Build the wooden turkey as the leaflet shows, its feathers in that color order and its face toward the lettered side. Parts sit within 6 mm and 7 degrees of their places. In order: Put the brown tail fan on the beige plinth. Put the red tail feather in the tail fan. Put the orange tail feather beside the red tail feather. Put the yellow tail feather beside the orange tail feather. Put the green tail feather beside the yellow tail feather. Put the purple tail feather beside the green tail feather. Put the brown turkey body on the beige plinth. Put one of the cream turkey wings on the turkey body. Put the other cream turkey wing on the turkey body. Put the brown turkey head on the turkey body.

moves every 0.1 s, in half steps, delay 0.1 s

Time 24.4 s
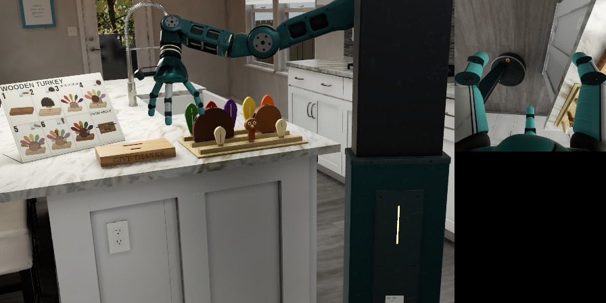C515 R454577619500600500507500600148t500416653i573542653m427542653e520529628

hold
B500500502
B501500505
B503500511
B505500518
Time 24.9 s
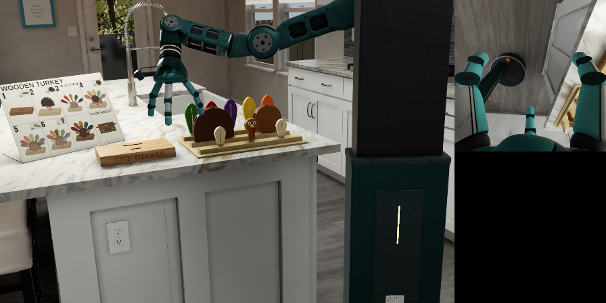C515 R454577618500600500506500600148t500416653i573542653m427542653e520529628

B506500524
R500500500 B507500530
B508500535
B510500540
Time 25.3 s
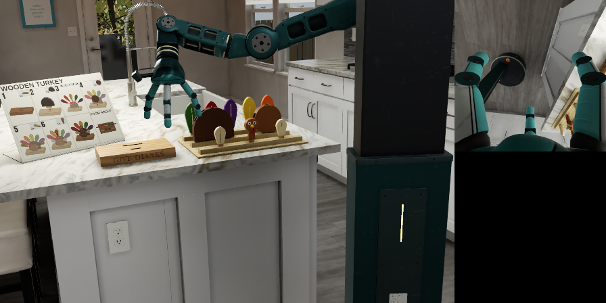C515 R453577610500600500499500600148t500416653i573542653m427542653e518529625

R500500498 B511500545
B512501551
B513501556
B515501559
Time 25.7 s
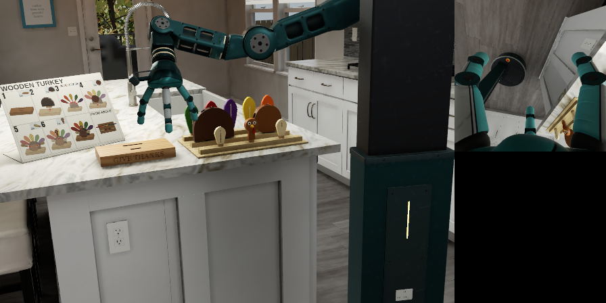C515 R453577594500600500485500599148t500416653i573542653m427542653e516529619

B516501563
R500500500 B516501568
B517501572
R502500498 B518501575
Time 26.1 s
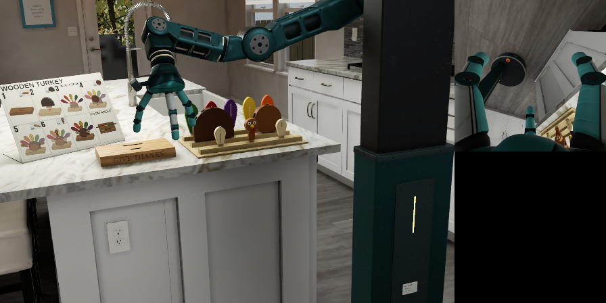C515 R456577574500600500467500594148t500416653i573542653m427542653e513529609

B519501578
B520502581
B521502584
B521502585
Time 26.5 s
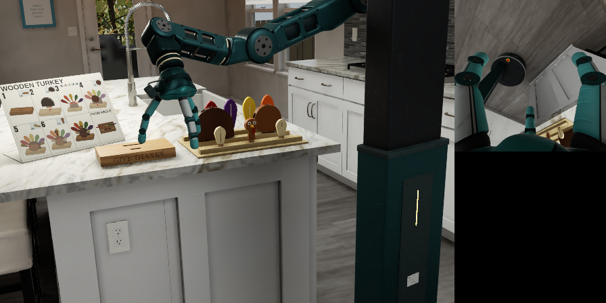C515 R465577549500600500446500584148t500416653i573542653m427542653e512529598

B521502586
B521502588
B522502589
B522502589
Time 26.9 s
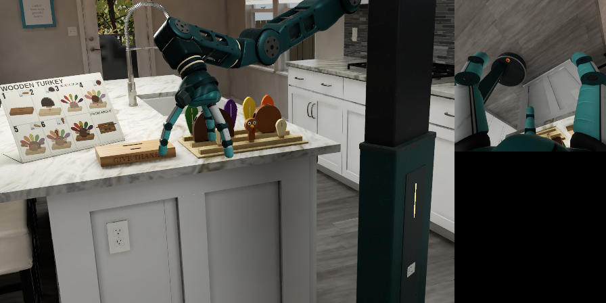C515 R481577526500600500427500568148t500416653i573542653m427542653e514529585

B522502589
B521502589
B521502588
B521502587
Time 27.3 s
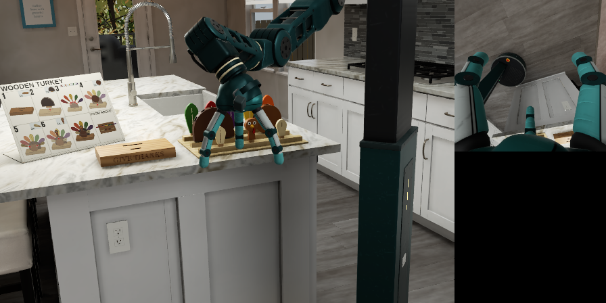C515 R502577507500600500412500547148t500416653i573542653m427542653e520529572

B521502586
B521502585
B520502582
B519502579
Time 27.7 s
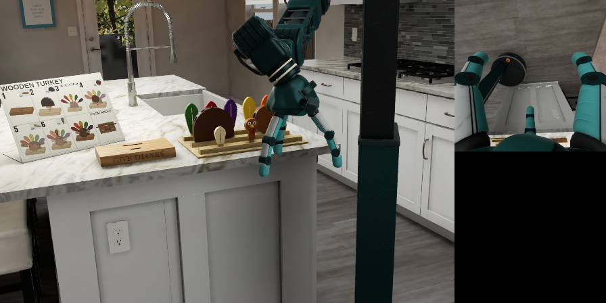C515 R527577495500600500403500523148t500416653i573542653m427542653e528529562

B519502576
B518502573
B517502569
B516502565
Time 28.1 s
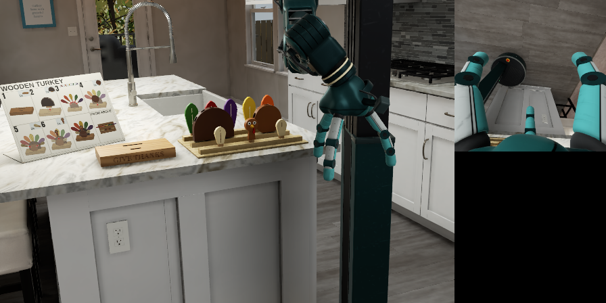C515 R551577489500600500400500501148t500416653i573542653m427542653e537529555

B515502561
B513502557
B512501552
R500498500 B512501548
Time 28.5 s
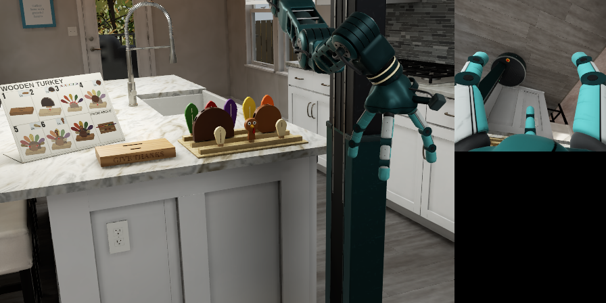C515 R571577489500600500401500484148t500416653i573542653m427542653e546529551

B511501543
R498500500 B509501538
B507501532
B506501527
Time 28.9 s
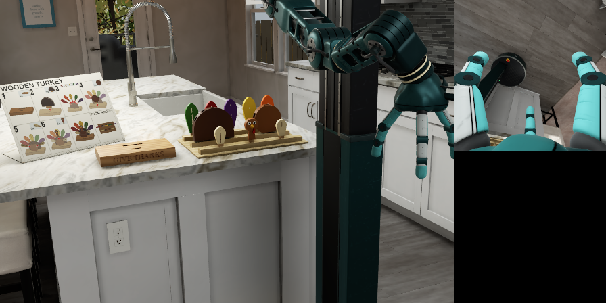C515 R583577490500600500404500472148t500416653i573542653m427542653e552529549

R500498500 B505501522
B503501516
B502501510
R498500500
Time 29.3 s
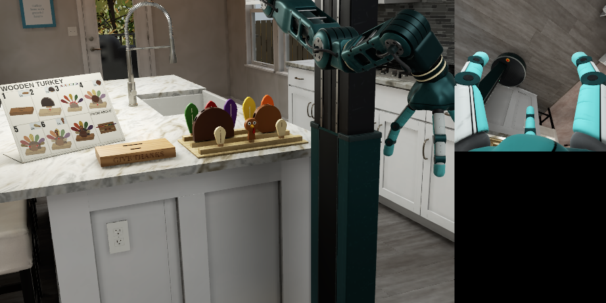C515 R589576491500600500406500467148t500416653i573542653m427542653e555529548

hold
hold
hold
R472502483494500499500t500503500i497498500m503498500 B500500500
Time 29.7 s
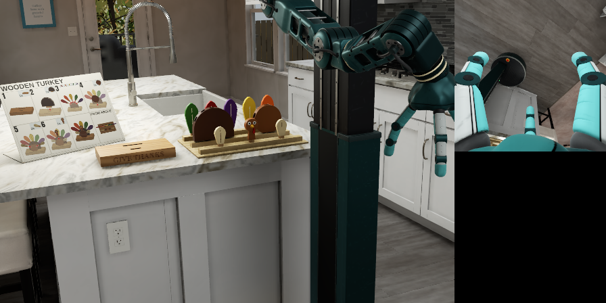C515 R590576492500600500406500466148t500416653i573542653m427542653e555529548

R437502465490502499500t500509500i493496500m507496500
R401504450484504500500t500512500i490494500m510494500
R382502442480504500500t500510500i491495500m509495500
R370504443480502500500t500507500i491495500m509495500
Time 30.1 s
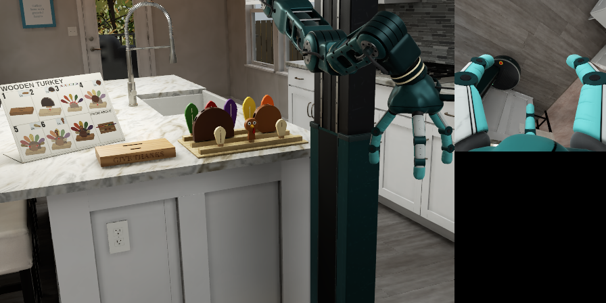C515 R575577484500600491405497468131t500426653i564537653m436537653e549530547

R369502449480502502500t500505500i491495500m509495500
R368502458478504503500t500505500i491495500m509495500
R367500464478504505500t500506500i491495500m509495500
R361500471481502506500t500507500i490495500m509495500
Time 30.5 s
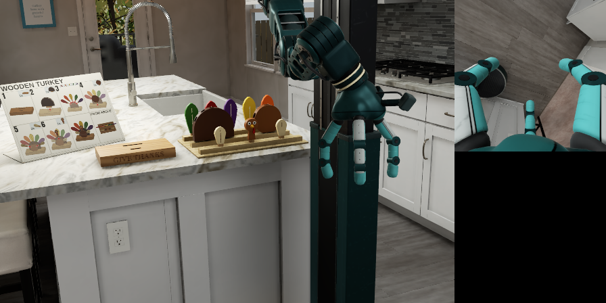C515 R548578473499597477405492471110t500434653i553531653m447531653e534532546

R360498477481502506500t500508500i490494500m510494500
R359498485481502508500t500508500i496498500m504498500
R360498491481504508500t500508500i496498500m504498500
R361496499481504510500t500508500
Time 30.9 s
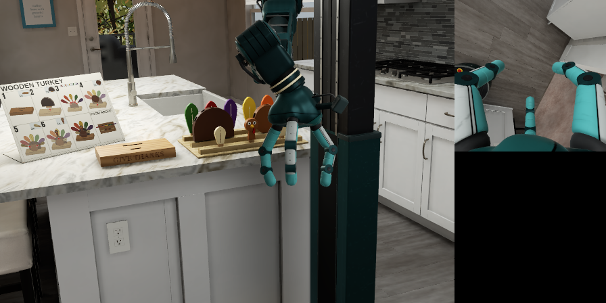C515 R518577469494593464405483474090t500443653i544526653m455526653e520534548

R360496507483502510500t500499499i495497499m505497499
R361494515483502512500t500509499i484491497m516490497
R362496521485502512500t500503500i500500499m501500500
R362496529486502514500i504502500
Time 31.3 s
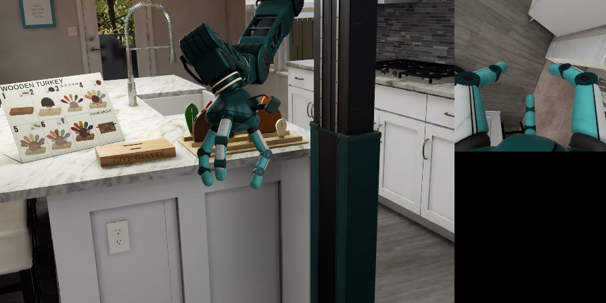C515 R489576471486587452406473478070t500451652i535520651m465520651e506536553

R363494535486502514500i508505501
R366494542488502516500m496502500
R369492548488502516500
R372492556488502516500
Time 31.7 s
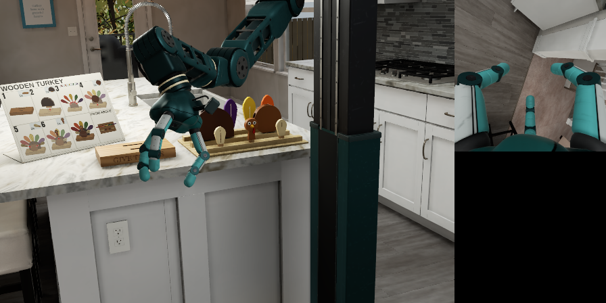C515 R460575479477580445409462482080t500451653i542524652m458524653e493538560

R375494564490504515500
R377494569492504517500
R382494575492502517500
R387492582492500517500
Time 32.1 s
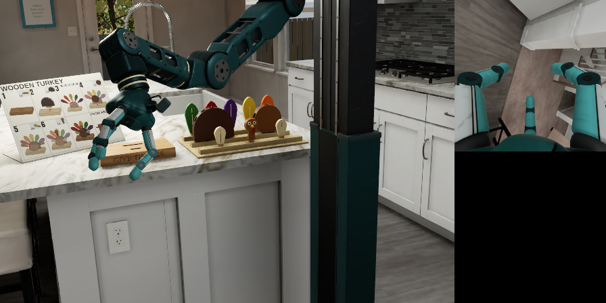C515 R434573492467573440414451487081t500451653i542524652m458524652e482540570

R392492590494502517500
R395494595496502519500
R399494599496502519500
R408494604498502518500
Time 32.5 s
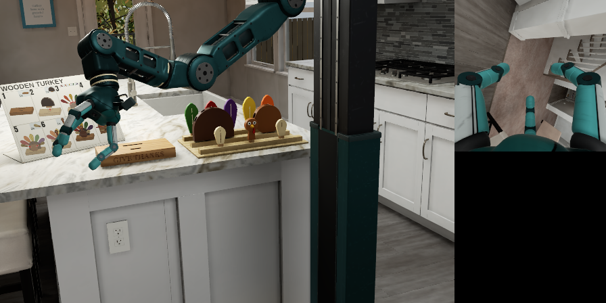C515 R411572512459565437421440489081t500451653i542524652m458524652e474543581

R413494609500502518500
R419494613500502518500
R424494618500502518500
R430496621502500518500
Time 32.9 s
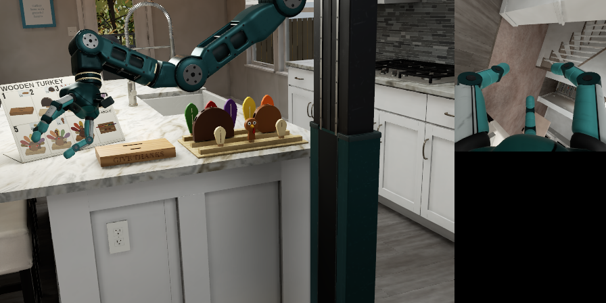C515 R394570535450559437429430491081t500451653i542524652m458524652e467545594

R437496625504500518500
R443496630504502518500
R452498633504502516500
R458498634506502515500
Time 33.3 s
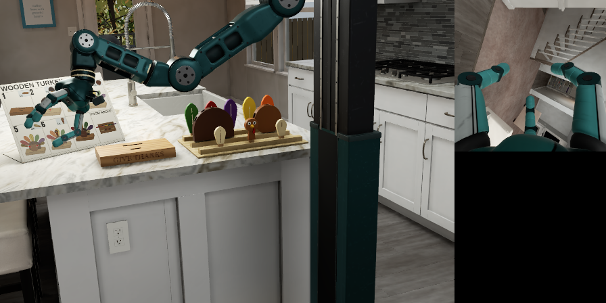C515 R381569562443554438439422489081t500451653i542524652m458524652e464547608

R466498635508502515500
R472498638510500515500
R481500639510500515500
R489500638510502515500
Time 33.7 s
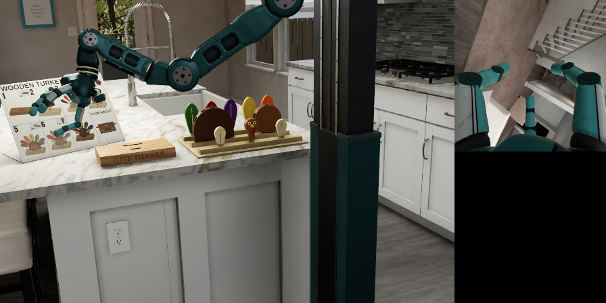C515 R374569591437551441447416484081t500451653i542524652m458524652e463549622

R495502640510502513500
R503502641512500513500
R511502642513500510500
R519504639513502510500
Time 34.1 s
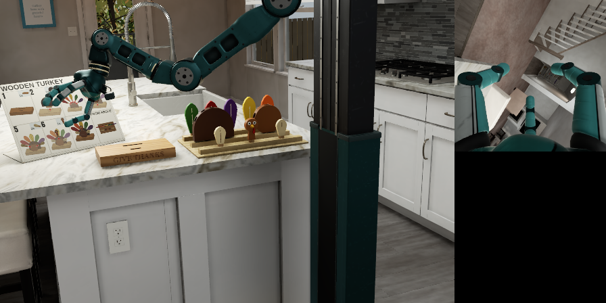C515 R374569620432549445455413478081t500451653i542524652m458524652e465551636

R525504638513502508500
R535506635515500508500
R537504624515500506500
R526504577
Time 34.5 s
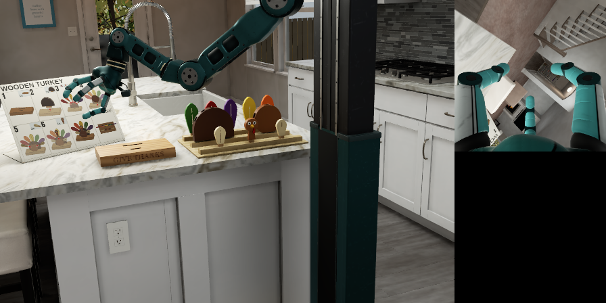C515 R381570649429550450461413469081t500451653i542524652m458524652e470553649

R510500529
hold
hold
hold
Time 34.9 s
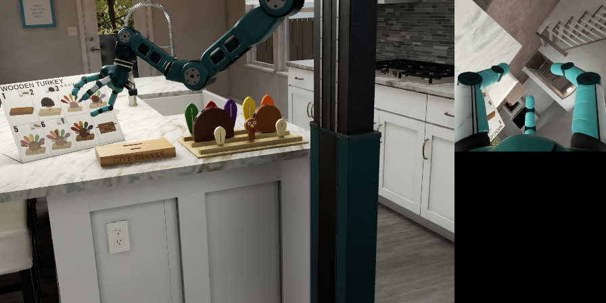C515 R383570656429550451461414467081t500451653i542524652m458524652e472553653

hold
R523502554506500503500
R547506605513500505500
R564510629517500504500
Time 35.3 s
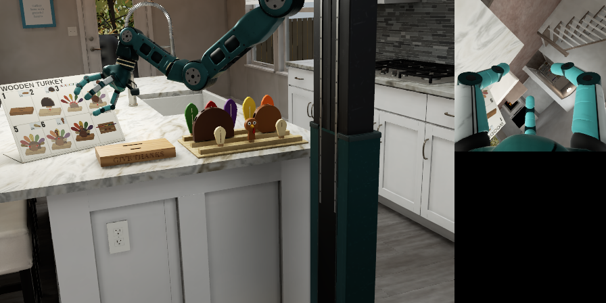C515 R386571662428551453462414465081t500451653i542524652m458524652e473554655

R570510625516500502500
R577510620516500502500
R582508613516500500500
R587510606516502498500
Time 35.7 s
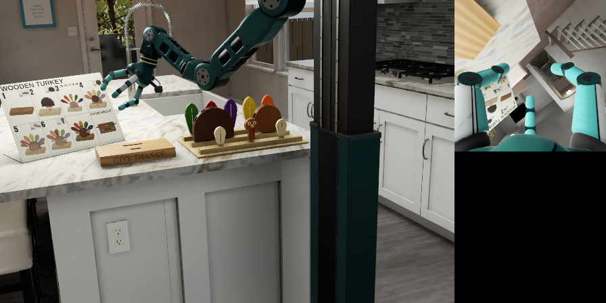C515 R401573688427555459464418455081t500451653i542524652m458524652e481556665

R593512604516502498500
R599512599516500498500
R602512594516500496500
R607512588515500494500
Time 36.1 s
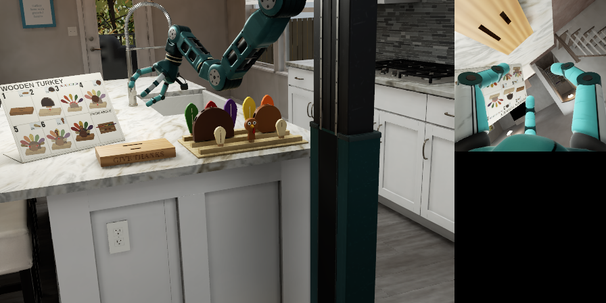C515 R421575709428560466463425446081t500451653i542524652m458524652e492558674

R613514581515500492500
R618512574515500492500
R621512568513502490500
R624512561513502490500
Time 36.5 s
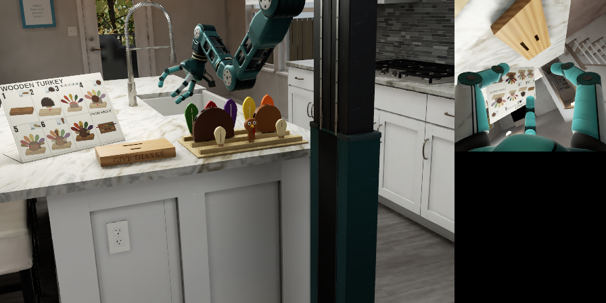C515 R446578726431567473459433438081t500451653i542524652m458524652e503560680

R626514555511500491500
R620514546511500489500
R609510537509500489500
R581508522507500491500
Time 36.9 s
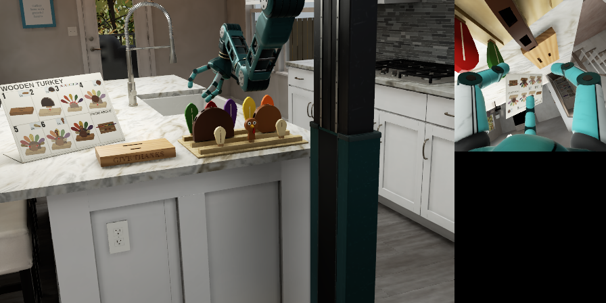C515 R471581737436574478454441434081t500451653i542524652m458524652e515561683

R554504514
R527504505502500498500
R512502503
hold
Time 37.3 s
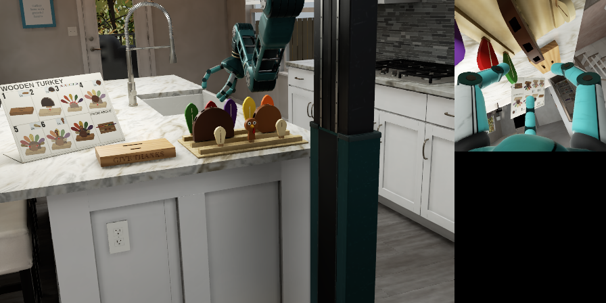C515 R482582739438576480452444432081t500451653i542524652m458524652e521562684

hold
R500500500
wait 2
R491510491500498498500t500505500i496498500m504498500
R482522482502496498500
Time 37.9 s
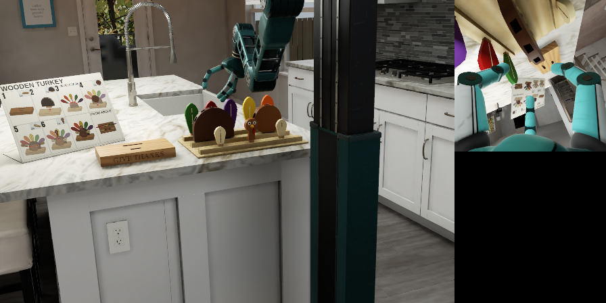C515 R482582739439576480452444432081t500451653i542524652m458524652e521562684

R475528479502494500500t500505500i496498500m504498500
R477528481500494500500t500505500i496498500m504498500
R486530488t500505500i496498500m504498500
R495530495t500505500i496498500m504498500
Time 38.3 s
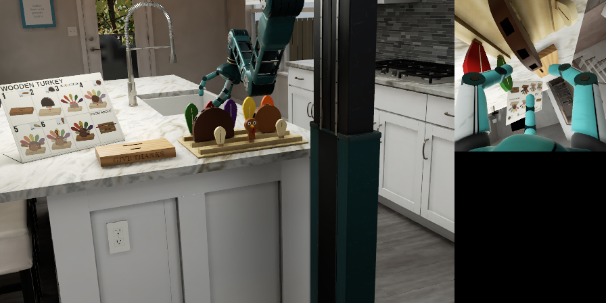C515 R477588735440577478454445430069t500458653i538522652m462522652e519565680

R502532500t500506500i496498500m504497500
R502530500t500506500i496498500m504497500
R500526500t500506500i496498500m504497500
R500520500t500506500i496498500m504497500
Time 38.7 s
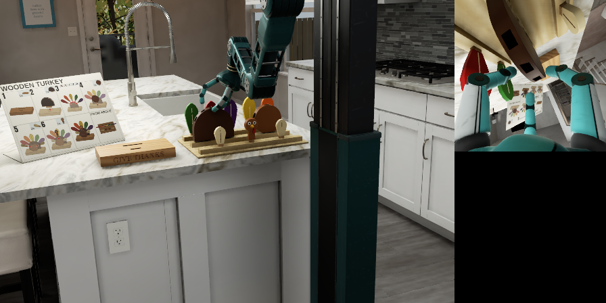C515 R477594735440577478455444430058t500465653i533519652m467519653e519567678

R500514500t500506500i496498500m504497500
R500510500t500506500i496498500m504497500
Rt500506500i496498500m504497500
Rt500506500i496498500m504498500
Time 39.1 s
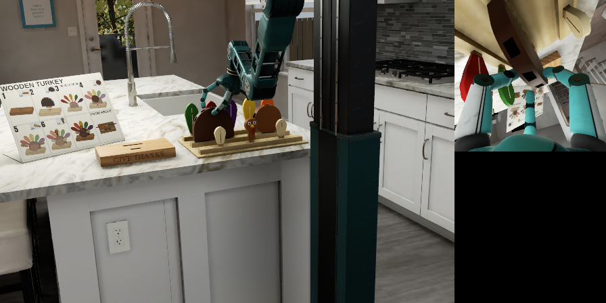C515 R477597735440577478455444430045t500473653i529517652m472516652e520568677

Rt500506500i496498500m504498500
Rt500506500i496498500m504498500
Rt500506500i496498500m504498500
Rt500506500i496498500m504497500
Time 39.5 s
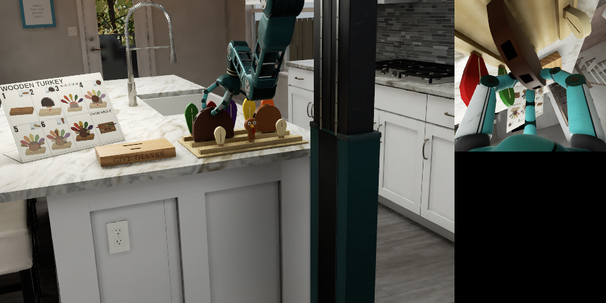C515 R477597735440577478454445430034t500480653i525514652m477513652e520568677

Rt500500499i501500500m504497500
Rt500499499m504497500
Rm504497500
Rm504497500
Rm505497500
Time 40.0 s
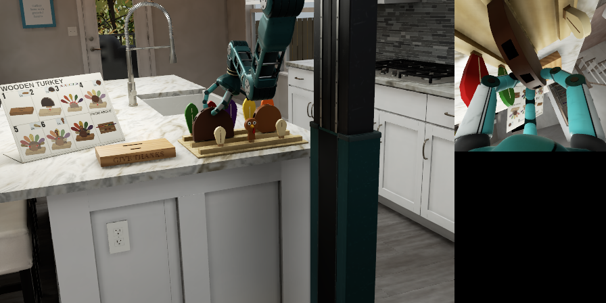C515 R477597735440577478454445430030t500481652i526515653m482510653e520568677

Rm505497500
Rm505497500
Rm506497499
Rm506496499
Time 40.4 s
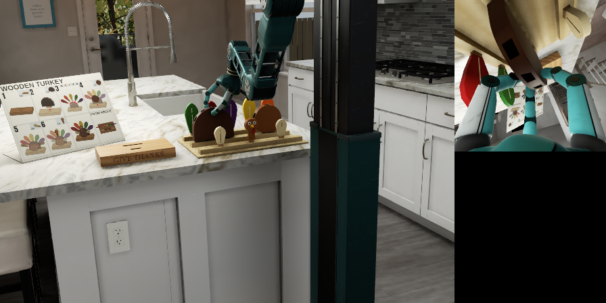C515 R477597735440577478454445430027t500481652i527515653m487508653e520568677

Rm506496499
Rm506497499
Ri499499499m506496499
Rt500504499i493496498m507496496
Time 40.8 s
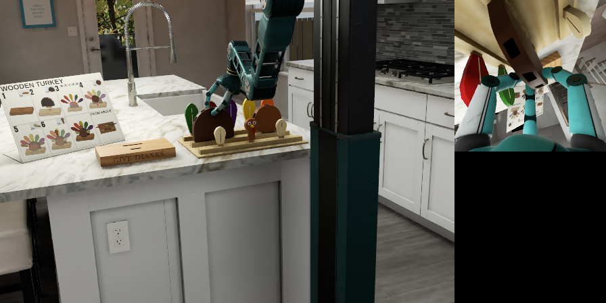C515 R477597735440577478454445430025t500481652i528516653m491505654e520568677

Rt500513494i480488492m518489487
Rt500522488i469482483m527484476
Rt500520488i466480480m529483474
R502500500t500514492m528484476
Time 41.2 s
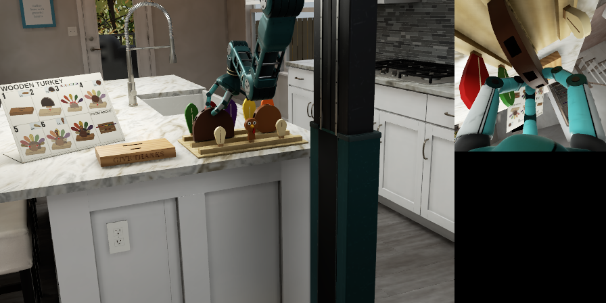C515 R477597735440577478454445430013t500493647i527516652m495503651e520568677

Ri466480480
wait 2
R500498500
R500494500
R500484500
R500474500
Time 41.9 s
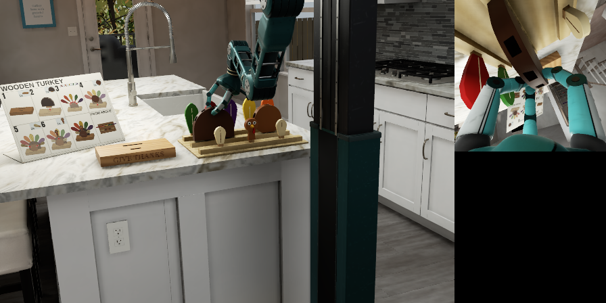C515 R477597735440577478454444430013t500493647i527516652m495503651e520568677

R500466500
R500464500
R500466500
R502472500
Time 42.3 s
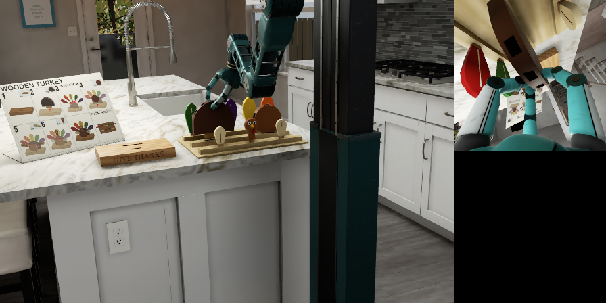C515 R477590735440577478454445430013t500493647i527516652m495503651e519566678

R502482500
R500490500
hold
hold
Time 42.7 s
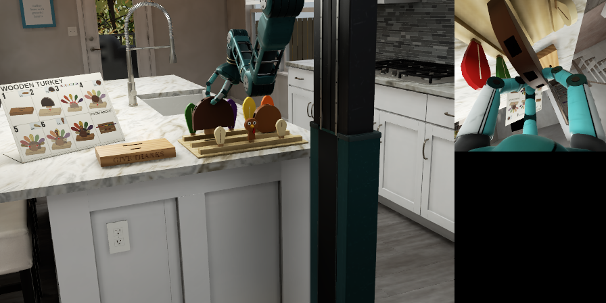C515 R477587735440577478454445430013t500493647i527516652m495503651e519565680

Ri466480480
Ri466480480
R498498498i466480480m527485477
R476494499i466480480m527485477
R448488500i466480480m527485477
R417482500498500500500i466480480m527485477
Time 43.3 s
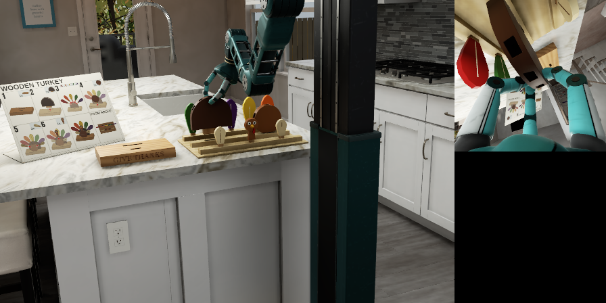C515 R474587735440577478455444430013t500493647i527516652m495503651e518565680

R401480498i466480480m527485477
R392480491i466480480m527485477
R391484485500500498500i466480480m527485477
R393490479i466480480m527485477
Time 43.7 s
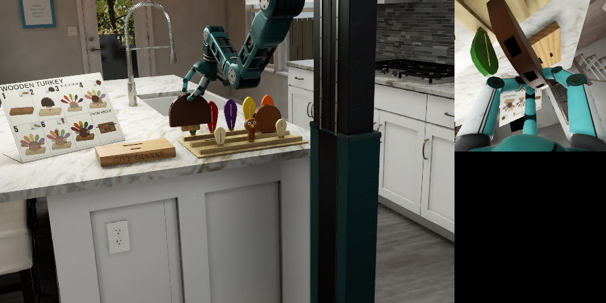C515 R453583735440577477454444431013t500493647i527516652m495503651e507559682

R394498473i466480480m527485477
R395506466i466479480m527485477
R397510462i466479480m527485477
R400512456500498500500i466479480m527485477
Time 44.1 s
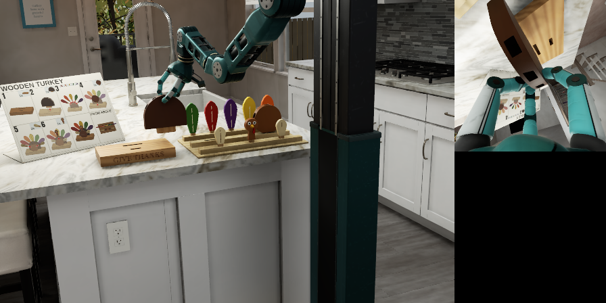C515 R431584729441577477454444431013t500493647i527516652m495503651e495553681

R405512451i466479480m527485477
R413510450502498500500i466479480m527485477
R425510451i466479480m527485477
R445506462i466479480m527485477
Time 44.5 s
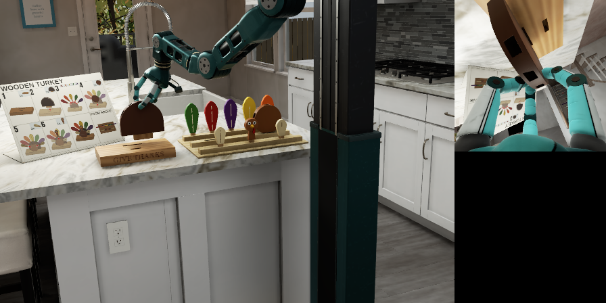C515 R411586719442578476455445430013t500493647i527516652m495503651e484548676

R467504476i466479480m527485477
R484498488i466479480m527485477
R493498495500498500500i466479480m527485477
Ri466479480m527485477
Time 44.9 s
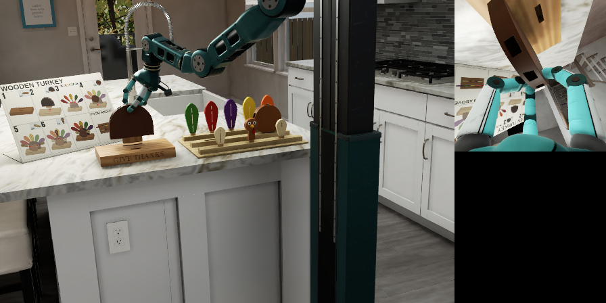C515 R405587715442578476455445430013t500493647i527516652m495503651e479546673

R500498498i466479480m527486477
Ri466479480m527486477
Ri466479480m527486477
Ri466479480m527486477
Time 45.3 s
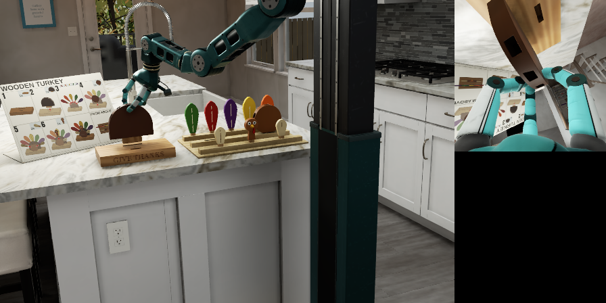C515 R404587715442578476455445429013t500493647i527516652m495503651e479546673

Ri466479479m527486477
Ri466479479m527486477
R502502502500500502500i466479480m527486478
R504508502i466479480m527486478
R504510502i466479479m527486477
R502510500i466479479m528486477
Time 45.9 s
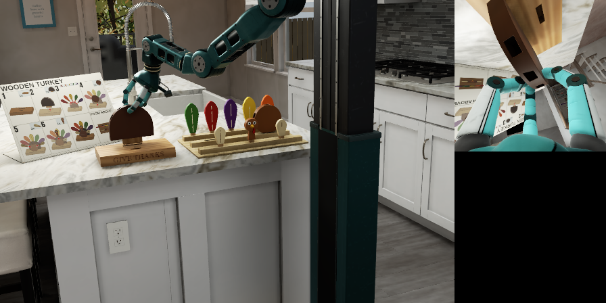C515 R405589715441577476456445429013t500493647i527516652m495503651e479547673

R500510498i466479479m528486477
R500510498i466479480m527486478
R500506500i466479480m527486478
R502502500i466479480m527486478
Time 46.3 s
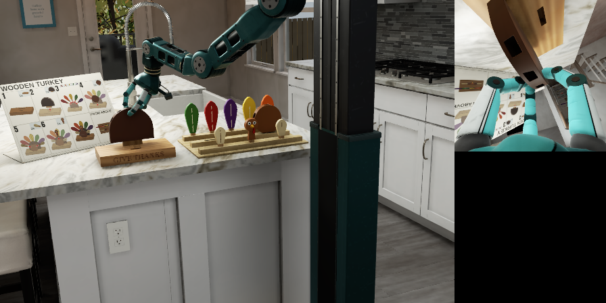C515 R405591715441577476456445429013t500493647i527516652m495503651e479547673

Ri466479479m528486477
Ri466479479m528486477
R502500500i466479479m528486477
R502504500i466479480m527486478
R500510500i466479480m527486478
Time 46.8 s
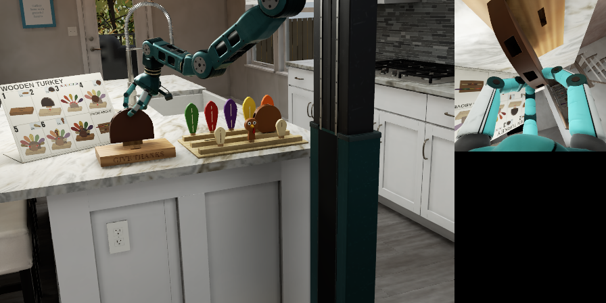C515 R405591715441577476456445429013t500493647i527516652m495503651e480548673

R500514500i466479480m528486478
R500514500i466479479m528486477
R502512500i466479479m527486477
R502510500i466478479m527486477
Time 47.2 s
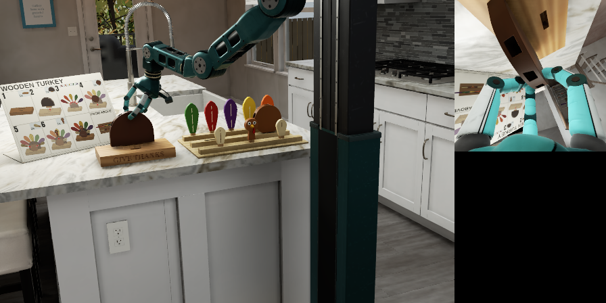C515 R405594715441577476456445429013t500493647i527516652m495503651e480548673

Ri467478479m527486477
Ri467478479m528486477
Ri467478479m528486477
Ri467478479m528486477
R500502500t500509494i474483486m522489484
Rt500503498i490494497m508496495
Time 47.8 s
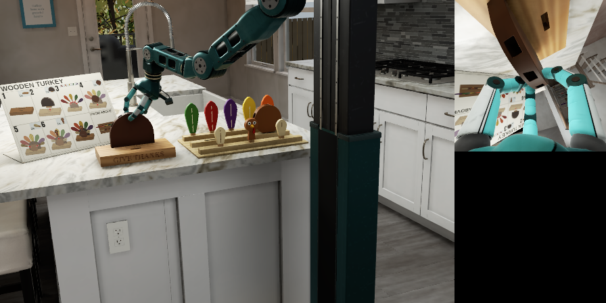C515 R405595715441577476456445429013t500493647i527516652m495503651e480548673

Rt500499500i500500501m499500500
Rt500499500i501500500
Rt500498500i501501500m499501500
R500502498t500498500i501501499m498501499
Rt500492501i504502499m494504500
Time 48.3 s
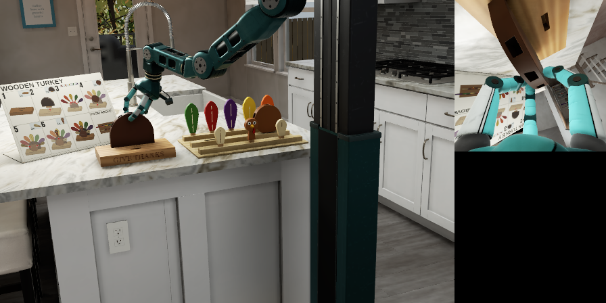C515 R405595715441577476456445429018t500491647i530517653m493504652e480548673

Rt500483503i509505499m481511500
Rt500477504i512507500m474515500
Rt500476503i514508500m476514500
Ri509505500m485509501
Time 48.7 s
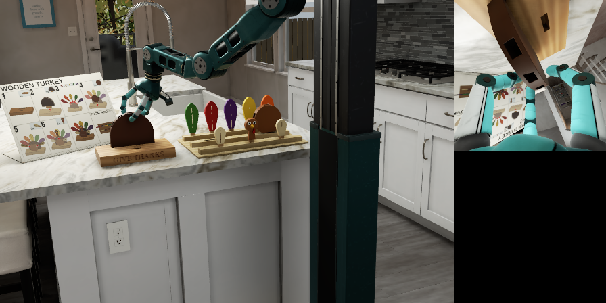C515 R405596715441577476456445429046t500475650i537522652m478513652e480548673

Rt500491501i503502500
Ri499499500
Ri497498500
Rt500499500i496498500
Ri496498500
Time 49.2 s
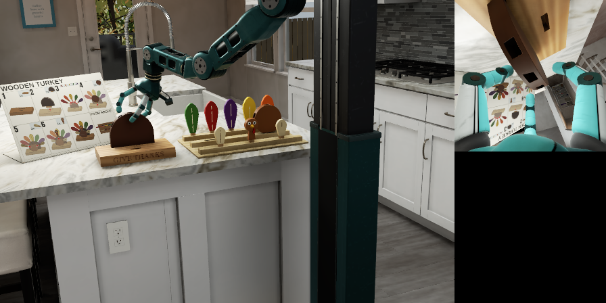C515 R405596715441577476456445429073t500458652i544525653m463521653e480548673

Ri496498500
R500496500t500503500i498499500m503498500
R500480500t500508500i494497500m508496500
R500462502t500510500i490494500m509495500
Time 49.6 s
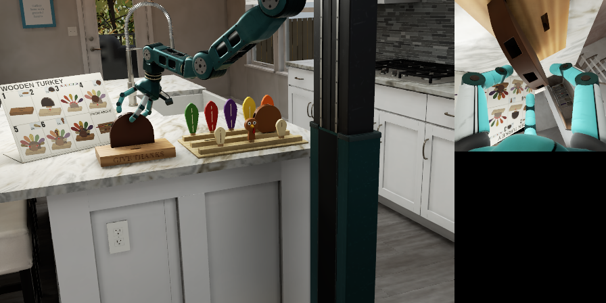C515 R405595715441577476456445429070t500458652i540523653m464521653e480548673

R507454511502500500500t500505500i489494500m505497500
R519454522504500498500i494496500m501499500
R535448540506502497500t500507498i492496497m510494497
R549442556507502495500t500502500i498499500m502499500
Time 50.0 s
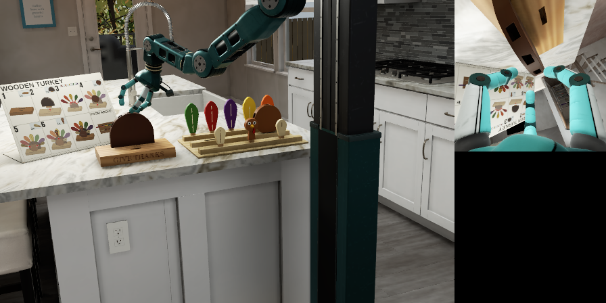C515 R406587717442578477455446429051t500466652i530517653m471517653e480547674

R562438565509502493500t500505499i492496498m507496498
R566438564509502493500t500498501i500500501m497502501
R568442558509502493500
R569452554507502493500
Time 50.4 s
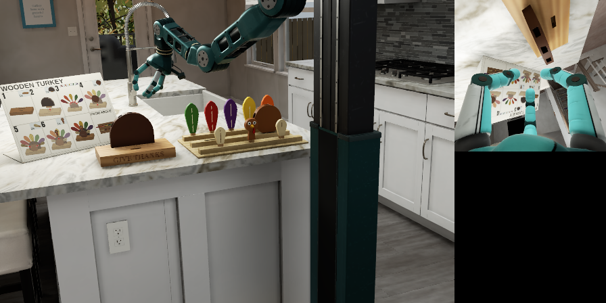C515 R419574730445582483452452426040t500471652i525514651m477514651e483543681

R571472552507502493500
R573494554507502493500
R579518553507504491500
R583532552507504491500
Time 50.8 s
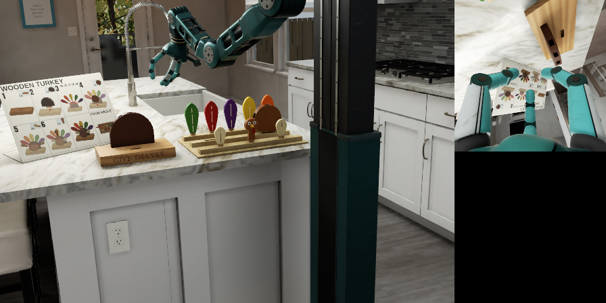C515 R434568741448585489449459425045t500469652i527515652m473515652e489541686

R587540552507504489500
R589542550509504489500
R590542543509504489500
R591542539507504489500
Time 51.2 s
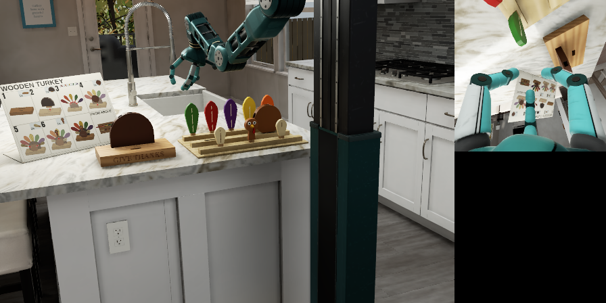C515 R452576752455589494444466424045t500469652i527515652m473516652e498546689

R587536536505504489500
R578534529505502489500
R559524521505502491500
R538516512
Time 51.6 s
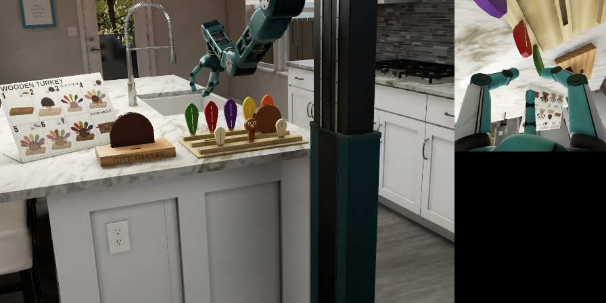C515 R470584759461592499440474424045t500469652i527515652m473516652e506550690

R519506506
R508504501500500498500
hold
R500500500
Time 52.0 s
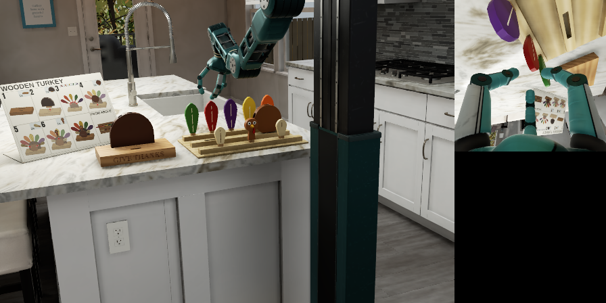C515 R476586761463593500439476425045t500469652i527515652m473516652e508551690

hold
hold
R500508498t500502500i498499500m502499500
R500518498t500505500i496498500m504498500
R500534498
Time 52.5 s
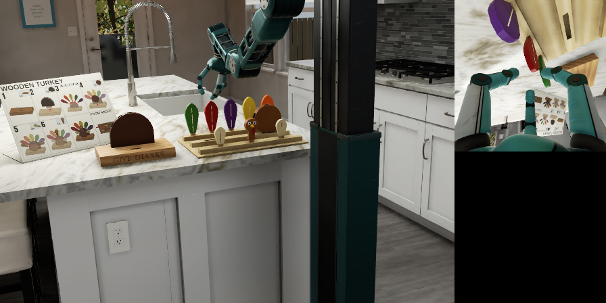C515 R476587761464593500439476425045t500469652i527515652m473515652e508551690

R500542500t500504500i496498500m504498500
R500546498t500504500i496498500m504498500
R500540500t500504500i496498500m504498500
R500530500t500504500i496498500m504498500
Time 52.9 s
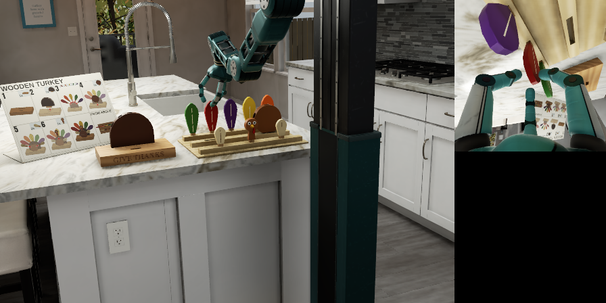C515 R476595761464593500439476425034t500475652i522513652m478513652e509554688

R500516500t500504500i496498500m504498500
Rt500504500i496498500m504498500
Rt500504500i496498500m504498500
Rt500504500i496498500m504498500
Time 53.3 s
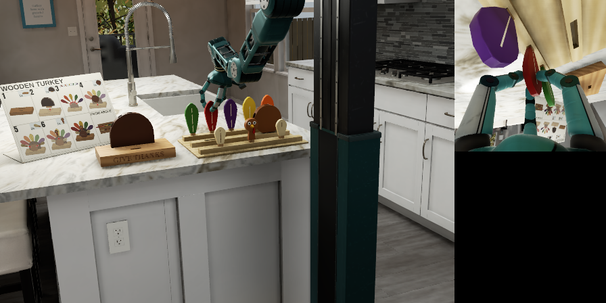C515 R476599761464593500439476425024t500480652i518510652m482510652e509555687

Rt500504500i496498500m504498500
Rt500505500i500500499m504497500
Rt500499500i500500499m505497500
Rm505497500
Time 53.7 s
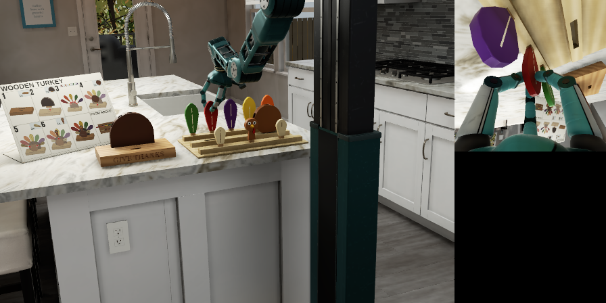C515 R476599761464593500439476425017t500484653i516509653m486508653e509555687

Rm506497499
Rt500505498i494497497m506496496
Rt500516493i482490490m517490488
Rt500523487i472484481m526485478
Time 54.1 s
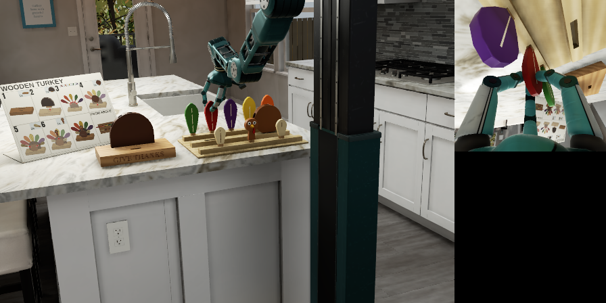C515 R476599761464593500439476425015t500483652i517510652m490506653e509555687

Rt500521487i469482478m528484477
Rt500516490m525486479
R500496500m524486480
R500492502
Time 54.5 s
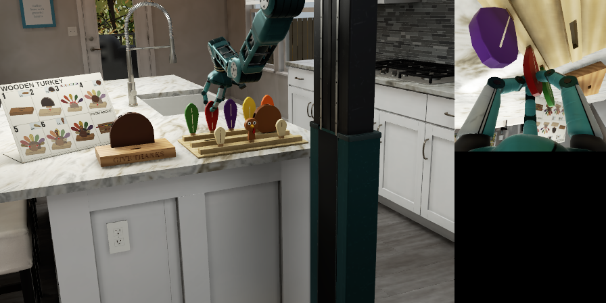C515 R476599760464593499439476425005t500493648i517510652m494503650e509555687

R500484502
R500476500
R500470500
R498466500502500500500
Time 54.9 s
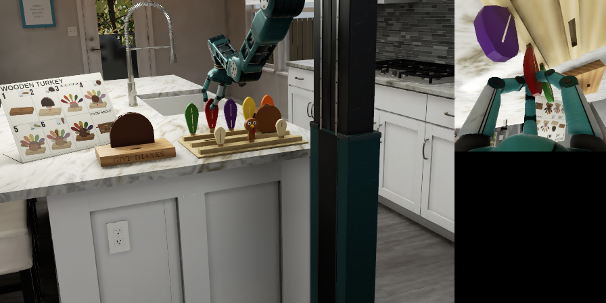C515 R476596761464593499439476425005t500493648i517510652m494503650e509554688

R500470500
R500474500i469482478
R500482500
R500490500
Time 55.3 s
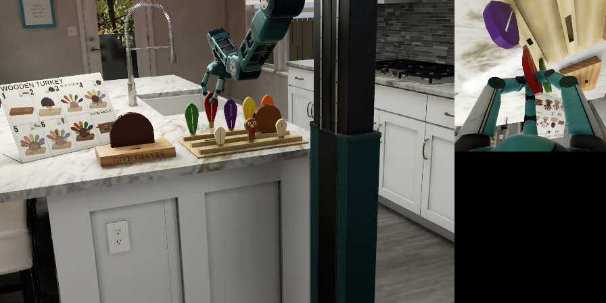C515 R476590761464593500439477424005t500493648i517510652m494503649e508553689

hold
hold
R499498492499500490500
R496494484500500480500
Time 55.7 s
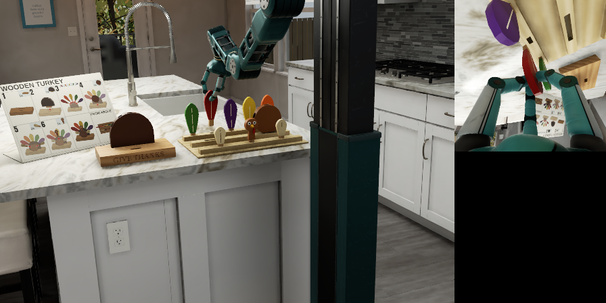C515 R476589761464593500439477424005t500493648i517510652m494503649e508552689

R491486477499500472500
R490482471500500466500
R490476469499500462500
R490474469500500464500
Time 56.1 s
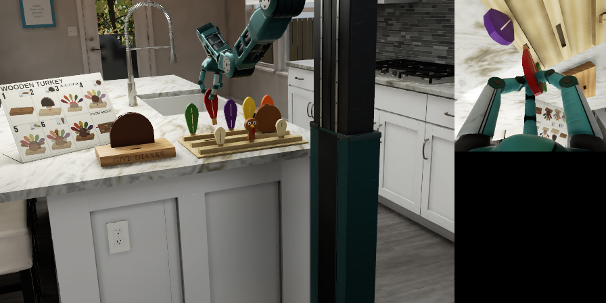C515 R475586757482598500435488425005t500493648i517510652m494503649e502550688

R491474475501502472500
R494480481502502480500
R499488488501502488500
hold
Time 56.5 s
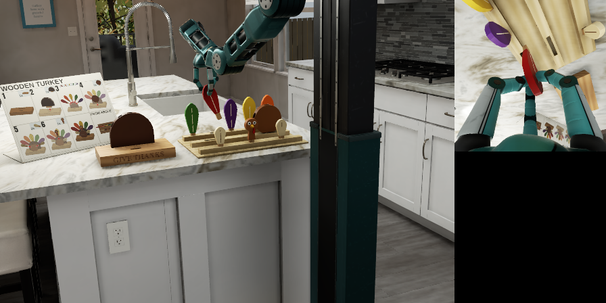C515 R474582751503600500434502425005t500493648i517510652m494503649e494547686

hold
hold
B502500500
B508500500
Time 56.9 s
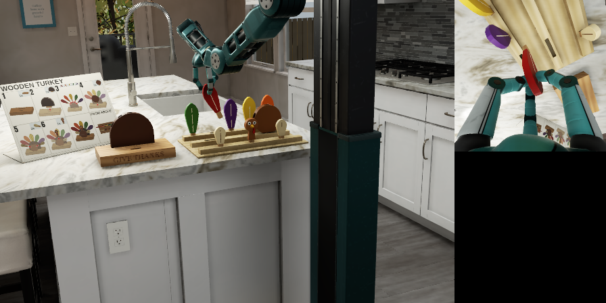C515 R474581751505600500433503426005t500493648i517510652m494503649e493546686

B518500500
B528500501
B537500501
B546500501
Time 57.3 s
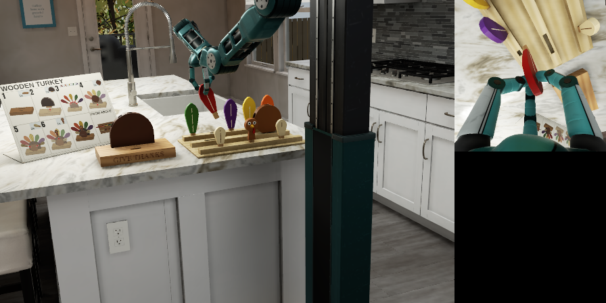C515 R469581749504600500433503426005t500493648i517510652m494503649e487546684

B553500501
B559500501
B564500501
B569500501
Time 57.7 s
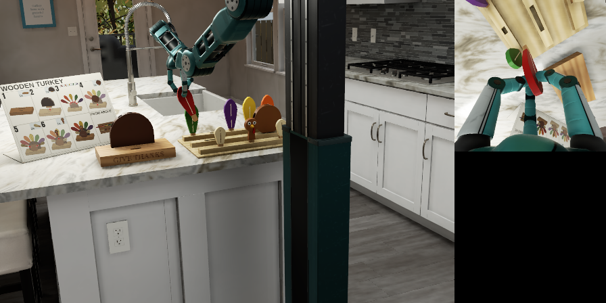C515 R448581741505600500434503425005t500493648i517510652m494503649e467546676

B571500502
B572500502
B572500502
B571500501
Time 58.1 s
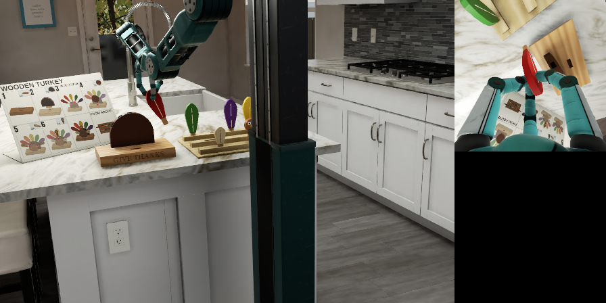C515 R419581731505600500434503425005t500493648i517510652m494503649e439546666

B568500501
B563500501
B558500501
B551500501
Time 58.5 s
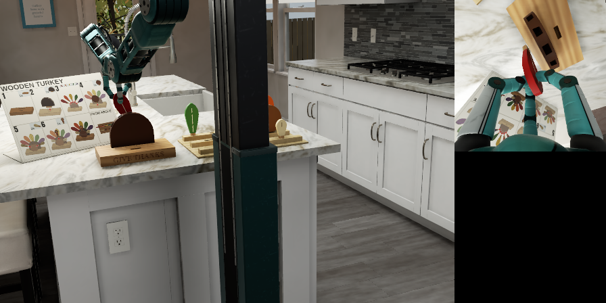C515 R392581721505600500434503425005t500493648i517510652m494503649e413546656

B544500501
B535500501
B526500501
B517500500
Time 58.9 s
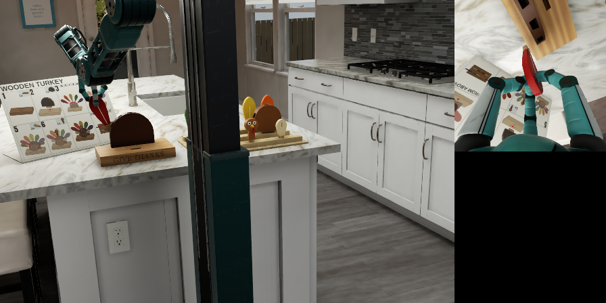C515 R374581714505600500434503425005t500493648i517510652m494503649e395546649

hold
hold
hold
hold
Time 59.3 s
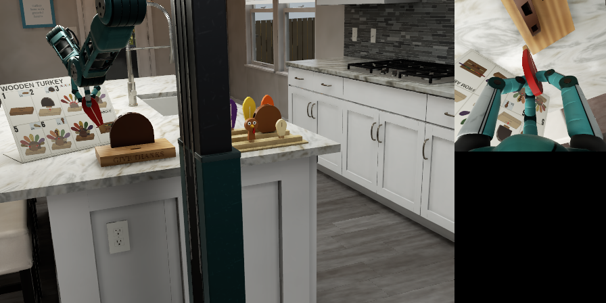C515 R370581712505600500434503425005t500493648i517510652m494503649e390546648

hold
hold
R495488491503500490500
R496476484504500481500
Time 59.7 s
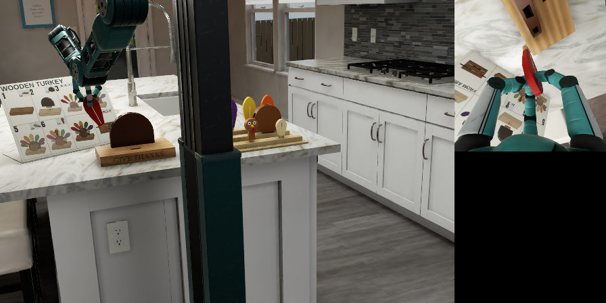C515 R370581712505600500434503425005t500493648i517510652m494503649e391546648

R491466477505500473500
R490468469506502469500
R486480465510502467500
R484498466512500466500
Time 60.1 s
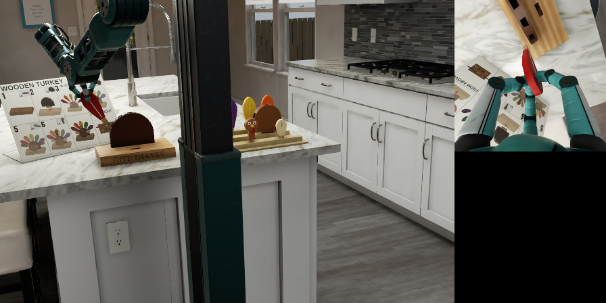C515 R369575708522598503436517425005t500493648i517510652m494503649e384544645

R484518468514498464500
R486532467516496464500
R486538469516494468500
R487536473515492472500
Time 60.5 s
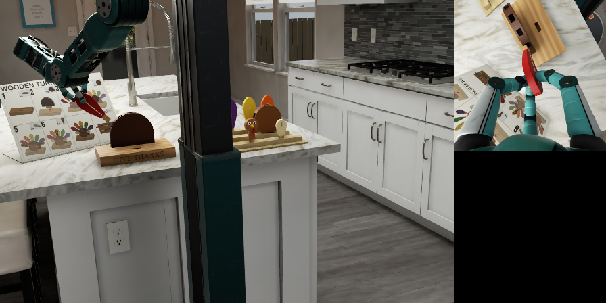C515 R367577702545588513444540427005t500493648i517510652m494503649e378546638

R490528483512494480500
R493520489506496487500
R495510495503498494500
R500504498
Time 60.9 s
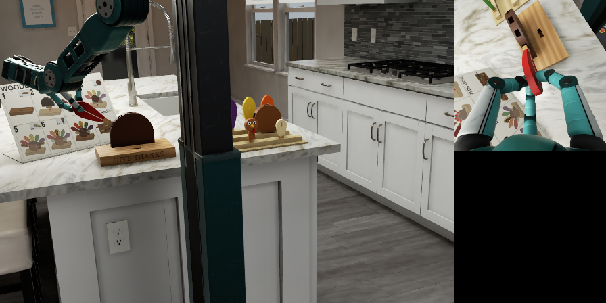C515 R365583698558579522454554429005t500493648i517510652m494503649e375548632

hold
R500500498
hold
hold
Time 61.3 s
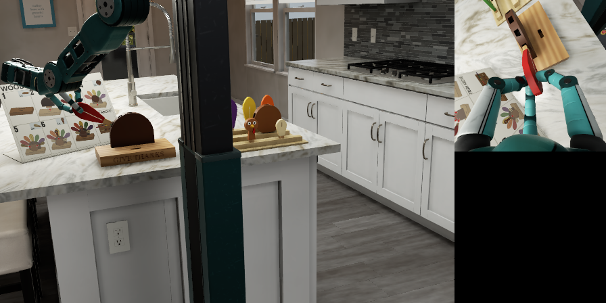C515 R365584698559578523455554429005t500493648i517510652m494503649e375548632

hold
hold
R502502502
R504504503502500500500
R508506503
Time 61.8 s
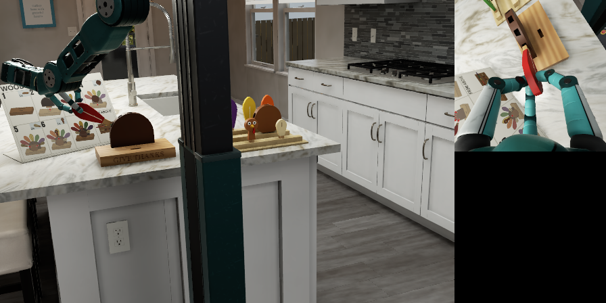C515 R365584698558578523455554429005t500493648i517510652m494503649e375548632

R510506503
R510506503
R510506503
R506504503
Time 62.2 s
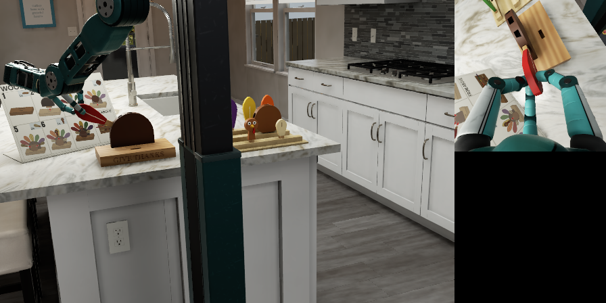C515 R366585698559578523455555430005t500493648i517510652m494503649e376550632

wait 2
R500500498
hold
R506504501
R511508507
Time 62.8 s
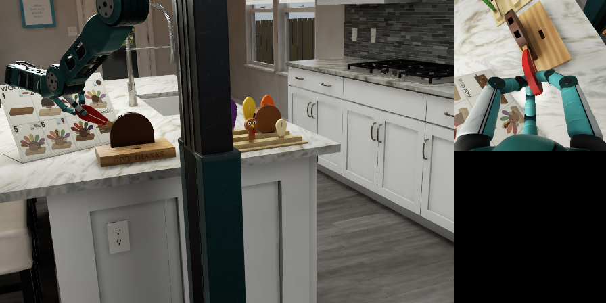C515 R367586699559578523455555430005t500493648i517510652m494503649e377550632

R517510508
R517510506
R513510505
R509506505
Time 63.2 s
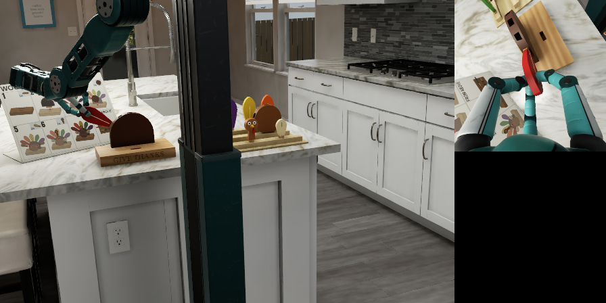C515 R370588700559578523455555430005t500493648i517510652m494503649e379552632

hold
R502500500
hold
hold
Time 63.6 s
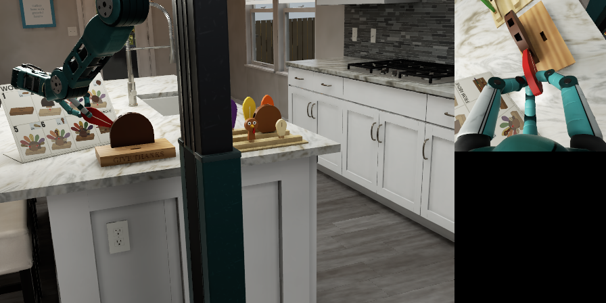C515 R371589700559578523455555430005t500493648i517510652m494503649e380553632

Ri470482478
Rt500506495i478487486m514492488
Rt500489502i496497496m495503499
Rt500481504i509505500m480511503
Rt500477505i511506501m477513504
Rt500481503i512507502m478513504
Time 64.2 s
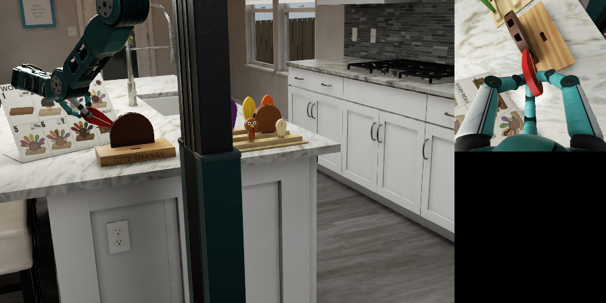C515 R371589700559578523455555430016t500484650i518510651m489506649e380553632

R500500500t500491501i506503501m491505501
Rt500498500i501501500m499501500
hold
hold
R485490494t500501500
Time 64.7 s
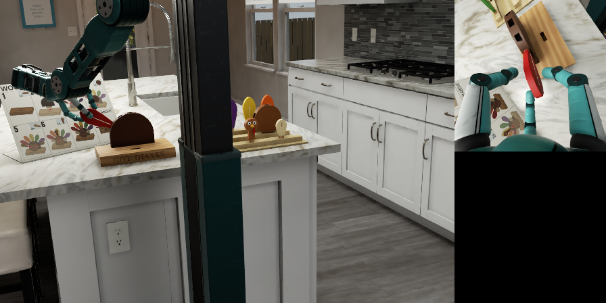C515 R371589701559578523455555430048t500468653i528516653m472516653e380553632

R470478487
R462470484
R470468487498500500500
R497456504493502505500
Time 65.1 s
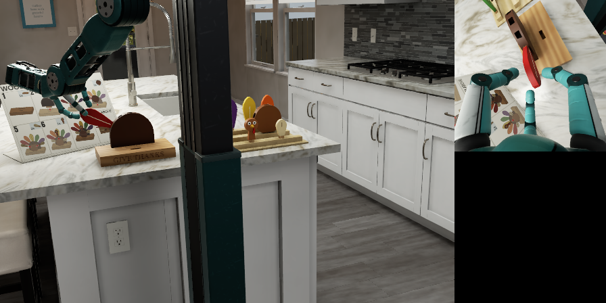C515 R366585699559578523455555430047t500469653i528516652m472516653e376549632

R527442521485504510500
R552430530483504512500
R560430531483502512500
R553442522489500509500
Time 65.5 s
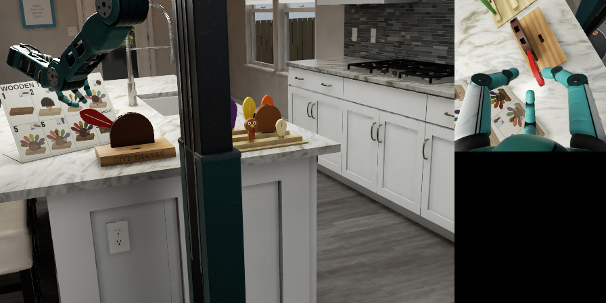C515 R370574701554582516451546426047t500469653i528516652m472516653e378547636

R538458514493500507500
R519478504
hold
hold
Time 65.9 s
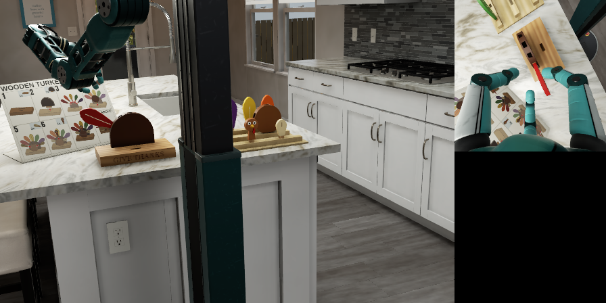C515 R378565705549586510448539424047t500469653i528516652m472516653e382547641

hold
hold
B495500500
R500500500 B485500500
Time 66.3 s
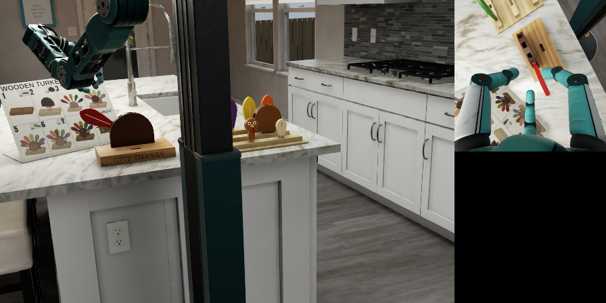C515 R378565705550586510448539424047t500469653i528516652m472516653e382547641

B474500499
B464500499
B455500498
B446500498
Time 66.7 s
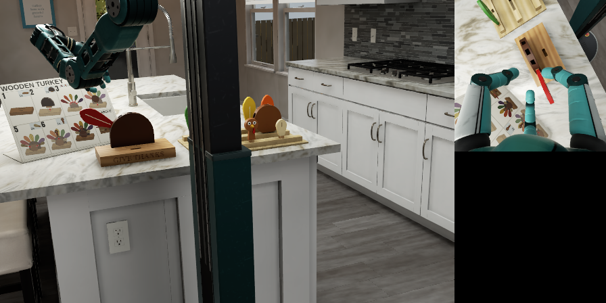C515 R386565708550586510448539424047t500469653i528516652m472516653e391547644

B439500498
B434500498
B432500498
B430500498
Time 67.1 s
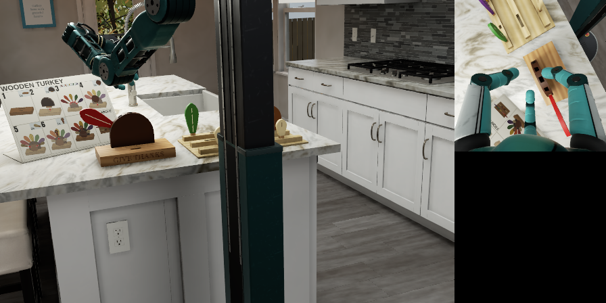C515 R410565717550586510448539424047t500469653i528516652m472516653e414547653

B430500498
B431500498
B435500498
B440500498
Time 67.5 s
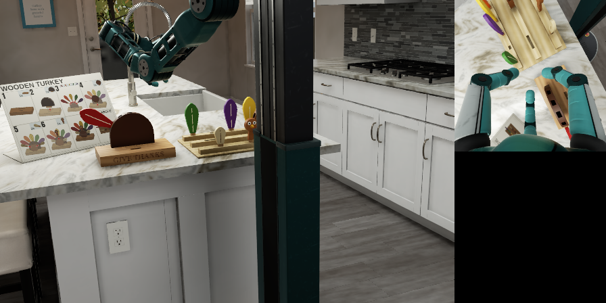C515 R438565727550586510447539424047t500469653i528516652m472516653e441547663

B447500498
B456500499
B465500499
B475500500
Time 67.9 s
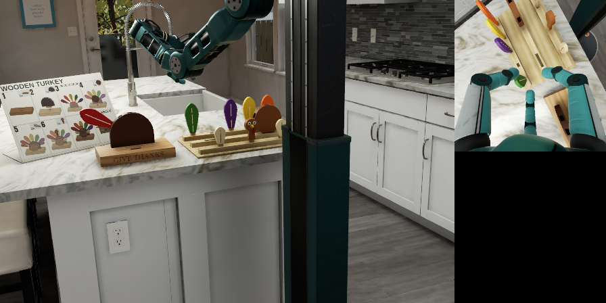C515 R461565735550586509447539425047t500469653i528516652m472516653e463547671

B486500500
hold
hold
hold
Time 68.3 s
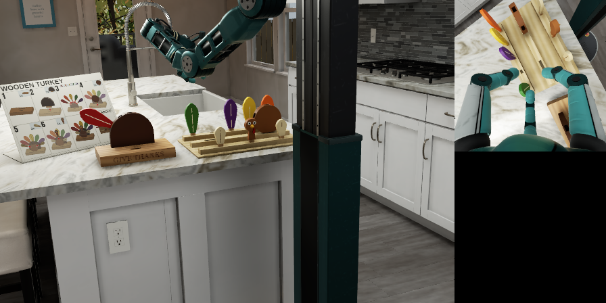C515 R468565738550586509447539425047t500469653i528516652m472516653e470547673

hold
hold
hold
R516506518498498502500
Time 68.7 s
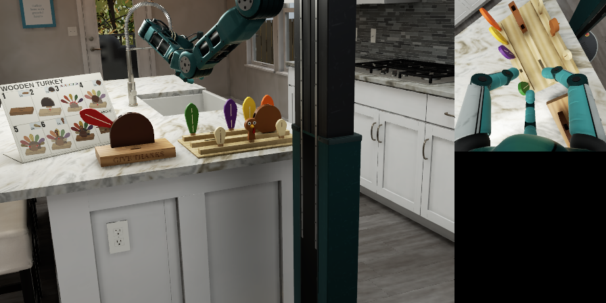C515 R466565737550586510447539425047t500469653i528516652m472516653e469547673

R529514537495498505500
R547522557493496509500
R561526569491496511500
R571528572492496513500
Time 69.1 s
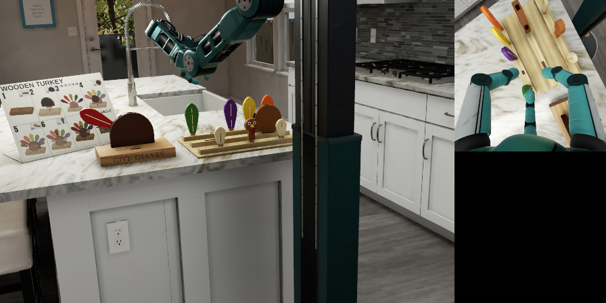C515 R472567744547588508447535423047t500469653i528516652m472516653e473546677

R575528571494496517500
R576530565496496519500
R576530561498496518500
R580530559498498520500
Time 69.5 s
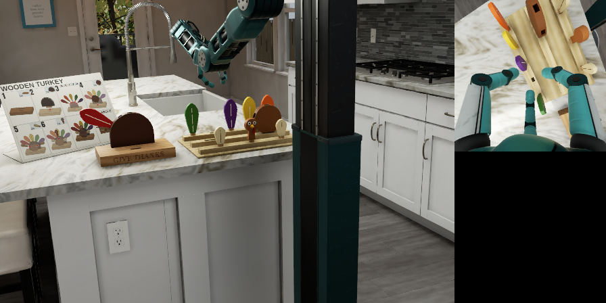C515 R487574758537593504446525420047t500469653i528516652m472516653e485544686

R583528556501500522500
R587528554503500524500
R591528549503502524500
R594524545505504526500
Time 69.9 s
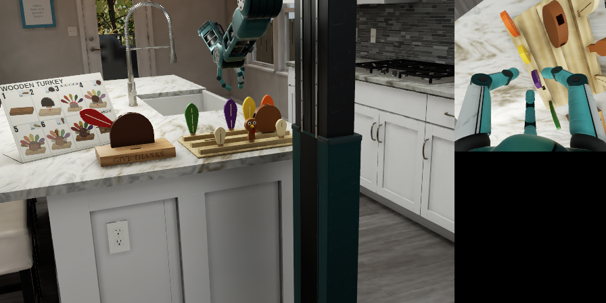C515 R504580770522597503443516419047t500469653i528516652m472516653e498543692

R594520541507504527500
R587516534509504525500
R578512527511506521500
R557508517508506515500
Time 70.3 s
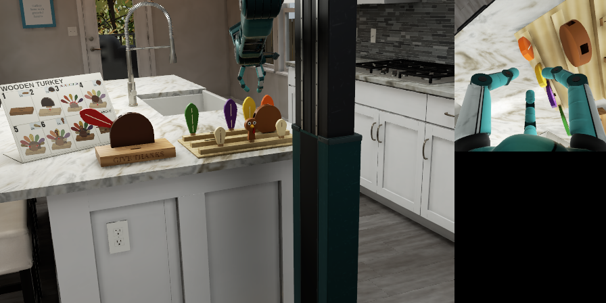C515 R523585778504600507438508422047t500469653i528516652m472516653e513540696

R537504510505504509500
R519500506
R508500503502500502500
hold
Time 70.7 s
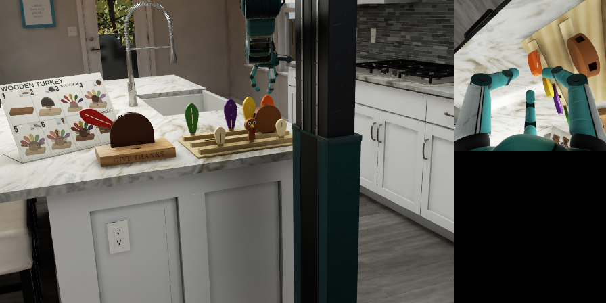C515 R531586781496599511436506424047t500469653i528516652m472516653e520540696

hold
hold
R500510500t500505500i496497500m505497500
R498520500
R498534498t500505500i496498500
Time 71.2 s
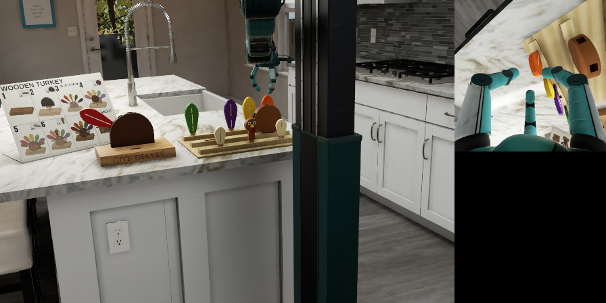C515 R532587781496599512436506424045t500470653i527515652m473516653e520540696

R498542498t500505500i496497500m505497500
R500546500t500505500i496497500m505497500
R500540500502500502500t500505500i496497500
R502526500t500505500i496497500m505497500
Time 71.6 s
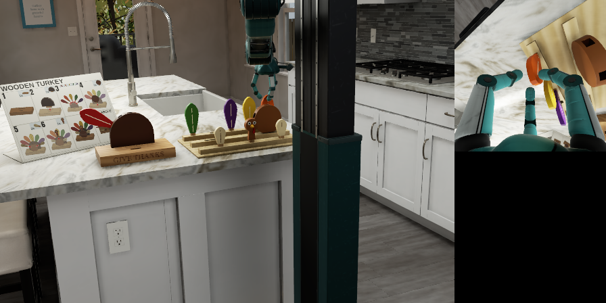C515 R531595781496599511436506424031t500477653i521512653m479512653e520541695

R502516500t500505500i496497500m505497500
Rt500505500i495497500m505497500
Rt500505500i495497500m505497500
Rt500505500i498499500m505497500
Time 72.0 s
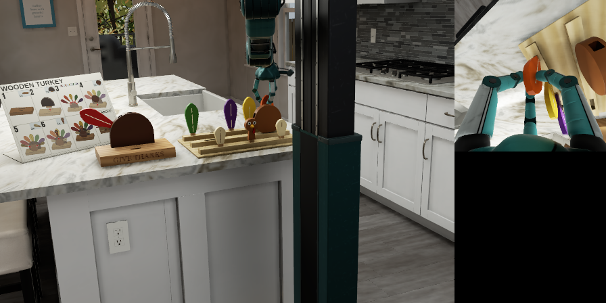C515 R532599781495599512436506424020t500483653i517510653m485509653e521542695

Rt500501499i500500499m505497499
Rt500500499m506497499
Rm506497499
Rt500501500i497498499m502499499
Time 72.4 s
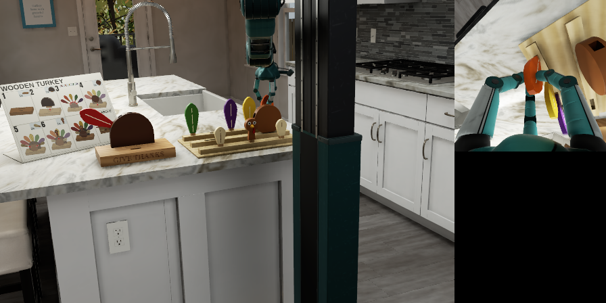C515 R532599781495599512436506424015t500485652i517510653m489506653e521542695

Rt500510496i485492493m512493492
Rt500519490i474485484m523487482
Rt500523485i468481476m529483475
Rt500518488m526485478
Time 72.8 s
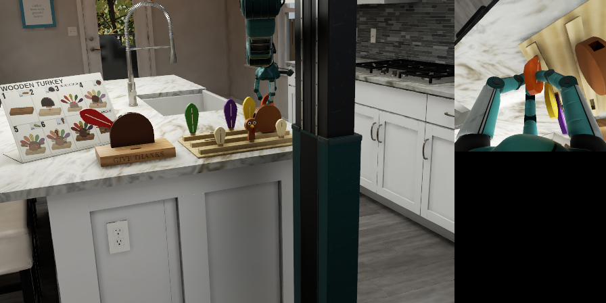C515 R532599781495599512436506424007t500491650i517510653m493504651e521542695

hold
Ri468482477
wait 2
R498498502
hold
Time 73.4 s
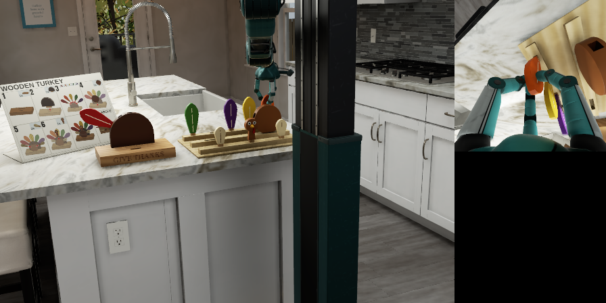C515 R532599781495599512436506424005t500493649i517510652m495503650e521542695

hold
hold
R500496500
R500492500
R500484500
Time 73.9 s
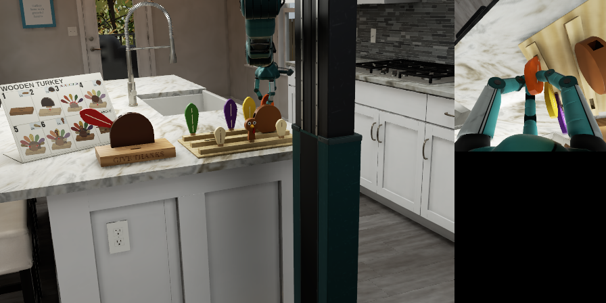C515 R532598781495599512436506424005t500493649i517510652m495503650e520542695

R500478500
R500470502
R500466502
R500468500
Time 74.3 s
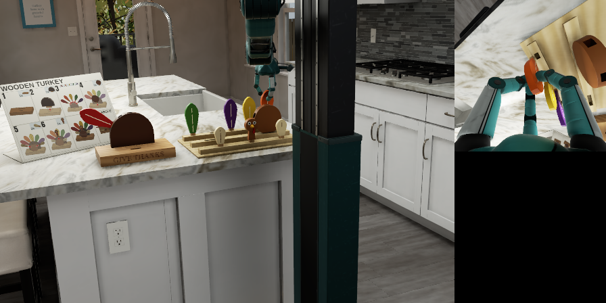C515 R532593782495599512436506424005t500493649i517510652m495503650e520541695

R500476498
R500484498
hold
R500498500
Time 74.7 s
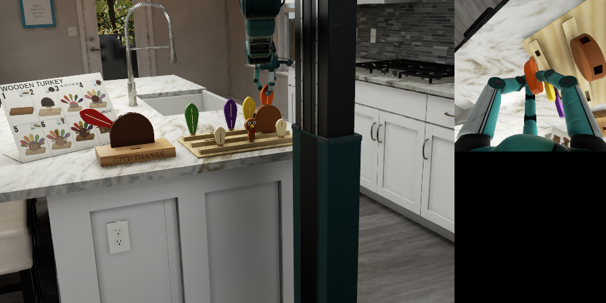C515 R531589782495599512436506424005t500493648i517510652m495503650e521541696

hold
R500498500
hold
R498498500
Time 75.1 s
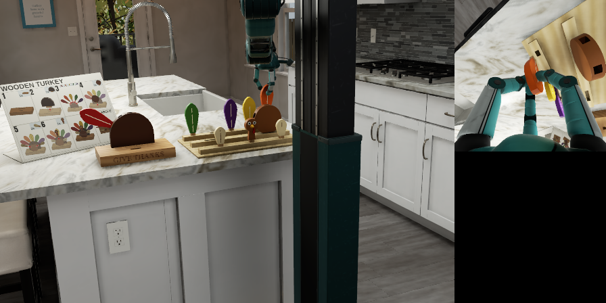C515 R531588782495599512436506424005t500493648i517510652m495503650e521541696

R479494509500500498500
R456486519500500496500
R431478527499500494500
R415474527501500492500
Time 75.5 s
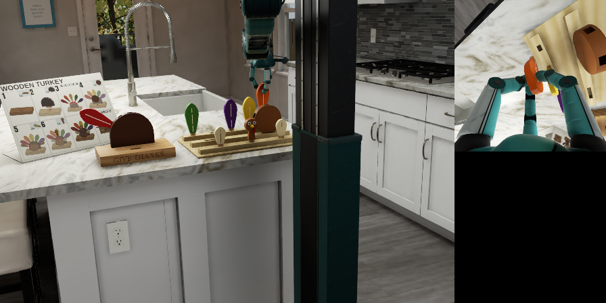C515 R526587784497599512436507424005t500493648i517510652m495503650e518537698

R410470521503498492500
R417470514501498494500
R434474508502498496500
R454480504502498496500
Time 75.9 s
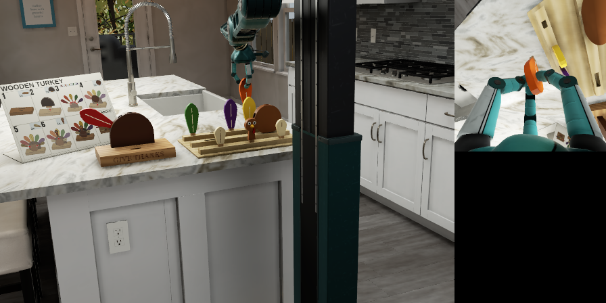C515 R508581789502599513437511423005t500493648i517510652m495503650e507523702

R478492501502498498500
R494496501
hold
hold
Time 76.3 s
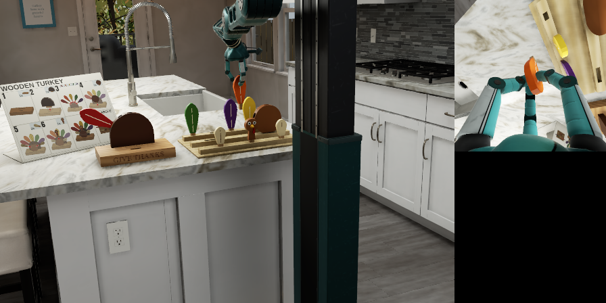C515 R504579789503599514438513423005t500493648i517510652m495503650e503516703

R500496500
R500488500e500486500
R500476498e498472502
R500466500e500462500
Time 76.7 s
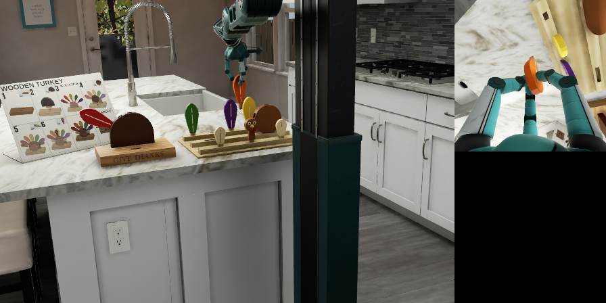C515 R504578789503599514438513423005t500493648i517510652m495503650e503516703

R500474498e500472500
R500486500e500486500
hold
hold
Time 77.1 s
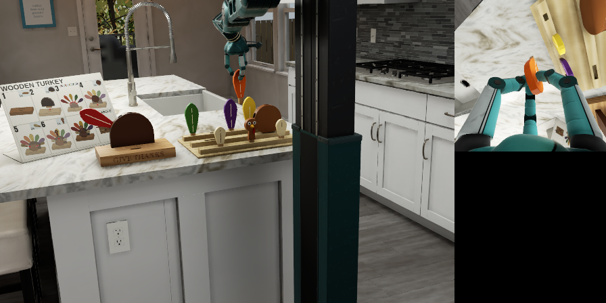C515 R504574789503599514438513423005t500493648i517510652m495503650e503510703

hold
hold
R502498498 B501500500
B507500500
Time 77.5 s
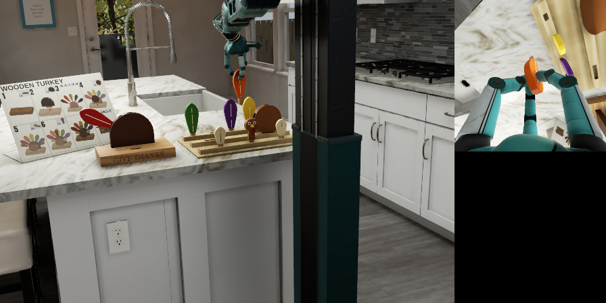C515 R504573789503599514438513423005t500493648i517510652m495503650e503510703

B519500501
B533500501
B546500502
B556500503
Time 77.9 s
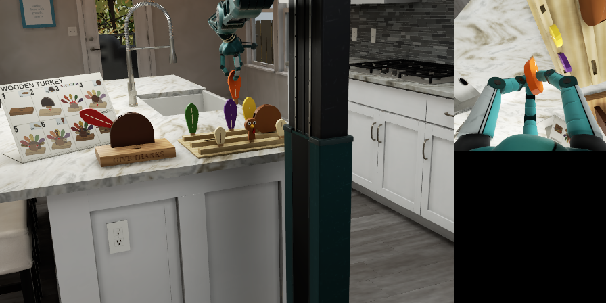C515 R497574786502599513438512423005t500493648i517510652m495503650e496511700

B562500504
B564500504
B562500503
B558500503
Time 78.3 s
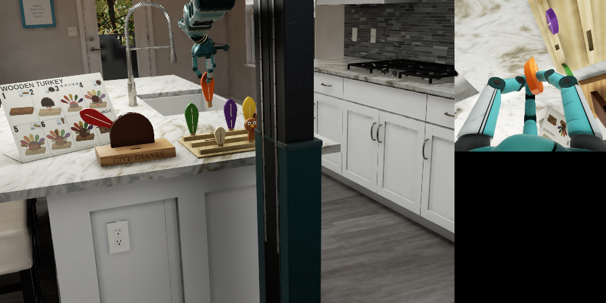C515 R469573777503599514439513422005t500493648i517510652m495503650e472511692

R504500502 B550500503
B539500502
B526500501
B512500500
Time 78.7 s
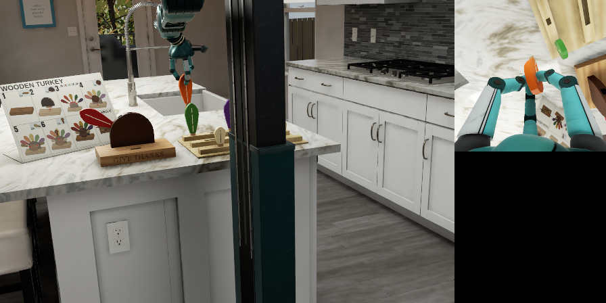C515 R449573770503599514439513422005t500493648i517510652m495503650e452511684

hold
hold
hold
hold
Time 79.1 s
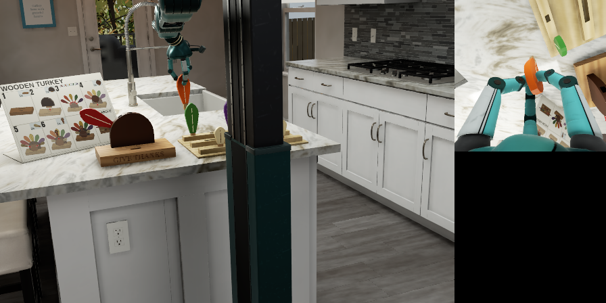C515 R449573770503599514439513422005t500493648i517510652m495503650e449511683

hold
R470494487499498494500
R449490476497498488500
R427486463496496484500
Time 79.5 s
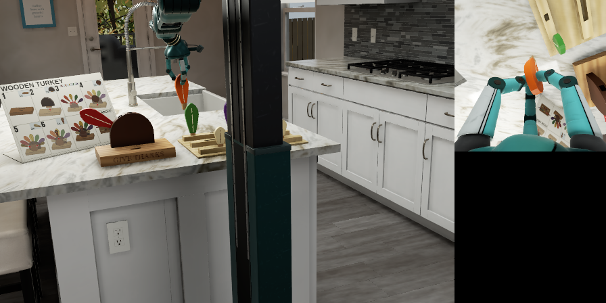C515 R445573768505599513440514421005t500493648i517510652m495503650e448512683

R414478454496496482500
R404478443496496480500
R404472441498498480500
R409474434498500480500
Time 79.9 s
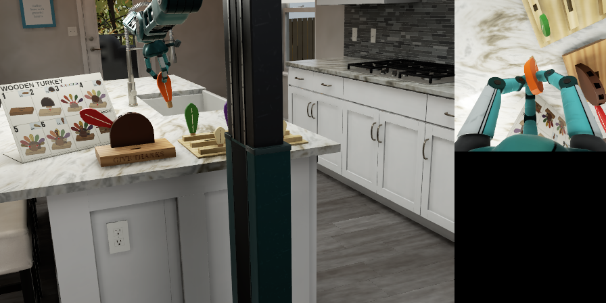C515 R428569758518598511444519419005t500493648i517510652m495503650e435516678

R415472432500502482500
R421472429502502484500
R424472425502502486500
R426472420503502488500
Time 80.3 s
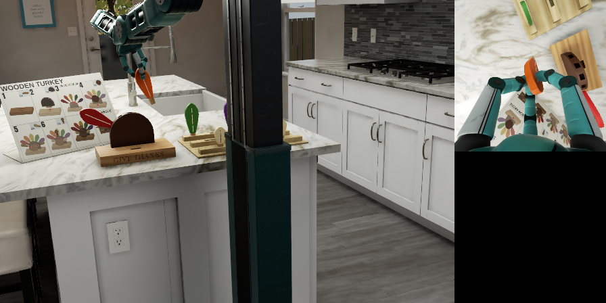C515 R410563745530595511446527420005t500493648i517510652m495503650e421518670

R428474418503504488500
R431478416503504490500
R435482413505506491500
R441502412505506491500
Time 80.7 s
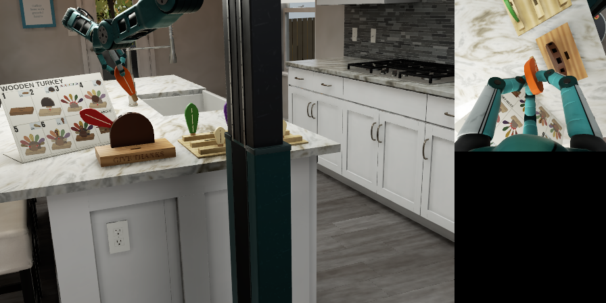C515 R395557728537592513447533422005t500493648i517510652m495503650e410521661

R445522414505506491500
R454536419507504493500
R461540428507504493500
R473534447505502495500
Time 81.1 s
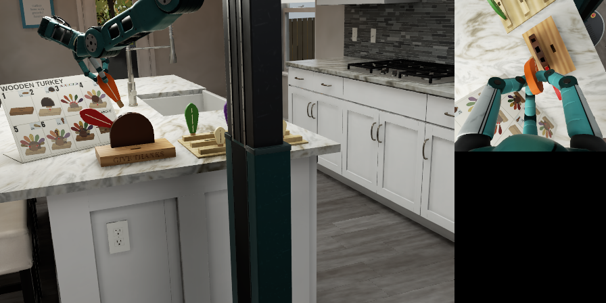C515 R384562711543589517446540426005t500493648i517510652m495503650e403526650

R484520468504502498500
R494510483
R497504492
hold
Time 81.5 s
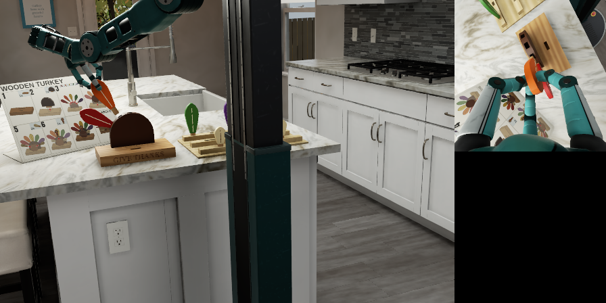C515 R381566704545587518446543427005t500493648i517510652m495503650e400529644

hold
hold
hold
R500500500
R500500498
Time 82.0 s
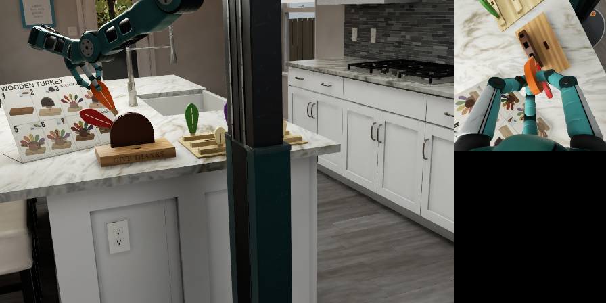C515 R381566704545588518446543427005t500493648i517510652m495503650e400529644

hold
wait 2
R508504501
R512508503502500498500
R513510505
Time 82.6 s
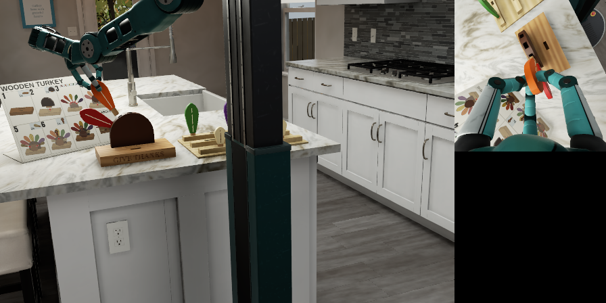C515 R381567704545588518446543427005t500493648i517510652m495503650e400529644

R508510503
R506510503
R504510502
R504508502
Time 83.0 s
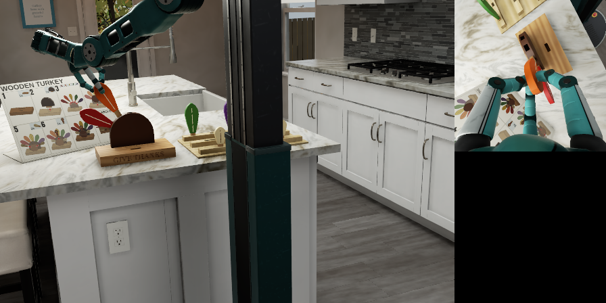C515 R383569705546587519446544428005t500493648i517510652m495503650e402532644

hold
hold
R500498498
R500500498
R502506502
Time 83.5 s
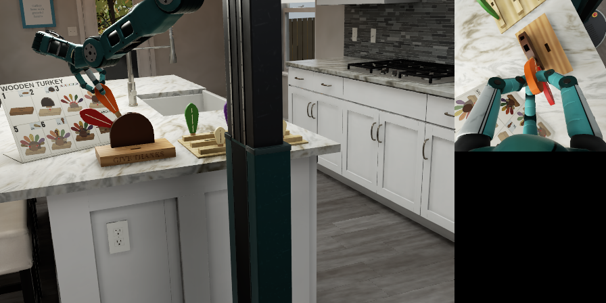C515 R384570705546587519446544428005t500493648i517510652m495503650e402532644

R506512503
R510516503
R510518503
R508514503
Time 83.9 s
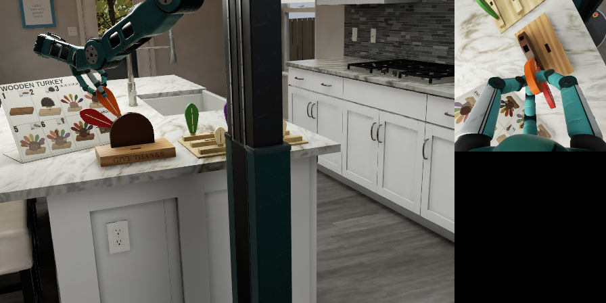C515 R385573705546587519446544428005t500493648i517510652m495503650e403534644

R506510503
hold
hold
Rm524486480
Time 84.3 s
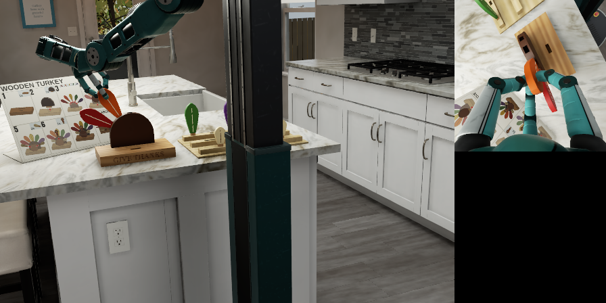C515 R386574706546587519446544428005t500493648i517510652m495503650e404535644

Rt500507495i477487485m514492488
Rt500489502i495497496m495503499
Rt500478504i509505500m480512503
Rt500475504i511506500m477513503
Rt500482502i512507501m478513503
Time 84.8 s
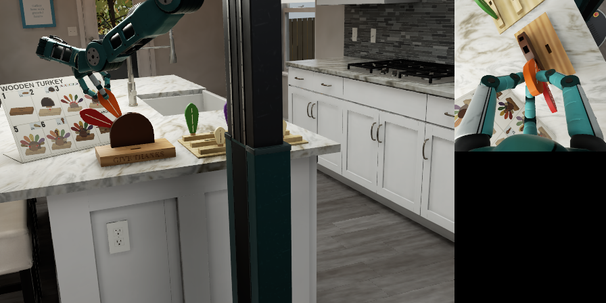C515 R386574706546587519446544428025t500478651i520511652m485509651e404535644

Rt500494501i506503501m491505501
Ri501501500m499501500
Rt500502500m502499500
hold
hold
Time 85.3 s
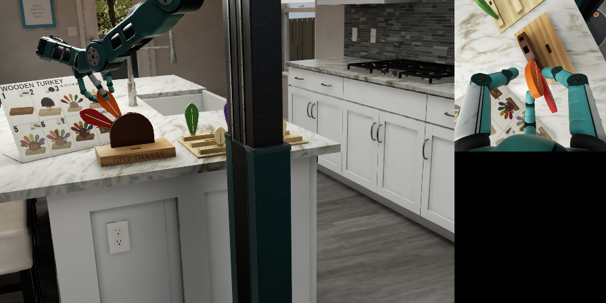C515 R386574706546587519446544428047t500468653i528516652m472516652e404535644

R494488497
R487474494
R483466492
R483464492
R485458492
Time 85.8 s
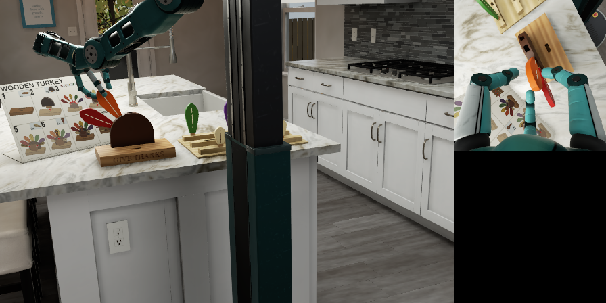C515 R384570705546587519447544428047t500469652i528516652m472516652e402533644

R487454494
R494458497
R498466500
R500480500
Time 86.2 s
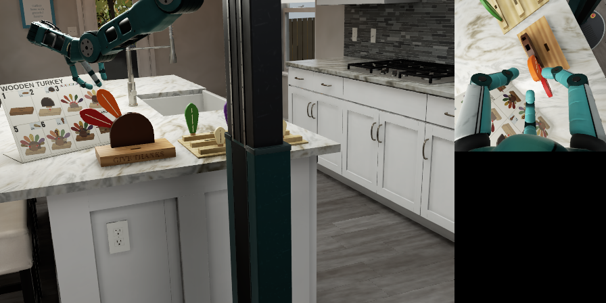C515 R381561704546587519447544428047t500469652i528516652m472516652e400528644

hold
hold
hold
hold
B499500500
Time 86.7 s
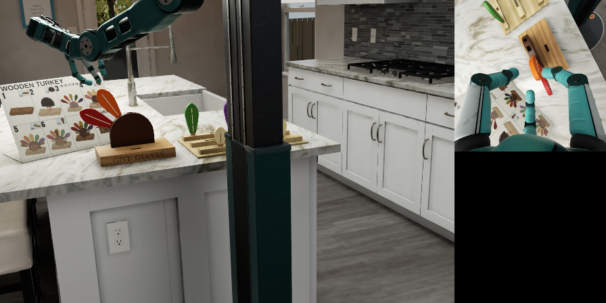C515 R381559704546587519446544428047t500469652i528516652m472516652e399528644

B493500500
B482500500
B469500499
B458500498
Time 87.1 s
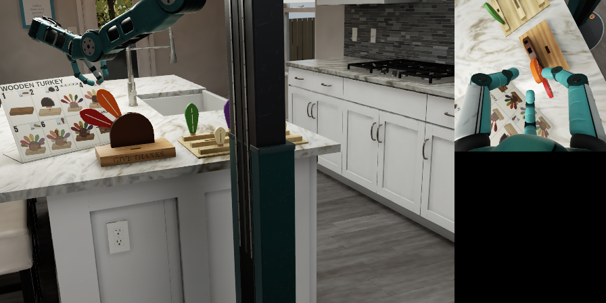C515 R384559705546587519447544428047t500469652i528516652m472516652e402528645

B448500498
B440500498
B435500498
B433500498
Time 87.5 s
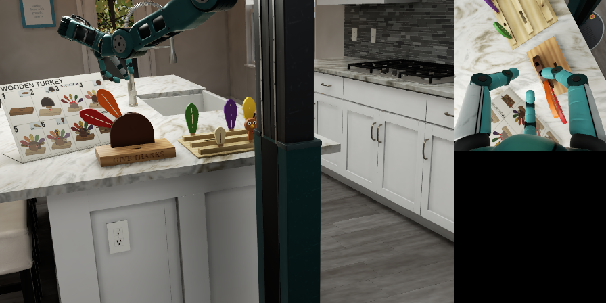C515 R407559714546587519446544428047t500469652i528516652m472516652e422528653

B434500498
B437500498
B443500498
B452500498
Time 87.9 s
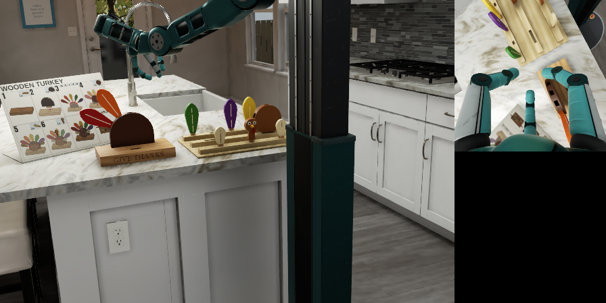C515 R433559724546587518446543428047t500469652i528516652m472516652e448528663

B463500498
B475500499
B488500500
hold
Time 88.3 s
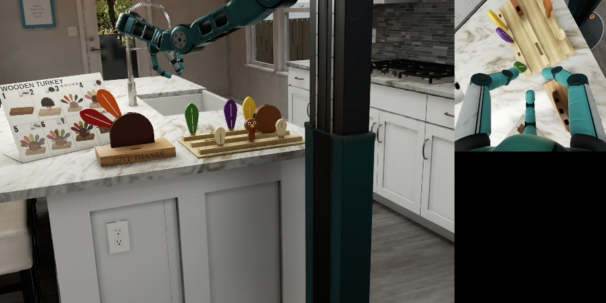C515 R448559729545587518445543428047t500469652i528516652m472516652e463528669

hold
hold
hold
hold
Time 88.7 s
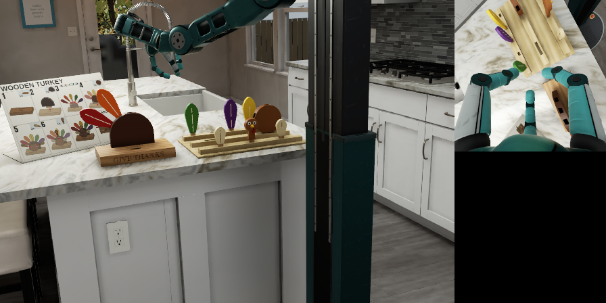C515 R446559728546587518446544428047t500469652i528516652m472516652e464528669

hold
hold
hold
R512512517496500502500
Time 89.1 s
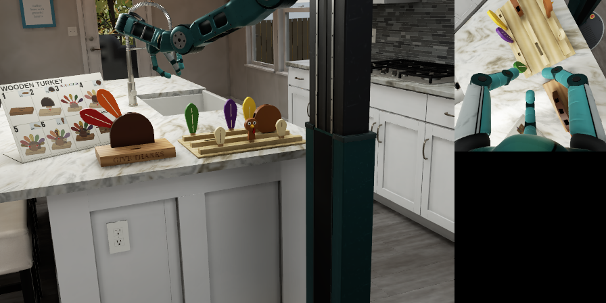C515 R447559729546587518445544428047t500469652i528516652m472516652e464528669

R533522536491500507500
R553534558485500512500
R565540569484500516500
R571544572484500518500
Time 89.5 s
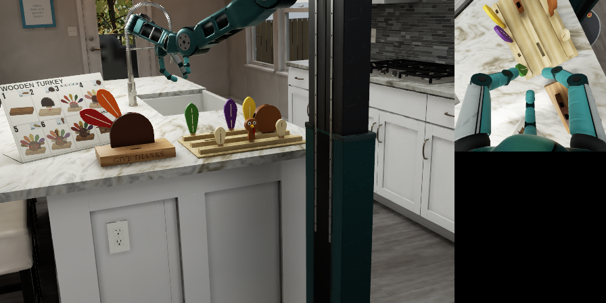C515 R454564737541591511443535425047t500469652i528516652m472516652e469529674

R573544570484498520500
R574542565487498522500
R580540563489500524500
R584538560493500525500
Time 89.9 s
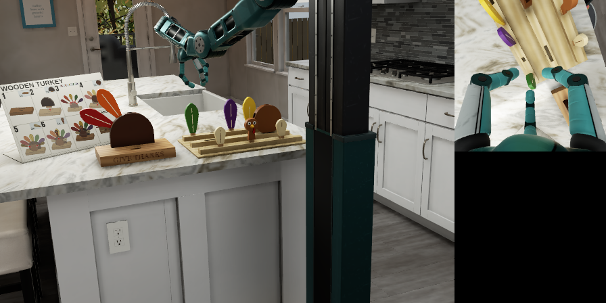C515 R469574751527596501440518422047t500469652i527516652m472516652e481533684

R588536560495500527500
R589534556497500529500
R591530553499500528500
R595526549504502530500
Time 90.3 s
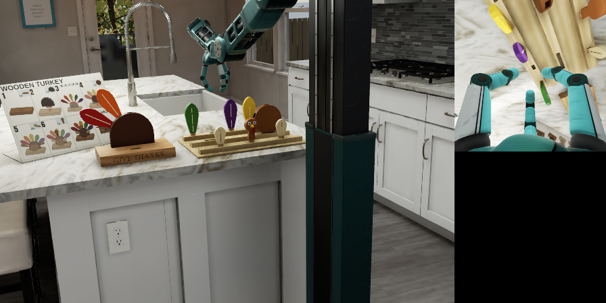C515 R487581762507600498438503422047t500469652i527516652m472516652e496538691

R596522545506502530500
R591518539507504527500
R583512534509504523500
R561508523508502517500
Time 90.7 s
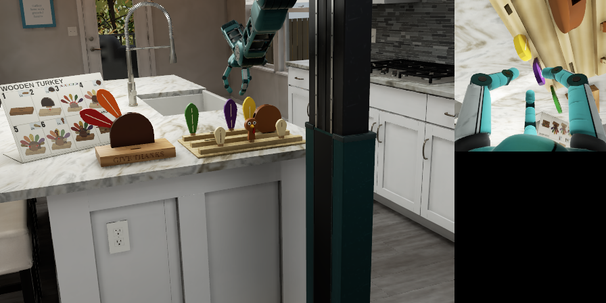C515 R506586771487599502436493423047t500469652i527516652m472516652e513542694

R540504513505502511500
R519500506
R508500501502500502500
R502500500
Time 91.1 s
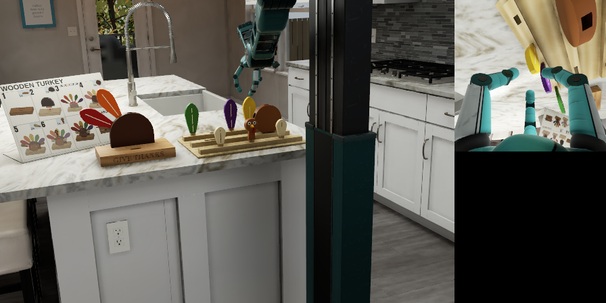C515 R513586774480598505436491424047t500469652i527516652m472516652e521544694

hold
hold
R500508502t500505500i496498500m504498500
R500518502
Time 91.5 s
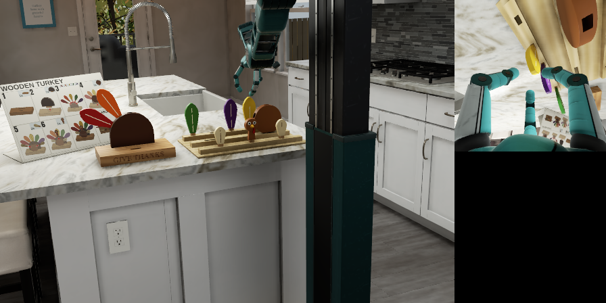C515 R513586774480598506436491423046t500469652i527516652m473516652e521544694

R500532500t500505500i496498500m504498500
R500542500t500505500i496498500m504498500
R500544500t500505500i496498500m504498500
R500540500t500505500i496498500m504498500
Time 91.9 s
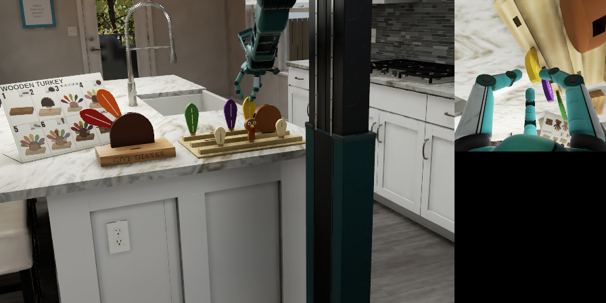C515 R513594774480598505436491423034t500476652i523513652m477513652e521545693

R500528500t500505500i496498500m504498500
R500516500t500505500i496498500m504498500
R500506500t500505500i496498500m504498500
Rt500505500i496498500m504498500
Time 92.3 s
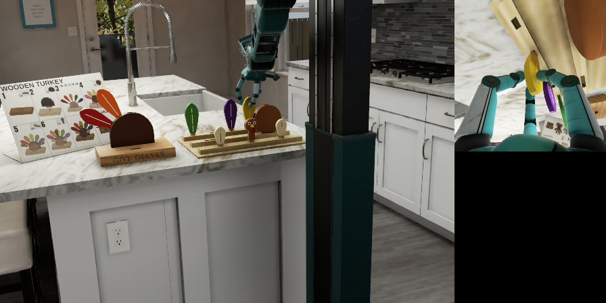C515 R513599775480598506436491423023t500482652i518510652m482511652e521546692

Rt500505500i496498500m504498500
Rt500505500i498499500m504498500
Rt500499500i500500499m505497500
Rt500499500m505497500
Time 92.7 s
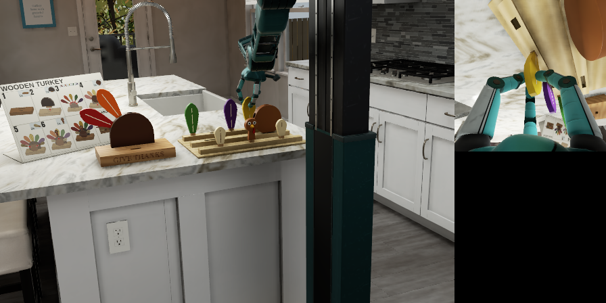C515 R513599774480598506436491423016t500487653i517510653m485508653e521546692

Rm505497499
Ri499500500m506497500
Rm505497500
Rt500506497i493496497m507496496
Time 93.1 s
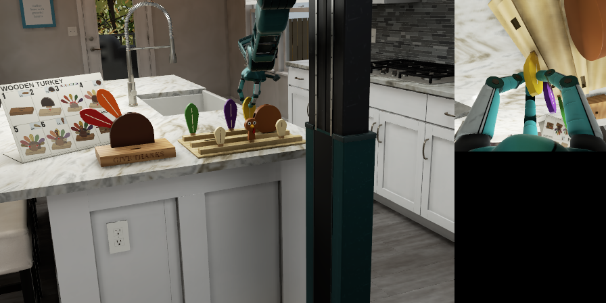C515 R513599774480598506436491423014t500485653i518510653m490506653e521546692

Rt500516492i481489489m517490487
Rt500523486i471483480m526485477
Rt500520487i469482478m527485477
R500496500t500519488
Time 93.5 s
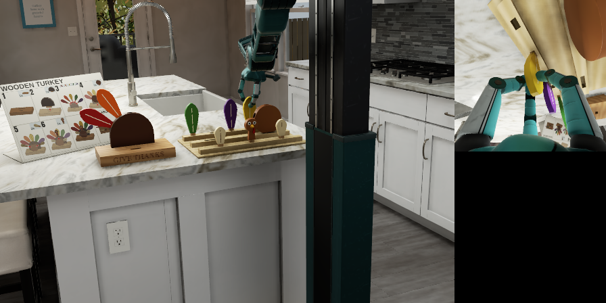C515 R513599774480598505436491423005t500493649i517510652m494503650e521546692

R500490500
R500482500
R498476500
R498470502
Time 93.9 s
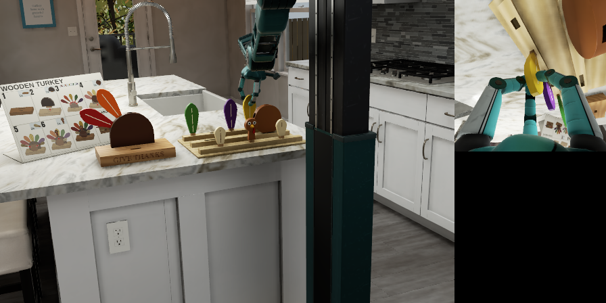C515 R513597774480598505436491423005t500493649i517510652m495503650e521546692

R500466500
R500468500
R502474500
R500482500
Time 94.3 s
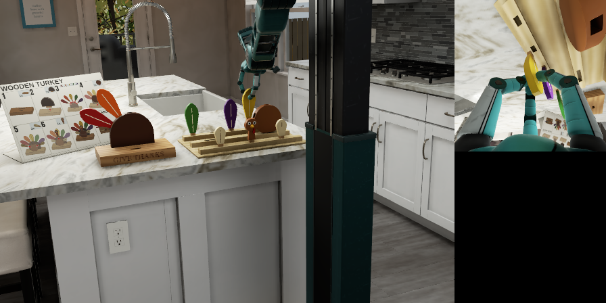C515 R513590774480598506436491423005t500494649i517510652m495503650e521545693

hold
hold
hold
R479488509
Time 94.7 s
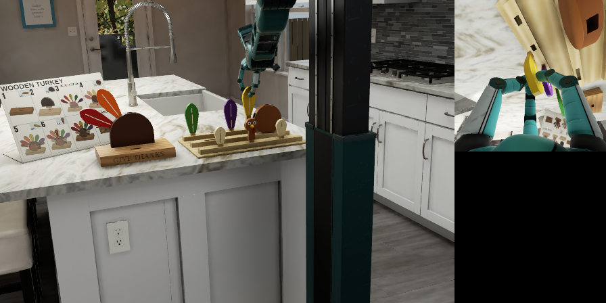C515 R513589774480598506436491423005t500494649i517510652m495503650e521544693

R458474517498500502500
R432460524496500502500
R420452524496500500500
R410444519496498500500
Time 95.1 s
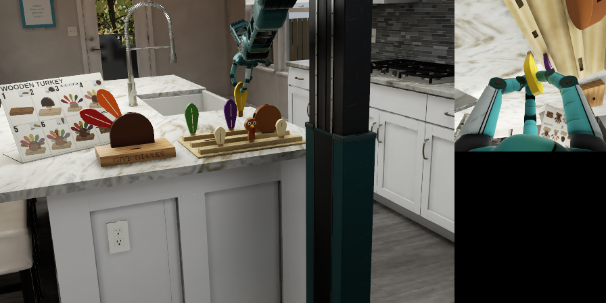C515 R503583778479598504437489423005t500494649i517510652m495503650e517537697

R409442511496498500500
R407446497496498500500
R405452483496498500500
R406462469498498498500
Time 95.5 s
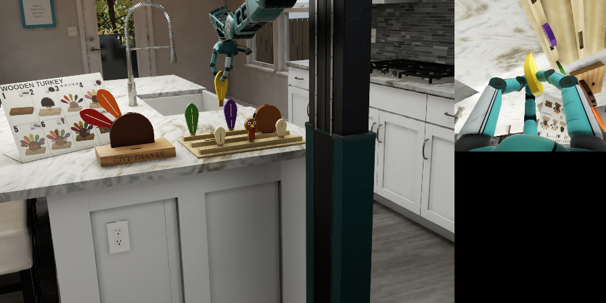C515 R484572780478598501438487423005t500494649i517510652m495503650e506520703

R406470459498498498500
R407476449496498498500
R409476447
R412476442498500498500
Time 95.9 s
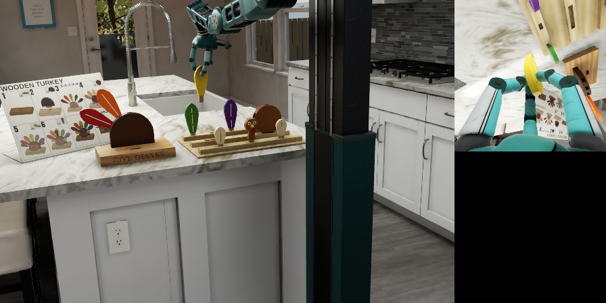C515 R464566771480598498438486422005t500494649i517510652m495503650e495516700

R414478440498500498500
R416476436498498498500
R419476433496498498500
R421476429
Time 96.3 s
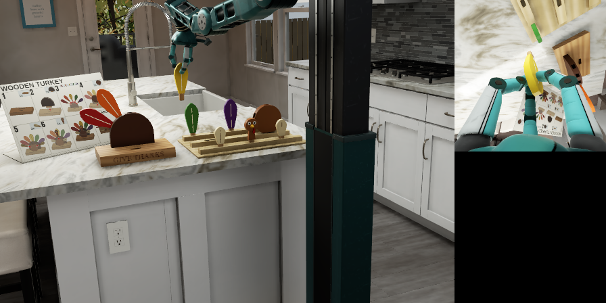C515 R446561759481598497439486422005t500494649i517510652m495503650e484516694

R425476427498500498500
R428478422
R430478422498502498500
R430484420
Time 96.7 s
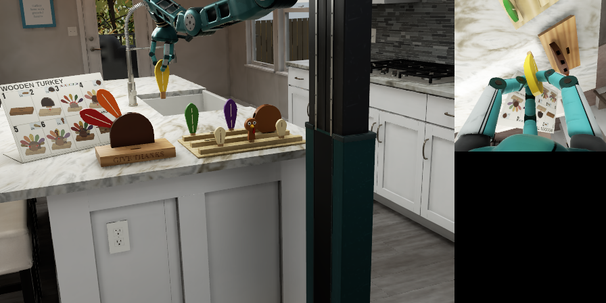C515 R430556744482598496438486423005t500494649i517510652m495503650e474515687

R432490418
R434504417500500498500
R434516419
R440522425502500498500
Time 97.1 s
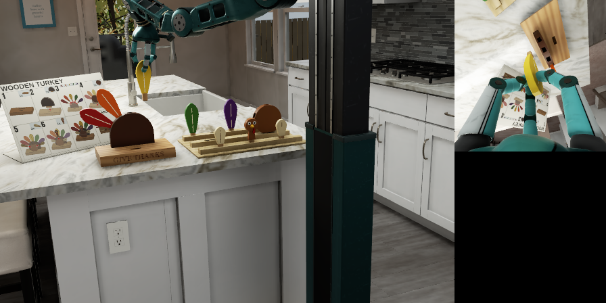C515 R416555727483598496438486423005t500494649i517510652m495503650e465515677

R449522432502500498500
R464516450
R478510468
R490504485500500500500
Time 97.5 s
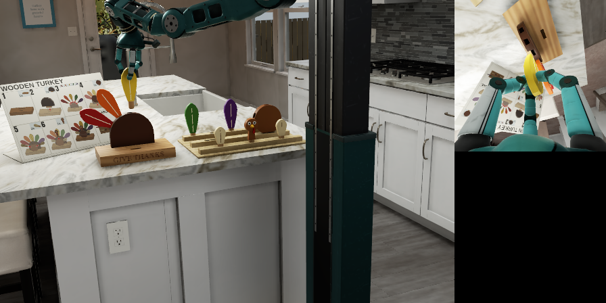C515 R406559714484599497437488423005t500494649i517510652m495503650e459515669

R495502493
R498500498
hold
hold
R500504500
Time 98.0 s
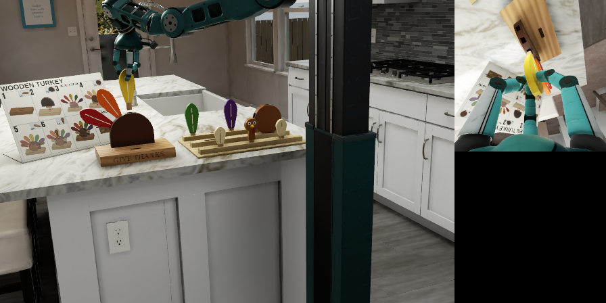C515 R405560713485599497437488423005t500494649i517510652m495503650e458515668

R502510500
R502512500
R500512500
R500510500
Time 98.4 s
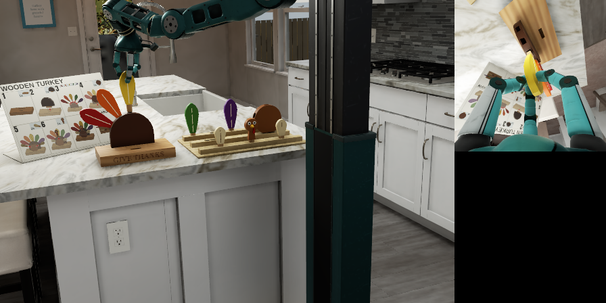C515 R405562713484599497437488423005t500494649i517510652m495503650e458516668

R500512498
hold
R500502500
hold
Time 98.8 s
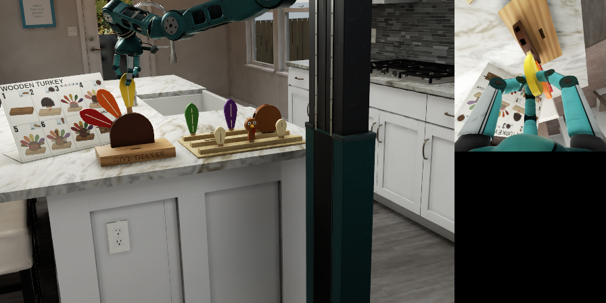C515 R405564713485599497437488423005t500494649i517510652m495503650e458517667

hold
R500506500
R500514500
R502520500
R500520500
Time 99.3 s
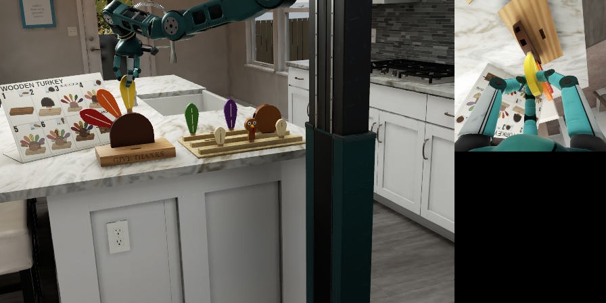C515 R405566713485599497437488423005t500494649i517510652m495503650e459517667

R500518500
R500512500
hold
hold
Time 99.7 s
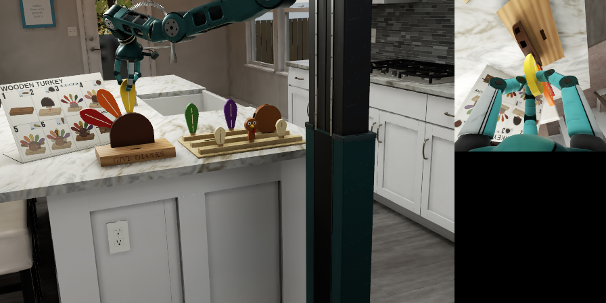C515 R405569713484599497437488423005t500494649i517510652m495503650e459518667

R500502498t500514492i476486485m520488485
Rt500505497i491495496m507496495
Rt500499500i501500500m499500500
Rt500499500
Rt500498500i501500500m499501500
Rt500498500i501501500m499501500
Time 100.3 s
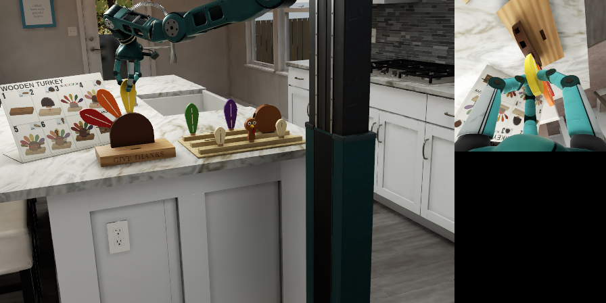C515 R405569713484599497437488423009t500492650i519511653m493504651e459518667

Rt500493500i504502499m494504500
Rt500486502i510506500m484509501
Rt500481502i512507500m481511501
Ri508505500m486508501
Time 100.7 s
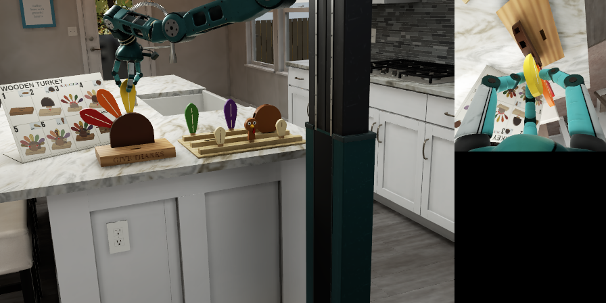C515 R405569713485599497437488423028t500481651i525515652m484509651e459518667

Rt500492501i502501500m493504501
Rt500497501i498499500
Ri497498500
Rt500499500
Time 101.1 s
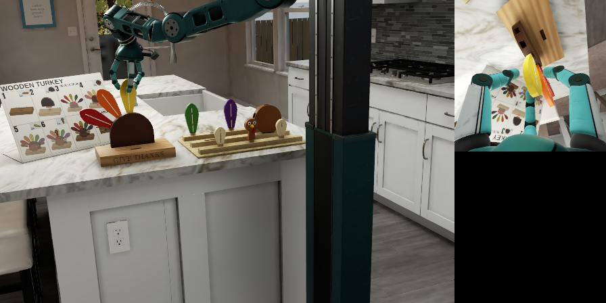C515 R405569713485599497437488423047t500470653i529517652m473515652e459518667

hold
hold
R500480500
R502458500
R500444500
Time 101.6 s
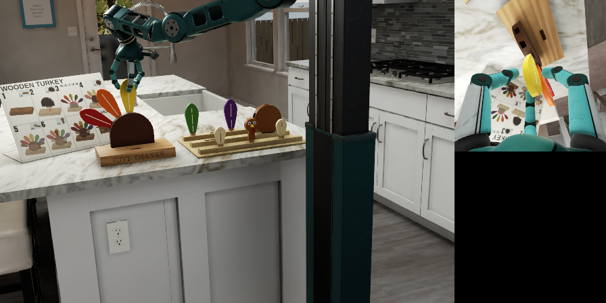C515 R405568713485599497437488423046t500469652i528516652m473515652e459518667

R502444500
R507454509
R517474522
R529500541498500502500
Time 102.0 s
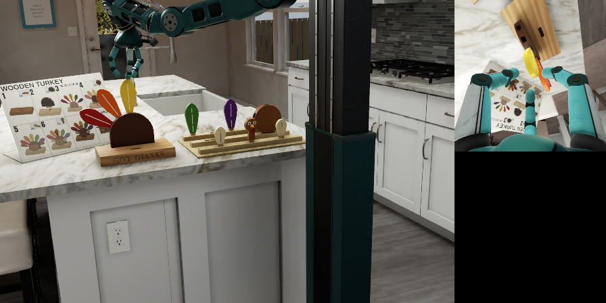C515 R406557714484599497437488423046t500469652i528516652m473515652e458514668

R539522556497500506500
R553540568497500508500
R563550573499500508500
R571554574499502510500
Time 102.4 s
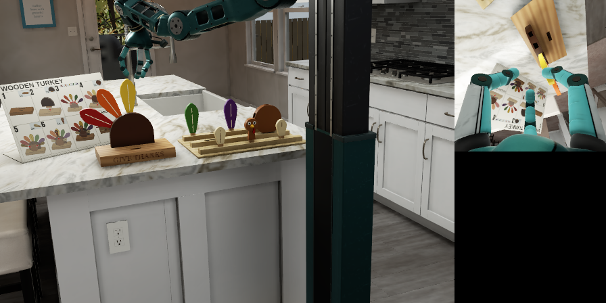C515 R413560724481598496438484423046t500469652i528516652m473515652e464518674

R577556571499502510500
R580554565501502510500
R582552563501502510500
R586550558503504510500
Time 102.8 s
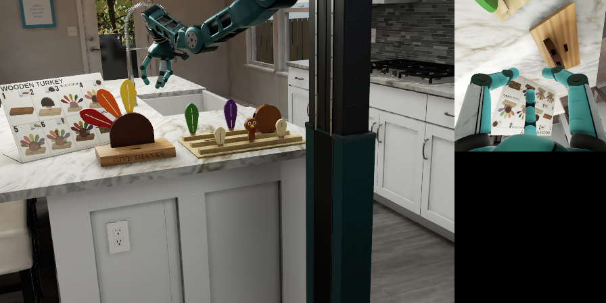C515 R429572739474596495438480424046t500469652i528516652m473515652e476530681

R589548554503504510500
R588546544503502510500
R581540538505502507500
R561530525505502505500
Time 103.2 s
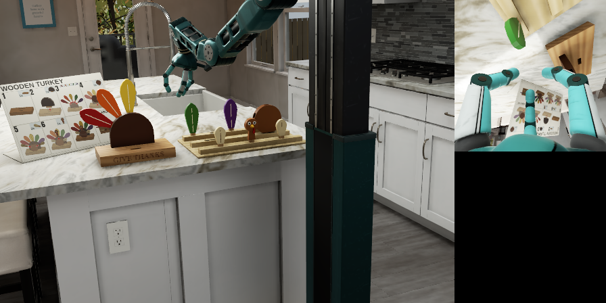C515 R447582750467594498438477425046t500469652i528516652m473515652e490541685

R538518516502502504500
R519508508
R508504503
R502502500
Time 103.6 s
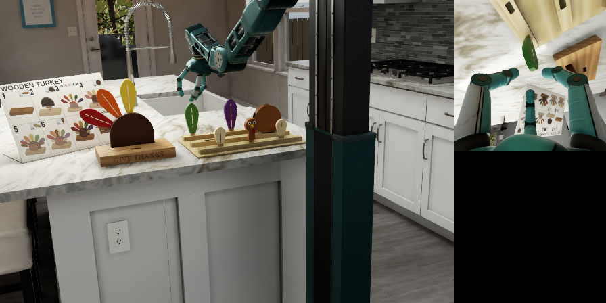C515 R457586754464593500438476425046t500469652i528516652m473515652e497546685

hold
R502500500
hold
hold
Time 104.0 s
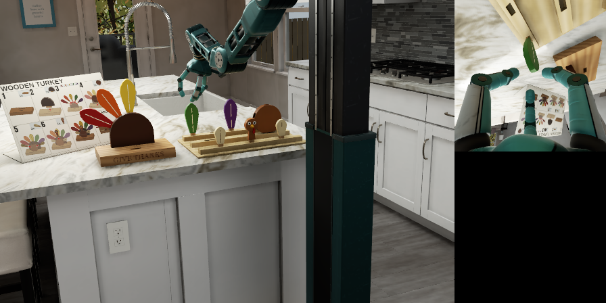C515 R457586754464593500438476425046t500469652i528516652m473515652e497546685

hold
R498508500500500502500t500505500i496498500m504498500
R498518500
R500532498t500505500i496498500m504498500
R502542498t500505500i496498500m504498500
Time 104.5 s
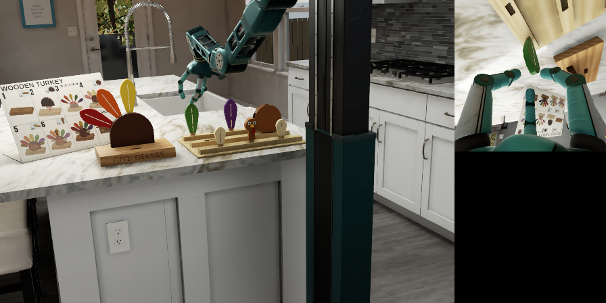C515 R457589754464593500438476425039t500473652i525514652m476514652e497546684

R500544500t500505500i496498500m504498500
R500540500t500505500i496498500m504498500
R500528500502500500500t500505500i496498500m504498500
R500516500t500505500i496498500m504498500
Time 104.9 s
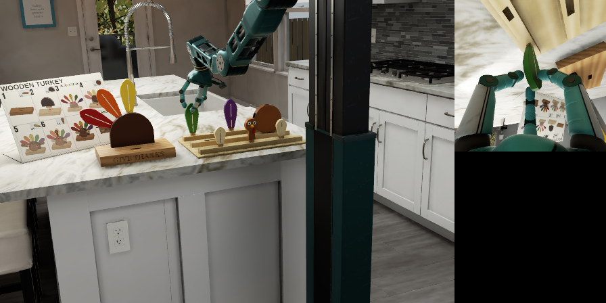C515 R457598754464593500438476425028t500479652i521512652m480511652e498548683

R500506500t500505500i496498500m504497500
Rt500505500i496498500m504497500
Rt500505500i496498500m504497500
Rt500505500i498499500m505497500
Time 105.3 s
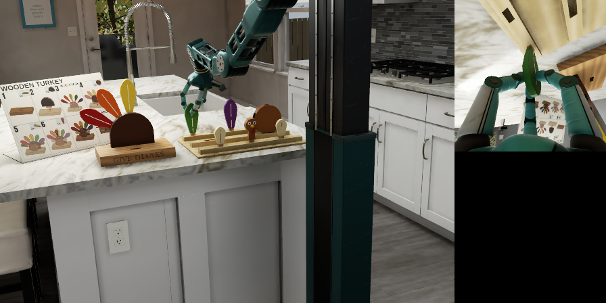C515 R457599754464593500438476425018t500485653i517510653m485509653e498549683

Rt500499500i500500499m505497500
Ri500500499m505497499
Rm506497499
Rm506497500
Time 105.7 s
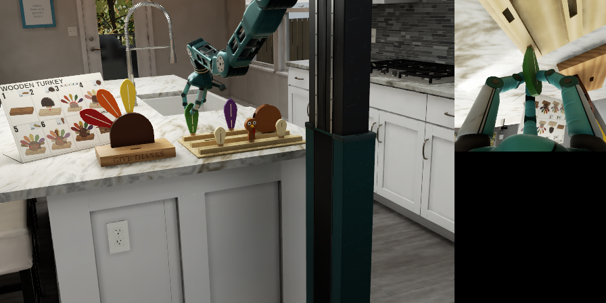C515 R457599754464593500438476425015t500485653i518510653m489506653e498549683

Rt500506498i493496497m507496496
Rt500516492i481489489m518490487
Rt500523486i470483480m526485477
Rt500520487i469482478m527485476
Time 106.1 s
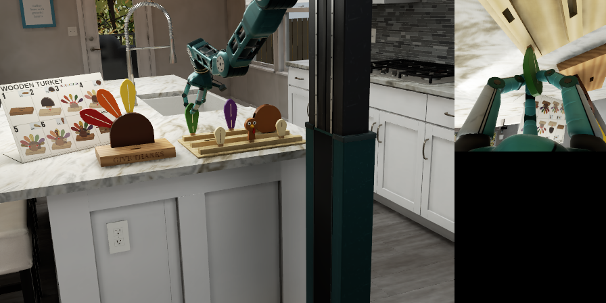C515 R457599754464593500438476425007t500492650i517510652m494503651e498549683

hold
R500496500i469482478m525485478
R500492500
R500484500
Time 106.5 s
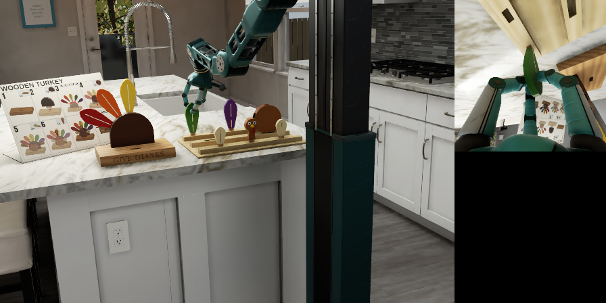C515 R457599754464593500438476425005t500493649i517510652m495503650e498549683

R500476500
R500468502
R500466500
R500470500
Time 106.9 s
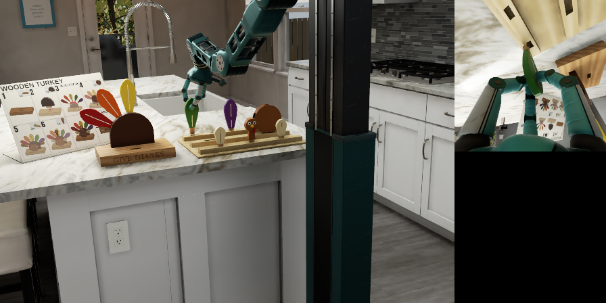C515 R457593754464593501438477425005t500493649i517510652m495503650e498548683

R500476500
R500482500
hold
R500496500m525486479
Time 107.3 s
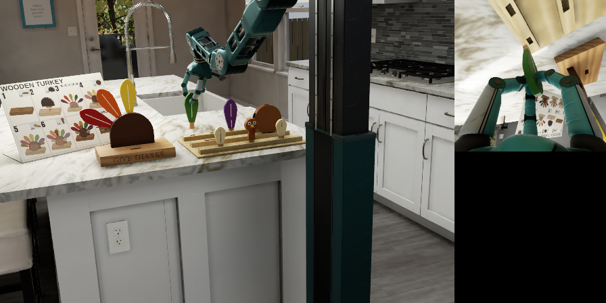C515 R457589754464593501438477425005t500493649i517510652m495503650e497547684

hold
hold
hold
R484486488497500506500
R469470478495502513500
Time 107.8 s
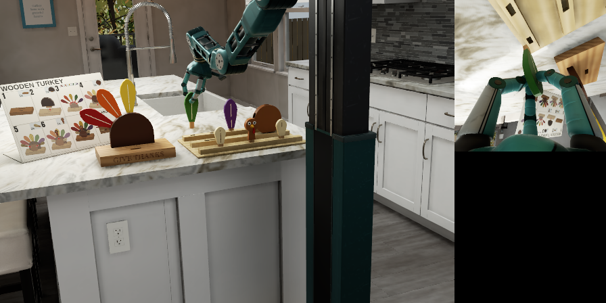C515 R457589754464593500438476425005t500493649i517510652m495503650e497547684

R453454465492502519500
R446446454489500524500
R443446444487498526500
R442452437487496528500
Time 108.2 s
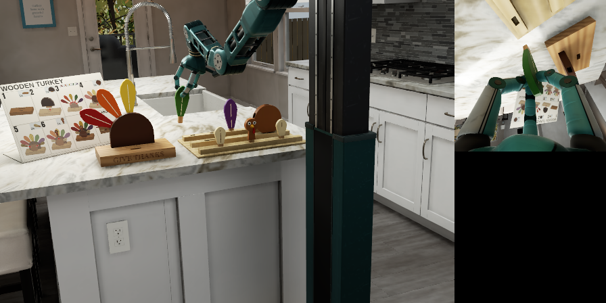C515 R448580747452588496441465427005t500493649i517510652m495503650e496547683

R441460429485494528500
R445466426483492526500
R453474429483492524500
R462476436486492520500
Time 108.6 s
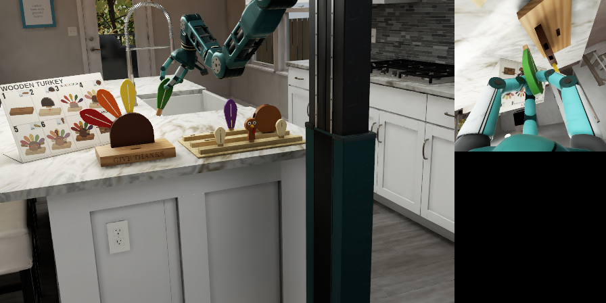C515 R435571733437576487452448429005t500493649i517510652m495503650e494550680

R474484453490494515500
R484488470493496509500
R492494483495496505500
R497496492
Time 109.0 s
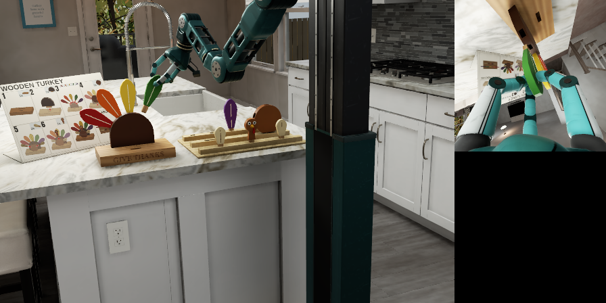C515 R429567723429568479461438432005t500493649i517510652m495503650e494552677

Ri469481477
R500500500
hold
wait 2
R500502498498500502500
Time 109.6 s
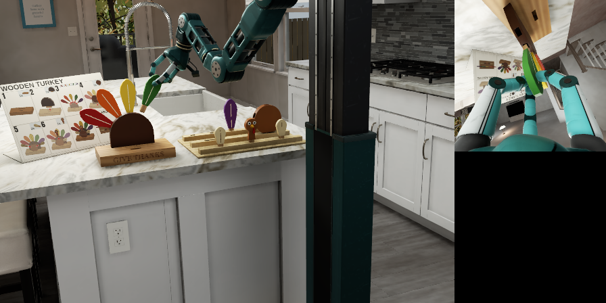C515 R428567721429567477463437432005t500493649i517510652m495503650e494552677

R498506498
R496510498
R494510499m525486480
R496512497m525486480
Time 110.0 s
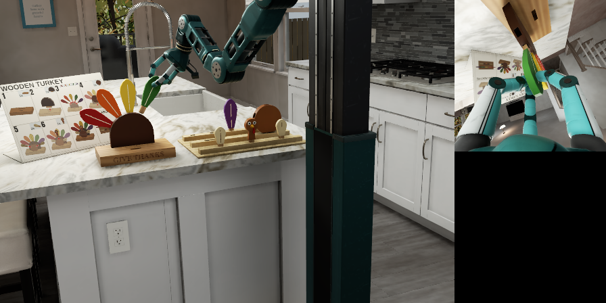C515 R427568721428566476463436433005t500493649i517510652m495503650e494553676

R496510497m525486480
R498506498m525486480
R498502500m525486480
Rm525486480
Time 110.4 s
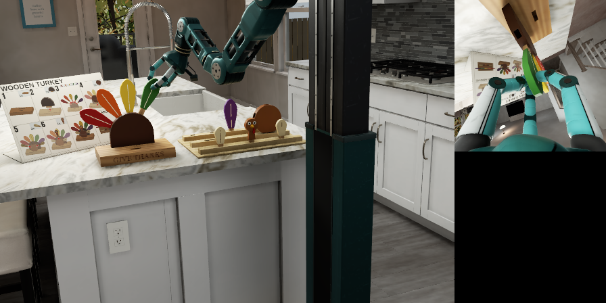C515 R427570721428566476463436433005t500493649i517510652m495503650e494553675

Rm525486480
Rm525486480
R498504498m525486480
R494512497m525486480
R491518495m525486480
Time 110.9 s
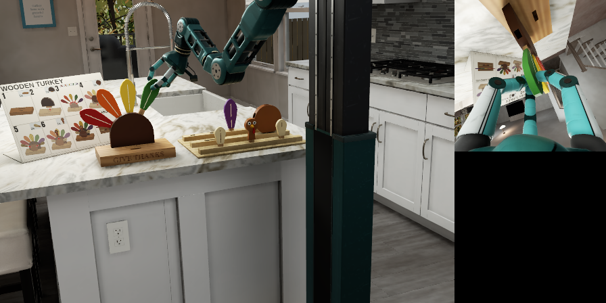C515 R426571721428566476463436433005t500493649i517510652m495503650e494553675

R492518497m525487480
R492516497i468481477
R494512497i468481477
Ri469481477
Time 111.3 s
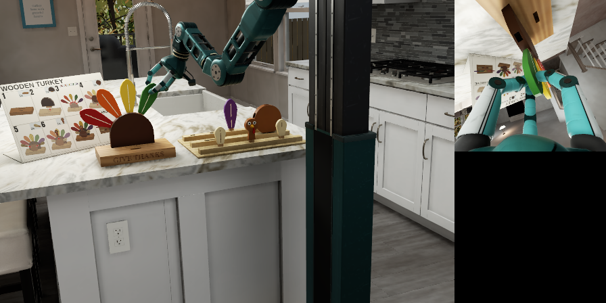C515 R424574720429566476463436433005t500493649i517510652m495503650e494554674

Ri469481477m525487480
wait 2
Rt500509495i483490490m513493491
Rt500499500i499500500m501500500
Ri501500500m499500500
Rt500498500i501500500m499501500
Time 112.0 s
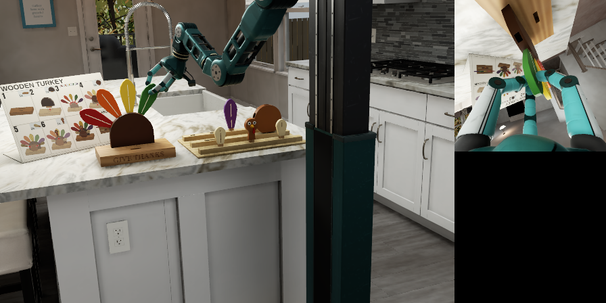C515 R424574720428566476463436433006t500493649i518510652m494503651e494554674

Rt500499500i501500500m499501500
Rt500498500i501501500m498501500
Rt500489501i507504499m487508500
Rt500482502i513508499m479512500
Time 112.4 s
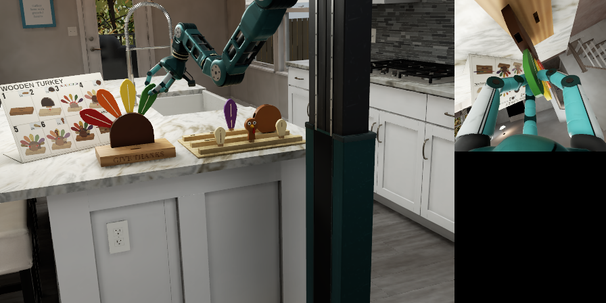C515 R424575720429566476463436433011t500490649i520512653m492505651e494554674

Rt500482502i511506500m483510501
Rt500489502i505503501
Rt500495501i499500500m497502501
Rt500498501i497498500
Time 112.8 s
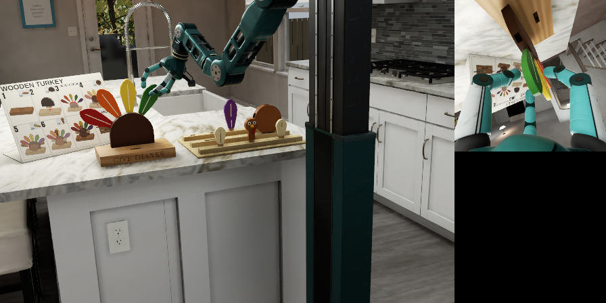C515 R424575720428566476463436433047t500471652i531518652m474515652e494554674

Ri497498500
Rt500499500
hold
hold
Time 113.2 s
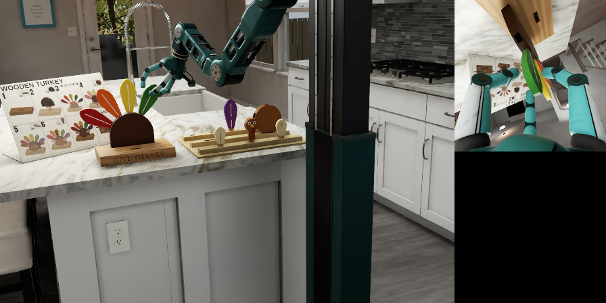C515 R424575720428566476463436433046t500469652i528516652m473516652e494554674

R510482503
R519466506
R525458509
R530466513502500498500
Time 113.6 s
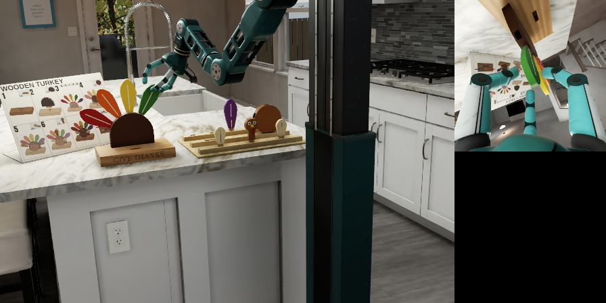C515 R427570721428566477463436433046t500469652i528516652m473516652e494554675

R543488523509504491500
R557514535514506484500
R569532550518508480500
R572536564519508476500
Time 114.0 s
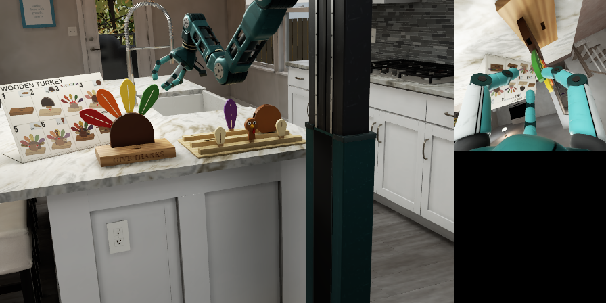C515 R437569727433573484456444430046t500469652i528516652m473516652e496553677

R573536572519508474500
R572534578519508474500
R574532578519506472500
R577528573516504470500
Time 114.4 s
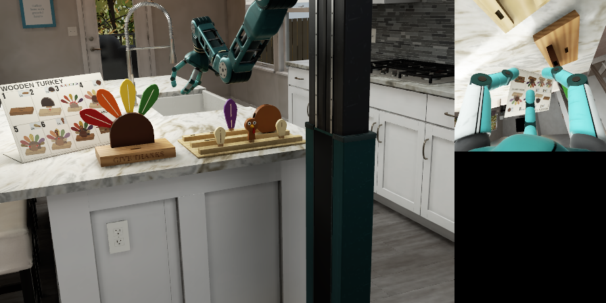C515 R453577742447585497444463426046t500469652i528516652m473516652e500553679

R583526567514504470500
R586524562514502468500
R592520559512500466500
R591516555512500464500
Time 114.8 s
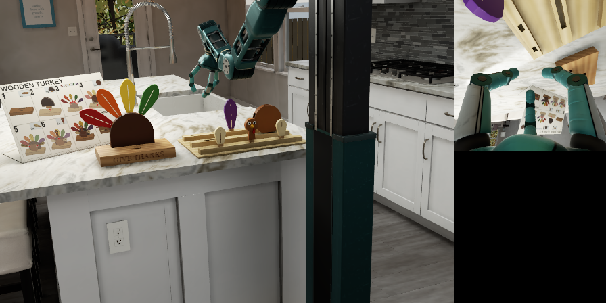C515 R471583756468594506437483424046t500469652i528516652m473516652e503551683

R589514550510500467500
R579512541506500469500
R562506529505500477500
R540504515504498485500
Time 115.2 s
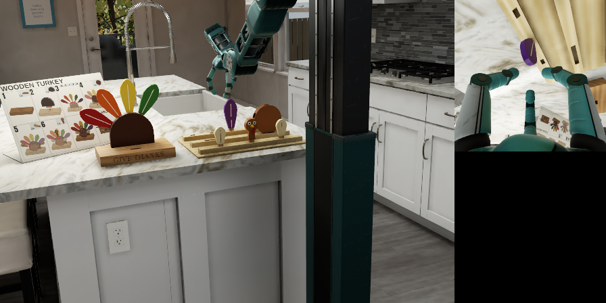C515 R490586766490599511435502424046t500469652i528516652m473516652e506548686

R521502508501498492500
R508500503502500496500
hold
R500502500
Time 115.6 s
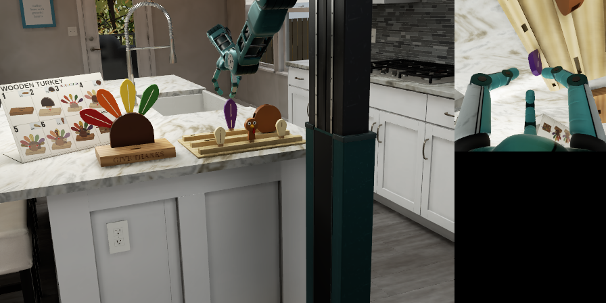C515 R494586767495599512436506423046t500469652i528516652m473516652e507548687

hold
hold
hold
R500508498500500498500t500505500i496497500m504498500
R500518498
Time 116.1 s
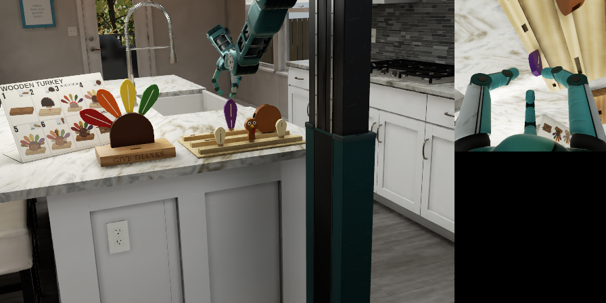C515 R494586768495599512436506423046t500469652i527516653m473516652e507548687

R500534498t500505500i496497500
R500542500t500505500i495497500m504498500
R500544500t500505500m504498500
R500540500t500505500i495497500
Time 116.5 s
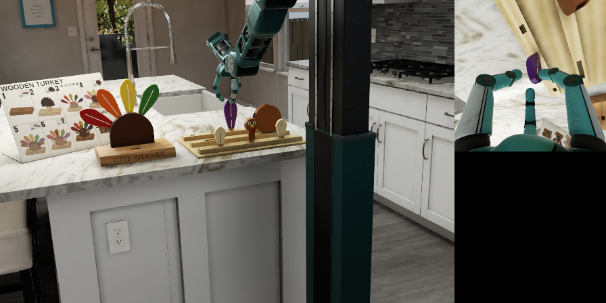C515 R494594767496599512436507423034t500476652i522513653m478513652e507550686

R500528500t500505500i495497500m504498500
R500516500t500505500i495497500m504498500
R500506500500500500500t500505500i495497500m504498500
Rt500505500i495497500m504498500
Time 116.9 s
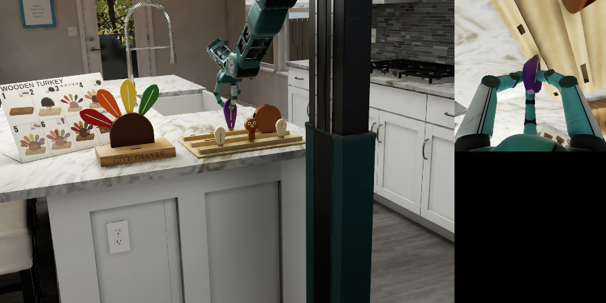C515 R494599767496599512436507423022t500482652i516509653m482510652e507550685

Rt500505500i499500500m504498500
Rt500499500m504498500
Rm505497500
Rm505497500
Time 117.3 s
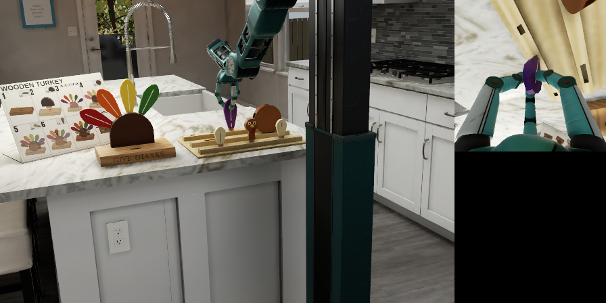C515 R494599767496599512436507423018t500484653i516509653m485509653e507550685

Rm505497500
Rt500501500i497498499m502499499
Rt500511495i485492492m513493492
Rt500520490i474485484m523487483
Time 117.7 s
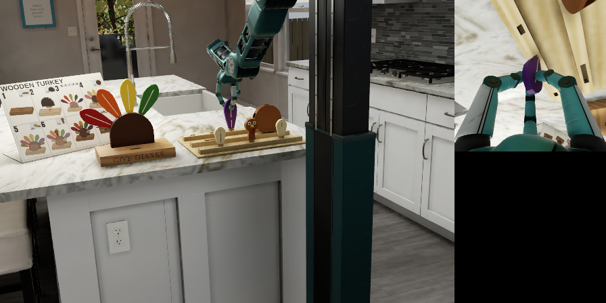C515 R494599767496599512436507423016t500483653i516509653m488507653e507550685

Rt500524485i468481475m530483475
Rt500519488m526485478
Rm524486480
Rt500515490i467481476
R500496502
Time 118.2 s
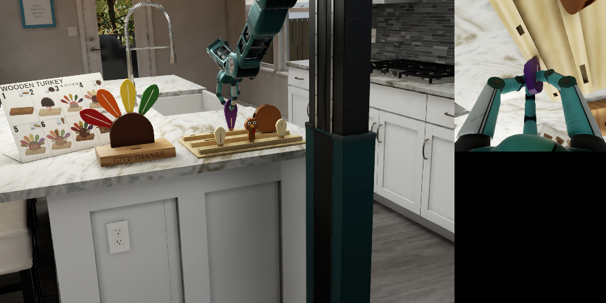C515 R494599767496599511436506423006t500493648i517510653m494503649e507550685

R500494502
R500488502
R500480500
R498472500
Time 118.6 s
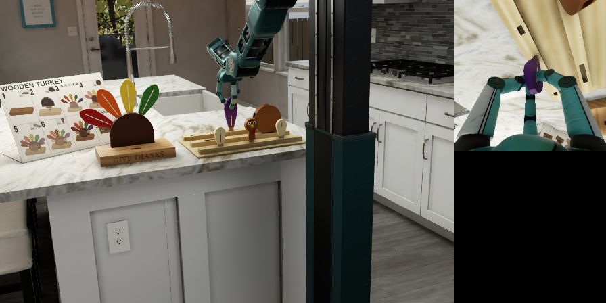C515 R494597767496599511436506423006t500493648i517510653m494503649e507550686

R498468500
R498468500
R500472500
R500478500
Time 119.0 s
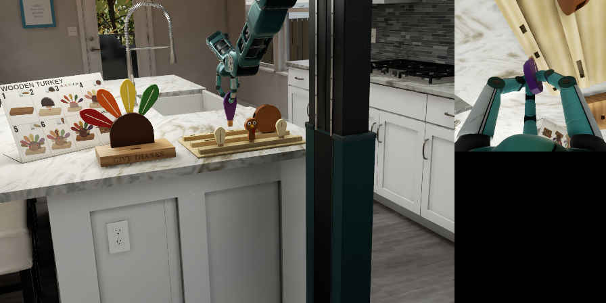C515 R494591767496599512436507423005t500493648i517510653m494503649e507549686

R502486500
hold
hold
hold
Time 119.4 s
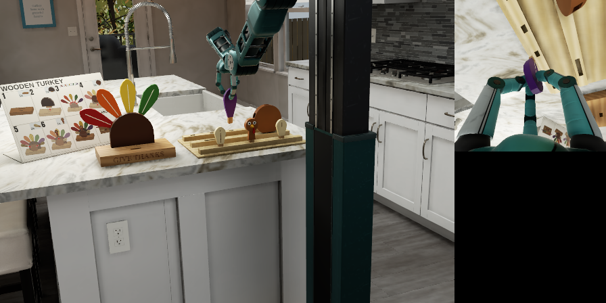C515 R494589767496599512436507423005t500493648i517510653m494503649e507549687

R486502488497500508500
R471502475494502517500
R457502461491502525500
R450500452490502531500
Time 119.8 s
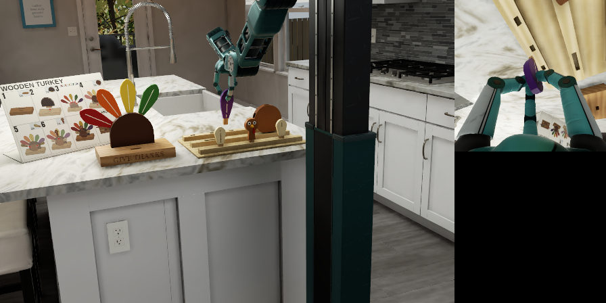C515 R490589764488599510435500424005t500493648i517510653m494503649e507550686

R445498442488500534500
R442494441486498534500
R440494441484496534500
R441496445484494534500
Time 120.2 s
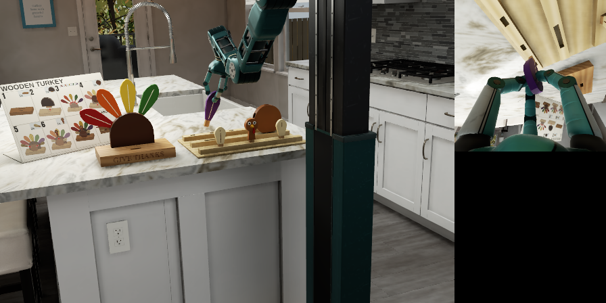C515 R477588752465594502438478424005t500493648i517510653m494503649e508554681

R440500451482494534500
R440504455482494534500
R440502457482496532500
R440498457480496533500
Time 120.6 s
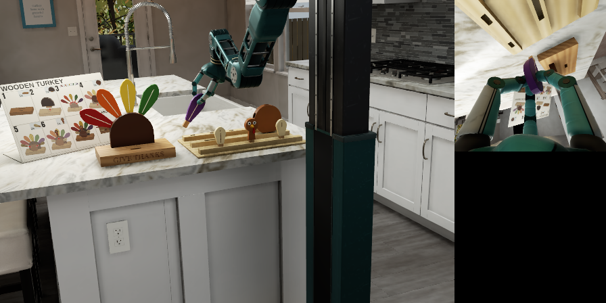C515 R464588742444582489449456426005t500493648i517510653m494503649e509558678

R442494457480496533500
R449492458480496531500
R455488461481496528500
R461488464483498524500
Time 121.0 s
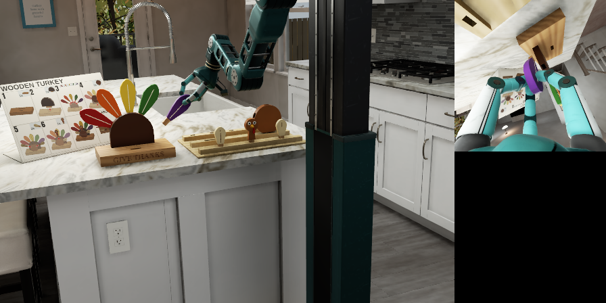C515 R452586733427565477463436433005t500493648i517510653m494503649e509559676

R473490473486498518500
R484492482491498511500
R493494493495500507500
R498498496
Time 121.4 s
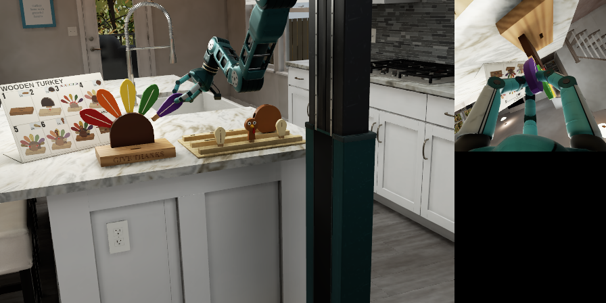C515 R446584728421554471472427438005t500493648i517510653m494503649e509560675

R498500498498500502500
hold
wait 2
R498502500
R494504499498500500500
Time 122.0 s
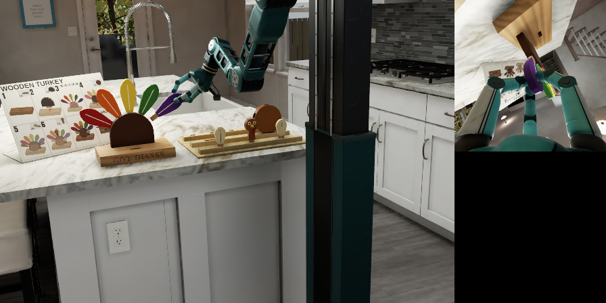C515 R446584728420553471473426439005t500493648i517510653m494503649e510561675

R492504497
R491506495
R491506495
R491506495
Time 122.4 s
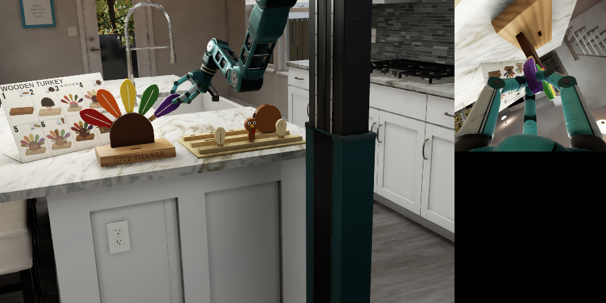C515 R444585727420552470473425440005t500493648i517510653m494503649e509560675

R494504499
hold
hold
hold
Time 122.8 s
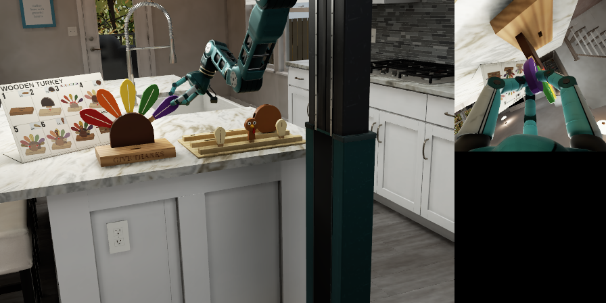C515 R443586727420552470473425440005t500493648i517510653m494503649e508561674

R496502497
R489506495
R483512494
R483512494
R485508496
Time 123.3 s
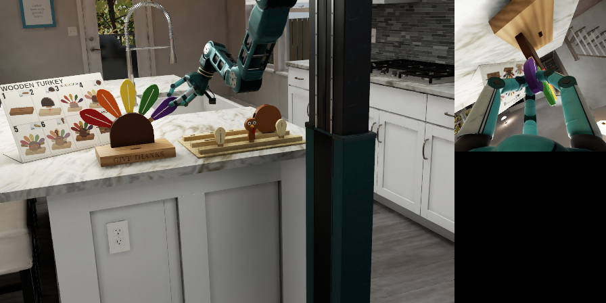C515 R441587726420552470473425440005t500493648i517510653m494503649e508561674

R492506497
hold
R500500498
R498500498
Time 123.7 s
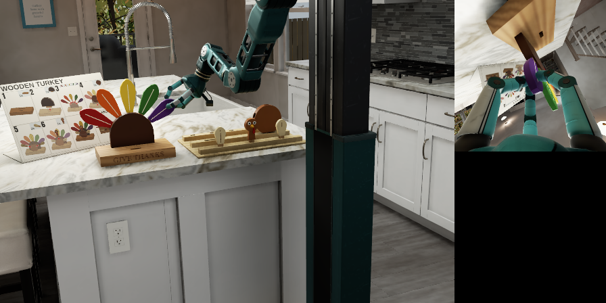C515 R439589725420552470473425440005t500493648i517510653m494503649e507561674

hold
Rt500514491m523487481
Rt500506496i476486484m513492489
Rt500489502i495497495m494503499
Rt500477504i509505499m480511503
Rt500477505i511506500m477513504
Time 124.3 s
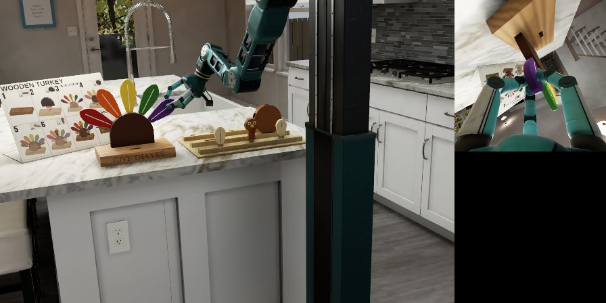C515 R439589725420552470473425440007t500491648i517510653m494504648e507561673

Rt500482503i513507501m478513504
Rt500494501i506503501m491505502
Rt500499500m499501500
hold
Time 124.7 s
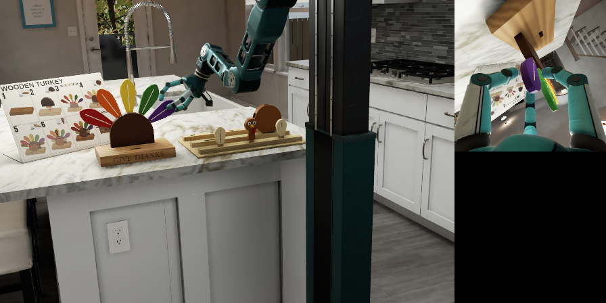C515 R438589725420552470473425440050t500467653i528516652m470517653e507561673

Ri499499500
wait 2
R515490504t500494500i505503500m495503500
R531480510t500490500i509505500m491505500
R540474513i509505500
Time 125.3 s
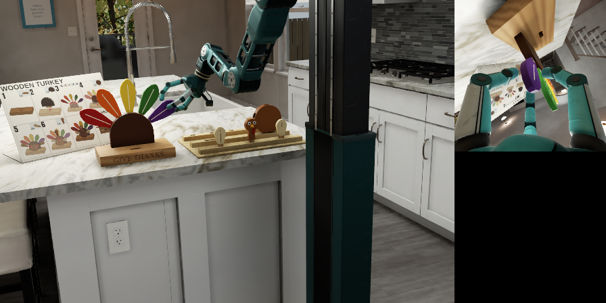C515 R439588725420552470473425440049t500467653i528516653m472516652e507561674

R542476515
R551484522505500495500t500498500
R562492531511500491500
R577496537516500486500
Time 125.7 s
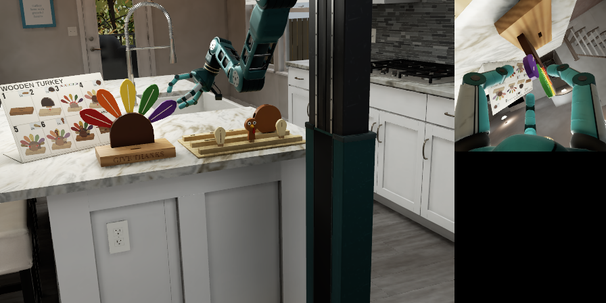C515 R449584729421554471472426439067t500458653i536521653m464521652e511560676

R589498538518502484500
R597500537518502482500
R601500534516502480500
R600498530515502478500
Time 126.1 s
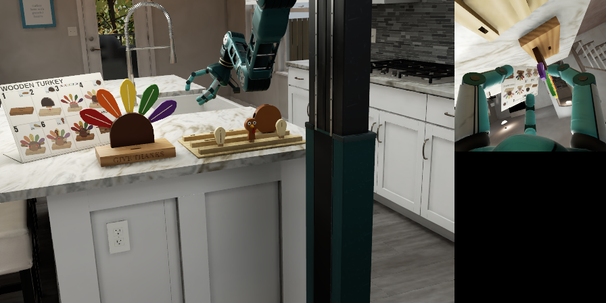C515 R467584737427565479464438431068t500458653i537521653m463521652e517561677

R600498526515504478500
R600500524513504478500
R600502526511504478500
R598508530509504479500
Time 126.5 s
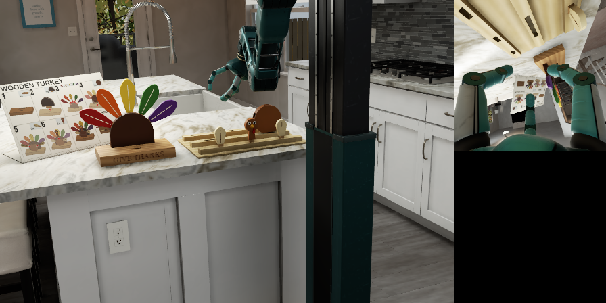C515 R488584743438577489453452426068t500458653i537521653m463521652e523561678

R597516535507504477500
R597520535507504477500
R595520533507502477500
R588518526505502477500
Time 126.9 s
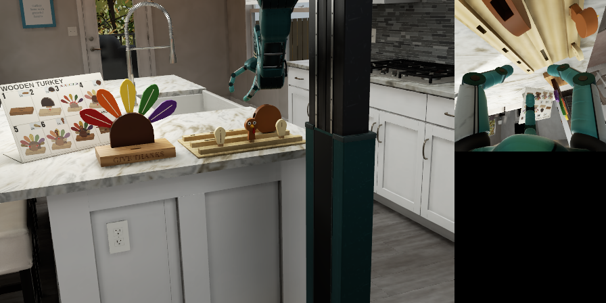C515 R509587749451587495445464425068t500458653i537521653m463521652e529559680

R579514519504502479500
R558510511502502486500
R537506508503500492500
R519502504501500494500
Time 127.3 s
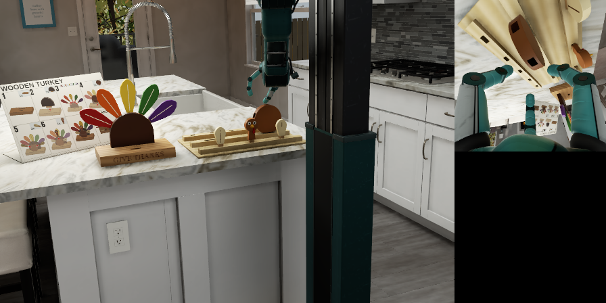C515 R526590753463593497440474425068t500458653i537521653m463521652e533558681

R508500501
R502500500
hold
hold
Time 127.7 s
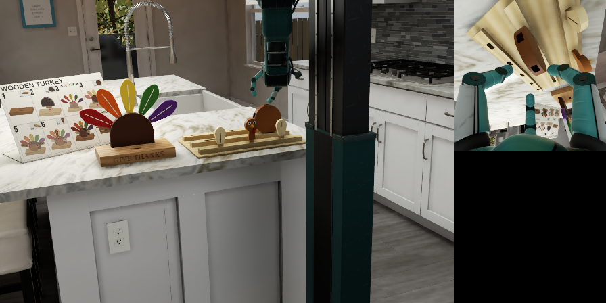C515 R529590754465594498439476425068t500458653i537521653m463521652e534558681

R500510500t500503500i497498500m502499500
R500520500t500505500i495497500m504498500
R500524500t500505500
R500524500t500505500i495497500m504498500
R500524500t500505500i495497500m504498500
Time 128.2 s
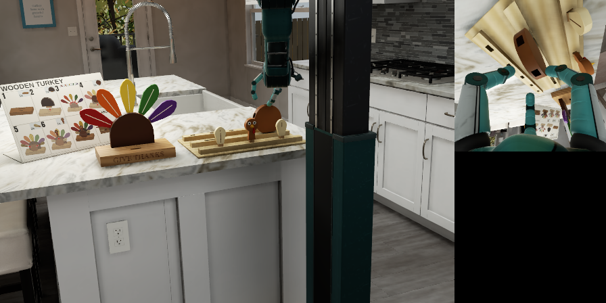C515 R529594754465594498439476424060t500462653i533519653m466520652e534559681

R500524498t500505500i495497500m504498500
R500518500t500505500i495497500m504498500
R500512500t500505500i495497500m504498500
R500506500t500505500i495497500m504498500
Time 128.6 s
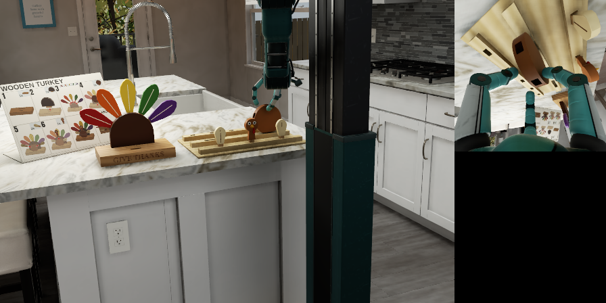C515 R529598754465594498439475425049t500468653i527516653m470517652e533560679

Rt500505500i495497500m504498500
Rt500505500i495497500m504498500
Rt500505500i495497500m504498500
Rt500501500i499500500m504498500
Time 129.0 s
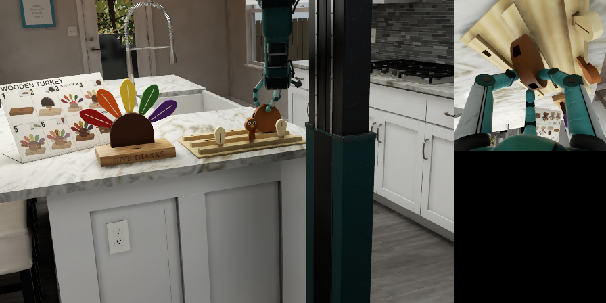C515 R529599754465594498439476425037t500474653i522513653m475515652e533560679

Rt500505498i493496497m505497498
Rt500514494i480489490m517490492
Rt500523488i469482480m527485484
Rt500523487i466480476m528484482
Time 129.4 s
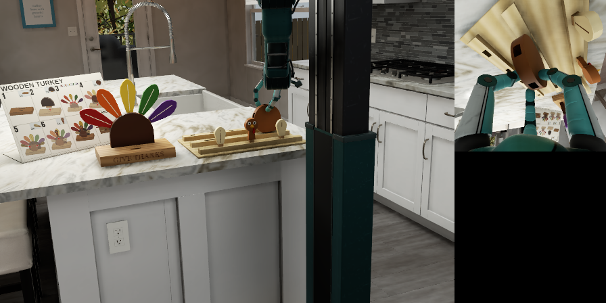C515 R529599754465594498439476425031t500478652i522513653m479512651e533560679

Rt500518490i464479475m522488487
Rt500513493i465479477m516492490
Rt500510495m514494492
Rm515495492
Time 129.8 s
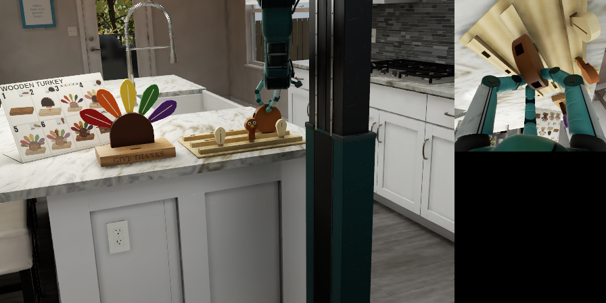C515 R529599753465594497439475425020t500488648i524514653m488507647e533560679

Rt501510495i464478476m515495492
Rt501510495i464478476m516496492
Rt501510494m516497491
Rt501510494i464478475m516497491
Rt501510494i464478475m517498491
Rt502510495i463478475m517499492
Rt502510495i463478475m516499492
Rt502509495i463477474m516500492
Rt502509495i463477474m516501492
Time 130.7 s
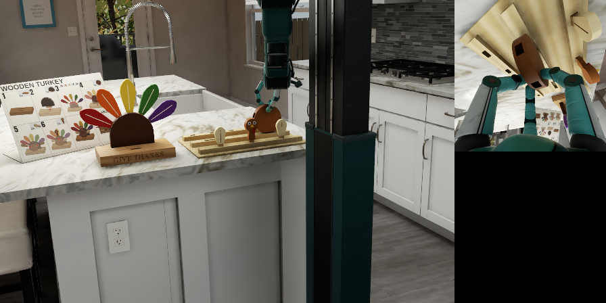C515 R529599754465594497439475425020t500487648i524514653m488507648e533560679

Rt502509495i463477474m516501493
Rt502509495i463477474m516502493
Rt502509495i463477473m516503493
Rt502508495i463477473m516503493
Rt502508496i463477473m515504494
Rt502508496i463477473m515504494
R500496502t502508496i463477473m515505494
R500492500t502508495i463477472m516506494
R500482500t502508496i463476472m516506494
R500476500t502508496i463476472m516506494
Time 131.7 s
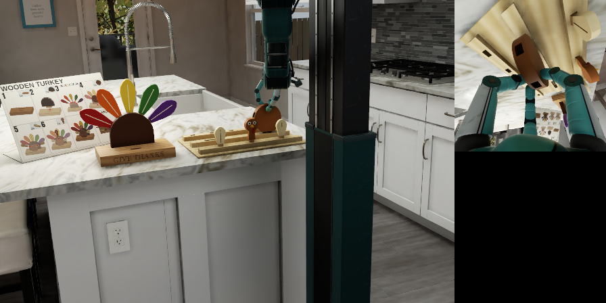C515 R529598754465594497439475425020t500487648i524514653m488507648e533560679

R500468502t502508496i463476472m516506494
R500466502t502508496i463476472m516506495
R500468500t502508496i463476472m515506495
R500474498t502507496i463476471m515507495
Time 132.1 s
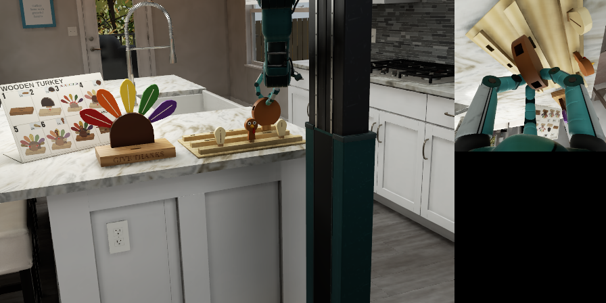C515 R529592754465594498439476424020t500487648i524514653m488507648e534559681

R500482498t502507496i463476471m515507495
R500490498t502507496i463476471m515507495
Rt502507497i463476472m515507496
R500498500t502507497i463476472m514507496
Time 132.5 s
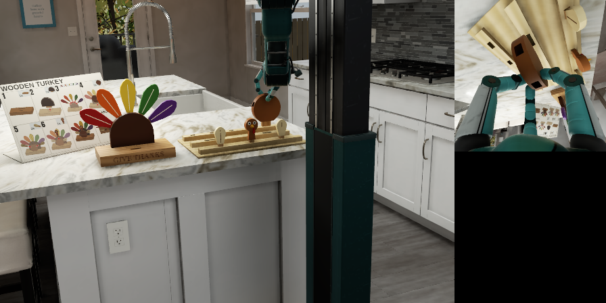C515 R529589754465594498439476424020t500487648i524514653m488507647e534558682

Rt502507497i463476472m514507496
Rt502507496i463476471m514507496
R496500498t502507496i463476471m514507496
R475498493t502507496i463476471m514507496
R448496488t502507497i463476472m514507496
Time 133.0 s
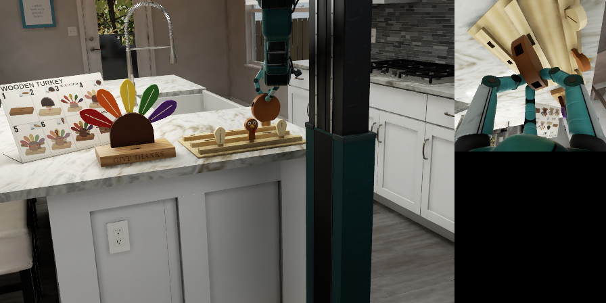C515 R528589754465594498439476425020t500487648i524514653m488507648e533558682

R421494479500498498500t502507497i463476472m514507496
R404494471500496498500t502507497i463476472m514507496
R397492466500496500500t502507497i463476472m514507496
R398492460t502507496i463476471m514507496
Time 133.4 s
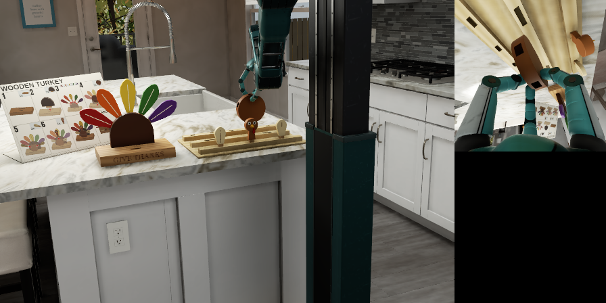C515 R511588750466594498440476423020t500487648i524514653m488507648e526560680

R402490456500496500500t502507496i463476471m514507496
R403490451t502507496i463476471m514507496
R405492447500498502500t502507497i463476472m514507496
R406492443500498502500t502507497i463476472m514507496
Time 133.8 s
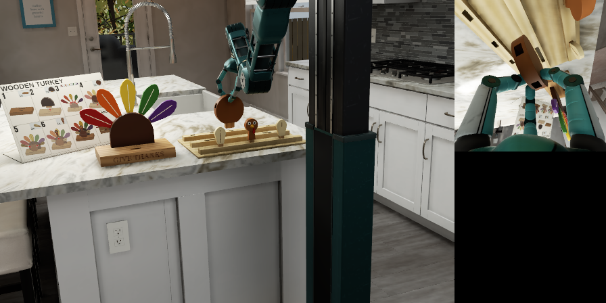C515 R491586740466594497442477422020t500487648i524514653m488507648e516562675

R410490436500498502500t502507497i463476472m514507496
R415490432502498504500t502507497i463476472m514507496
R419490429t502507496i463476471m514507496
R422490425500498504500t502507496i463476471m514507496
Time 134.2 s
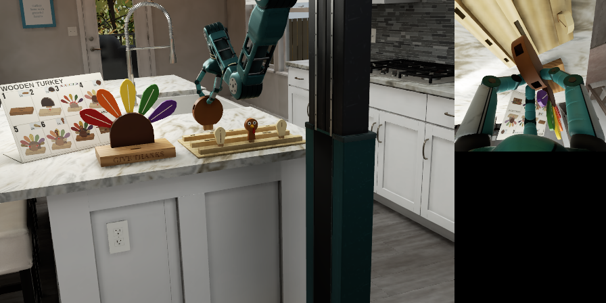C515 R472584727465594499443477421020t500487648i524514653m488507648e508565668

R421490429t502507496i463476471m514507496
R418492435498500502500t502507497i463476472m514507496
R409498449t502507497i463476472m514507496
R400502460496502500500t502507497i463476472m514507496
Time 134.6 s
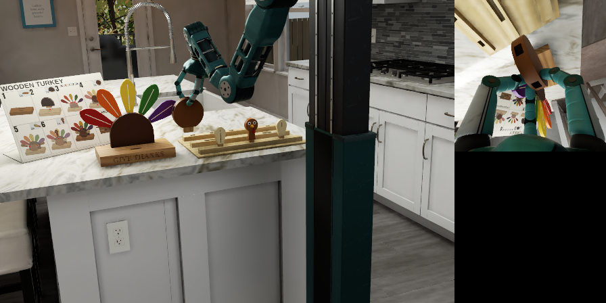C515 R454583713463593499443477421020t500487648i524514653m488507648e500566661

R397504464494502499500t502507497i463476472m514507496
R397506466496502497500t502507496i463476471m514507496
R397512466t502507496i463476471m514507496
R399516466t502507496i463476471m514507496
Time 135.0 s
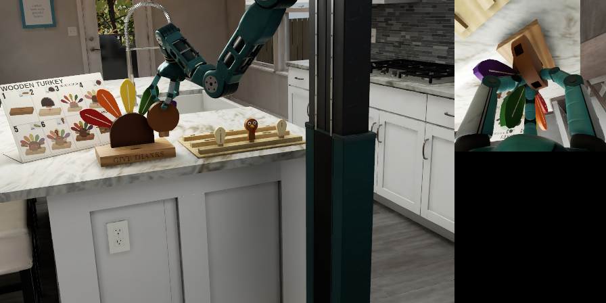C515 R433584706465594497442475423020t500487648i524514653m488507648e488561659

R409518467502500500500t502507497i463476472m514507496
R422518469504500500500t502507497i463476471m514507496
R443514475t502507497i463476471m514507496
R464508482502500502500t502507497i463476472m514507496
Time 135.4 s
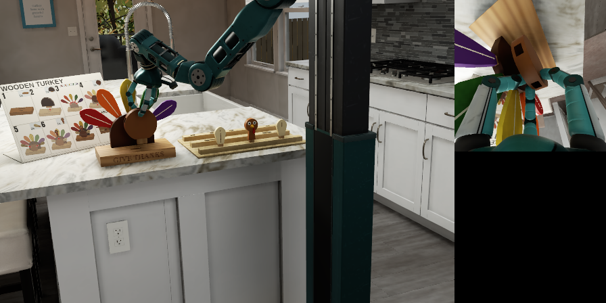C515 R414588700466594498441477422020t500487648i524514653m488507648e478555656

R483504492t502507497i463476472m514507496
R494500497t502507496i463476471m514507496
Rt502507496i463476471m514507496
R500500498t502507496i463476471m514507496
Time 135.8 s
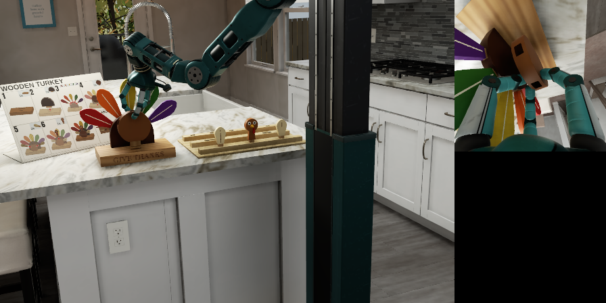C515 R411589698466594499441477422020t500487648i524514653m488507648e475553655

Rt502507497i463476472m514507496
Rt502507497i463476471m514507496
Rt502507497i463476471m514507496
Rt502507497i463476472m514507496
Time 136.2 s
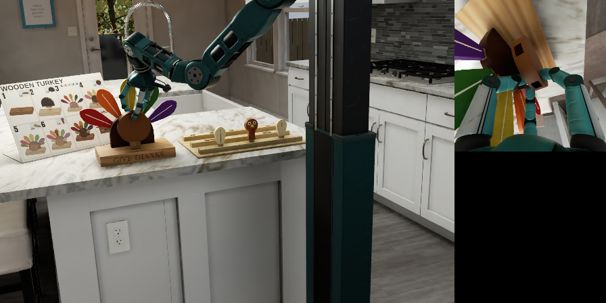C515 R411590698465594499442477422020t500487648i524514653m488507648e475553655

Rt502507496i463476471m514507496
R502502500t502507496i463476471m514507496
R502506500t502507496i463476471m514507496
R502510500500498500500t502507497i463476472m514507496
R500512500t502507497i463476471m514507496
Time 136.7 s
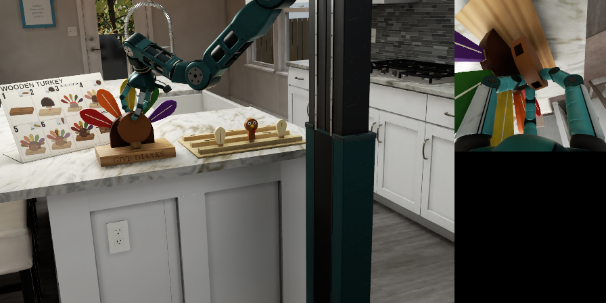C515 R411591698465594499442477422020t500487648i524514653m488507648e475553655

R500512500t502507497i463476471m514507496
R500510500t502507497i463476472m514507496
R502506500t502507497i463476472m514507496
Rt502507496i463476471m514507496
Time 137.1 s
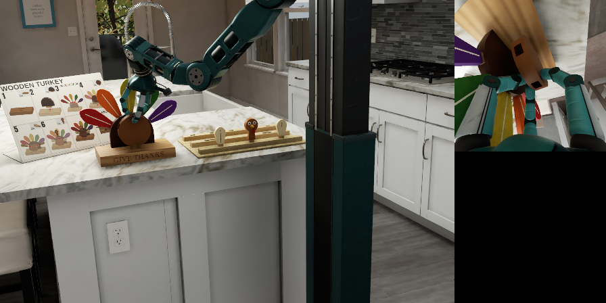C515 R411593698465594498442477422020t500487648i524514653m488507648e476554654

Rt502507496i463476471m514507496
Rt502507496i463476471m514507496
R500500500t502507497i463476472m514507496
R500504500t502507497i463476471m514507496
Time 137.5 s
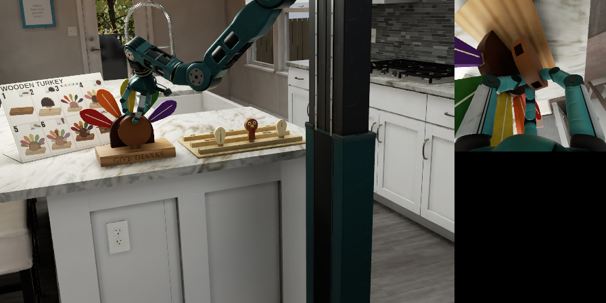C515 R411593698465594498442477422020t500487648i524514653m488507647e476554654

R500510500t502507497i463476471m514507496
R500514500t502507497i463476472m514507496
R500514500t502507496i463476471m514507496
R502512500t502507496i463476471m514507496
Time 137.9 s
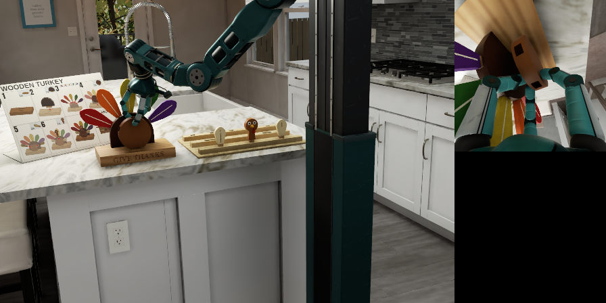C515 R411596698465594498442477422020t500487648i524514653m488507648e476554654

R502508500t502507496i463476471m514507496
R500504500t502507497i463476472m514507496
R500502500t502507497i463476471m514507496
Rt502507497i463476472m514507496
Rt502507497i463476472m514507496
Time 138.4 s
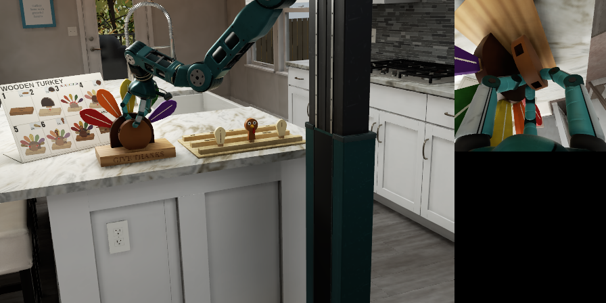C515 R411597698465594498442477422020t500487648i524514653m488507647e476555654

R500504500t502505498i470481481m509501498
Rt501502499i489493495m504502499
Rt500499500i501500500m499500500
Rt500498500m499501500
Rt500497500i501500500m498501500
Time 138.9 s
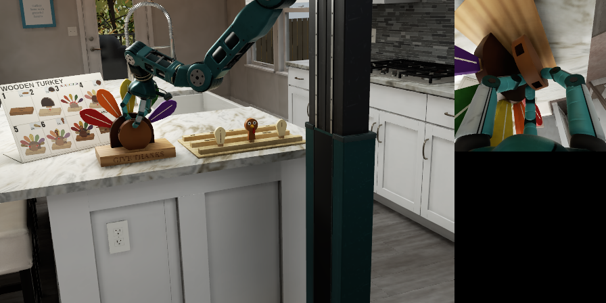C515 R411597699465594498442477422023t500486648i526515653m487508648e476555654

Rt500497500m498501500
Rt500491501i503502499m494504501
Rt500481503i509505499m484509503
R500498498t500475503i512507499m475514504
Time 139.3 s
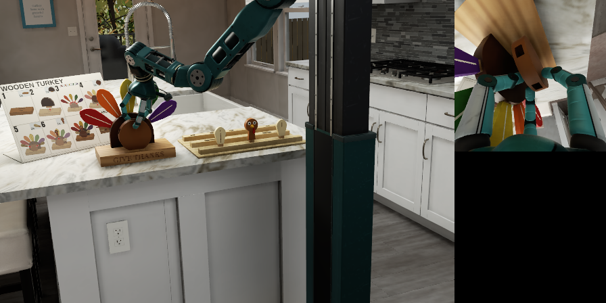C515 R411597699466594498442477422032t500479649i528516653m482510648e477555654

Rt500482502i508505499m481511503
Ri503502500m490506502
Rt500498501m499501501
hold
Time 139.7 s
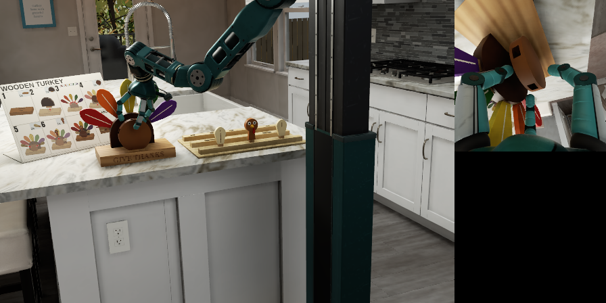C515 R411597698465594498442477422069t500458652i537521653m462522653e477555654

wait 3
R502480498t500506500i495497500m505497500
R506462497t500511500i490494500m510494500
R523462503502500498500t500506499i492495498m509495498
R546476513t500501500i499499500m501499500
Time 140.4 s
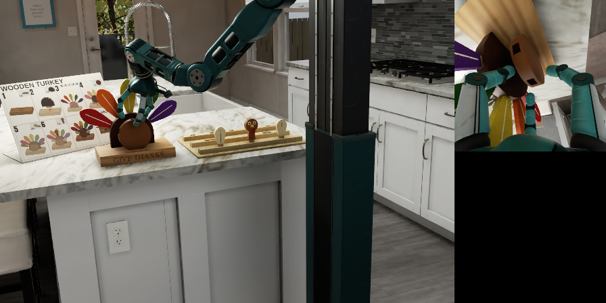C515 R411593698465594498442477422058t500463653i533519653m467519653e476555654

R573484521t500502500i498499500m502499500
R596488525500500496500t500509498i490494497m510494497
R606490527502500496500t500501500i499499500m502499500
R608490527502500496500t500505499i494497498m506496498
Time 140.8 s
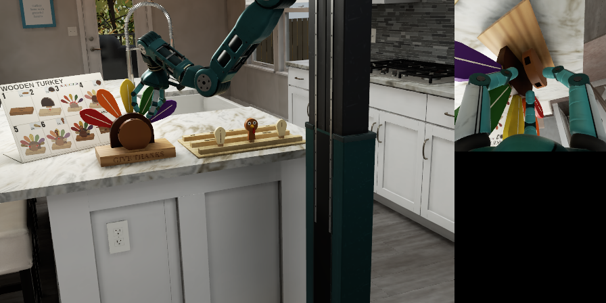C515 R425589702467594499442479421046t500469652i527516652m473515652e483560655

R605492536502500496500t500498501i503502502m496502502
R600494544501500494500t500499501
R599496548501500494500
R601496548501500494500
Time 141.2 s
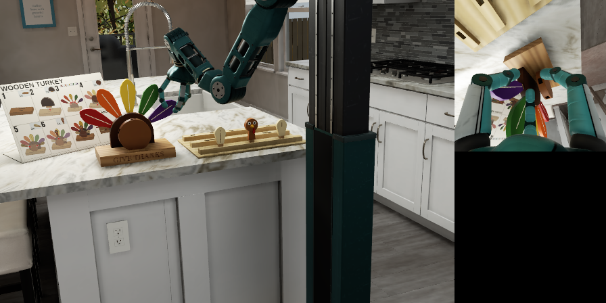C515 R448587709470595500441482421043t500470652i526515652m475515652e495566657

R602496544503500494500
R603494538503500494500
R606494529503500492500
R608494525503502492500
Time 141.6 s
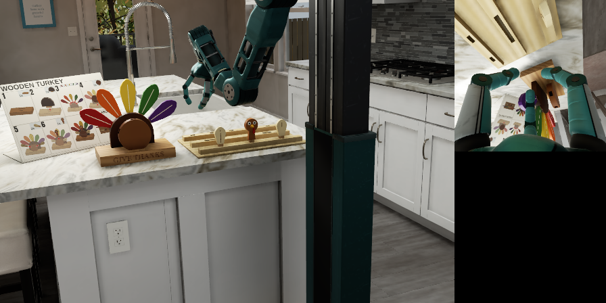C515 R469586718473596502441485421045t500469653i527515653m473516653e504568660

R608500525503502490500
R606508525503502490500
R604516528505502489500
R604524528505500489500
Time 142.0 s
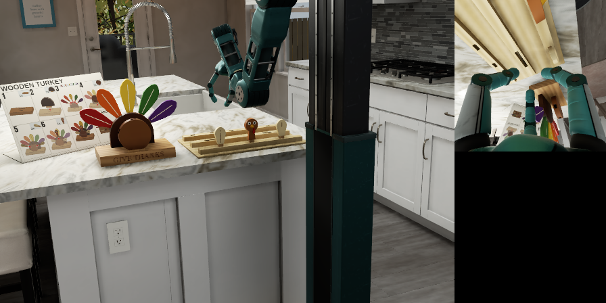C515 R492586723479598504439490421045t500469653i527515653m473516653e513570660

R602530526503500488500
R603532520503502488500
R603532516503504488500
R604532512503504488500
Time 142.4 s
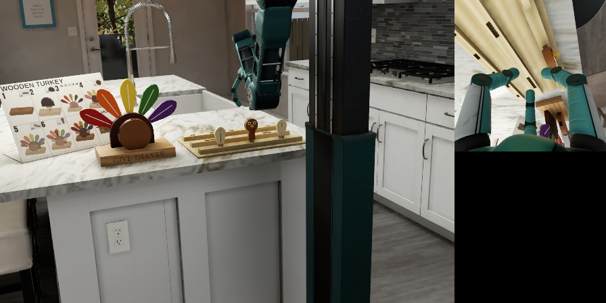C515 R514592728487599505438496421045t500469653i527515653m473516653e522573658

R597530506503502488500
R587526500501502490500
R562518496501502492500
R540512497
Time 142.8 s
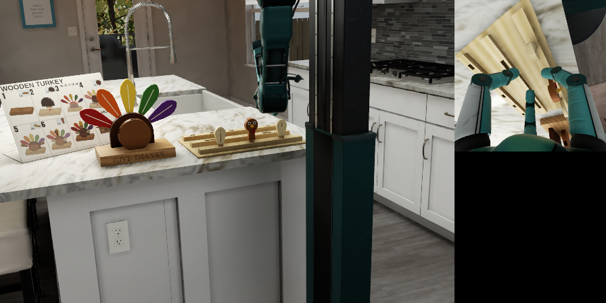C515 R534599729495600506437501423045t500469653i527515653m473516653e528574655

R522506497
R510502501
R504500502500500498500
hold
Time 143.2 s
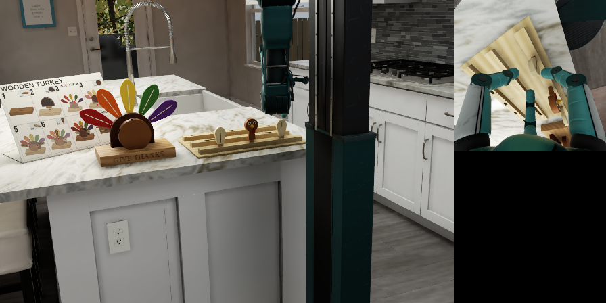C515 R540600728497600507436503423045t500469653i527515653m473516653e530575653

hold
hold
R498510498t500505500i496497500m505497500
R498520498
R500528500t500505500i495497500m505497500
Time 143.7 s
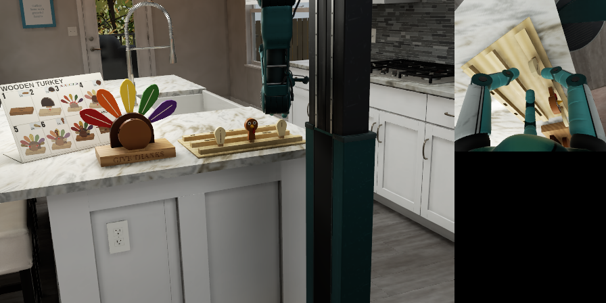C515 R540601729497600507436503423044t500470653i526515653m474515653e530575653

R500532500t500505500i495497500m505497500
R500534500t500505500i495497500m505497500
R500530500t500505500i495497500m505497500
R500522500t500505500i495497500m505497500
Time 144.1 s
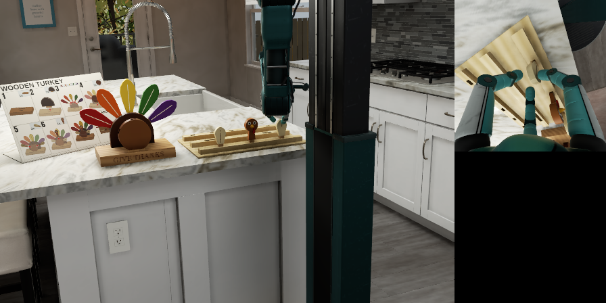C515 R540607728497600506436503423029t500477653i520511653m480511653e530576650

R500514500t500505500i495497500m505497500
Rt500505500i495497500m505497500
Rt500505500i499500500m505497500
Rt500506500m506497499
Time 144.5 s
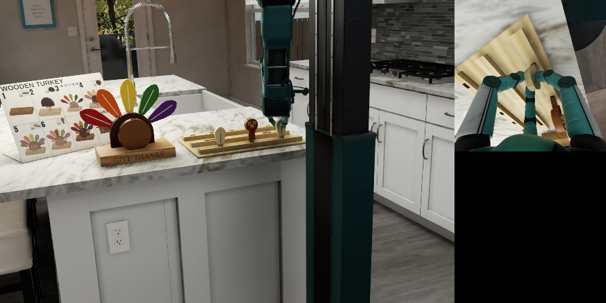C515 R540611729497600506436503423018t500483653i516509653m485508653e530576649

Rt500506500m507496499
Rt500506499m506496499
Rt500507499m506497499
Rt500506499m501499499
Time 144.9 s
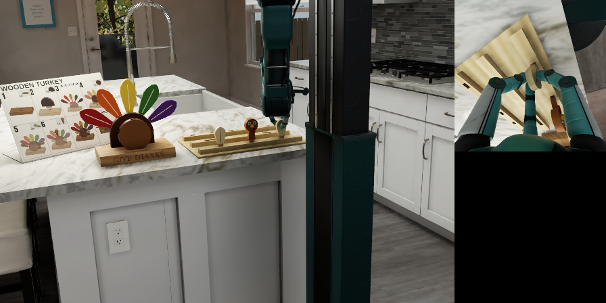C515 R540611729497600506436503423012t500489653i518510654m490506653e530576649

Rt500502499i496498498m503498498
Rt500509494i484491491m514492491
Rt500518488i472484482m525486481
Rt500524484i466480475m530483474
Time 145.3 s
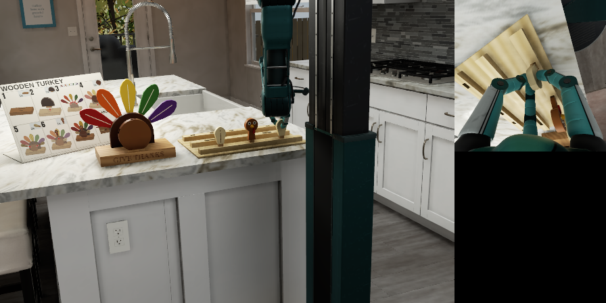C515 R540611729497600506436503423008t500492652i518510653m493504652e530576649

Rt500522485m529484476
Rt500522485i467481476m529483475
R500496500
R500492500
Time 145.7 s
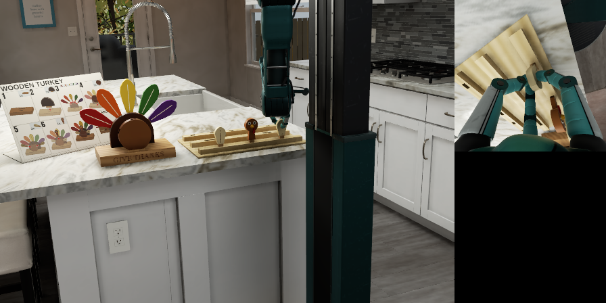C515 R540611728497600506436503423005t500494651i517510653m495503651e530576649

R500484500
R500478500
R500470502
R500466500
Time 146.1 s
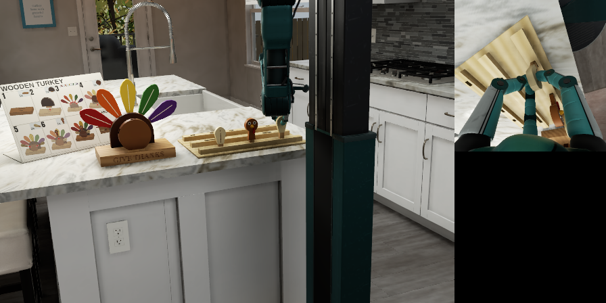C515 R540607728497600506436503423005t500494651i517510653m495503651e530576650

R500468500
R500474500
R500484500
R500492500
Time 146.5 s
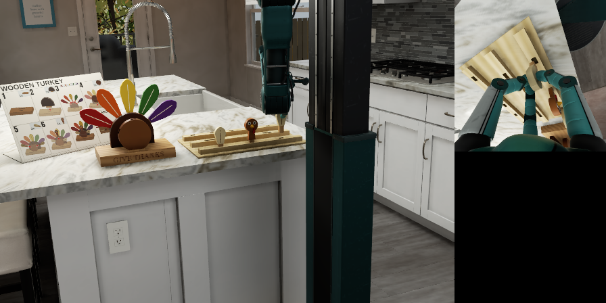C515 R540601729497600507436503423005t500494651i517510653m495503651e530575653

hold
hold
hold
R474498505501498508500
R447496510500496516500
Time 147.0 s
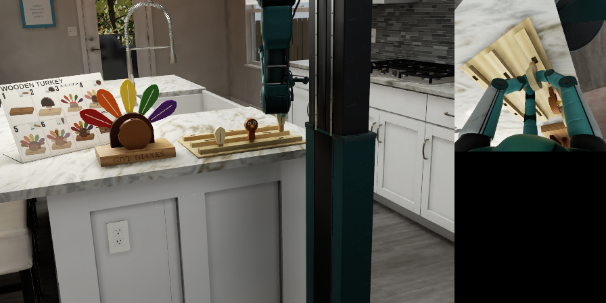C515 R540600729497600507436503423005t500494651i517510653m495503651e530575653

R419494514499494524500
R405492514500492530500
R396486509498492534500
R396482503494492535500
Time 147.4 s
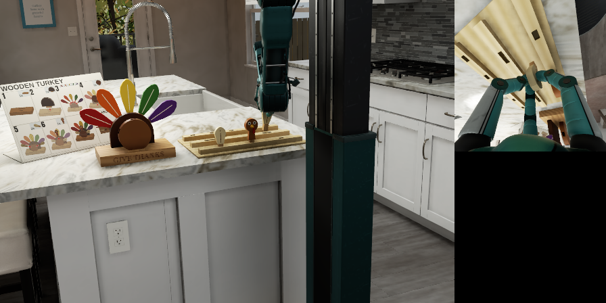C515 R525599731481598506440494420005t500494651i517510653m495503651e528574656

R395480499492490533500
R395480495492490533500
R396488488490492533500
R395498485488492534500
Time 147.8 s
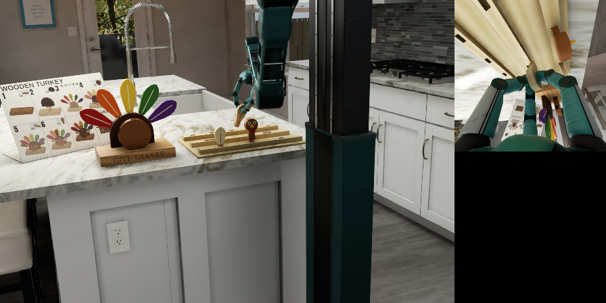C515 R502595731459591500449477418005t500494651i517510653m495503651e525572660

R395508481486492532500
R396516476484492532500
R400516472482494532500
R403514467480496533500
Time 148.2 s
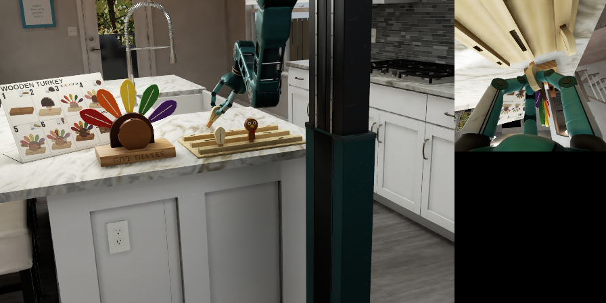C515 R480596727439578489461458418005t500494651i517510653m495503651e521571661

R407510465478498533500
R413508462478498531500
R417506462475500529500
R421504461475502527500
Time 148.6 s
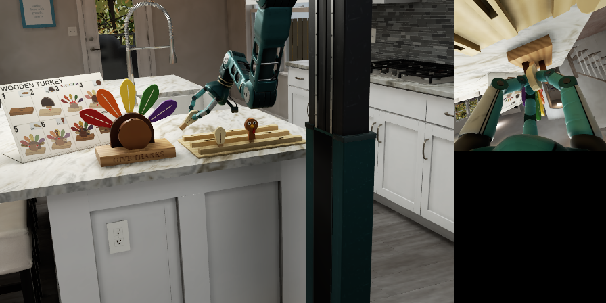C515 R459598720423560476475438425005t500494651i517510653m495503651e518571660

R431502464475504525500
R442500467476504521500
R461500475484502516500
R476500483489502509500
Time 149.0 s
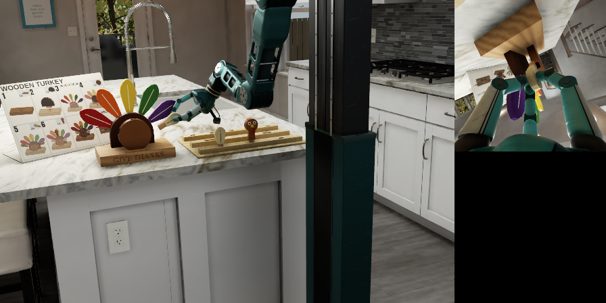C515 R444598713414540469486422438005t500494651i517510653m495503651e515571659

R489500491495502505500
R494498497
hold
hold
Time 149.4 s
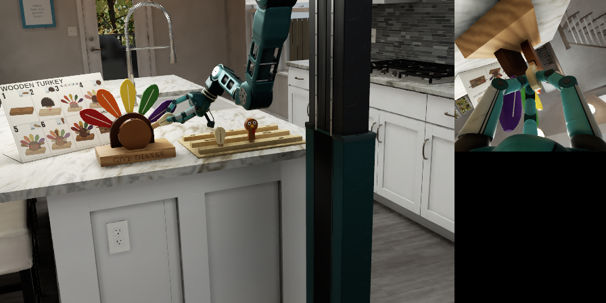C515 R440597710412534468489419442005t500494651i517510653m495503651e515572658

hold
R496502498498498502500
R493502495
R491502495
R489504495
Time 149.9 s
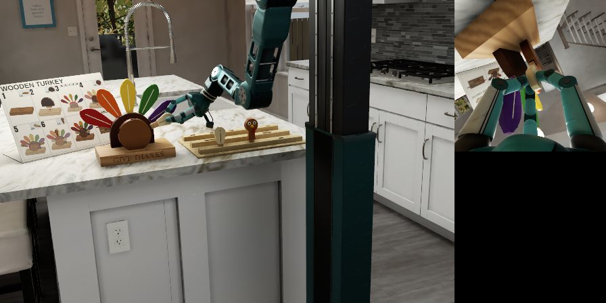C515 R439598710412533467491418443005t500494651i517510653m495503651e515571659

R489504495
R489504495
hold
hold
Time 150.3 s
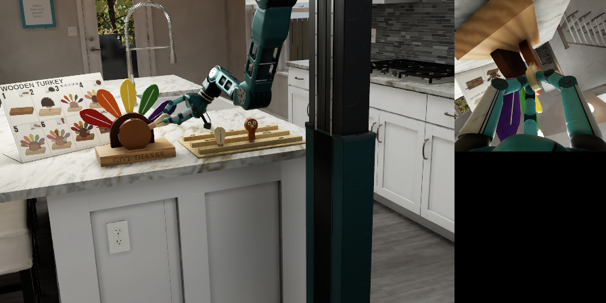C515 R437598709412533467491418443005t500494651i517510653m495503651e514571658

R500500500
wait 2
R494502497
R487506494498500500500
R483508492
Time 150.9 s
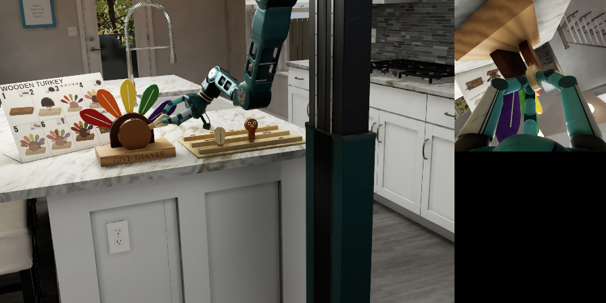C515 R436599709412533467491418443005t500494651i517510653m495503651e514571658

R483506494
R485506494
R489504495
hold
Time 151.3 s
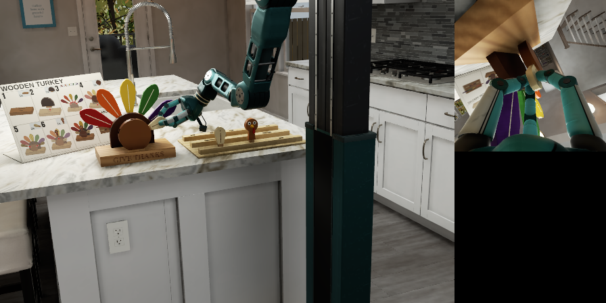C515 R433600707412533467491418444005t500494651i517510653m495503651e512571658

hold
Rt500521486m528484476
Rt500511491i476486484m518490485
Rt500491499i495497495m496502497
Rt500479501i509505499m480511501
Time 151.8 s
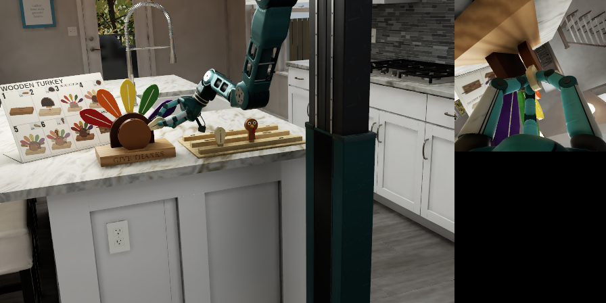C515 R432600707412533467491418444005t500493650i517510653m495503651e512571658

Ri511506500m477513502
Rt500480502i512507501m477513502
Rt500491501i506503501m490506501
Rt500496501i501501501m498501501
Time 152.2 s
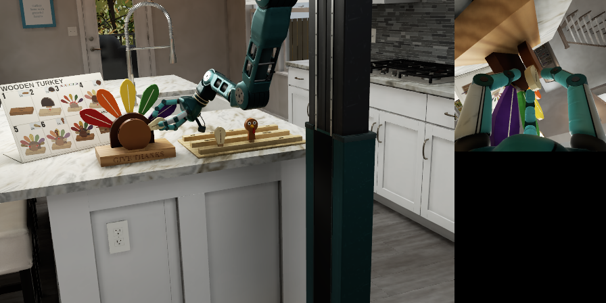C515 R432600707412533467491418444046t500470652i527516652m472516652e512571658

hold
Rt500501500m502499500
hold
hold
R515494506
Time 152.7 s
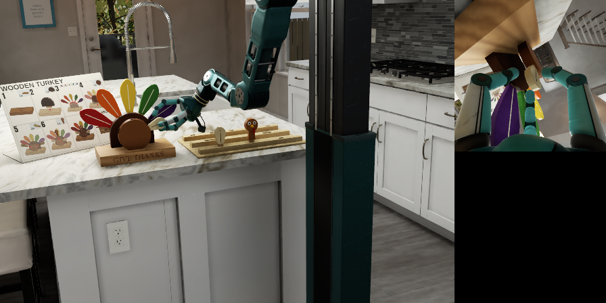C515 R432600707412533467491418444047t500469652i527516653m472516652e512571658

R534488512
R544484515504500498500
R550484512505498493500
R563484508510498487500
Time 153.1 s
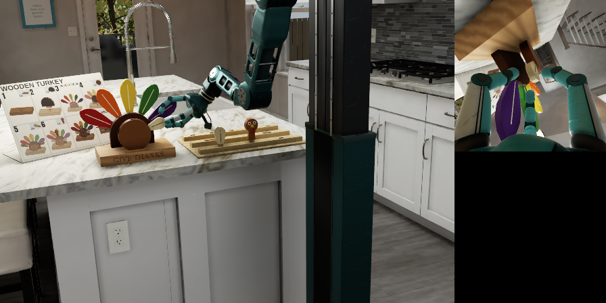C515 R439598709412535467490419442047t500469652i527516653m472516652e514571658

R577484505515498478500
R589490503519500472500
R597498500518504468500
R600510498516506468500
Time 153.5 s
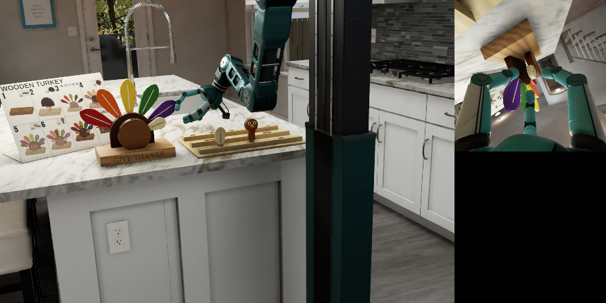C515 R456596711419552472477429434047t500469652i527516653m472516652e518573656

R602516494514506468500
R594518493511506471500
R581516490509506475500
R561512491506504481500
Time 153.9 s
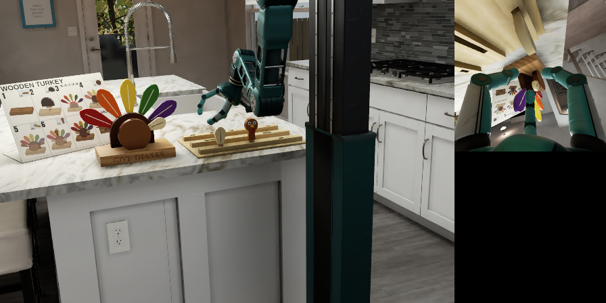C515 R477599709431570482459442430047t500469652i527516653m472516652e523576650

R539506493502504486500
R520502498501502492500
R508502499
R504502500
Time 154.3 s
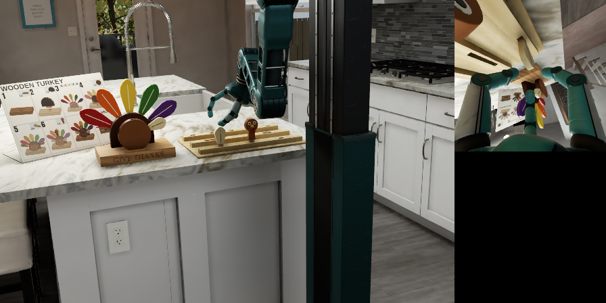C515 R484601708437576485453447429047t500469652i527516653m472516652e525577647

hold
hold
hold
R500508500500500498500t500505500i495497499m504498500
R500518500
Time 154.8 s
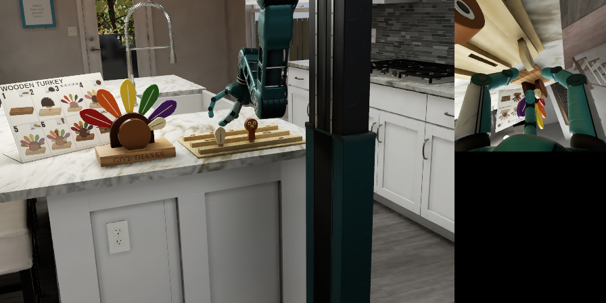C515 R485601708437576485453447429046t500469652i527516653m472516652e525577647

R500528500t500505500i495497500m504498500
R500532500t500505500i496498500m504498500
R500532500t500505500i496498500m504498500
R500528500t500505500i496497500m504498500
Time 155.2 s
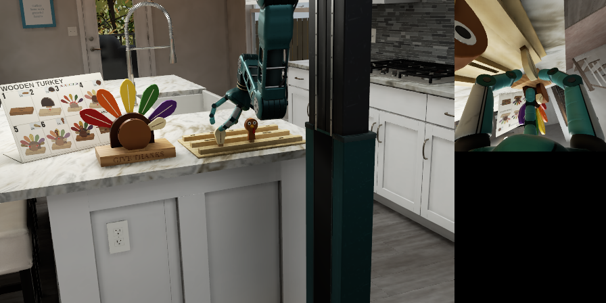C515 R485607708438577484453447430034t500476652i521512652m477513652e525577645

R500522500t500505500i496498500m504498500
R500514500t500505500i496498500m504498500
Rt500505500i496497500m504498500
Rt500505500i496497500m504498500
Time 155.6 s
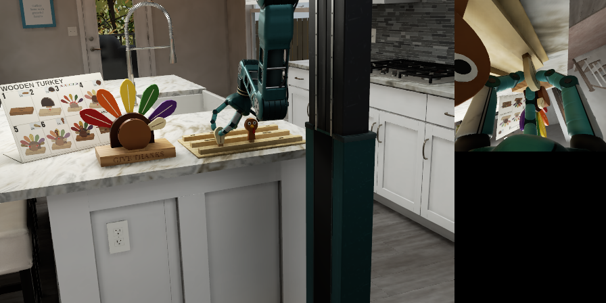C515 R485611708438577484453447429023t500482652i517510652m482511652e525578643

R500500500t500505500i496497500m504498500
Rt500500499i500500499m504497500
Rt500499500i500500499m505497500
Rm505497500
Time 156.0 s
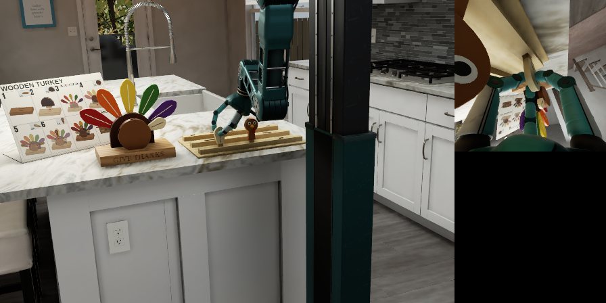C515 R485611708438577485453447429017t500485652i516509653m485509653e525578643

Rm505497499
Rm506497499
Rt500502499i498499499m503498498
Rt500511495i486492493m513492492
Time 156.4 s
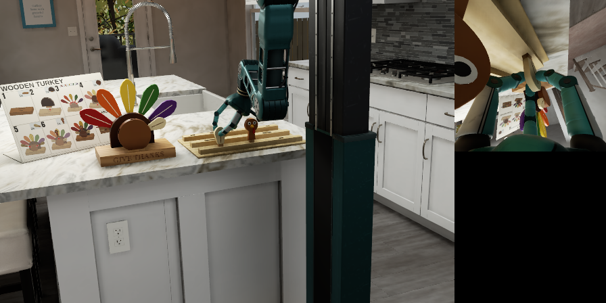C515 R485611708438577485453447429015t500484653i517510653m489506653e525578643

Rt500519489i475485484m523487482
Rt500523486i468482477m529483476
Rt500517489i467481475m526485478
R500496500t500514491m525486479
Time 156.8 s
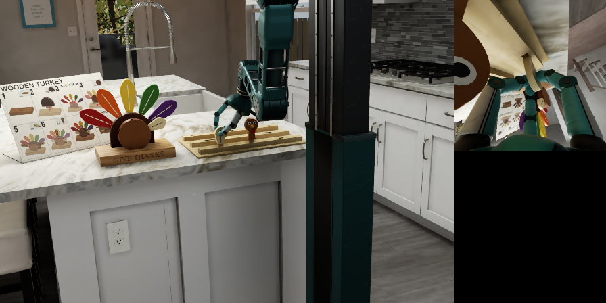C515 R485611708438577484453447430005t500494648i517510652m494503650e525578643

R500492500t500515490i468482477m524487481
R500484502
R500478500
R500470500m524487481
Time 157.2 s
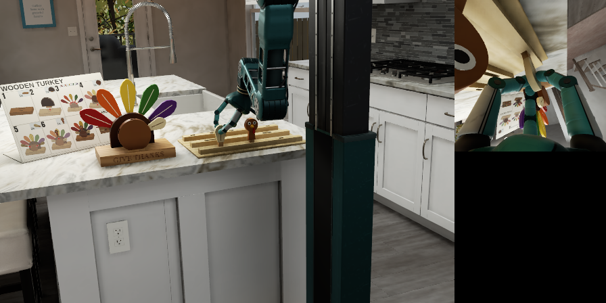C515 R485609708438577484452447430005t500494648i517510652m494503650e525578644

R500466500m524487481
R500468502i468481476m524487481
R500474500
R500484500500500500500
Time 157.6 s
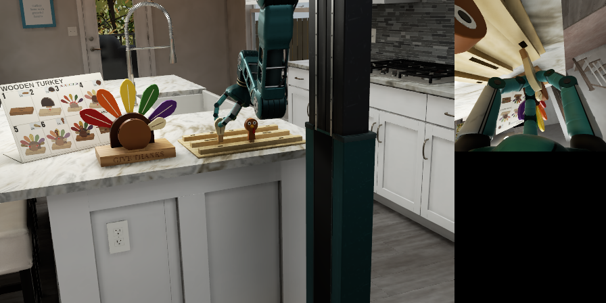C515 R485602708438577485452448429005t500494648i517510652m494503650e525577646

R500492500
Ri468481476m524488481
Ri468481476m524488482
Ri468481476m524488482
Ri468481476m524488482
Ri468480476m524488482
R498498500503500494500t501516490i468480476m524488482
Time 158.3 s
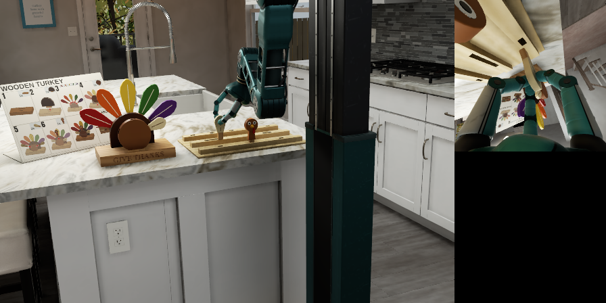C515 R485601708438577485452448429005t500494648i517510652m494503650e524577647

R494494501506498485500t501516490i468480476m524488482
R490488501509496477500t501516490i468480476m524488482
R488482501511496473500t501515490i468480476m525486479
R484476500514498470500
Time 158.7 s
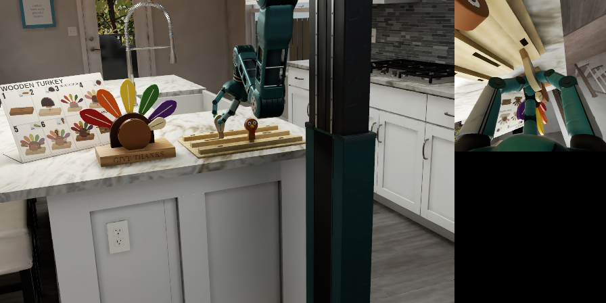C515 R484600708446583487449455427005t500494648i517510652m494503650e522576648

R484470498516500470500
R481466496517500472500
R483464494515502476500
R485468494512502482500
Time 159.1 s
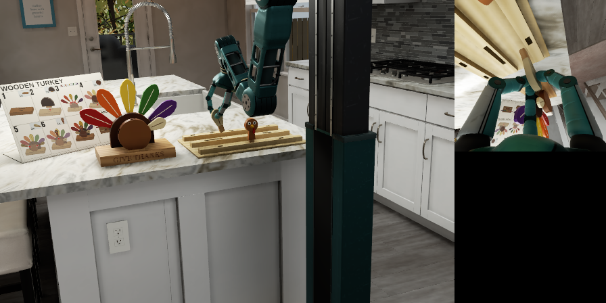C515 R481594709465593496442475423005t500494648i517510652m494503650e516575650

R489476495509504489500
R494488497505502493500
hold
R500498500
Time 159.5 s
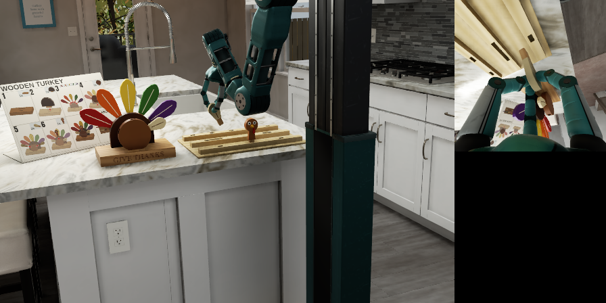C515 R479589708474596504438486423005t500494648i517510652m494503650e512574650

hold
hold
B506500500
B517500500
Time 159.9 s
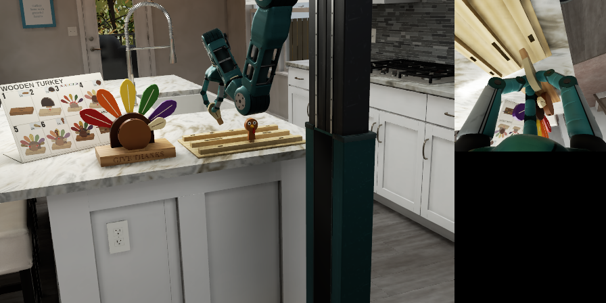C515 R479589708474597504438487422005t500494648i517510652m494503650e511574651

B530500501
B541500502
B550500502
R492502497 B558500502
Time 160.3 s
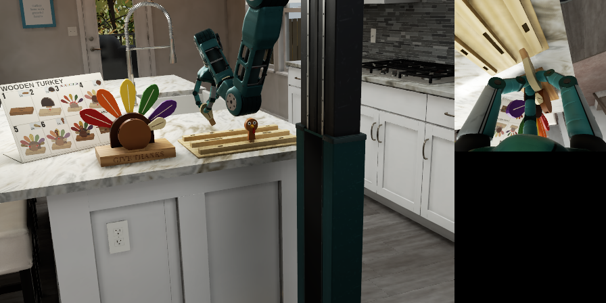C515 R470589704474596504439486422005t500494648i517510652m494503650e501574647

B564500502
B568500502
B568500503
B566500503
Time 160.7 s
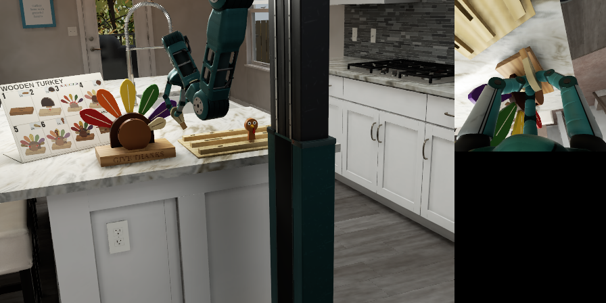C515 R444589695474597504439486422005t500494648i517510652m494503650e477574638

B563500503
B557500502
B549500502
Rt501515489i467482476 B539500501
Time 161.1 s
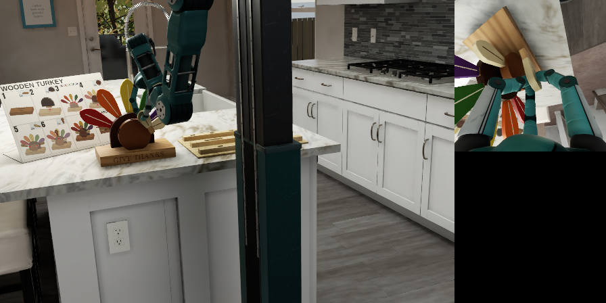C515 R418589685474597503439487422005t500494648i517510652m494503650e452574628

Rt501515489i467482476 B527500501
Rt501515490i467482476 B514500500
hold
hold
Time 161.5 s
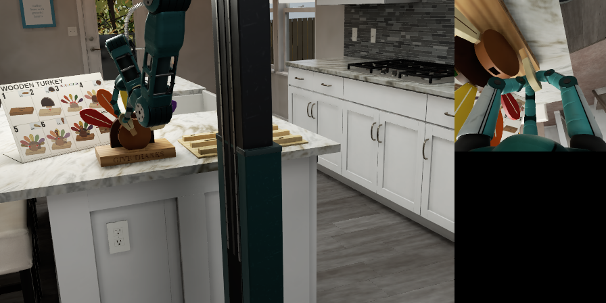C515 R406589680475597503440487421005t500494648i517510652m494503650e440574624

hold
Rt501515490i467482476
Rt501515490i467482476
Rt501515490i467482476
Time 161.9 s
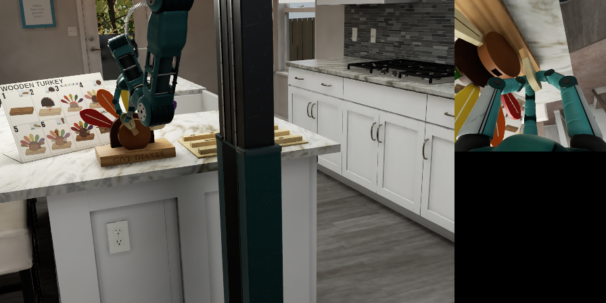C515 R408589681474596503440486421005t500494648i517510652m494503650e440574624

Rt501515490i467483476
Rt501515490i467483476
Rt501515490i467483476
Rt501515490i467483476
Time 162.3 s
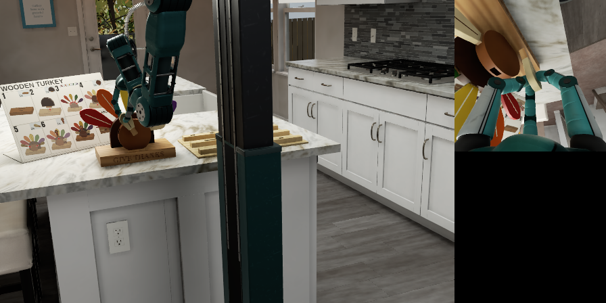C515 R407589681474597503440487421005t500494648i517510652m494503650e440574624

R496502500500500498500t501515490i467483476
R486510504499502490500t501515490i467483476
R475518509498504482500i467483476
R463522511497504472500i467483476
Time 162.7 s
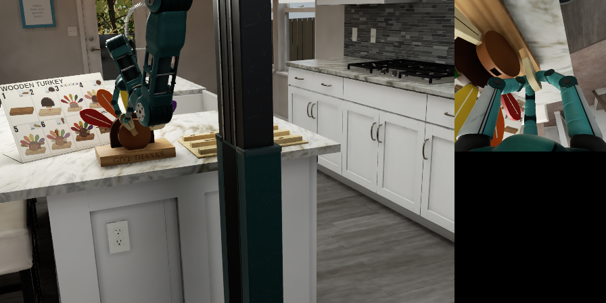C515 R406590681477597503439488422005t500494648i517510652m494503650e439573625

R453524510498504466500i467483476
R450520504501502462500i467483476
R452514500505502461500i467483476
R453504494508500463500i467483476
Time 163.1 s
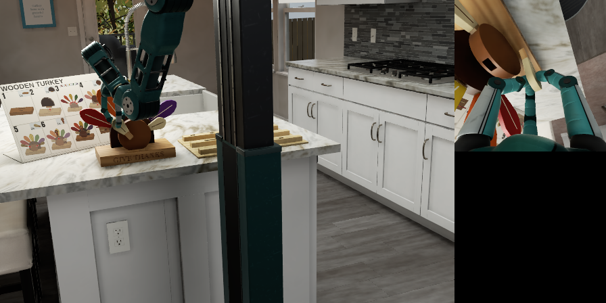C515 R398595683500600502436501423005t500494648i517510652m494503650e428569628

R454498489510498463500i467483476
R456492487512496464500i467483476
R456488485514494466500i467483476
R458486487514494470500i467483476
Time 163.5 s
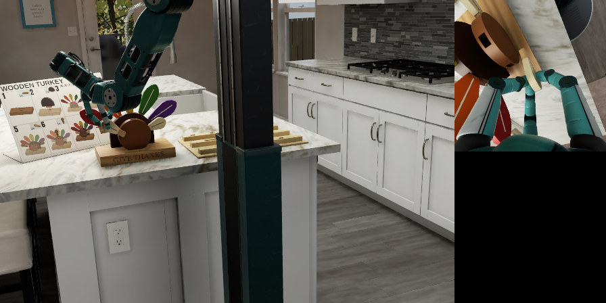C515 R390595682527596508440523424005t500494648i517510652m494503650e416562628

R461488493513494474500i467483476
R468496506510496481500i467483476
R474506519505500487500i467483476
R481516528501504494500i467483476
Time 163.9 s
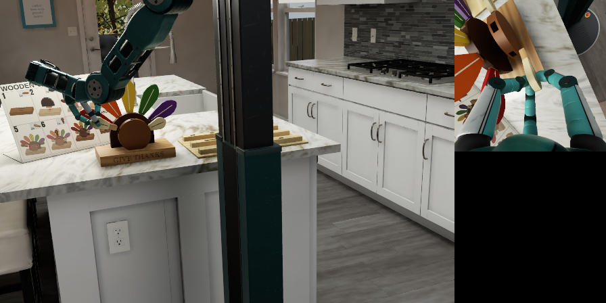C515 R382592681545588518449541424005t500494648i517510652m494503650e405555627

R488520534498506498500i467483476
R493518527i467483476
R498512518498504500500i467483476
R501506508i467483476
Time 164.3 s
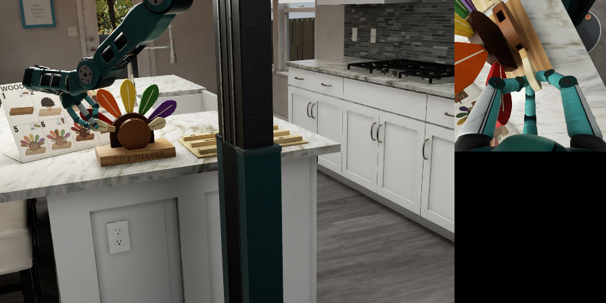C515 R379596687548586516448542426005t500494648i517510652m494503650e399546632

R500502504i467483476
Ri467483476
Ri467483476
Ri467483476
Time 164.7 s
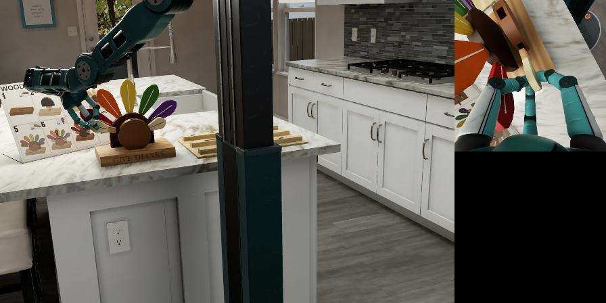C515 R379597688548586515447542426005t500494648i517510652m494503650e398543634

Ri467483476
Ri467483476
Ri467483476
Ri467483476
R506500501i467483476
R510502503498502500500i467483476
R513504505i467483476
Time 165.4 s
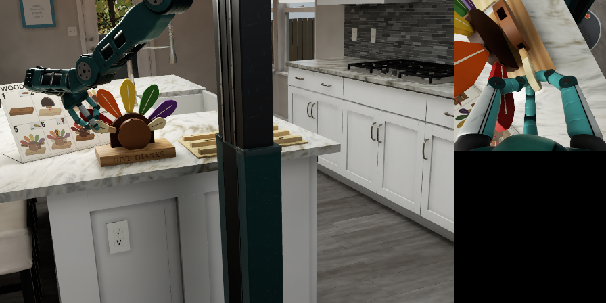C515 R380597688548586515447542426005t500494648i517510652m494503650e399544634

R511502505i467483476
R510504503i467483476
R510504503i467483476
Ri467483476
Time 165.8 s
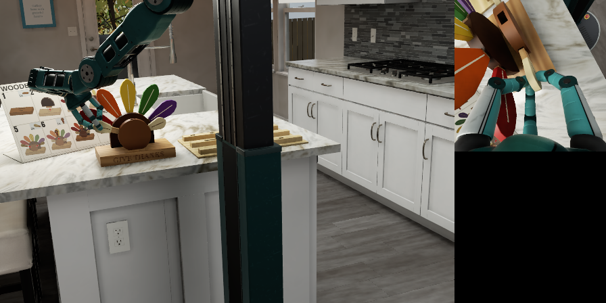C515 R382598689548587513447541426005t500494648i517510652m494503650e400546634

Ri467483476
Ri467483476
Ri467483476
R502500500i467483476
R506502503i467483476
R513504505502500498500i467483476
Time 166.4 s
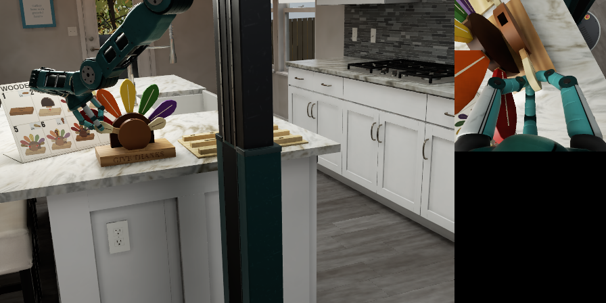C515 R383598689548587514447541426005t500494648i517510652m494503650e401547634

R519506506i467483476
R519508506i467483476
R517506506i467483476
R511504505i467483476
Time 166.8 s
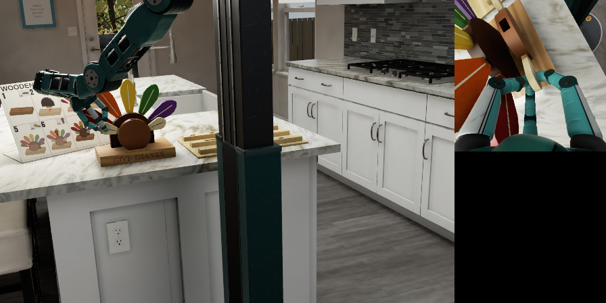C515 R387600691549586514447542426005t500494648i517510652m494503650e404549634

Ri467483476
Ri467483476
Ri467483477
Ri467483476
Rt500511493i474487484m520489485
Rt500504498i490495496m507496496
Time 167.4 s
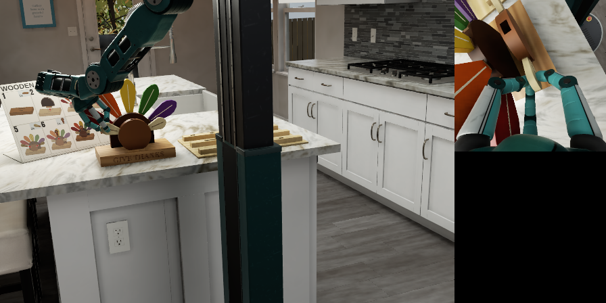C515 R388600691549586514447542427005t500494648i517510652m494503650e405550634

Rt500499500i501500500m499500500
Rt500499500
Rt500498500i501500500m499501500
Rt500498499i501500499m498501499
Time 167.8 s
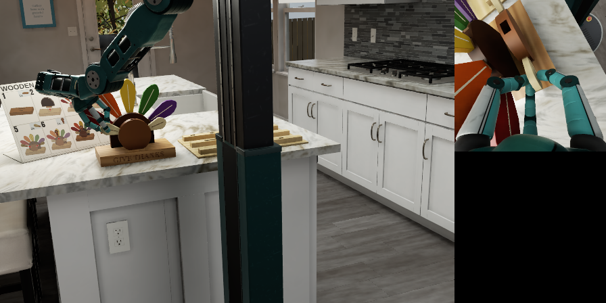C515 R388600691549586514447542427009t500492649i519511653m493504650e405550634

Rt500494500i504502499m494504500
Rt500483503i509505499m483510501
Rt500481504i511506500m482510502
Ri506504500
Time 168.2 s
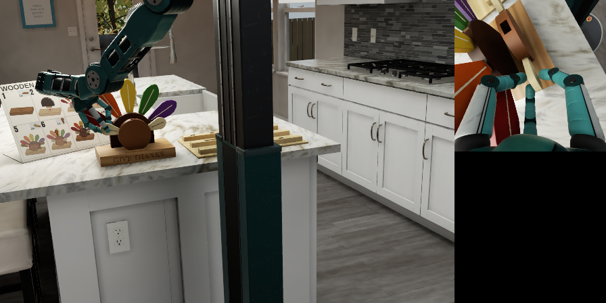C515 R388600691549586514447542427029t500480650i525514652m483510651e405550634

Rt500493501i501501500
Rt500497501i498499500m498501501
hold
hold
Rt500499500
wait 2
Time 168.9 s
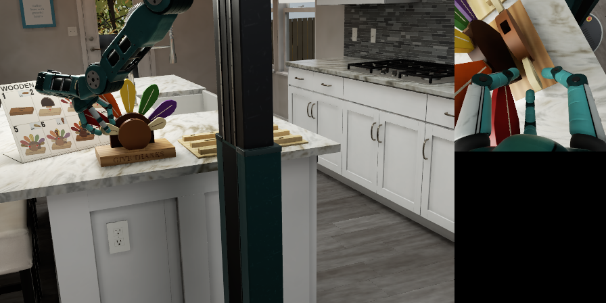C515 R388600691549586514447542427046t500469653i527516652m473515653e405550634

R483492494t500495500i504502500m495503500
R468484488
R462474484i504502500
R470466486500498500500
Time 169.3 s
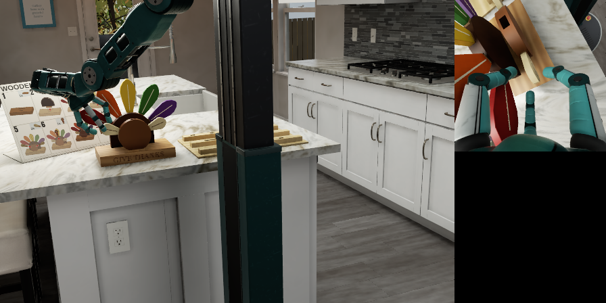C515 R384598690549586514447542427054t500464653i530517653m469518653e402548634

R486452486500496502500
R505442487500496502500
R525446493498498502500
R540456501494500503500
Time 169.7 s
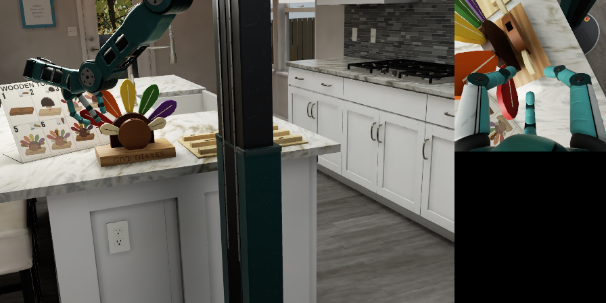C515 R381588687548587516448542425056t500464653i531518653m468518653e401548632

R562470517493502505500
R580480529489504507500
R595484533489504507500
R603484532489502507500
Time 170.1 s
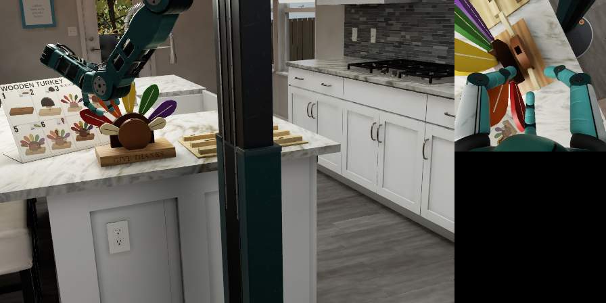C515 R395582690543590509445534424056t500464653i531518653m468518653e409555633

R608482523491500509500
R609480515493500507500
R606480507497500504500
R603480506498500504500
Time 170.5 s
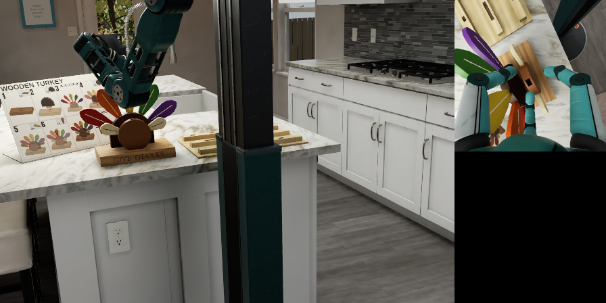C515 R417578694538593504443526422056t500464653i531518653m468518653e422562636

R600486510500498502500
R595492519502498498500
R591504533503498494500
R588512546505498493500
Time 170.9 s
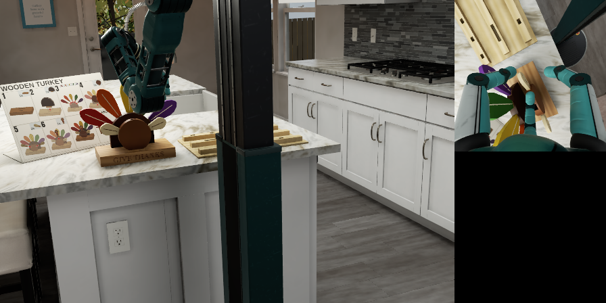C515 R438576697536593505444526421056t500464653i531518653m468518653e433567636

R587520552507498493500
R589522554507498493500
R593526551507498493500
R594526547507498493500
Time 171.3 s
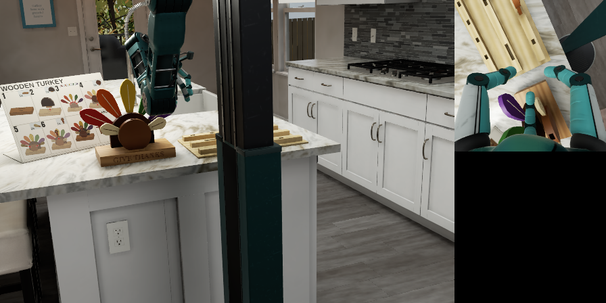C515 R457579708541591508446531422056t500464653i531518653m468518653e442569637

R596528541507498495500
R599528536509498495500
R600532530510498497500
R602532524510498497500
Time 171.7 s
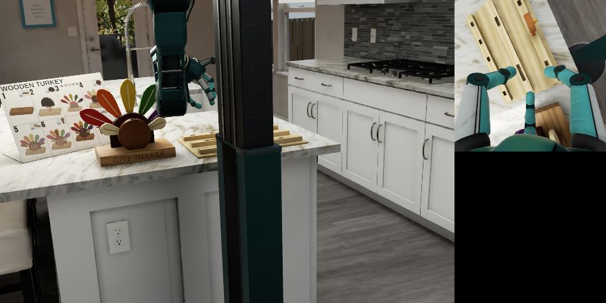C515 R477585716544589513448537423056t500464653i531518653m468518653e451570637

R603532518510498499500
R602532512512500499500
R595532505512500499500
R583528500510500501500
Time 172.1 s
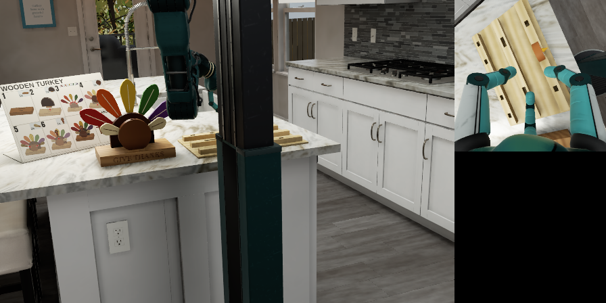C515 R499592719544588519449542425056t500464653i531518653m468518653e460572634

R560522497508500501500
R540514497506502499500
R520506500
R510502499
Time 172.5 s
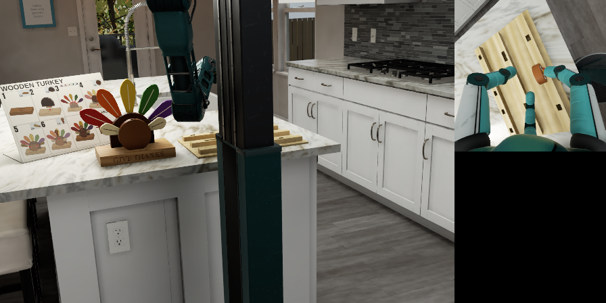C515 R511596718544587523448546428056t500464653i531518653m468518653e464573630

R502500500
hold
R500500500
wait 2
R498510500t500505500i496497500m505497500
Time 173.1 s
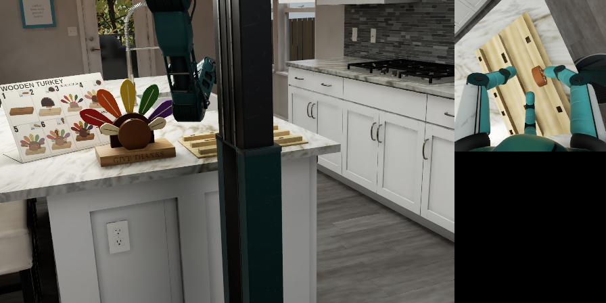C515 R511596718545586523448546428056t500464653i531518653m468518653e465573630

R498518500502498500500
R498524500t500505500i496497500
R500522500t500505500i496497500m505497500
R500522500t500505500i496497500m505497500
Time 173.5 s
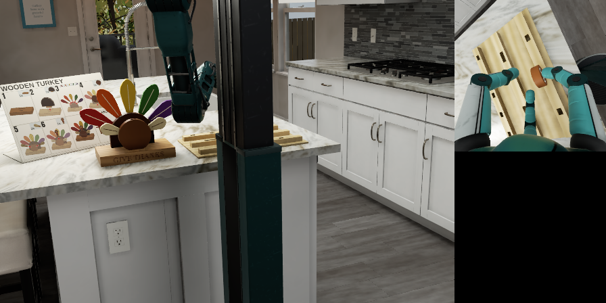C515 R511600719544586524449547428046t500469653i527516653m473516653e464574629

R500520500t500505500i496497500m505497500
R500516500t500505500i496497500m505497500
R500510500t500505500i496497500m505497500
R500506500t500505500i495497500m505497500
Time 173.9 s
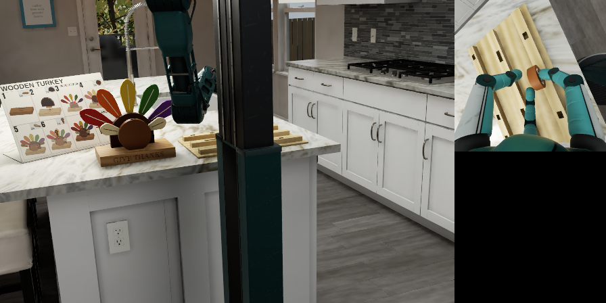C515 R511604719544586524449547428033t500476653i522513653m479512653e464574628

Rt500505500i495497500m505497500
Rt500505500i495497500m505497500
Rt500503500i495497500m501500500
Rt500505497i492495496m507496496
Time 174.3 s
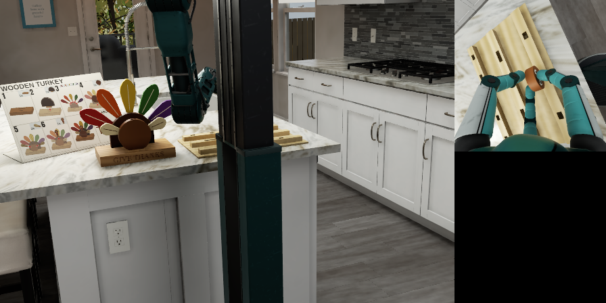C515 R511604719545586524449547428024t500481653i519511653m483510653e464574628

R500502500t500515492i480489488m519489488
Rt500523487i470483479m529483480
Rt500523487i467481476m527485481
Rt500518490m520489486
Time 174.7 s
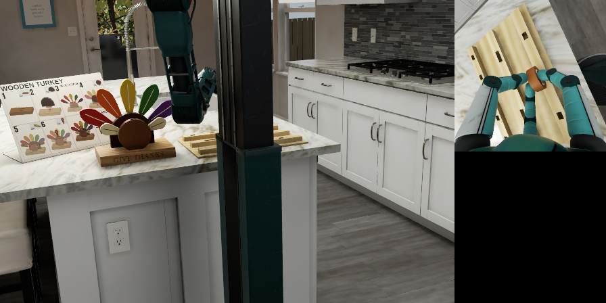C515 R511604718545586524449547428012t500490649i521512653m493504648e464574628

R498500502500500502500i466480476m520489484
Rt500513492i466480477
hold
hold
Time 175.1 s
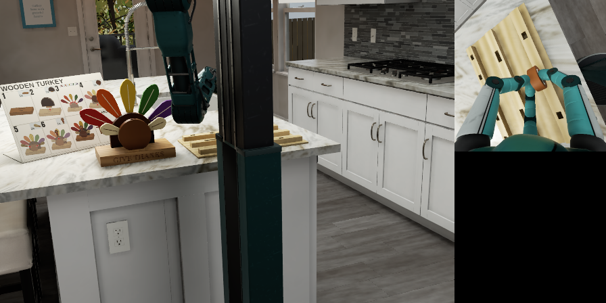C515 R511604718544587523449546428010t500492648i521512653m494504648e464574628

R498496500
R498492500
R500484502
R500476502
R500468502
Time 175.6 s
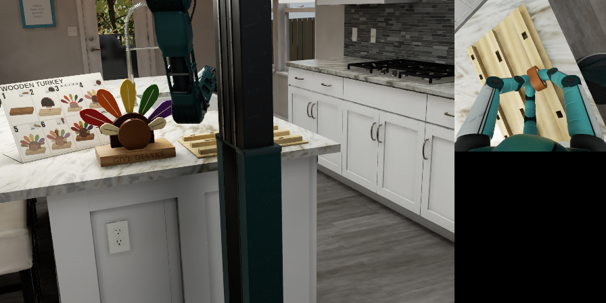C515 R511603718544587523449546427010t500492648i521512653m494503648e464574629

R498466502
R500468500
R500476498t500507496i471483483m513492491
R502484498t500505497i473485485m511494492
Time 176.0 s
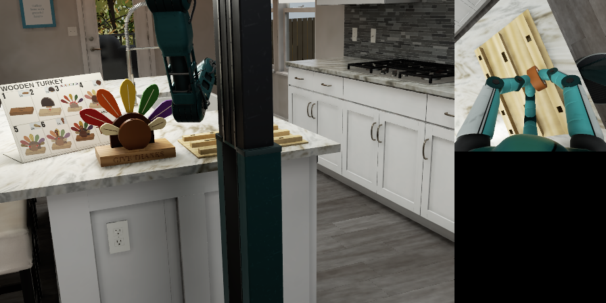C515 R511596719544586524449546428010t500492647i522512653m494503647e465573630

R500492500
R502496500
hold
hold
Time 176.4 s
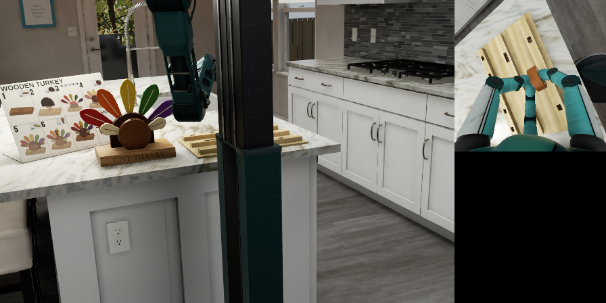C515 R511594719544587524449546428010t500492648i522513654m494504647e465573631

hold
R476488505498500498500
R449476512496500497500
R422466518493498495500
R407460517491498493500
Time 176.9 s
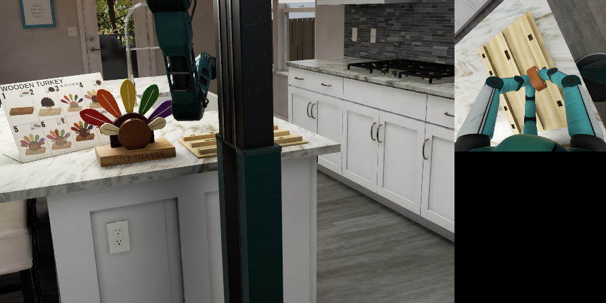C515 R506591720545586523449546427010t500492648i522513654m494504647e463573632

R399454512493500493500
R398454506495502495500t500507496i472484483m513493491
R399454498496502497500
R400454492496502498500t500509494i469482480m515491488
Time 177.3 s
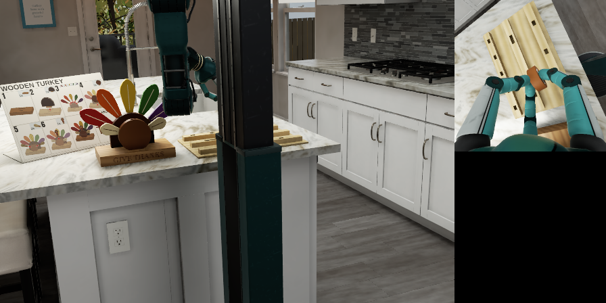C515 R486583723549585519452545425010t500492648i522513654m494504647e455569639

R399456484498504498500t500511492i466480477m518490486
R399458480498504500500t500512492i465480476m519489485
R400458474498504500500
R402458470498504502500
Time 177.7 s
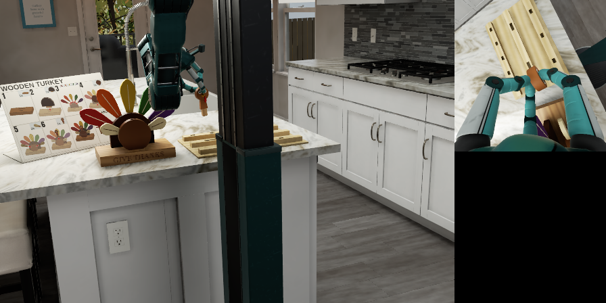C515 R465573720551585517451544425010t500493647i522513654m494503647e444566643

R403460463500506502500
R406464459500506504500
R406470453501506506500
R406476453501506506500
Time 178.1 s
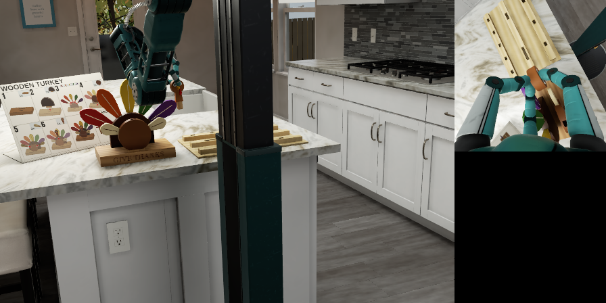C515 R445565713550585515447544427010t500493647i522513654m494503647e433562644

R402492457501506506500
R401510464501506506500
R407522467502504504500t500509495i468481479m516491488
R418524470504504502500t500507496i470483482m514492490
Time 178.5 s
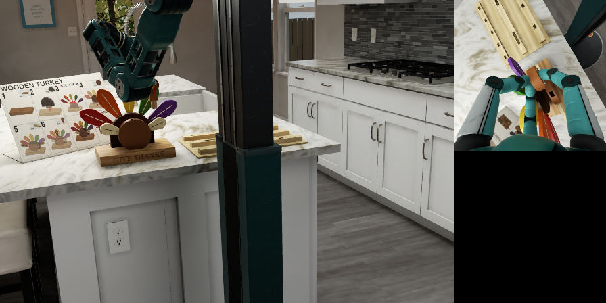C515 R424563704547587514443543430010t500493647i522513654m494503647e422558642

R441520477504504502500t500505497i473484484m511494492
R462512484
R483506492
R494502497
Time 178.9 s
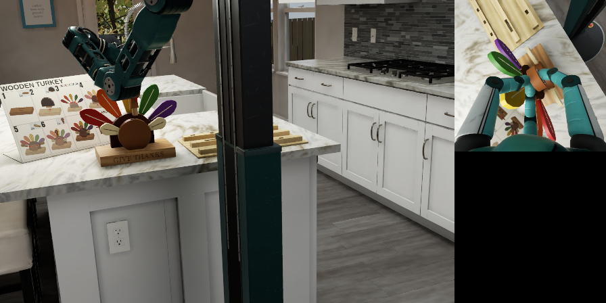C515 R411567699547587516441544432010t500492647i522513654m494504647e416556639

hold
R498500500
hold
hold
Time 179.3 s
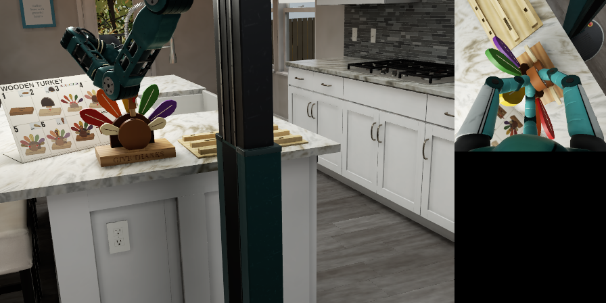C515 R410568699547587515441544432010t500492647i522513654m494504647e415556639

hold
hold
R502504500500502500500
R502510500498502498500
R500512500
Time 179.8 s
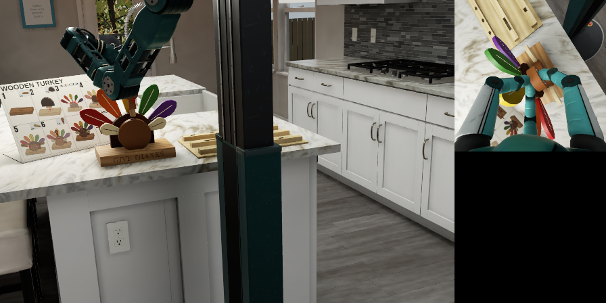C515 R410568699547587515440544433010t500492647i522513654m494504647e415556639

R500512500
R500512500
R500512500
hold
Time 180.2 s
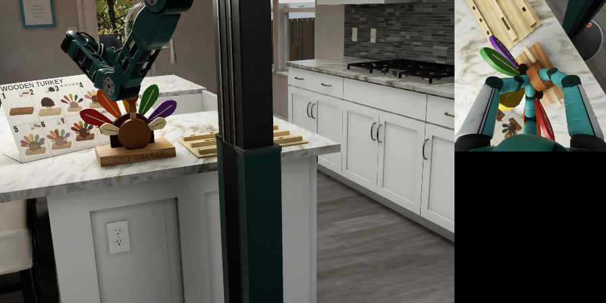C515 R410571699547587514440543433010t500492647i522513654m494504647e416556638

hold
R500500500
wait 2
R500506500
R500514500
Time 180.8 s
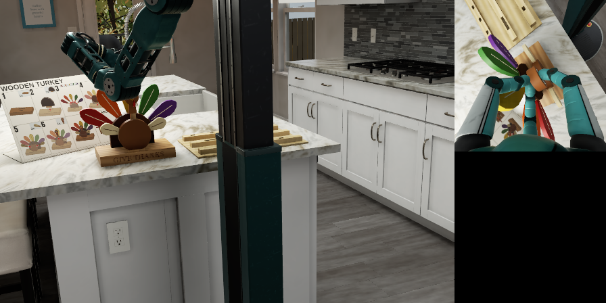C515 R410572699547587514440543432010t500492647i522513654m494504647e416557638

R500520500
R500520500
R500518500
R500512500
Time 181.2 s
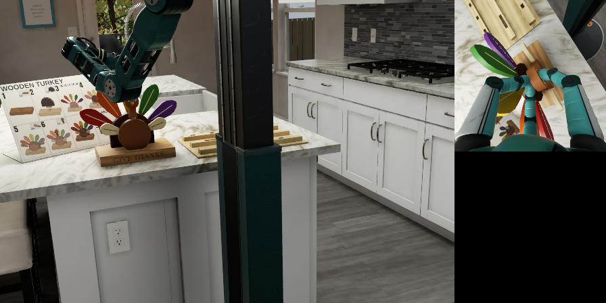C515 R410576699547587514440543432010t500492647i522513654m494504647e417558638

R502506500
Rt500507496i472484483m512493491
Rt500509495i469482480m515491489
Rt500511493i466480477m518490486
Rt500512493
Rt500503497i474485484m509495493
Rt500485503i494496495m490506502
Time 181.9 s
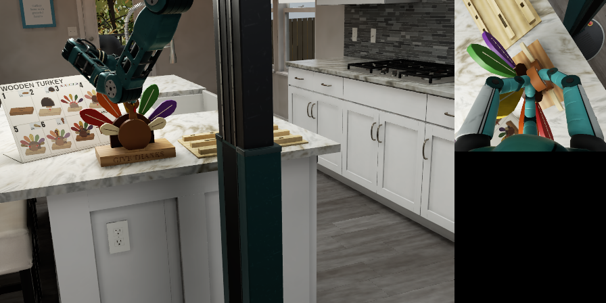C515 R410577699547587514440543432010t500493647i522513654m494503647e417558637

Rt500476505i508505498m476514505
Rt500475506i510506499m473515506
Rt500479503i513507501m477513504
Rt500491501i506503501m491505501
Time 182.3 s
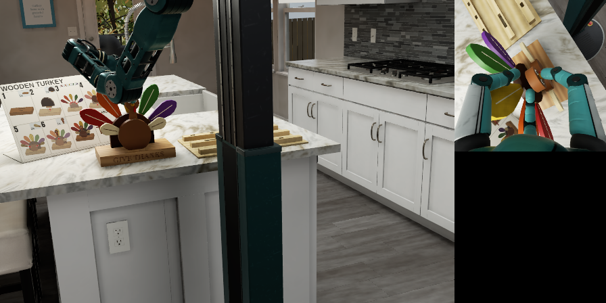C515 R410577699547587514440543432048t500468652i528516652m472516652e417558637

Rt500498500m499501500
hold
Rm502499500
hold
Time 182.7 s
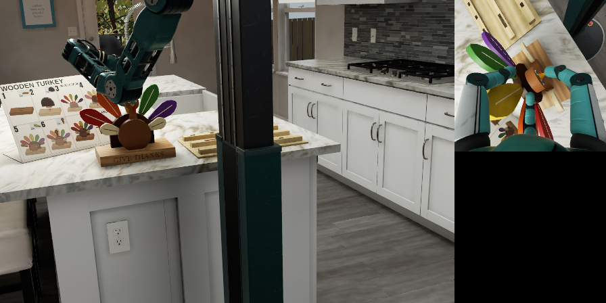C515 R410577699547587514440543432058t500463653i532518652m468519652e417558637

hold
R500482498t500494500i505503500m495503500
R501462494t500492500i506504500m493504500
R504446483502498498500
R509438471505494495500
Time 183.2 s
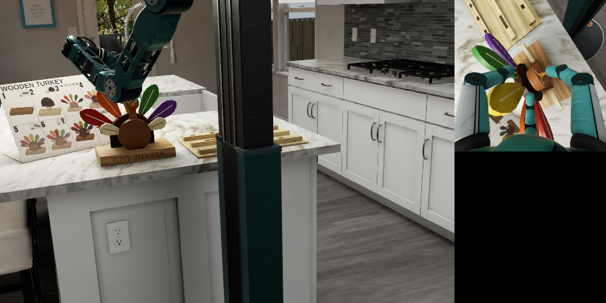C515 R410573699547587514440543433065t500459653i535520652m465520652e416557638

R517430454509492493500
R527426438511492491500
R535428427509496491500
R543434424507498491500
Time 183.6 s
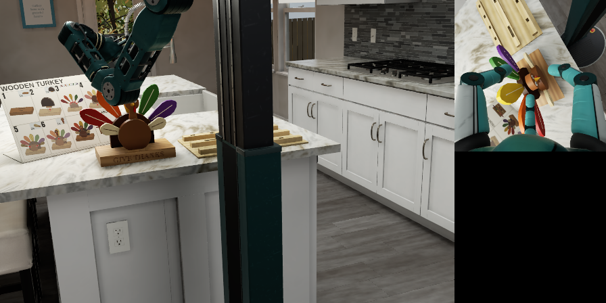C515 R413559690550584522446550432072t500456652i538522652m462522652e416560633

R545448426505500493500
R542460434
R532474450
R522484467
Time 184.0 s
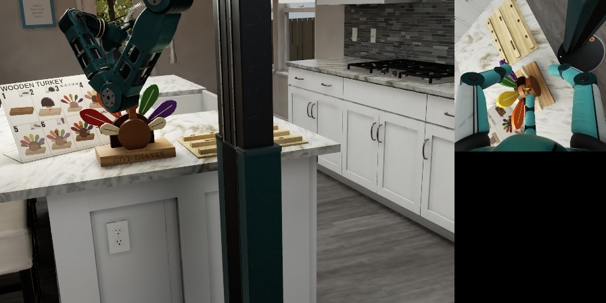C515 R422547675552581526449555434072t500456652i538522652m462522652e416563626

R512492482500502496500
R505496493
hold
R502500500500500500500
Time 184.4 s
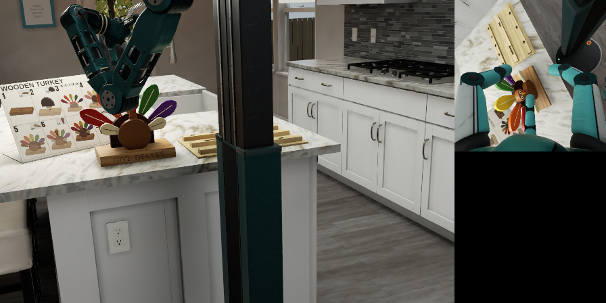C515 R425545670554580526449555434072t500456652i538522652m462522652e416563625

hold
hold
hold
hold
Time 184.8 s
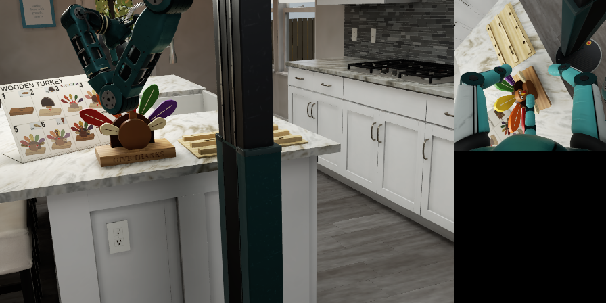C515 R425545670554580526449555434072t500456652i538522652m462522652e416564625

hold
hold
hold
hold
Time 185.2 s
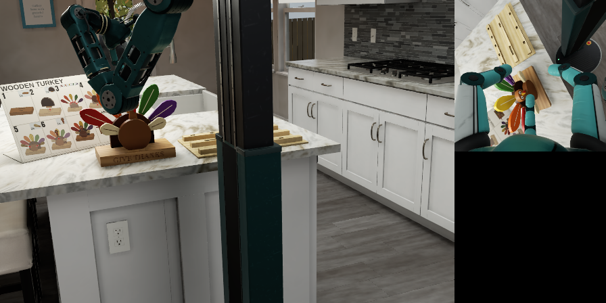C515 R425545670554580526449555434072t500456652i538522652m462522652e416564625

hold
hold
hold
hold
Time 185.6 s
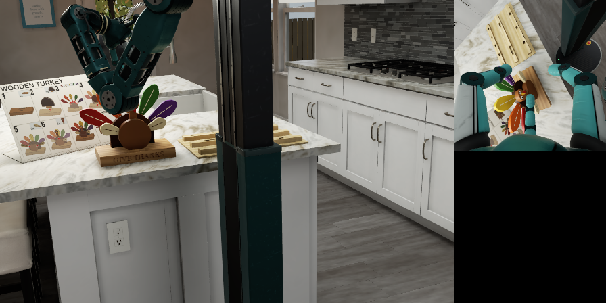C515 R425545670554580526449555434072t500456652i538522652m462522652e416564625

done
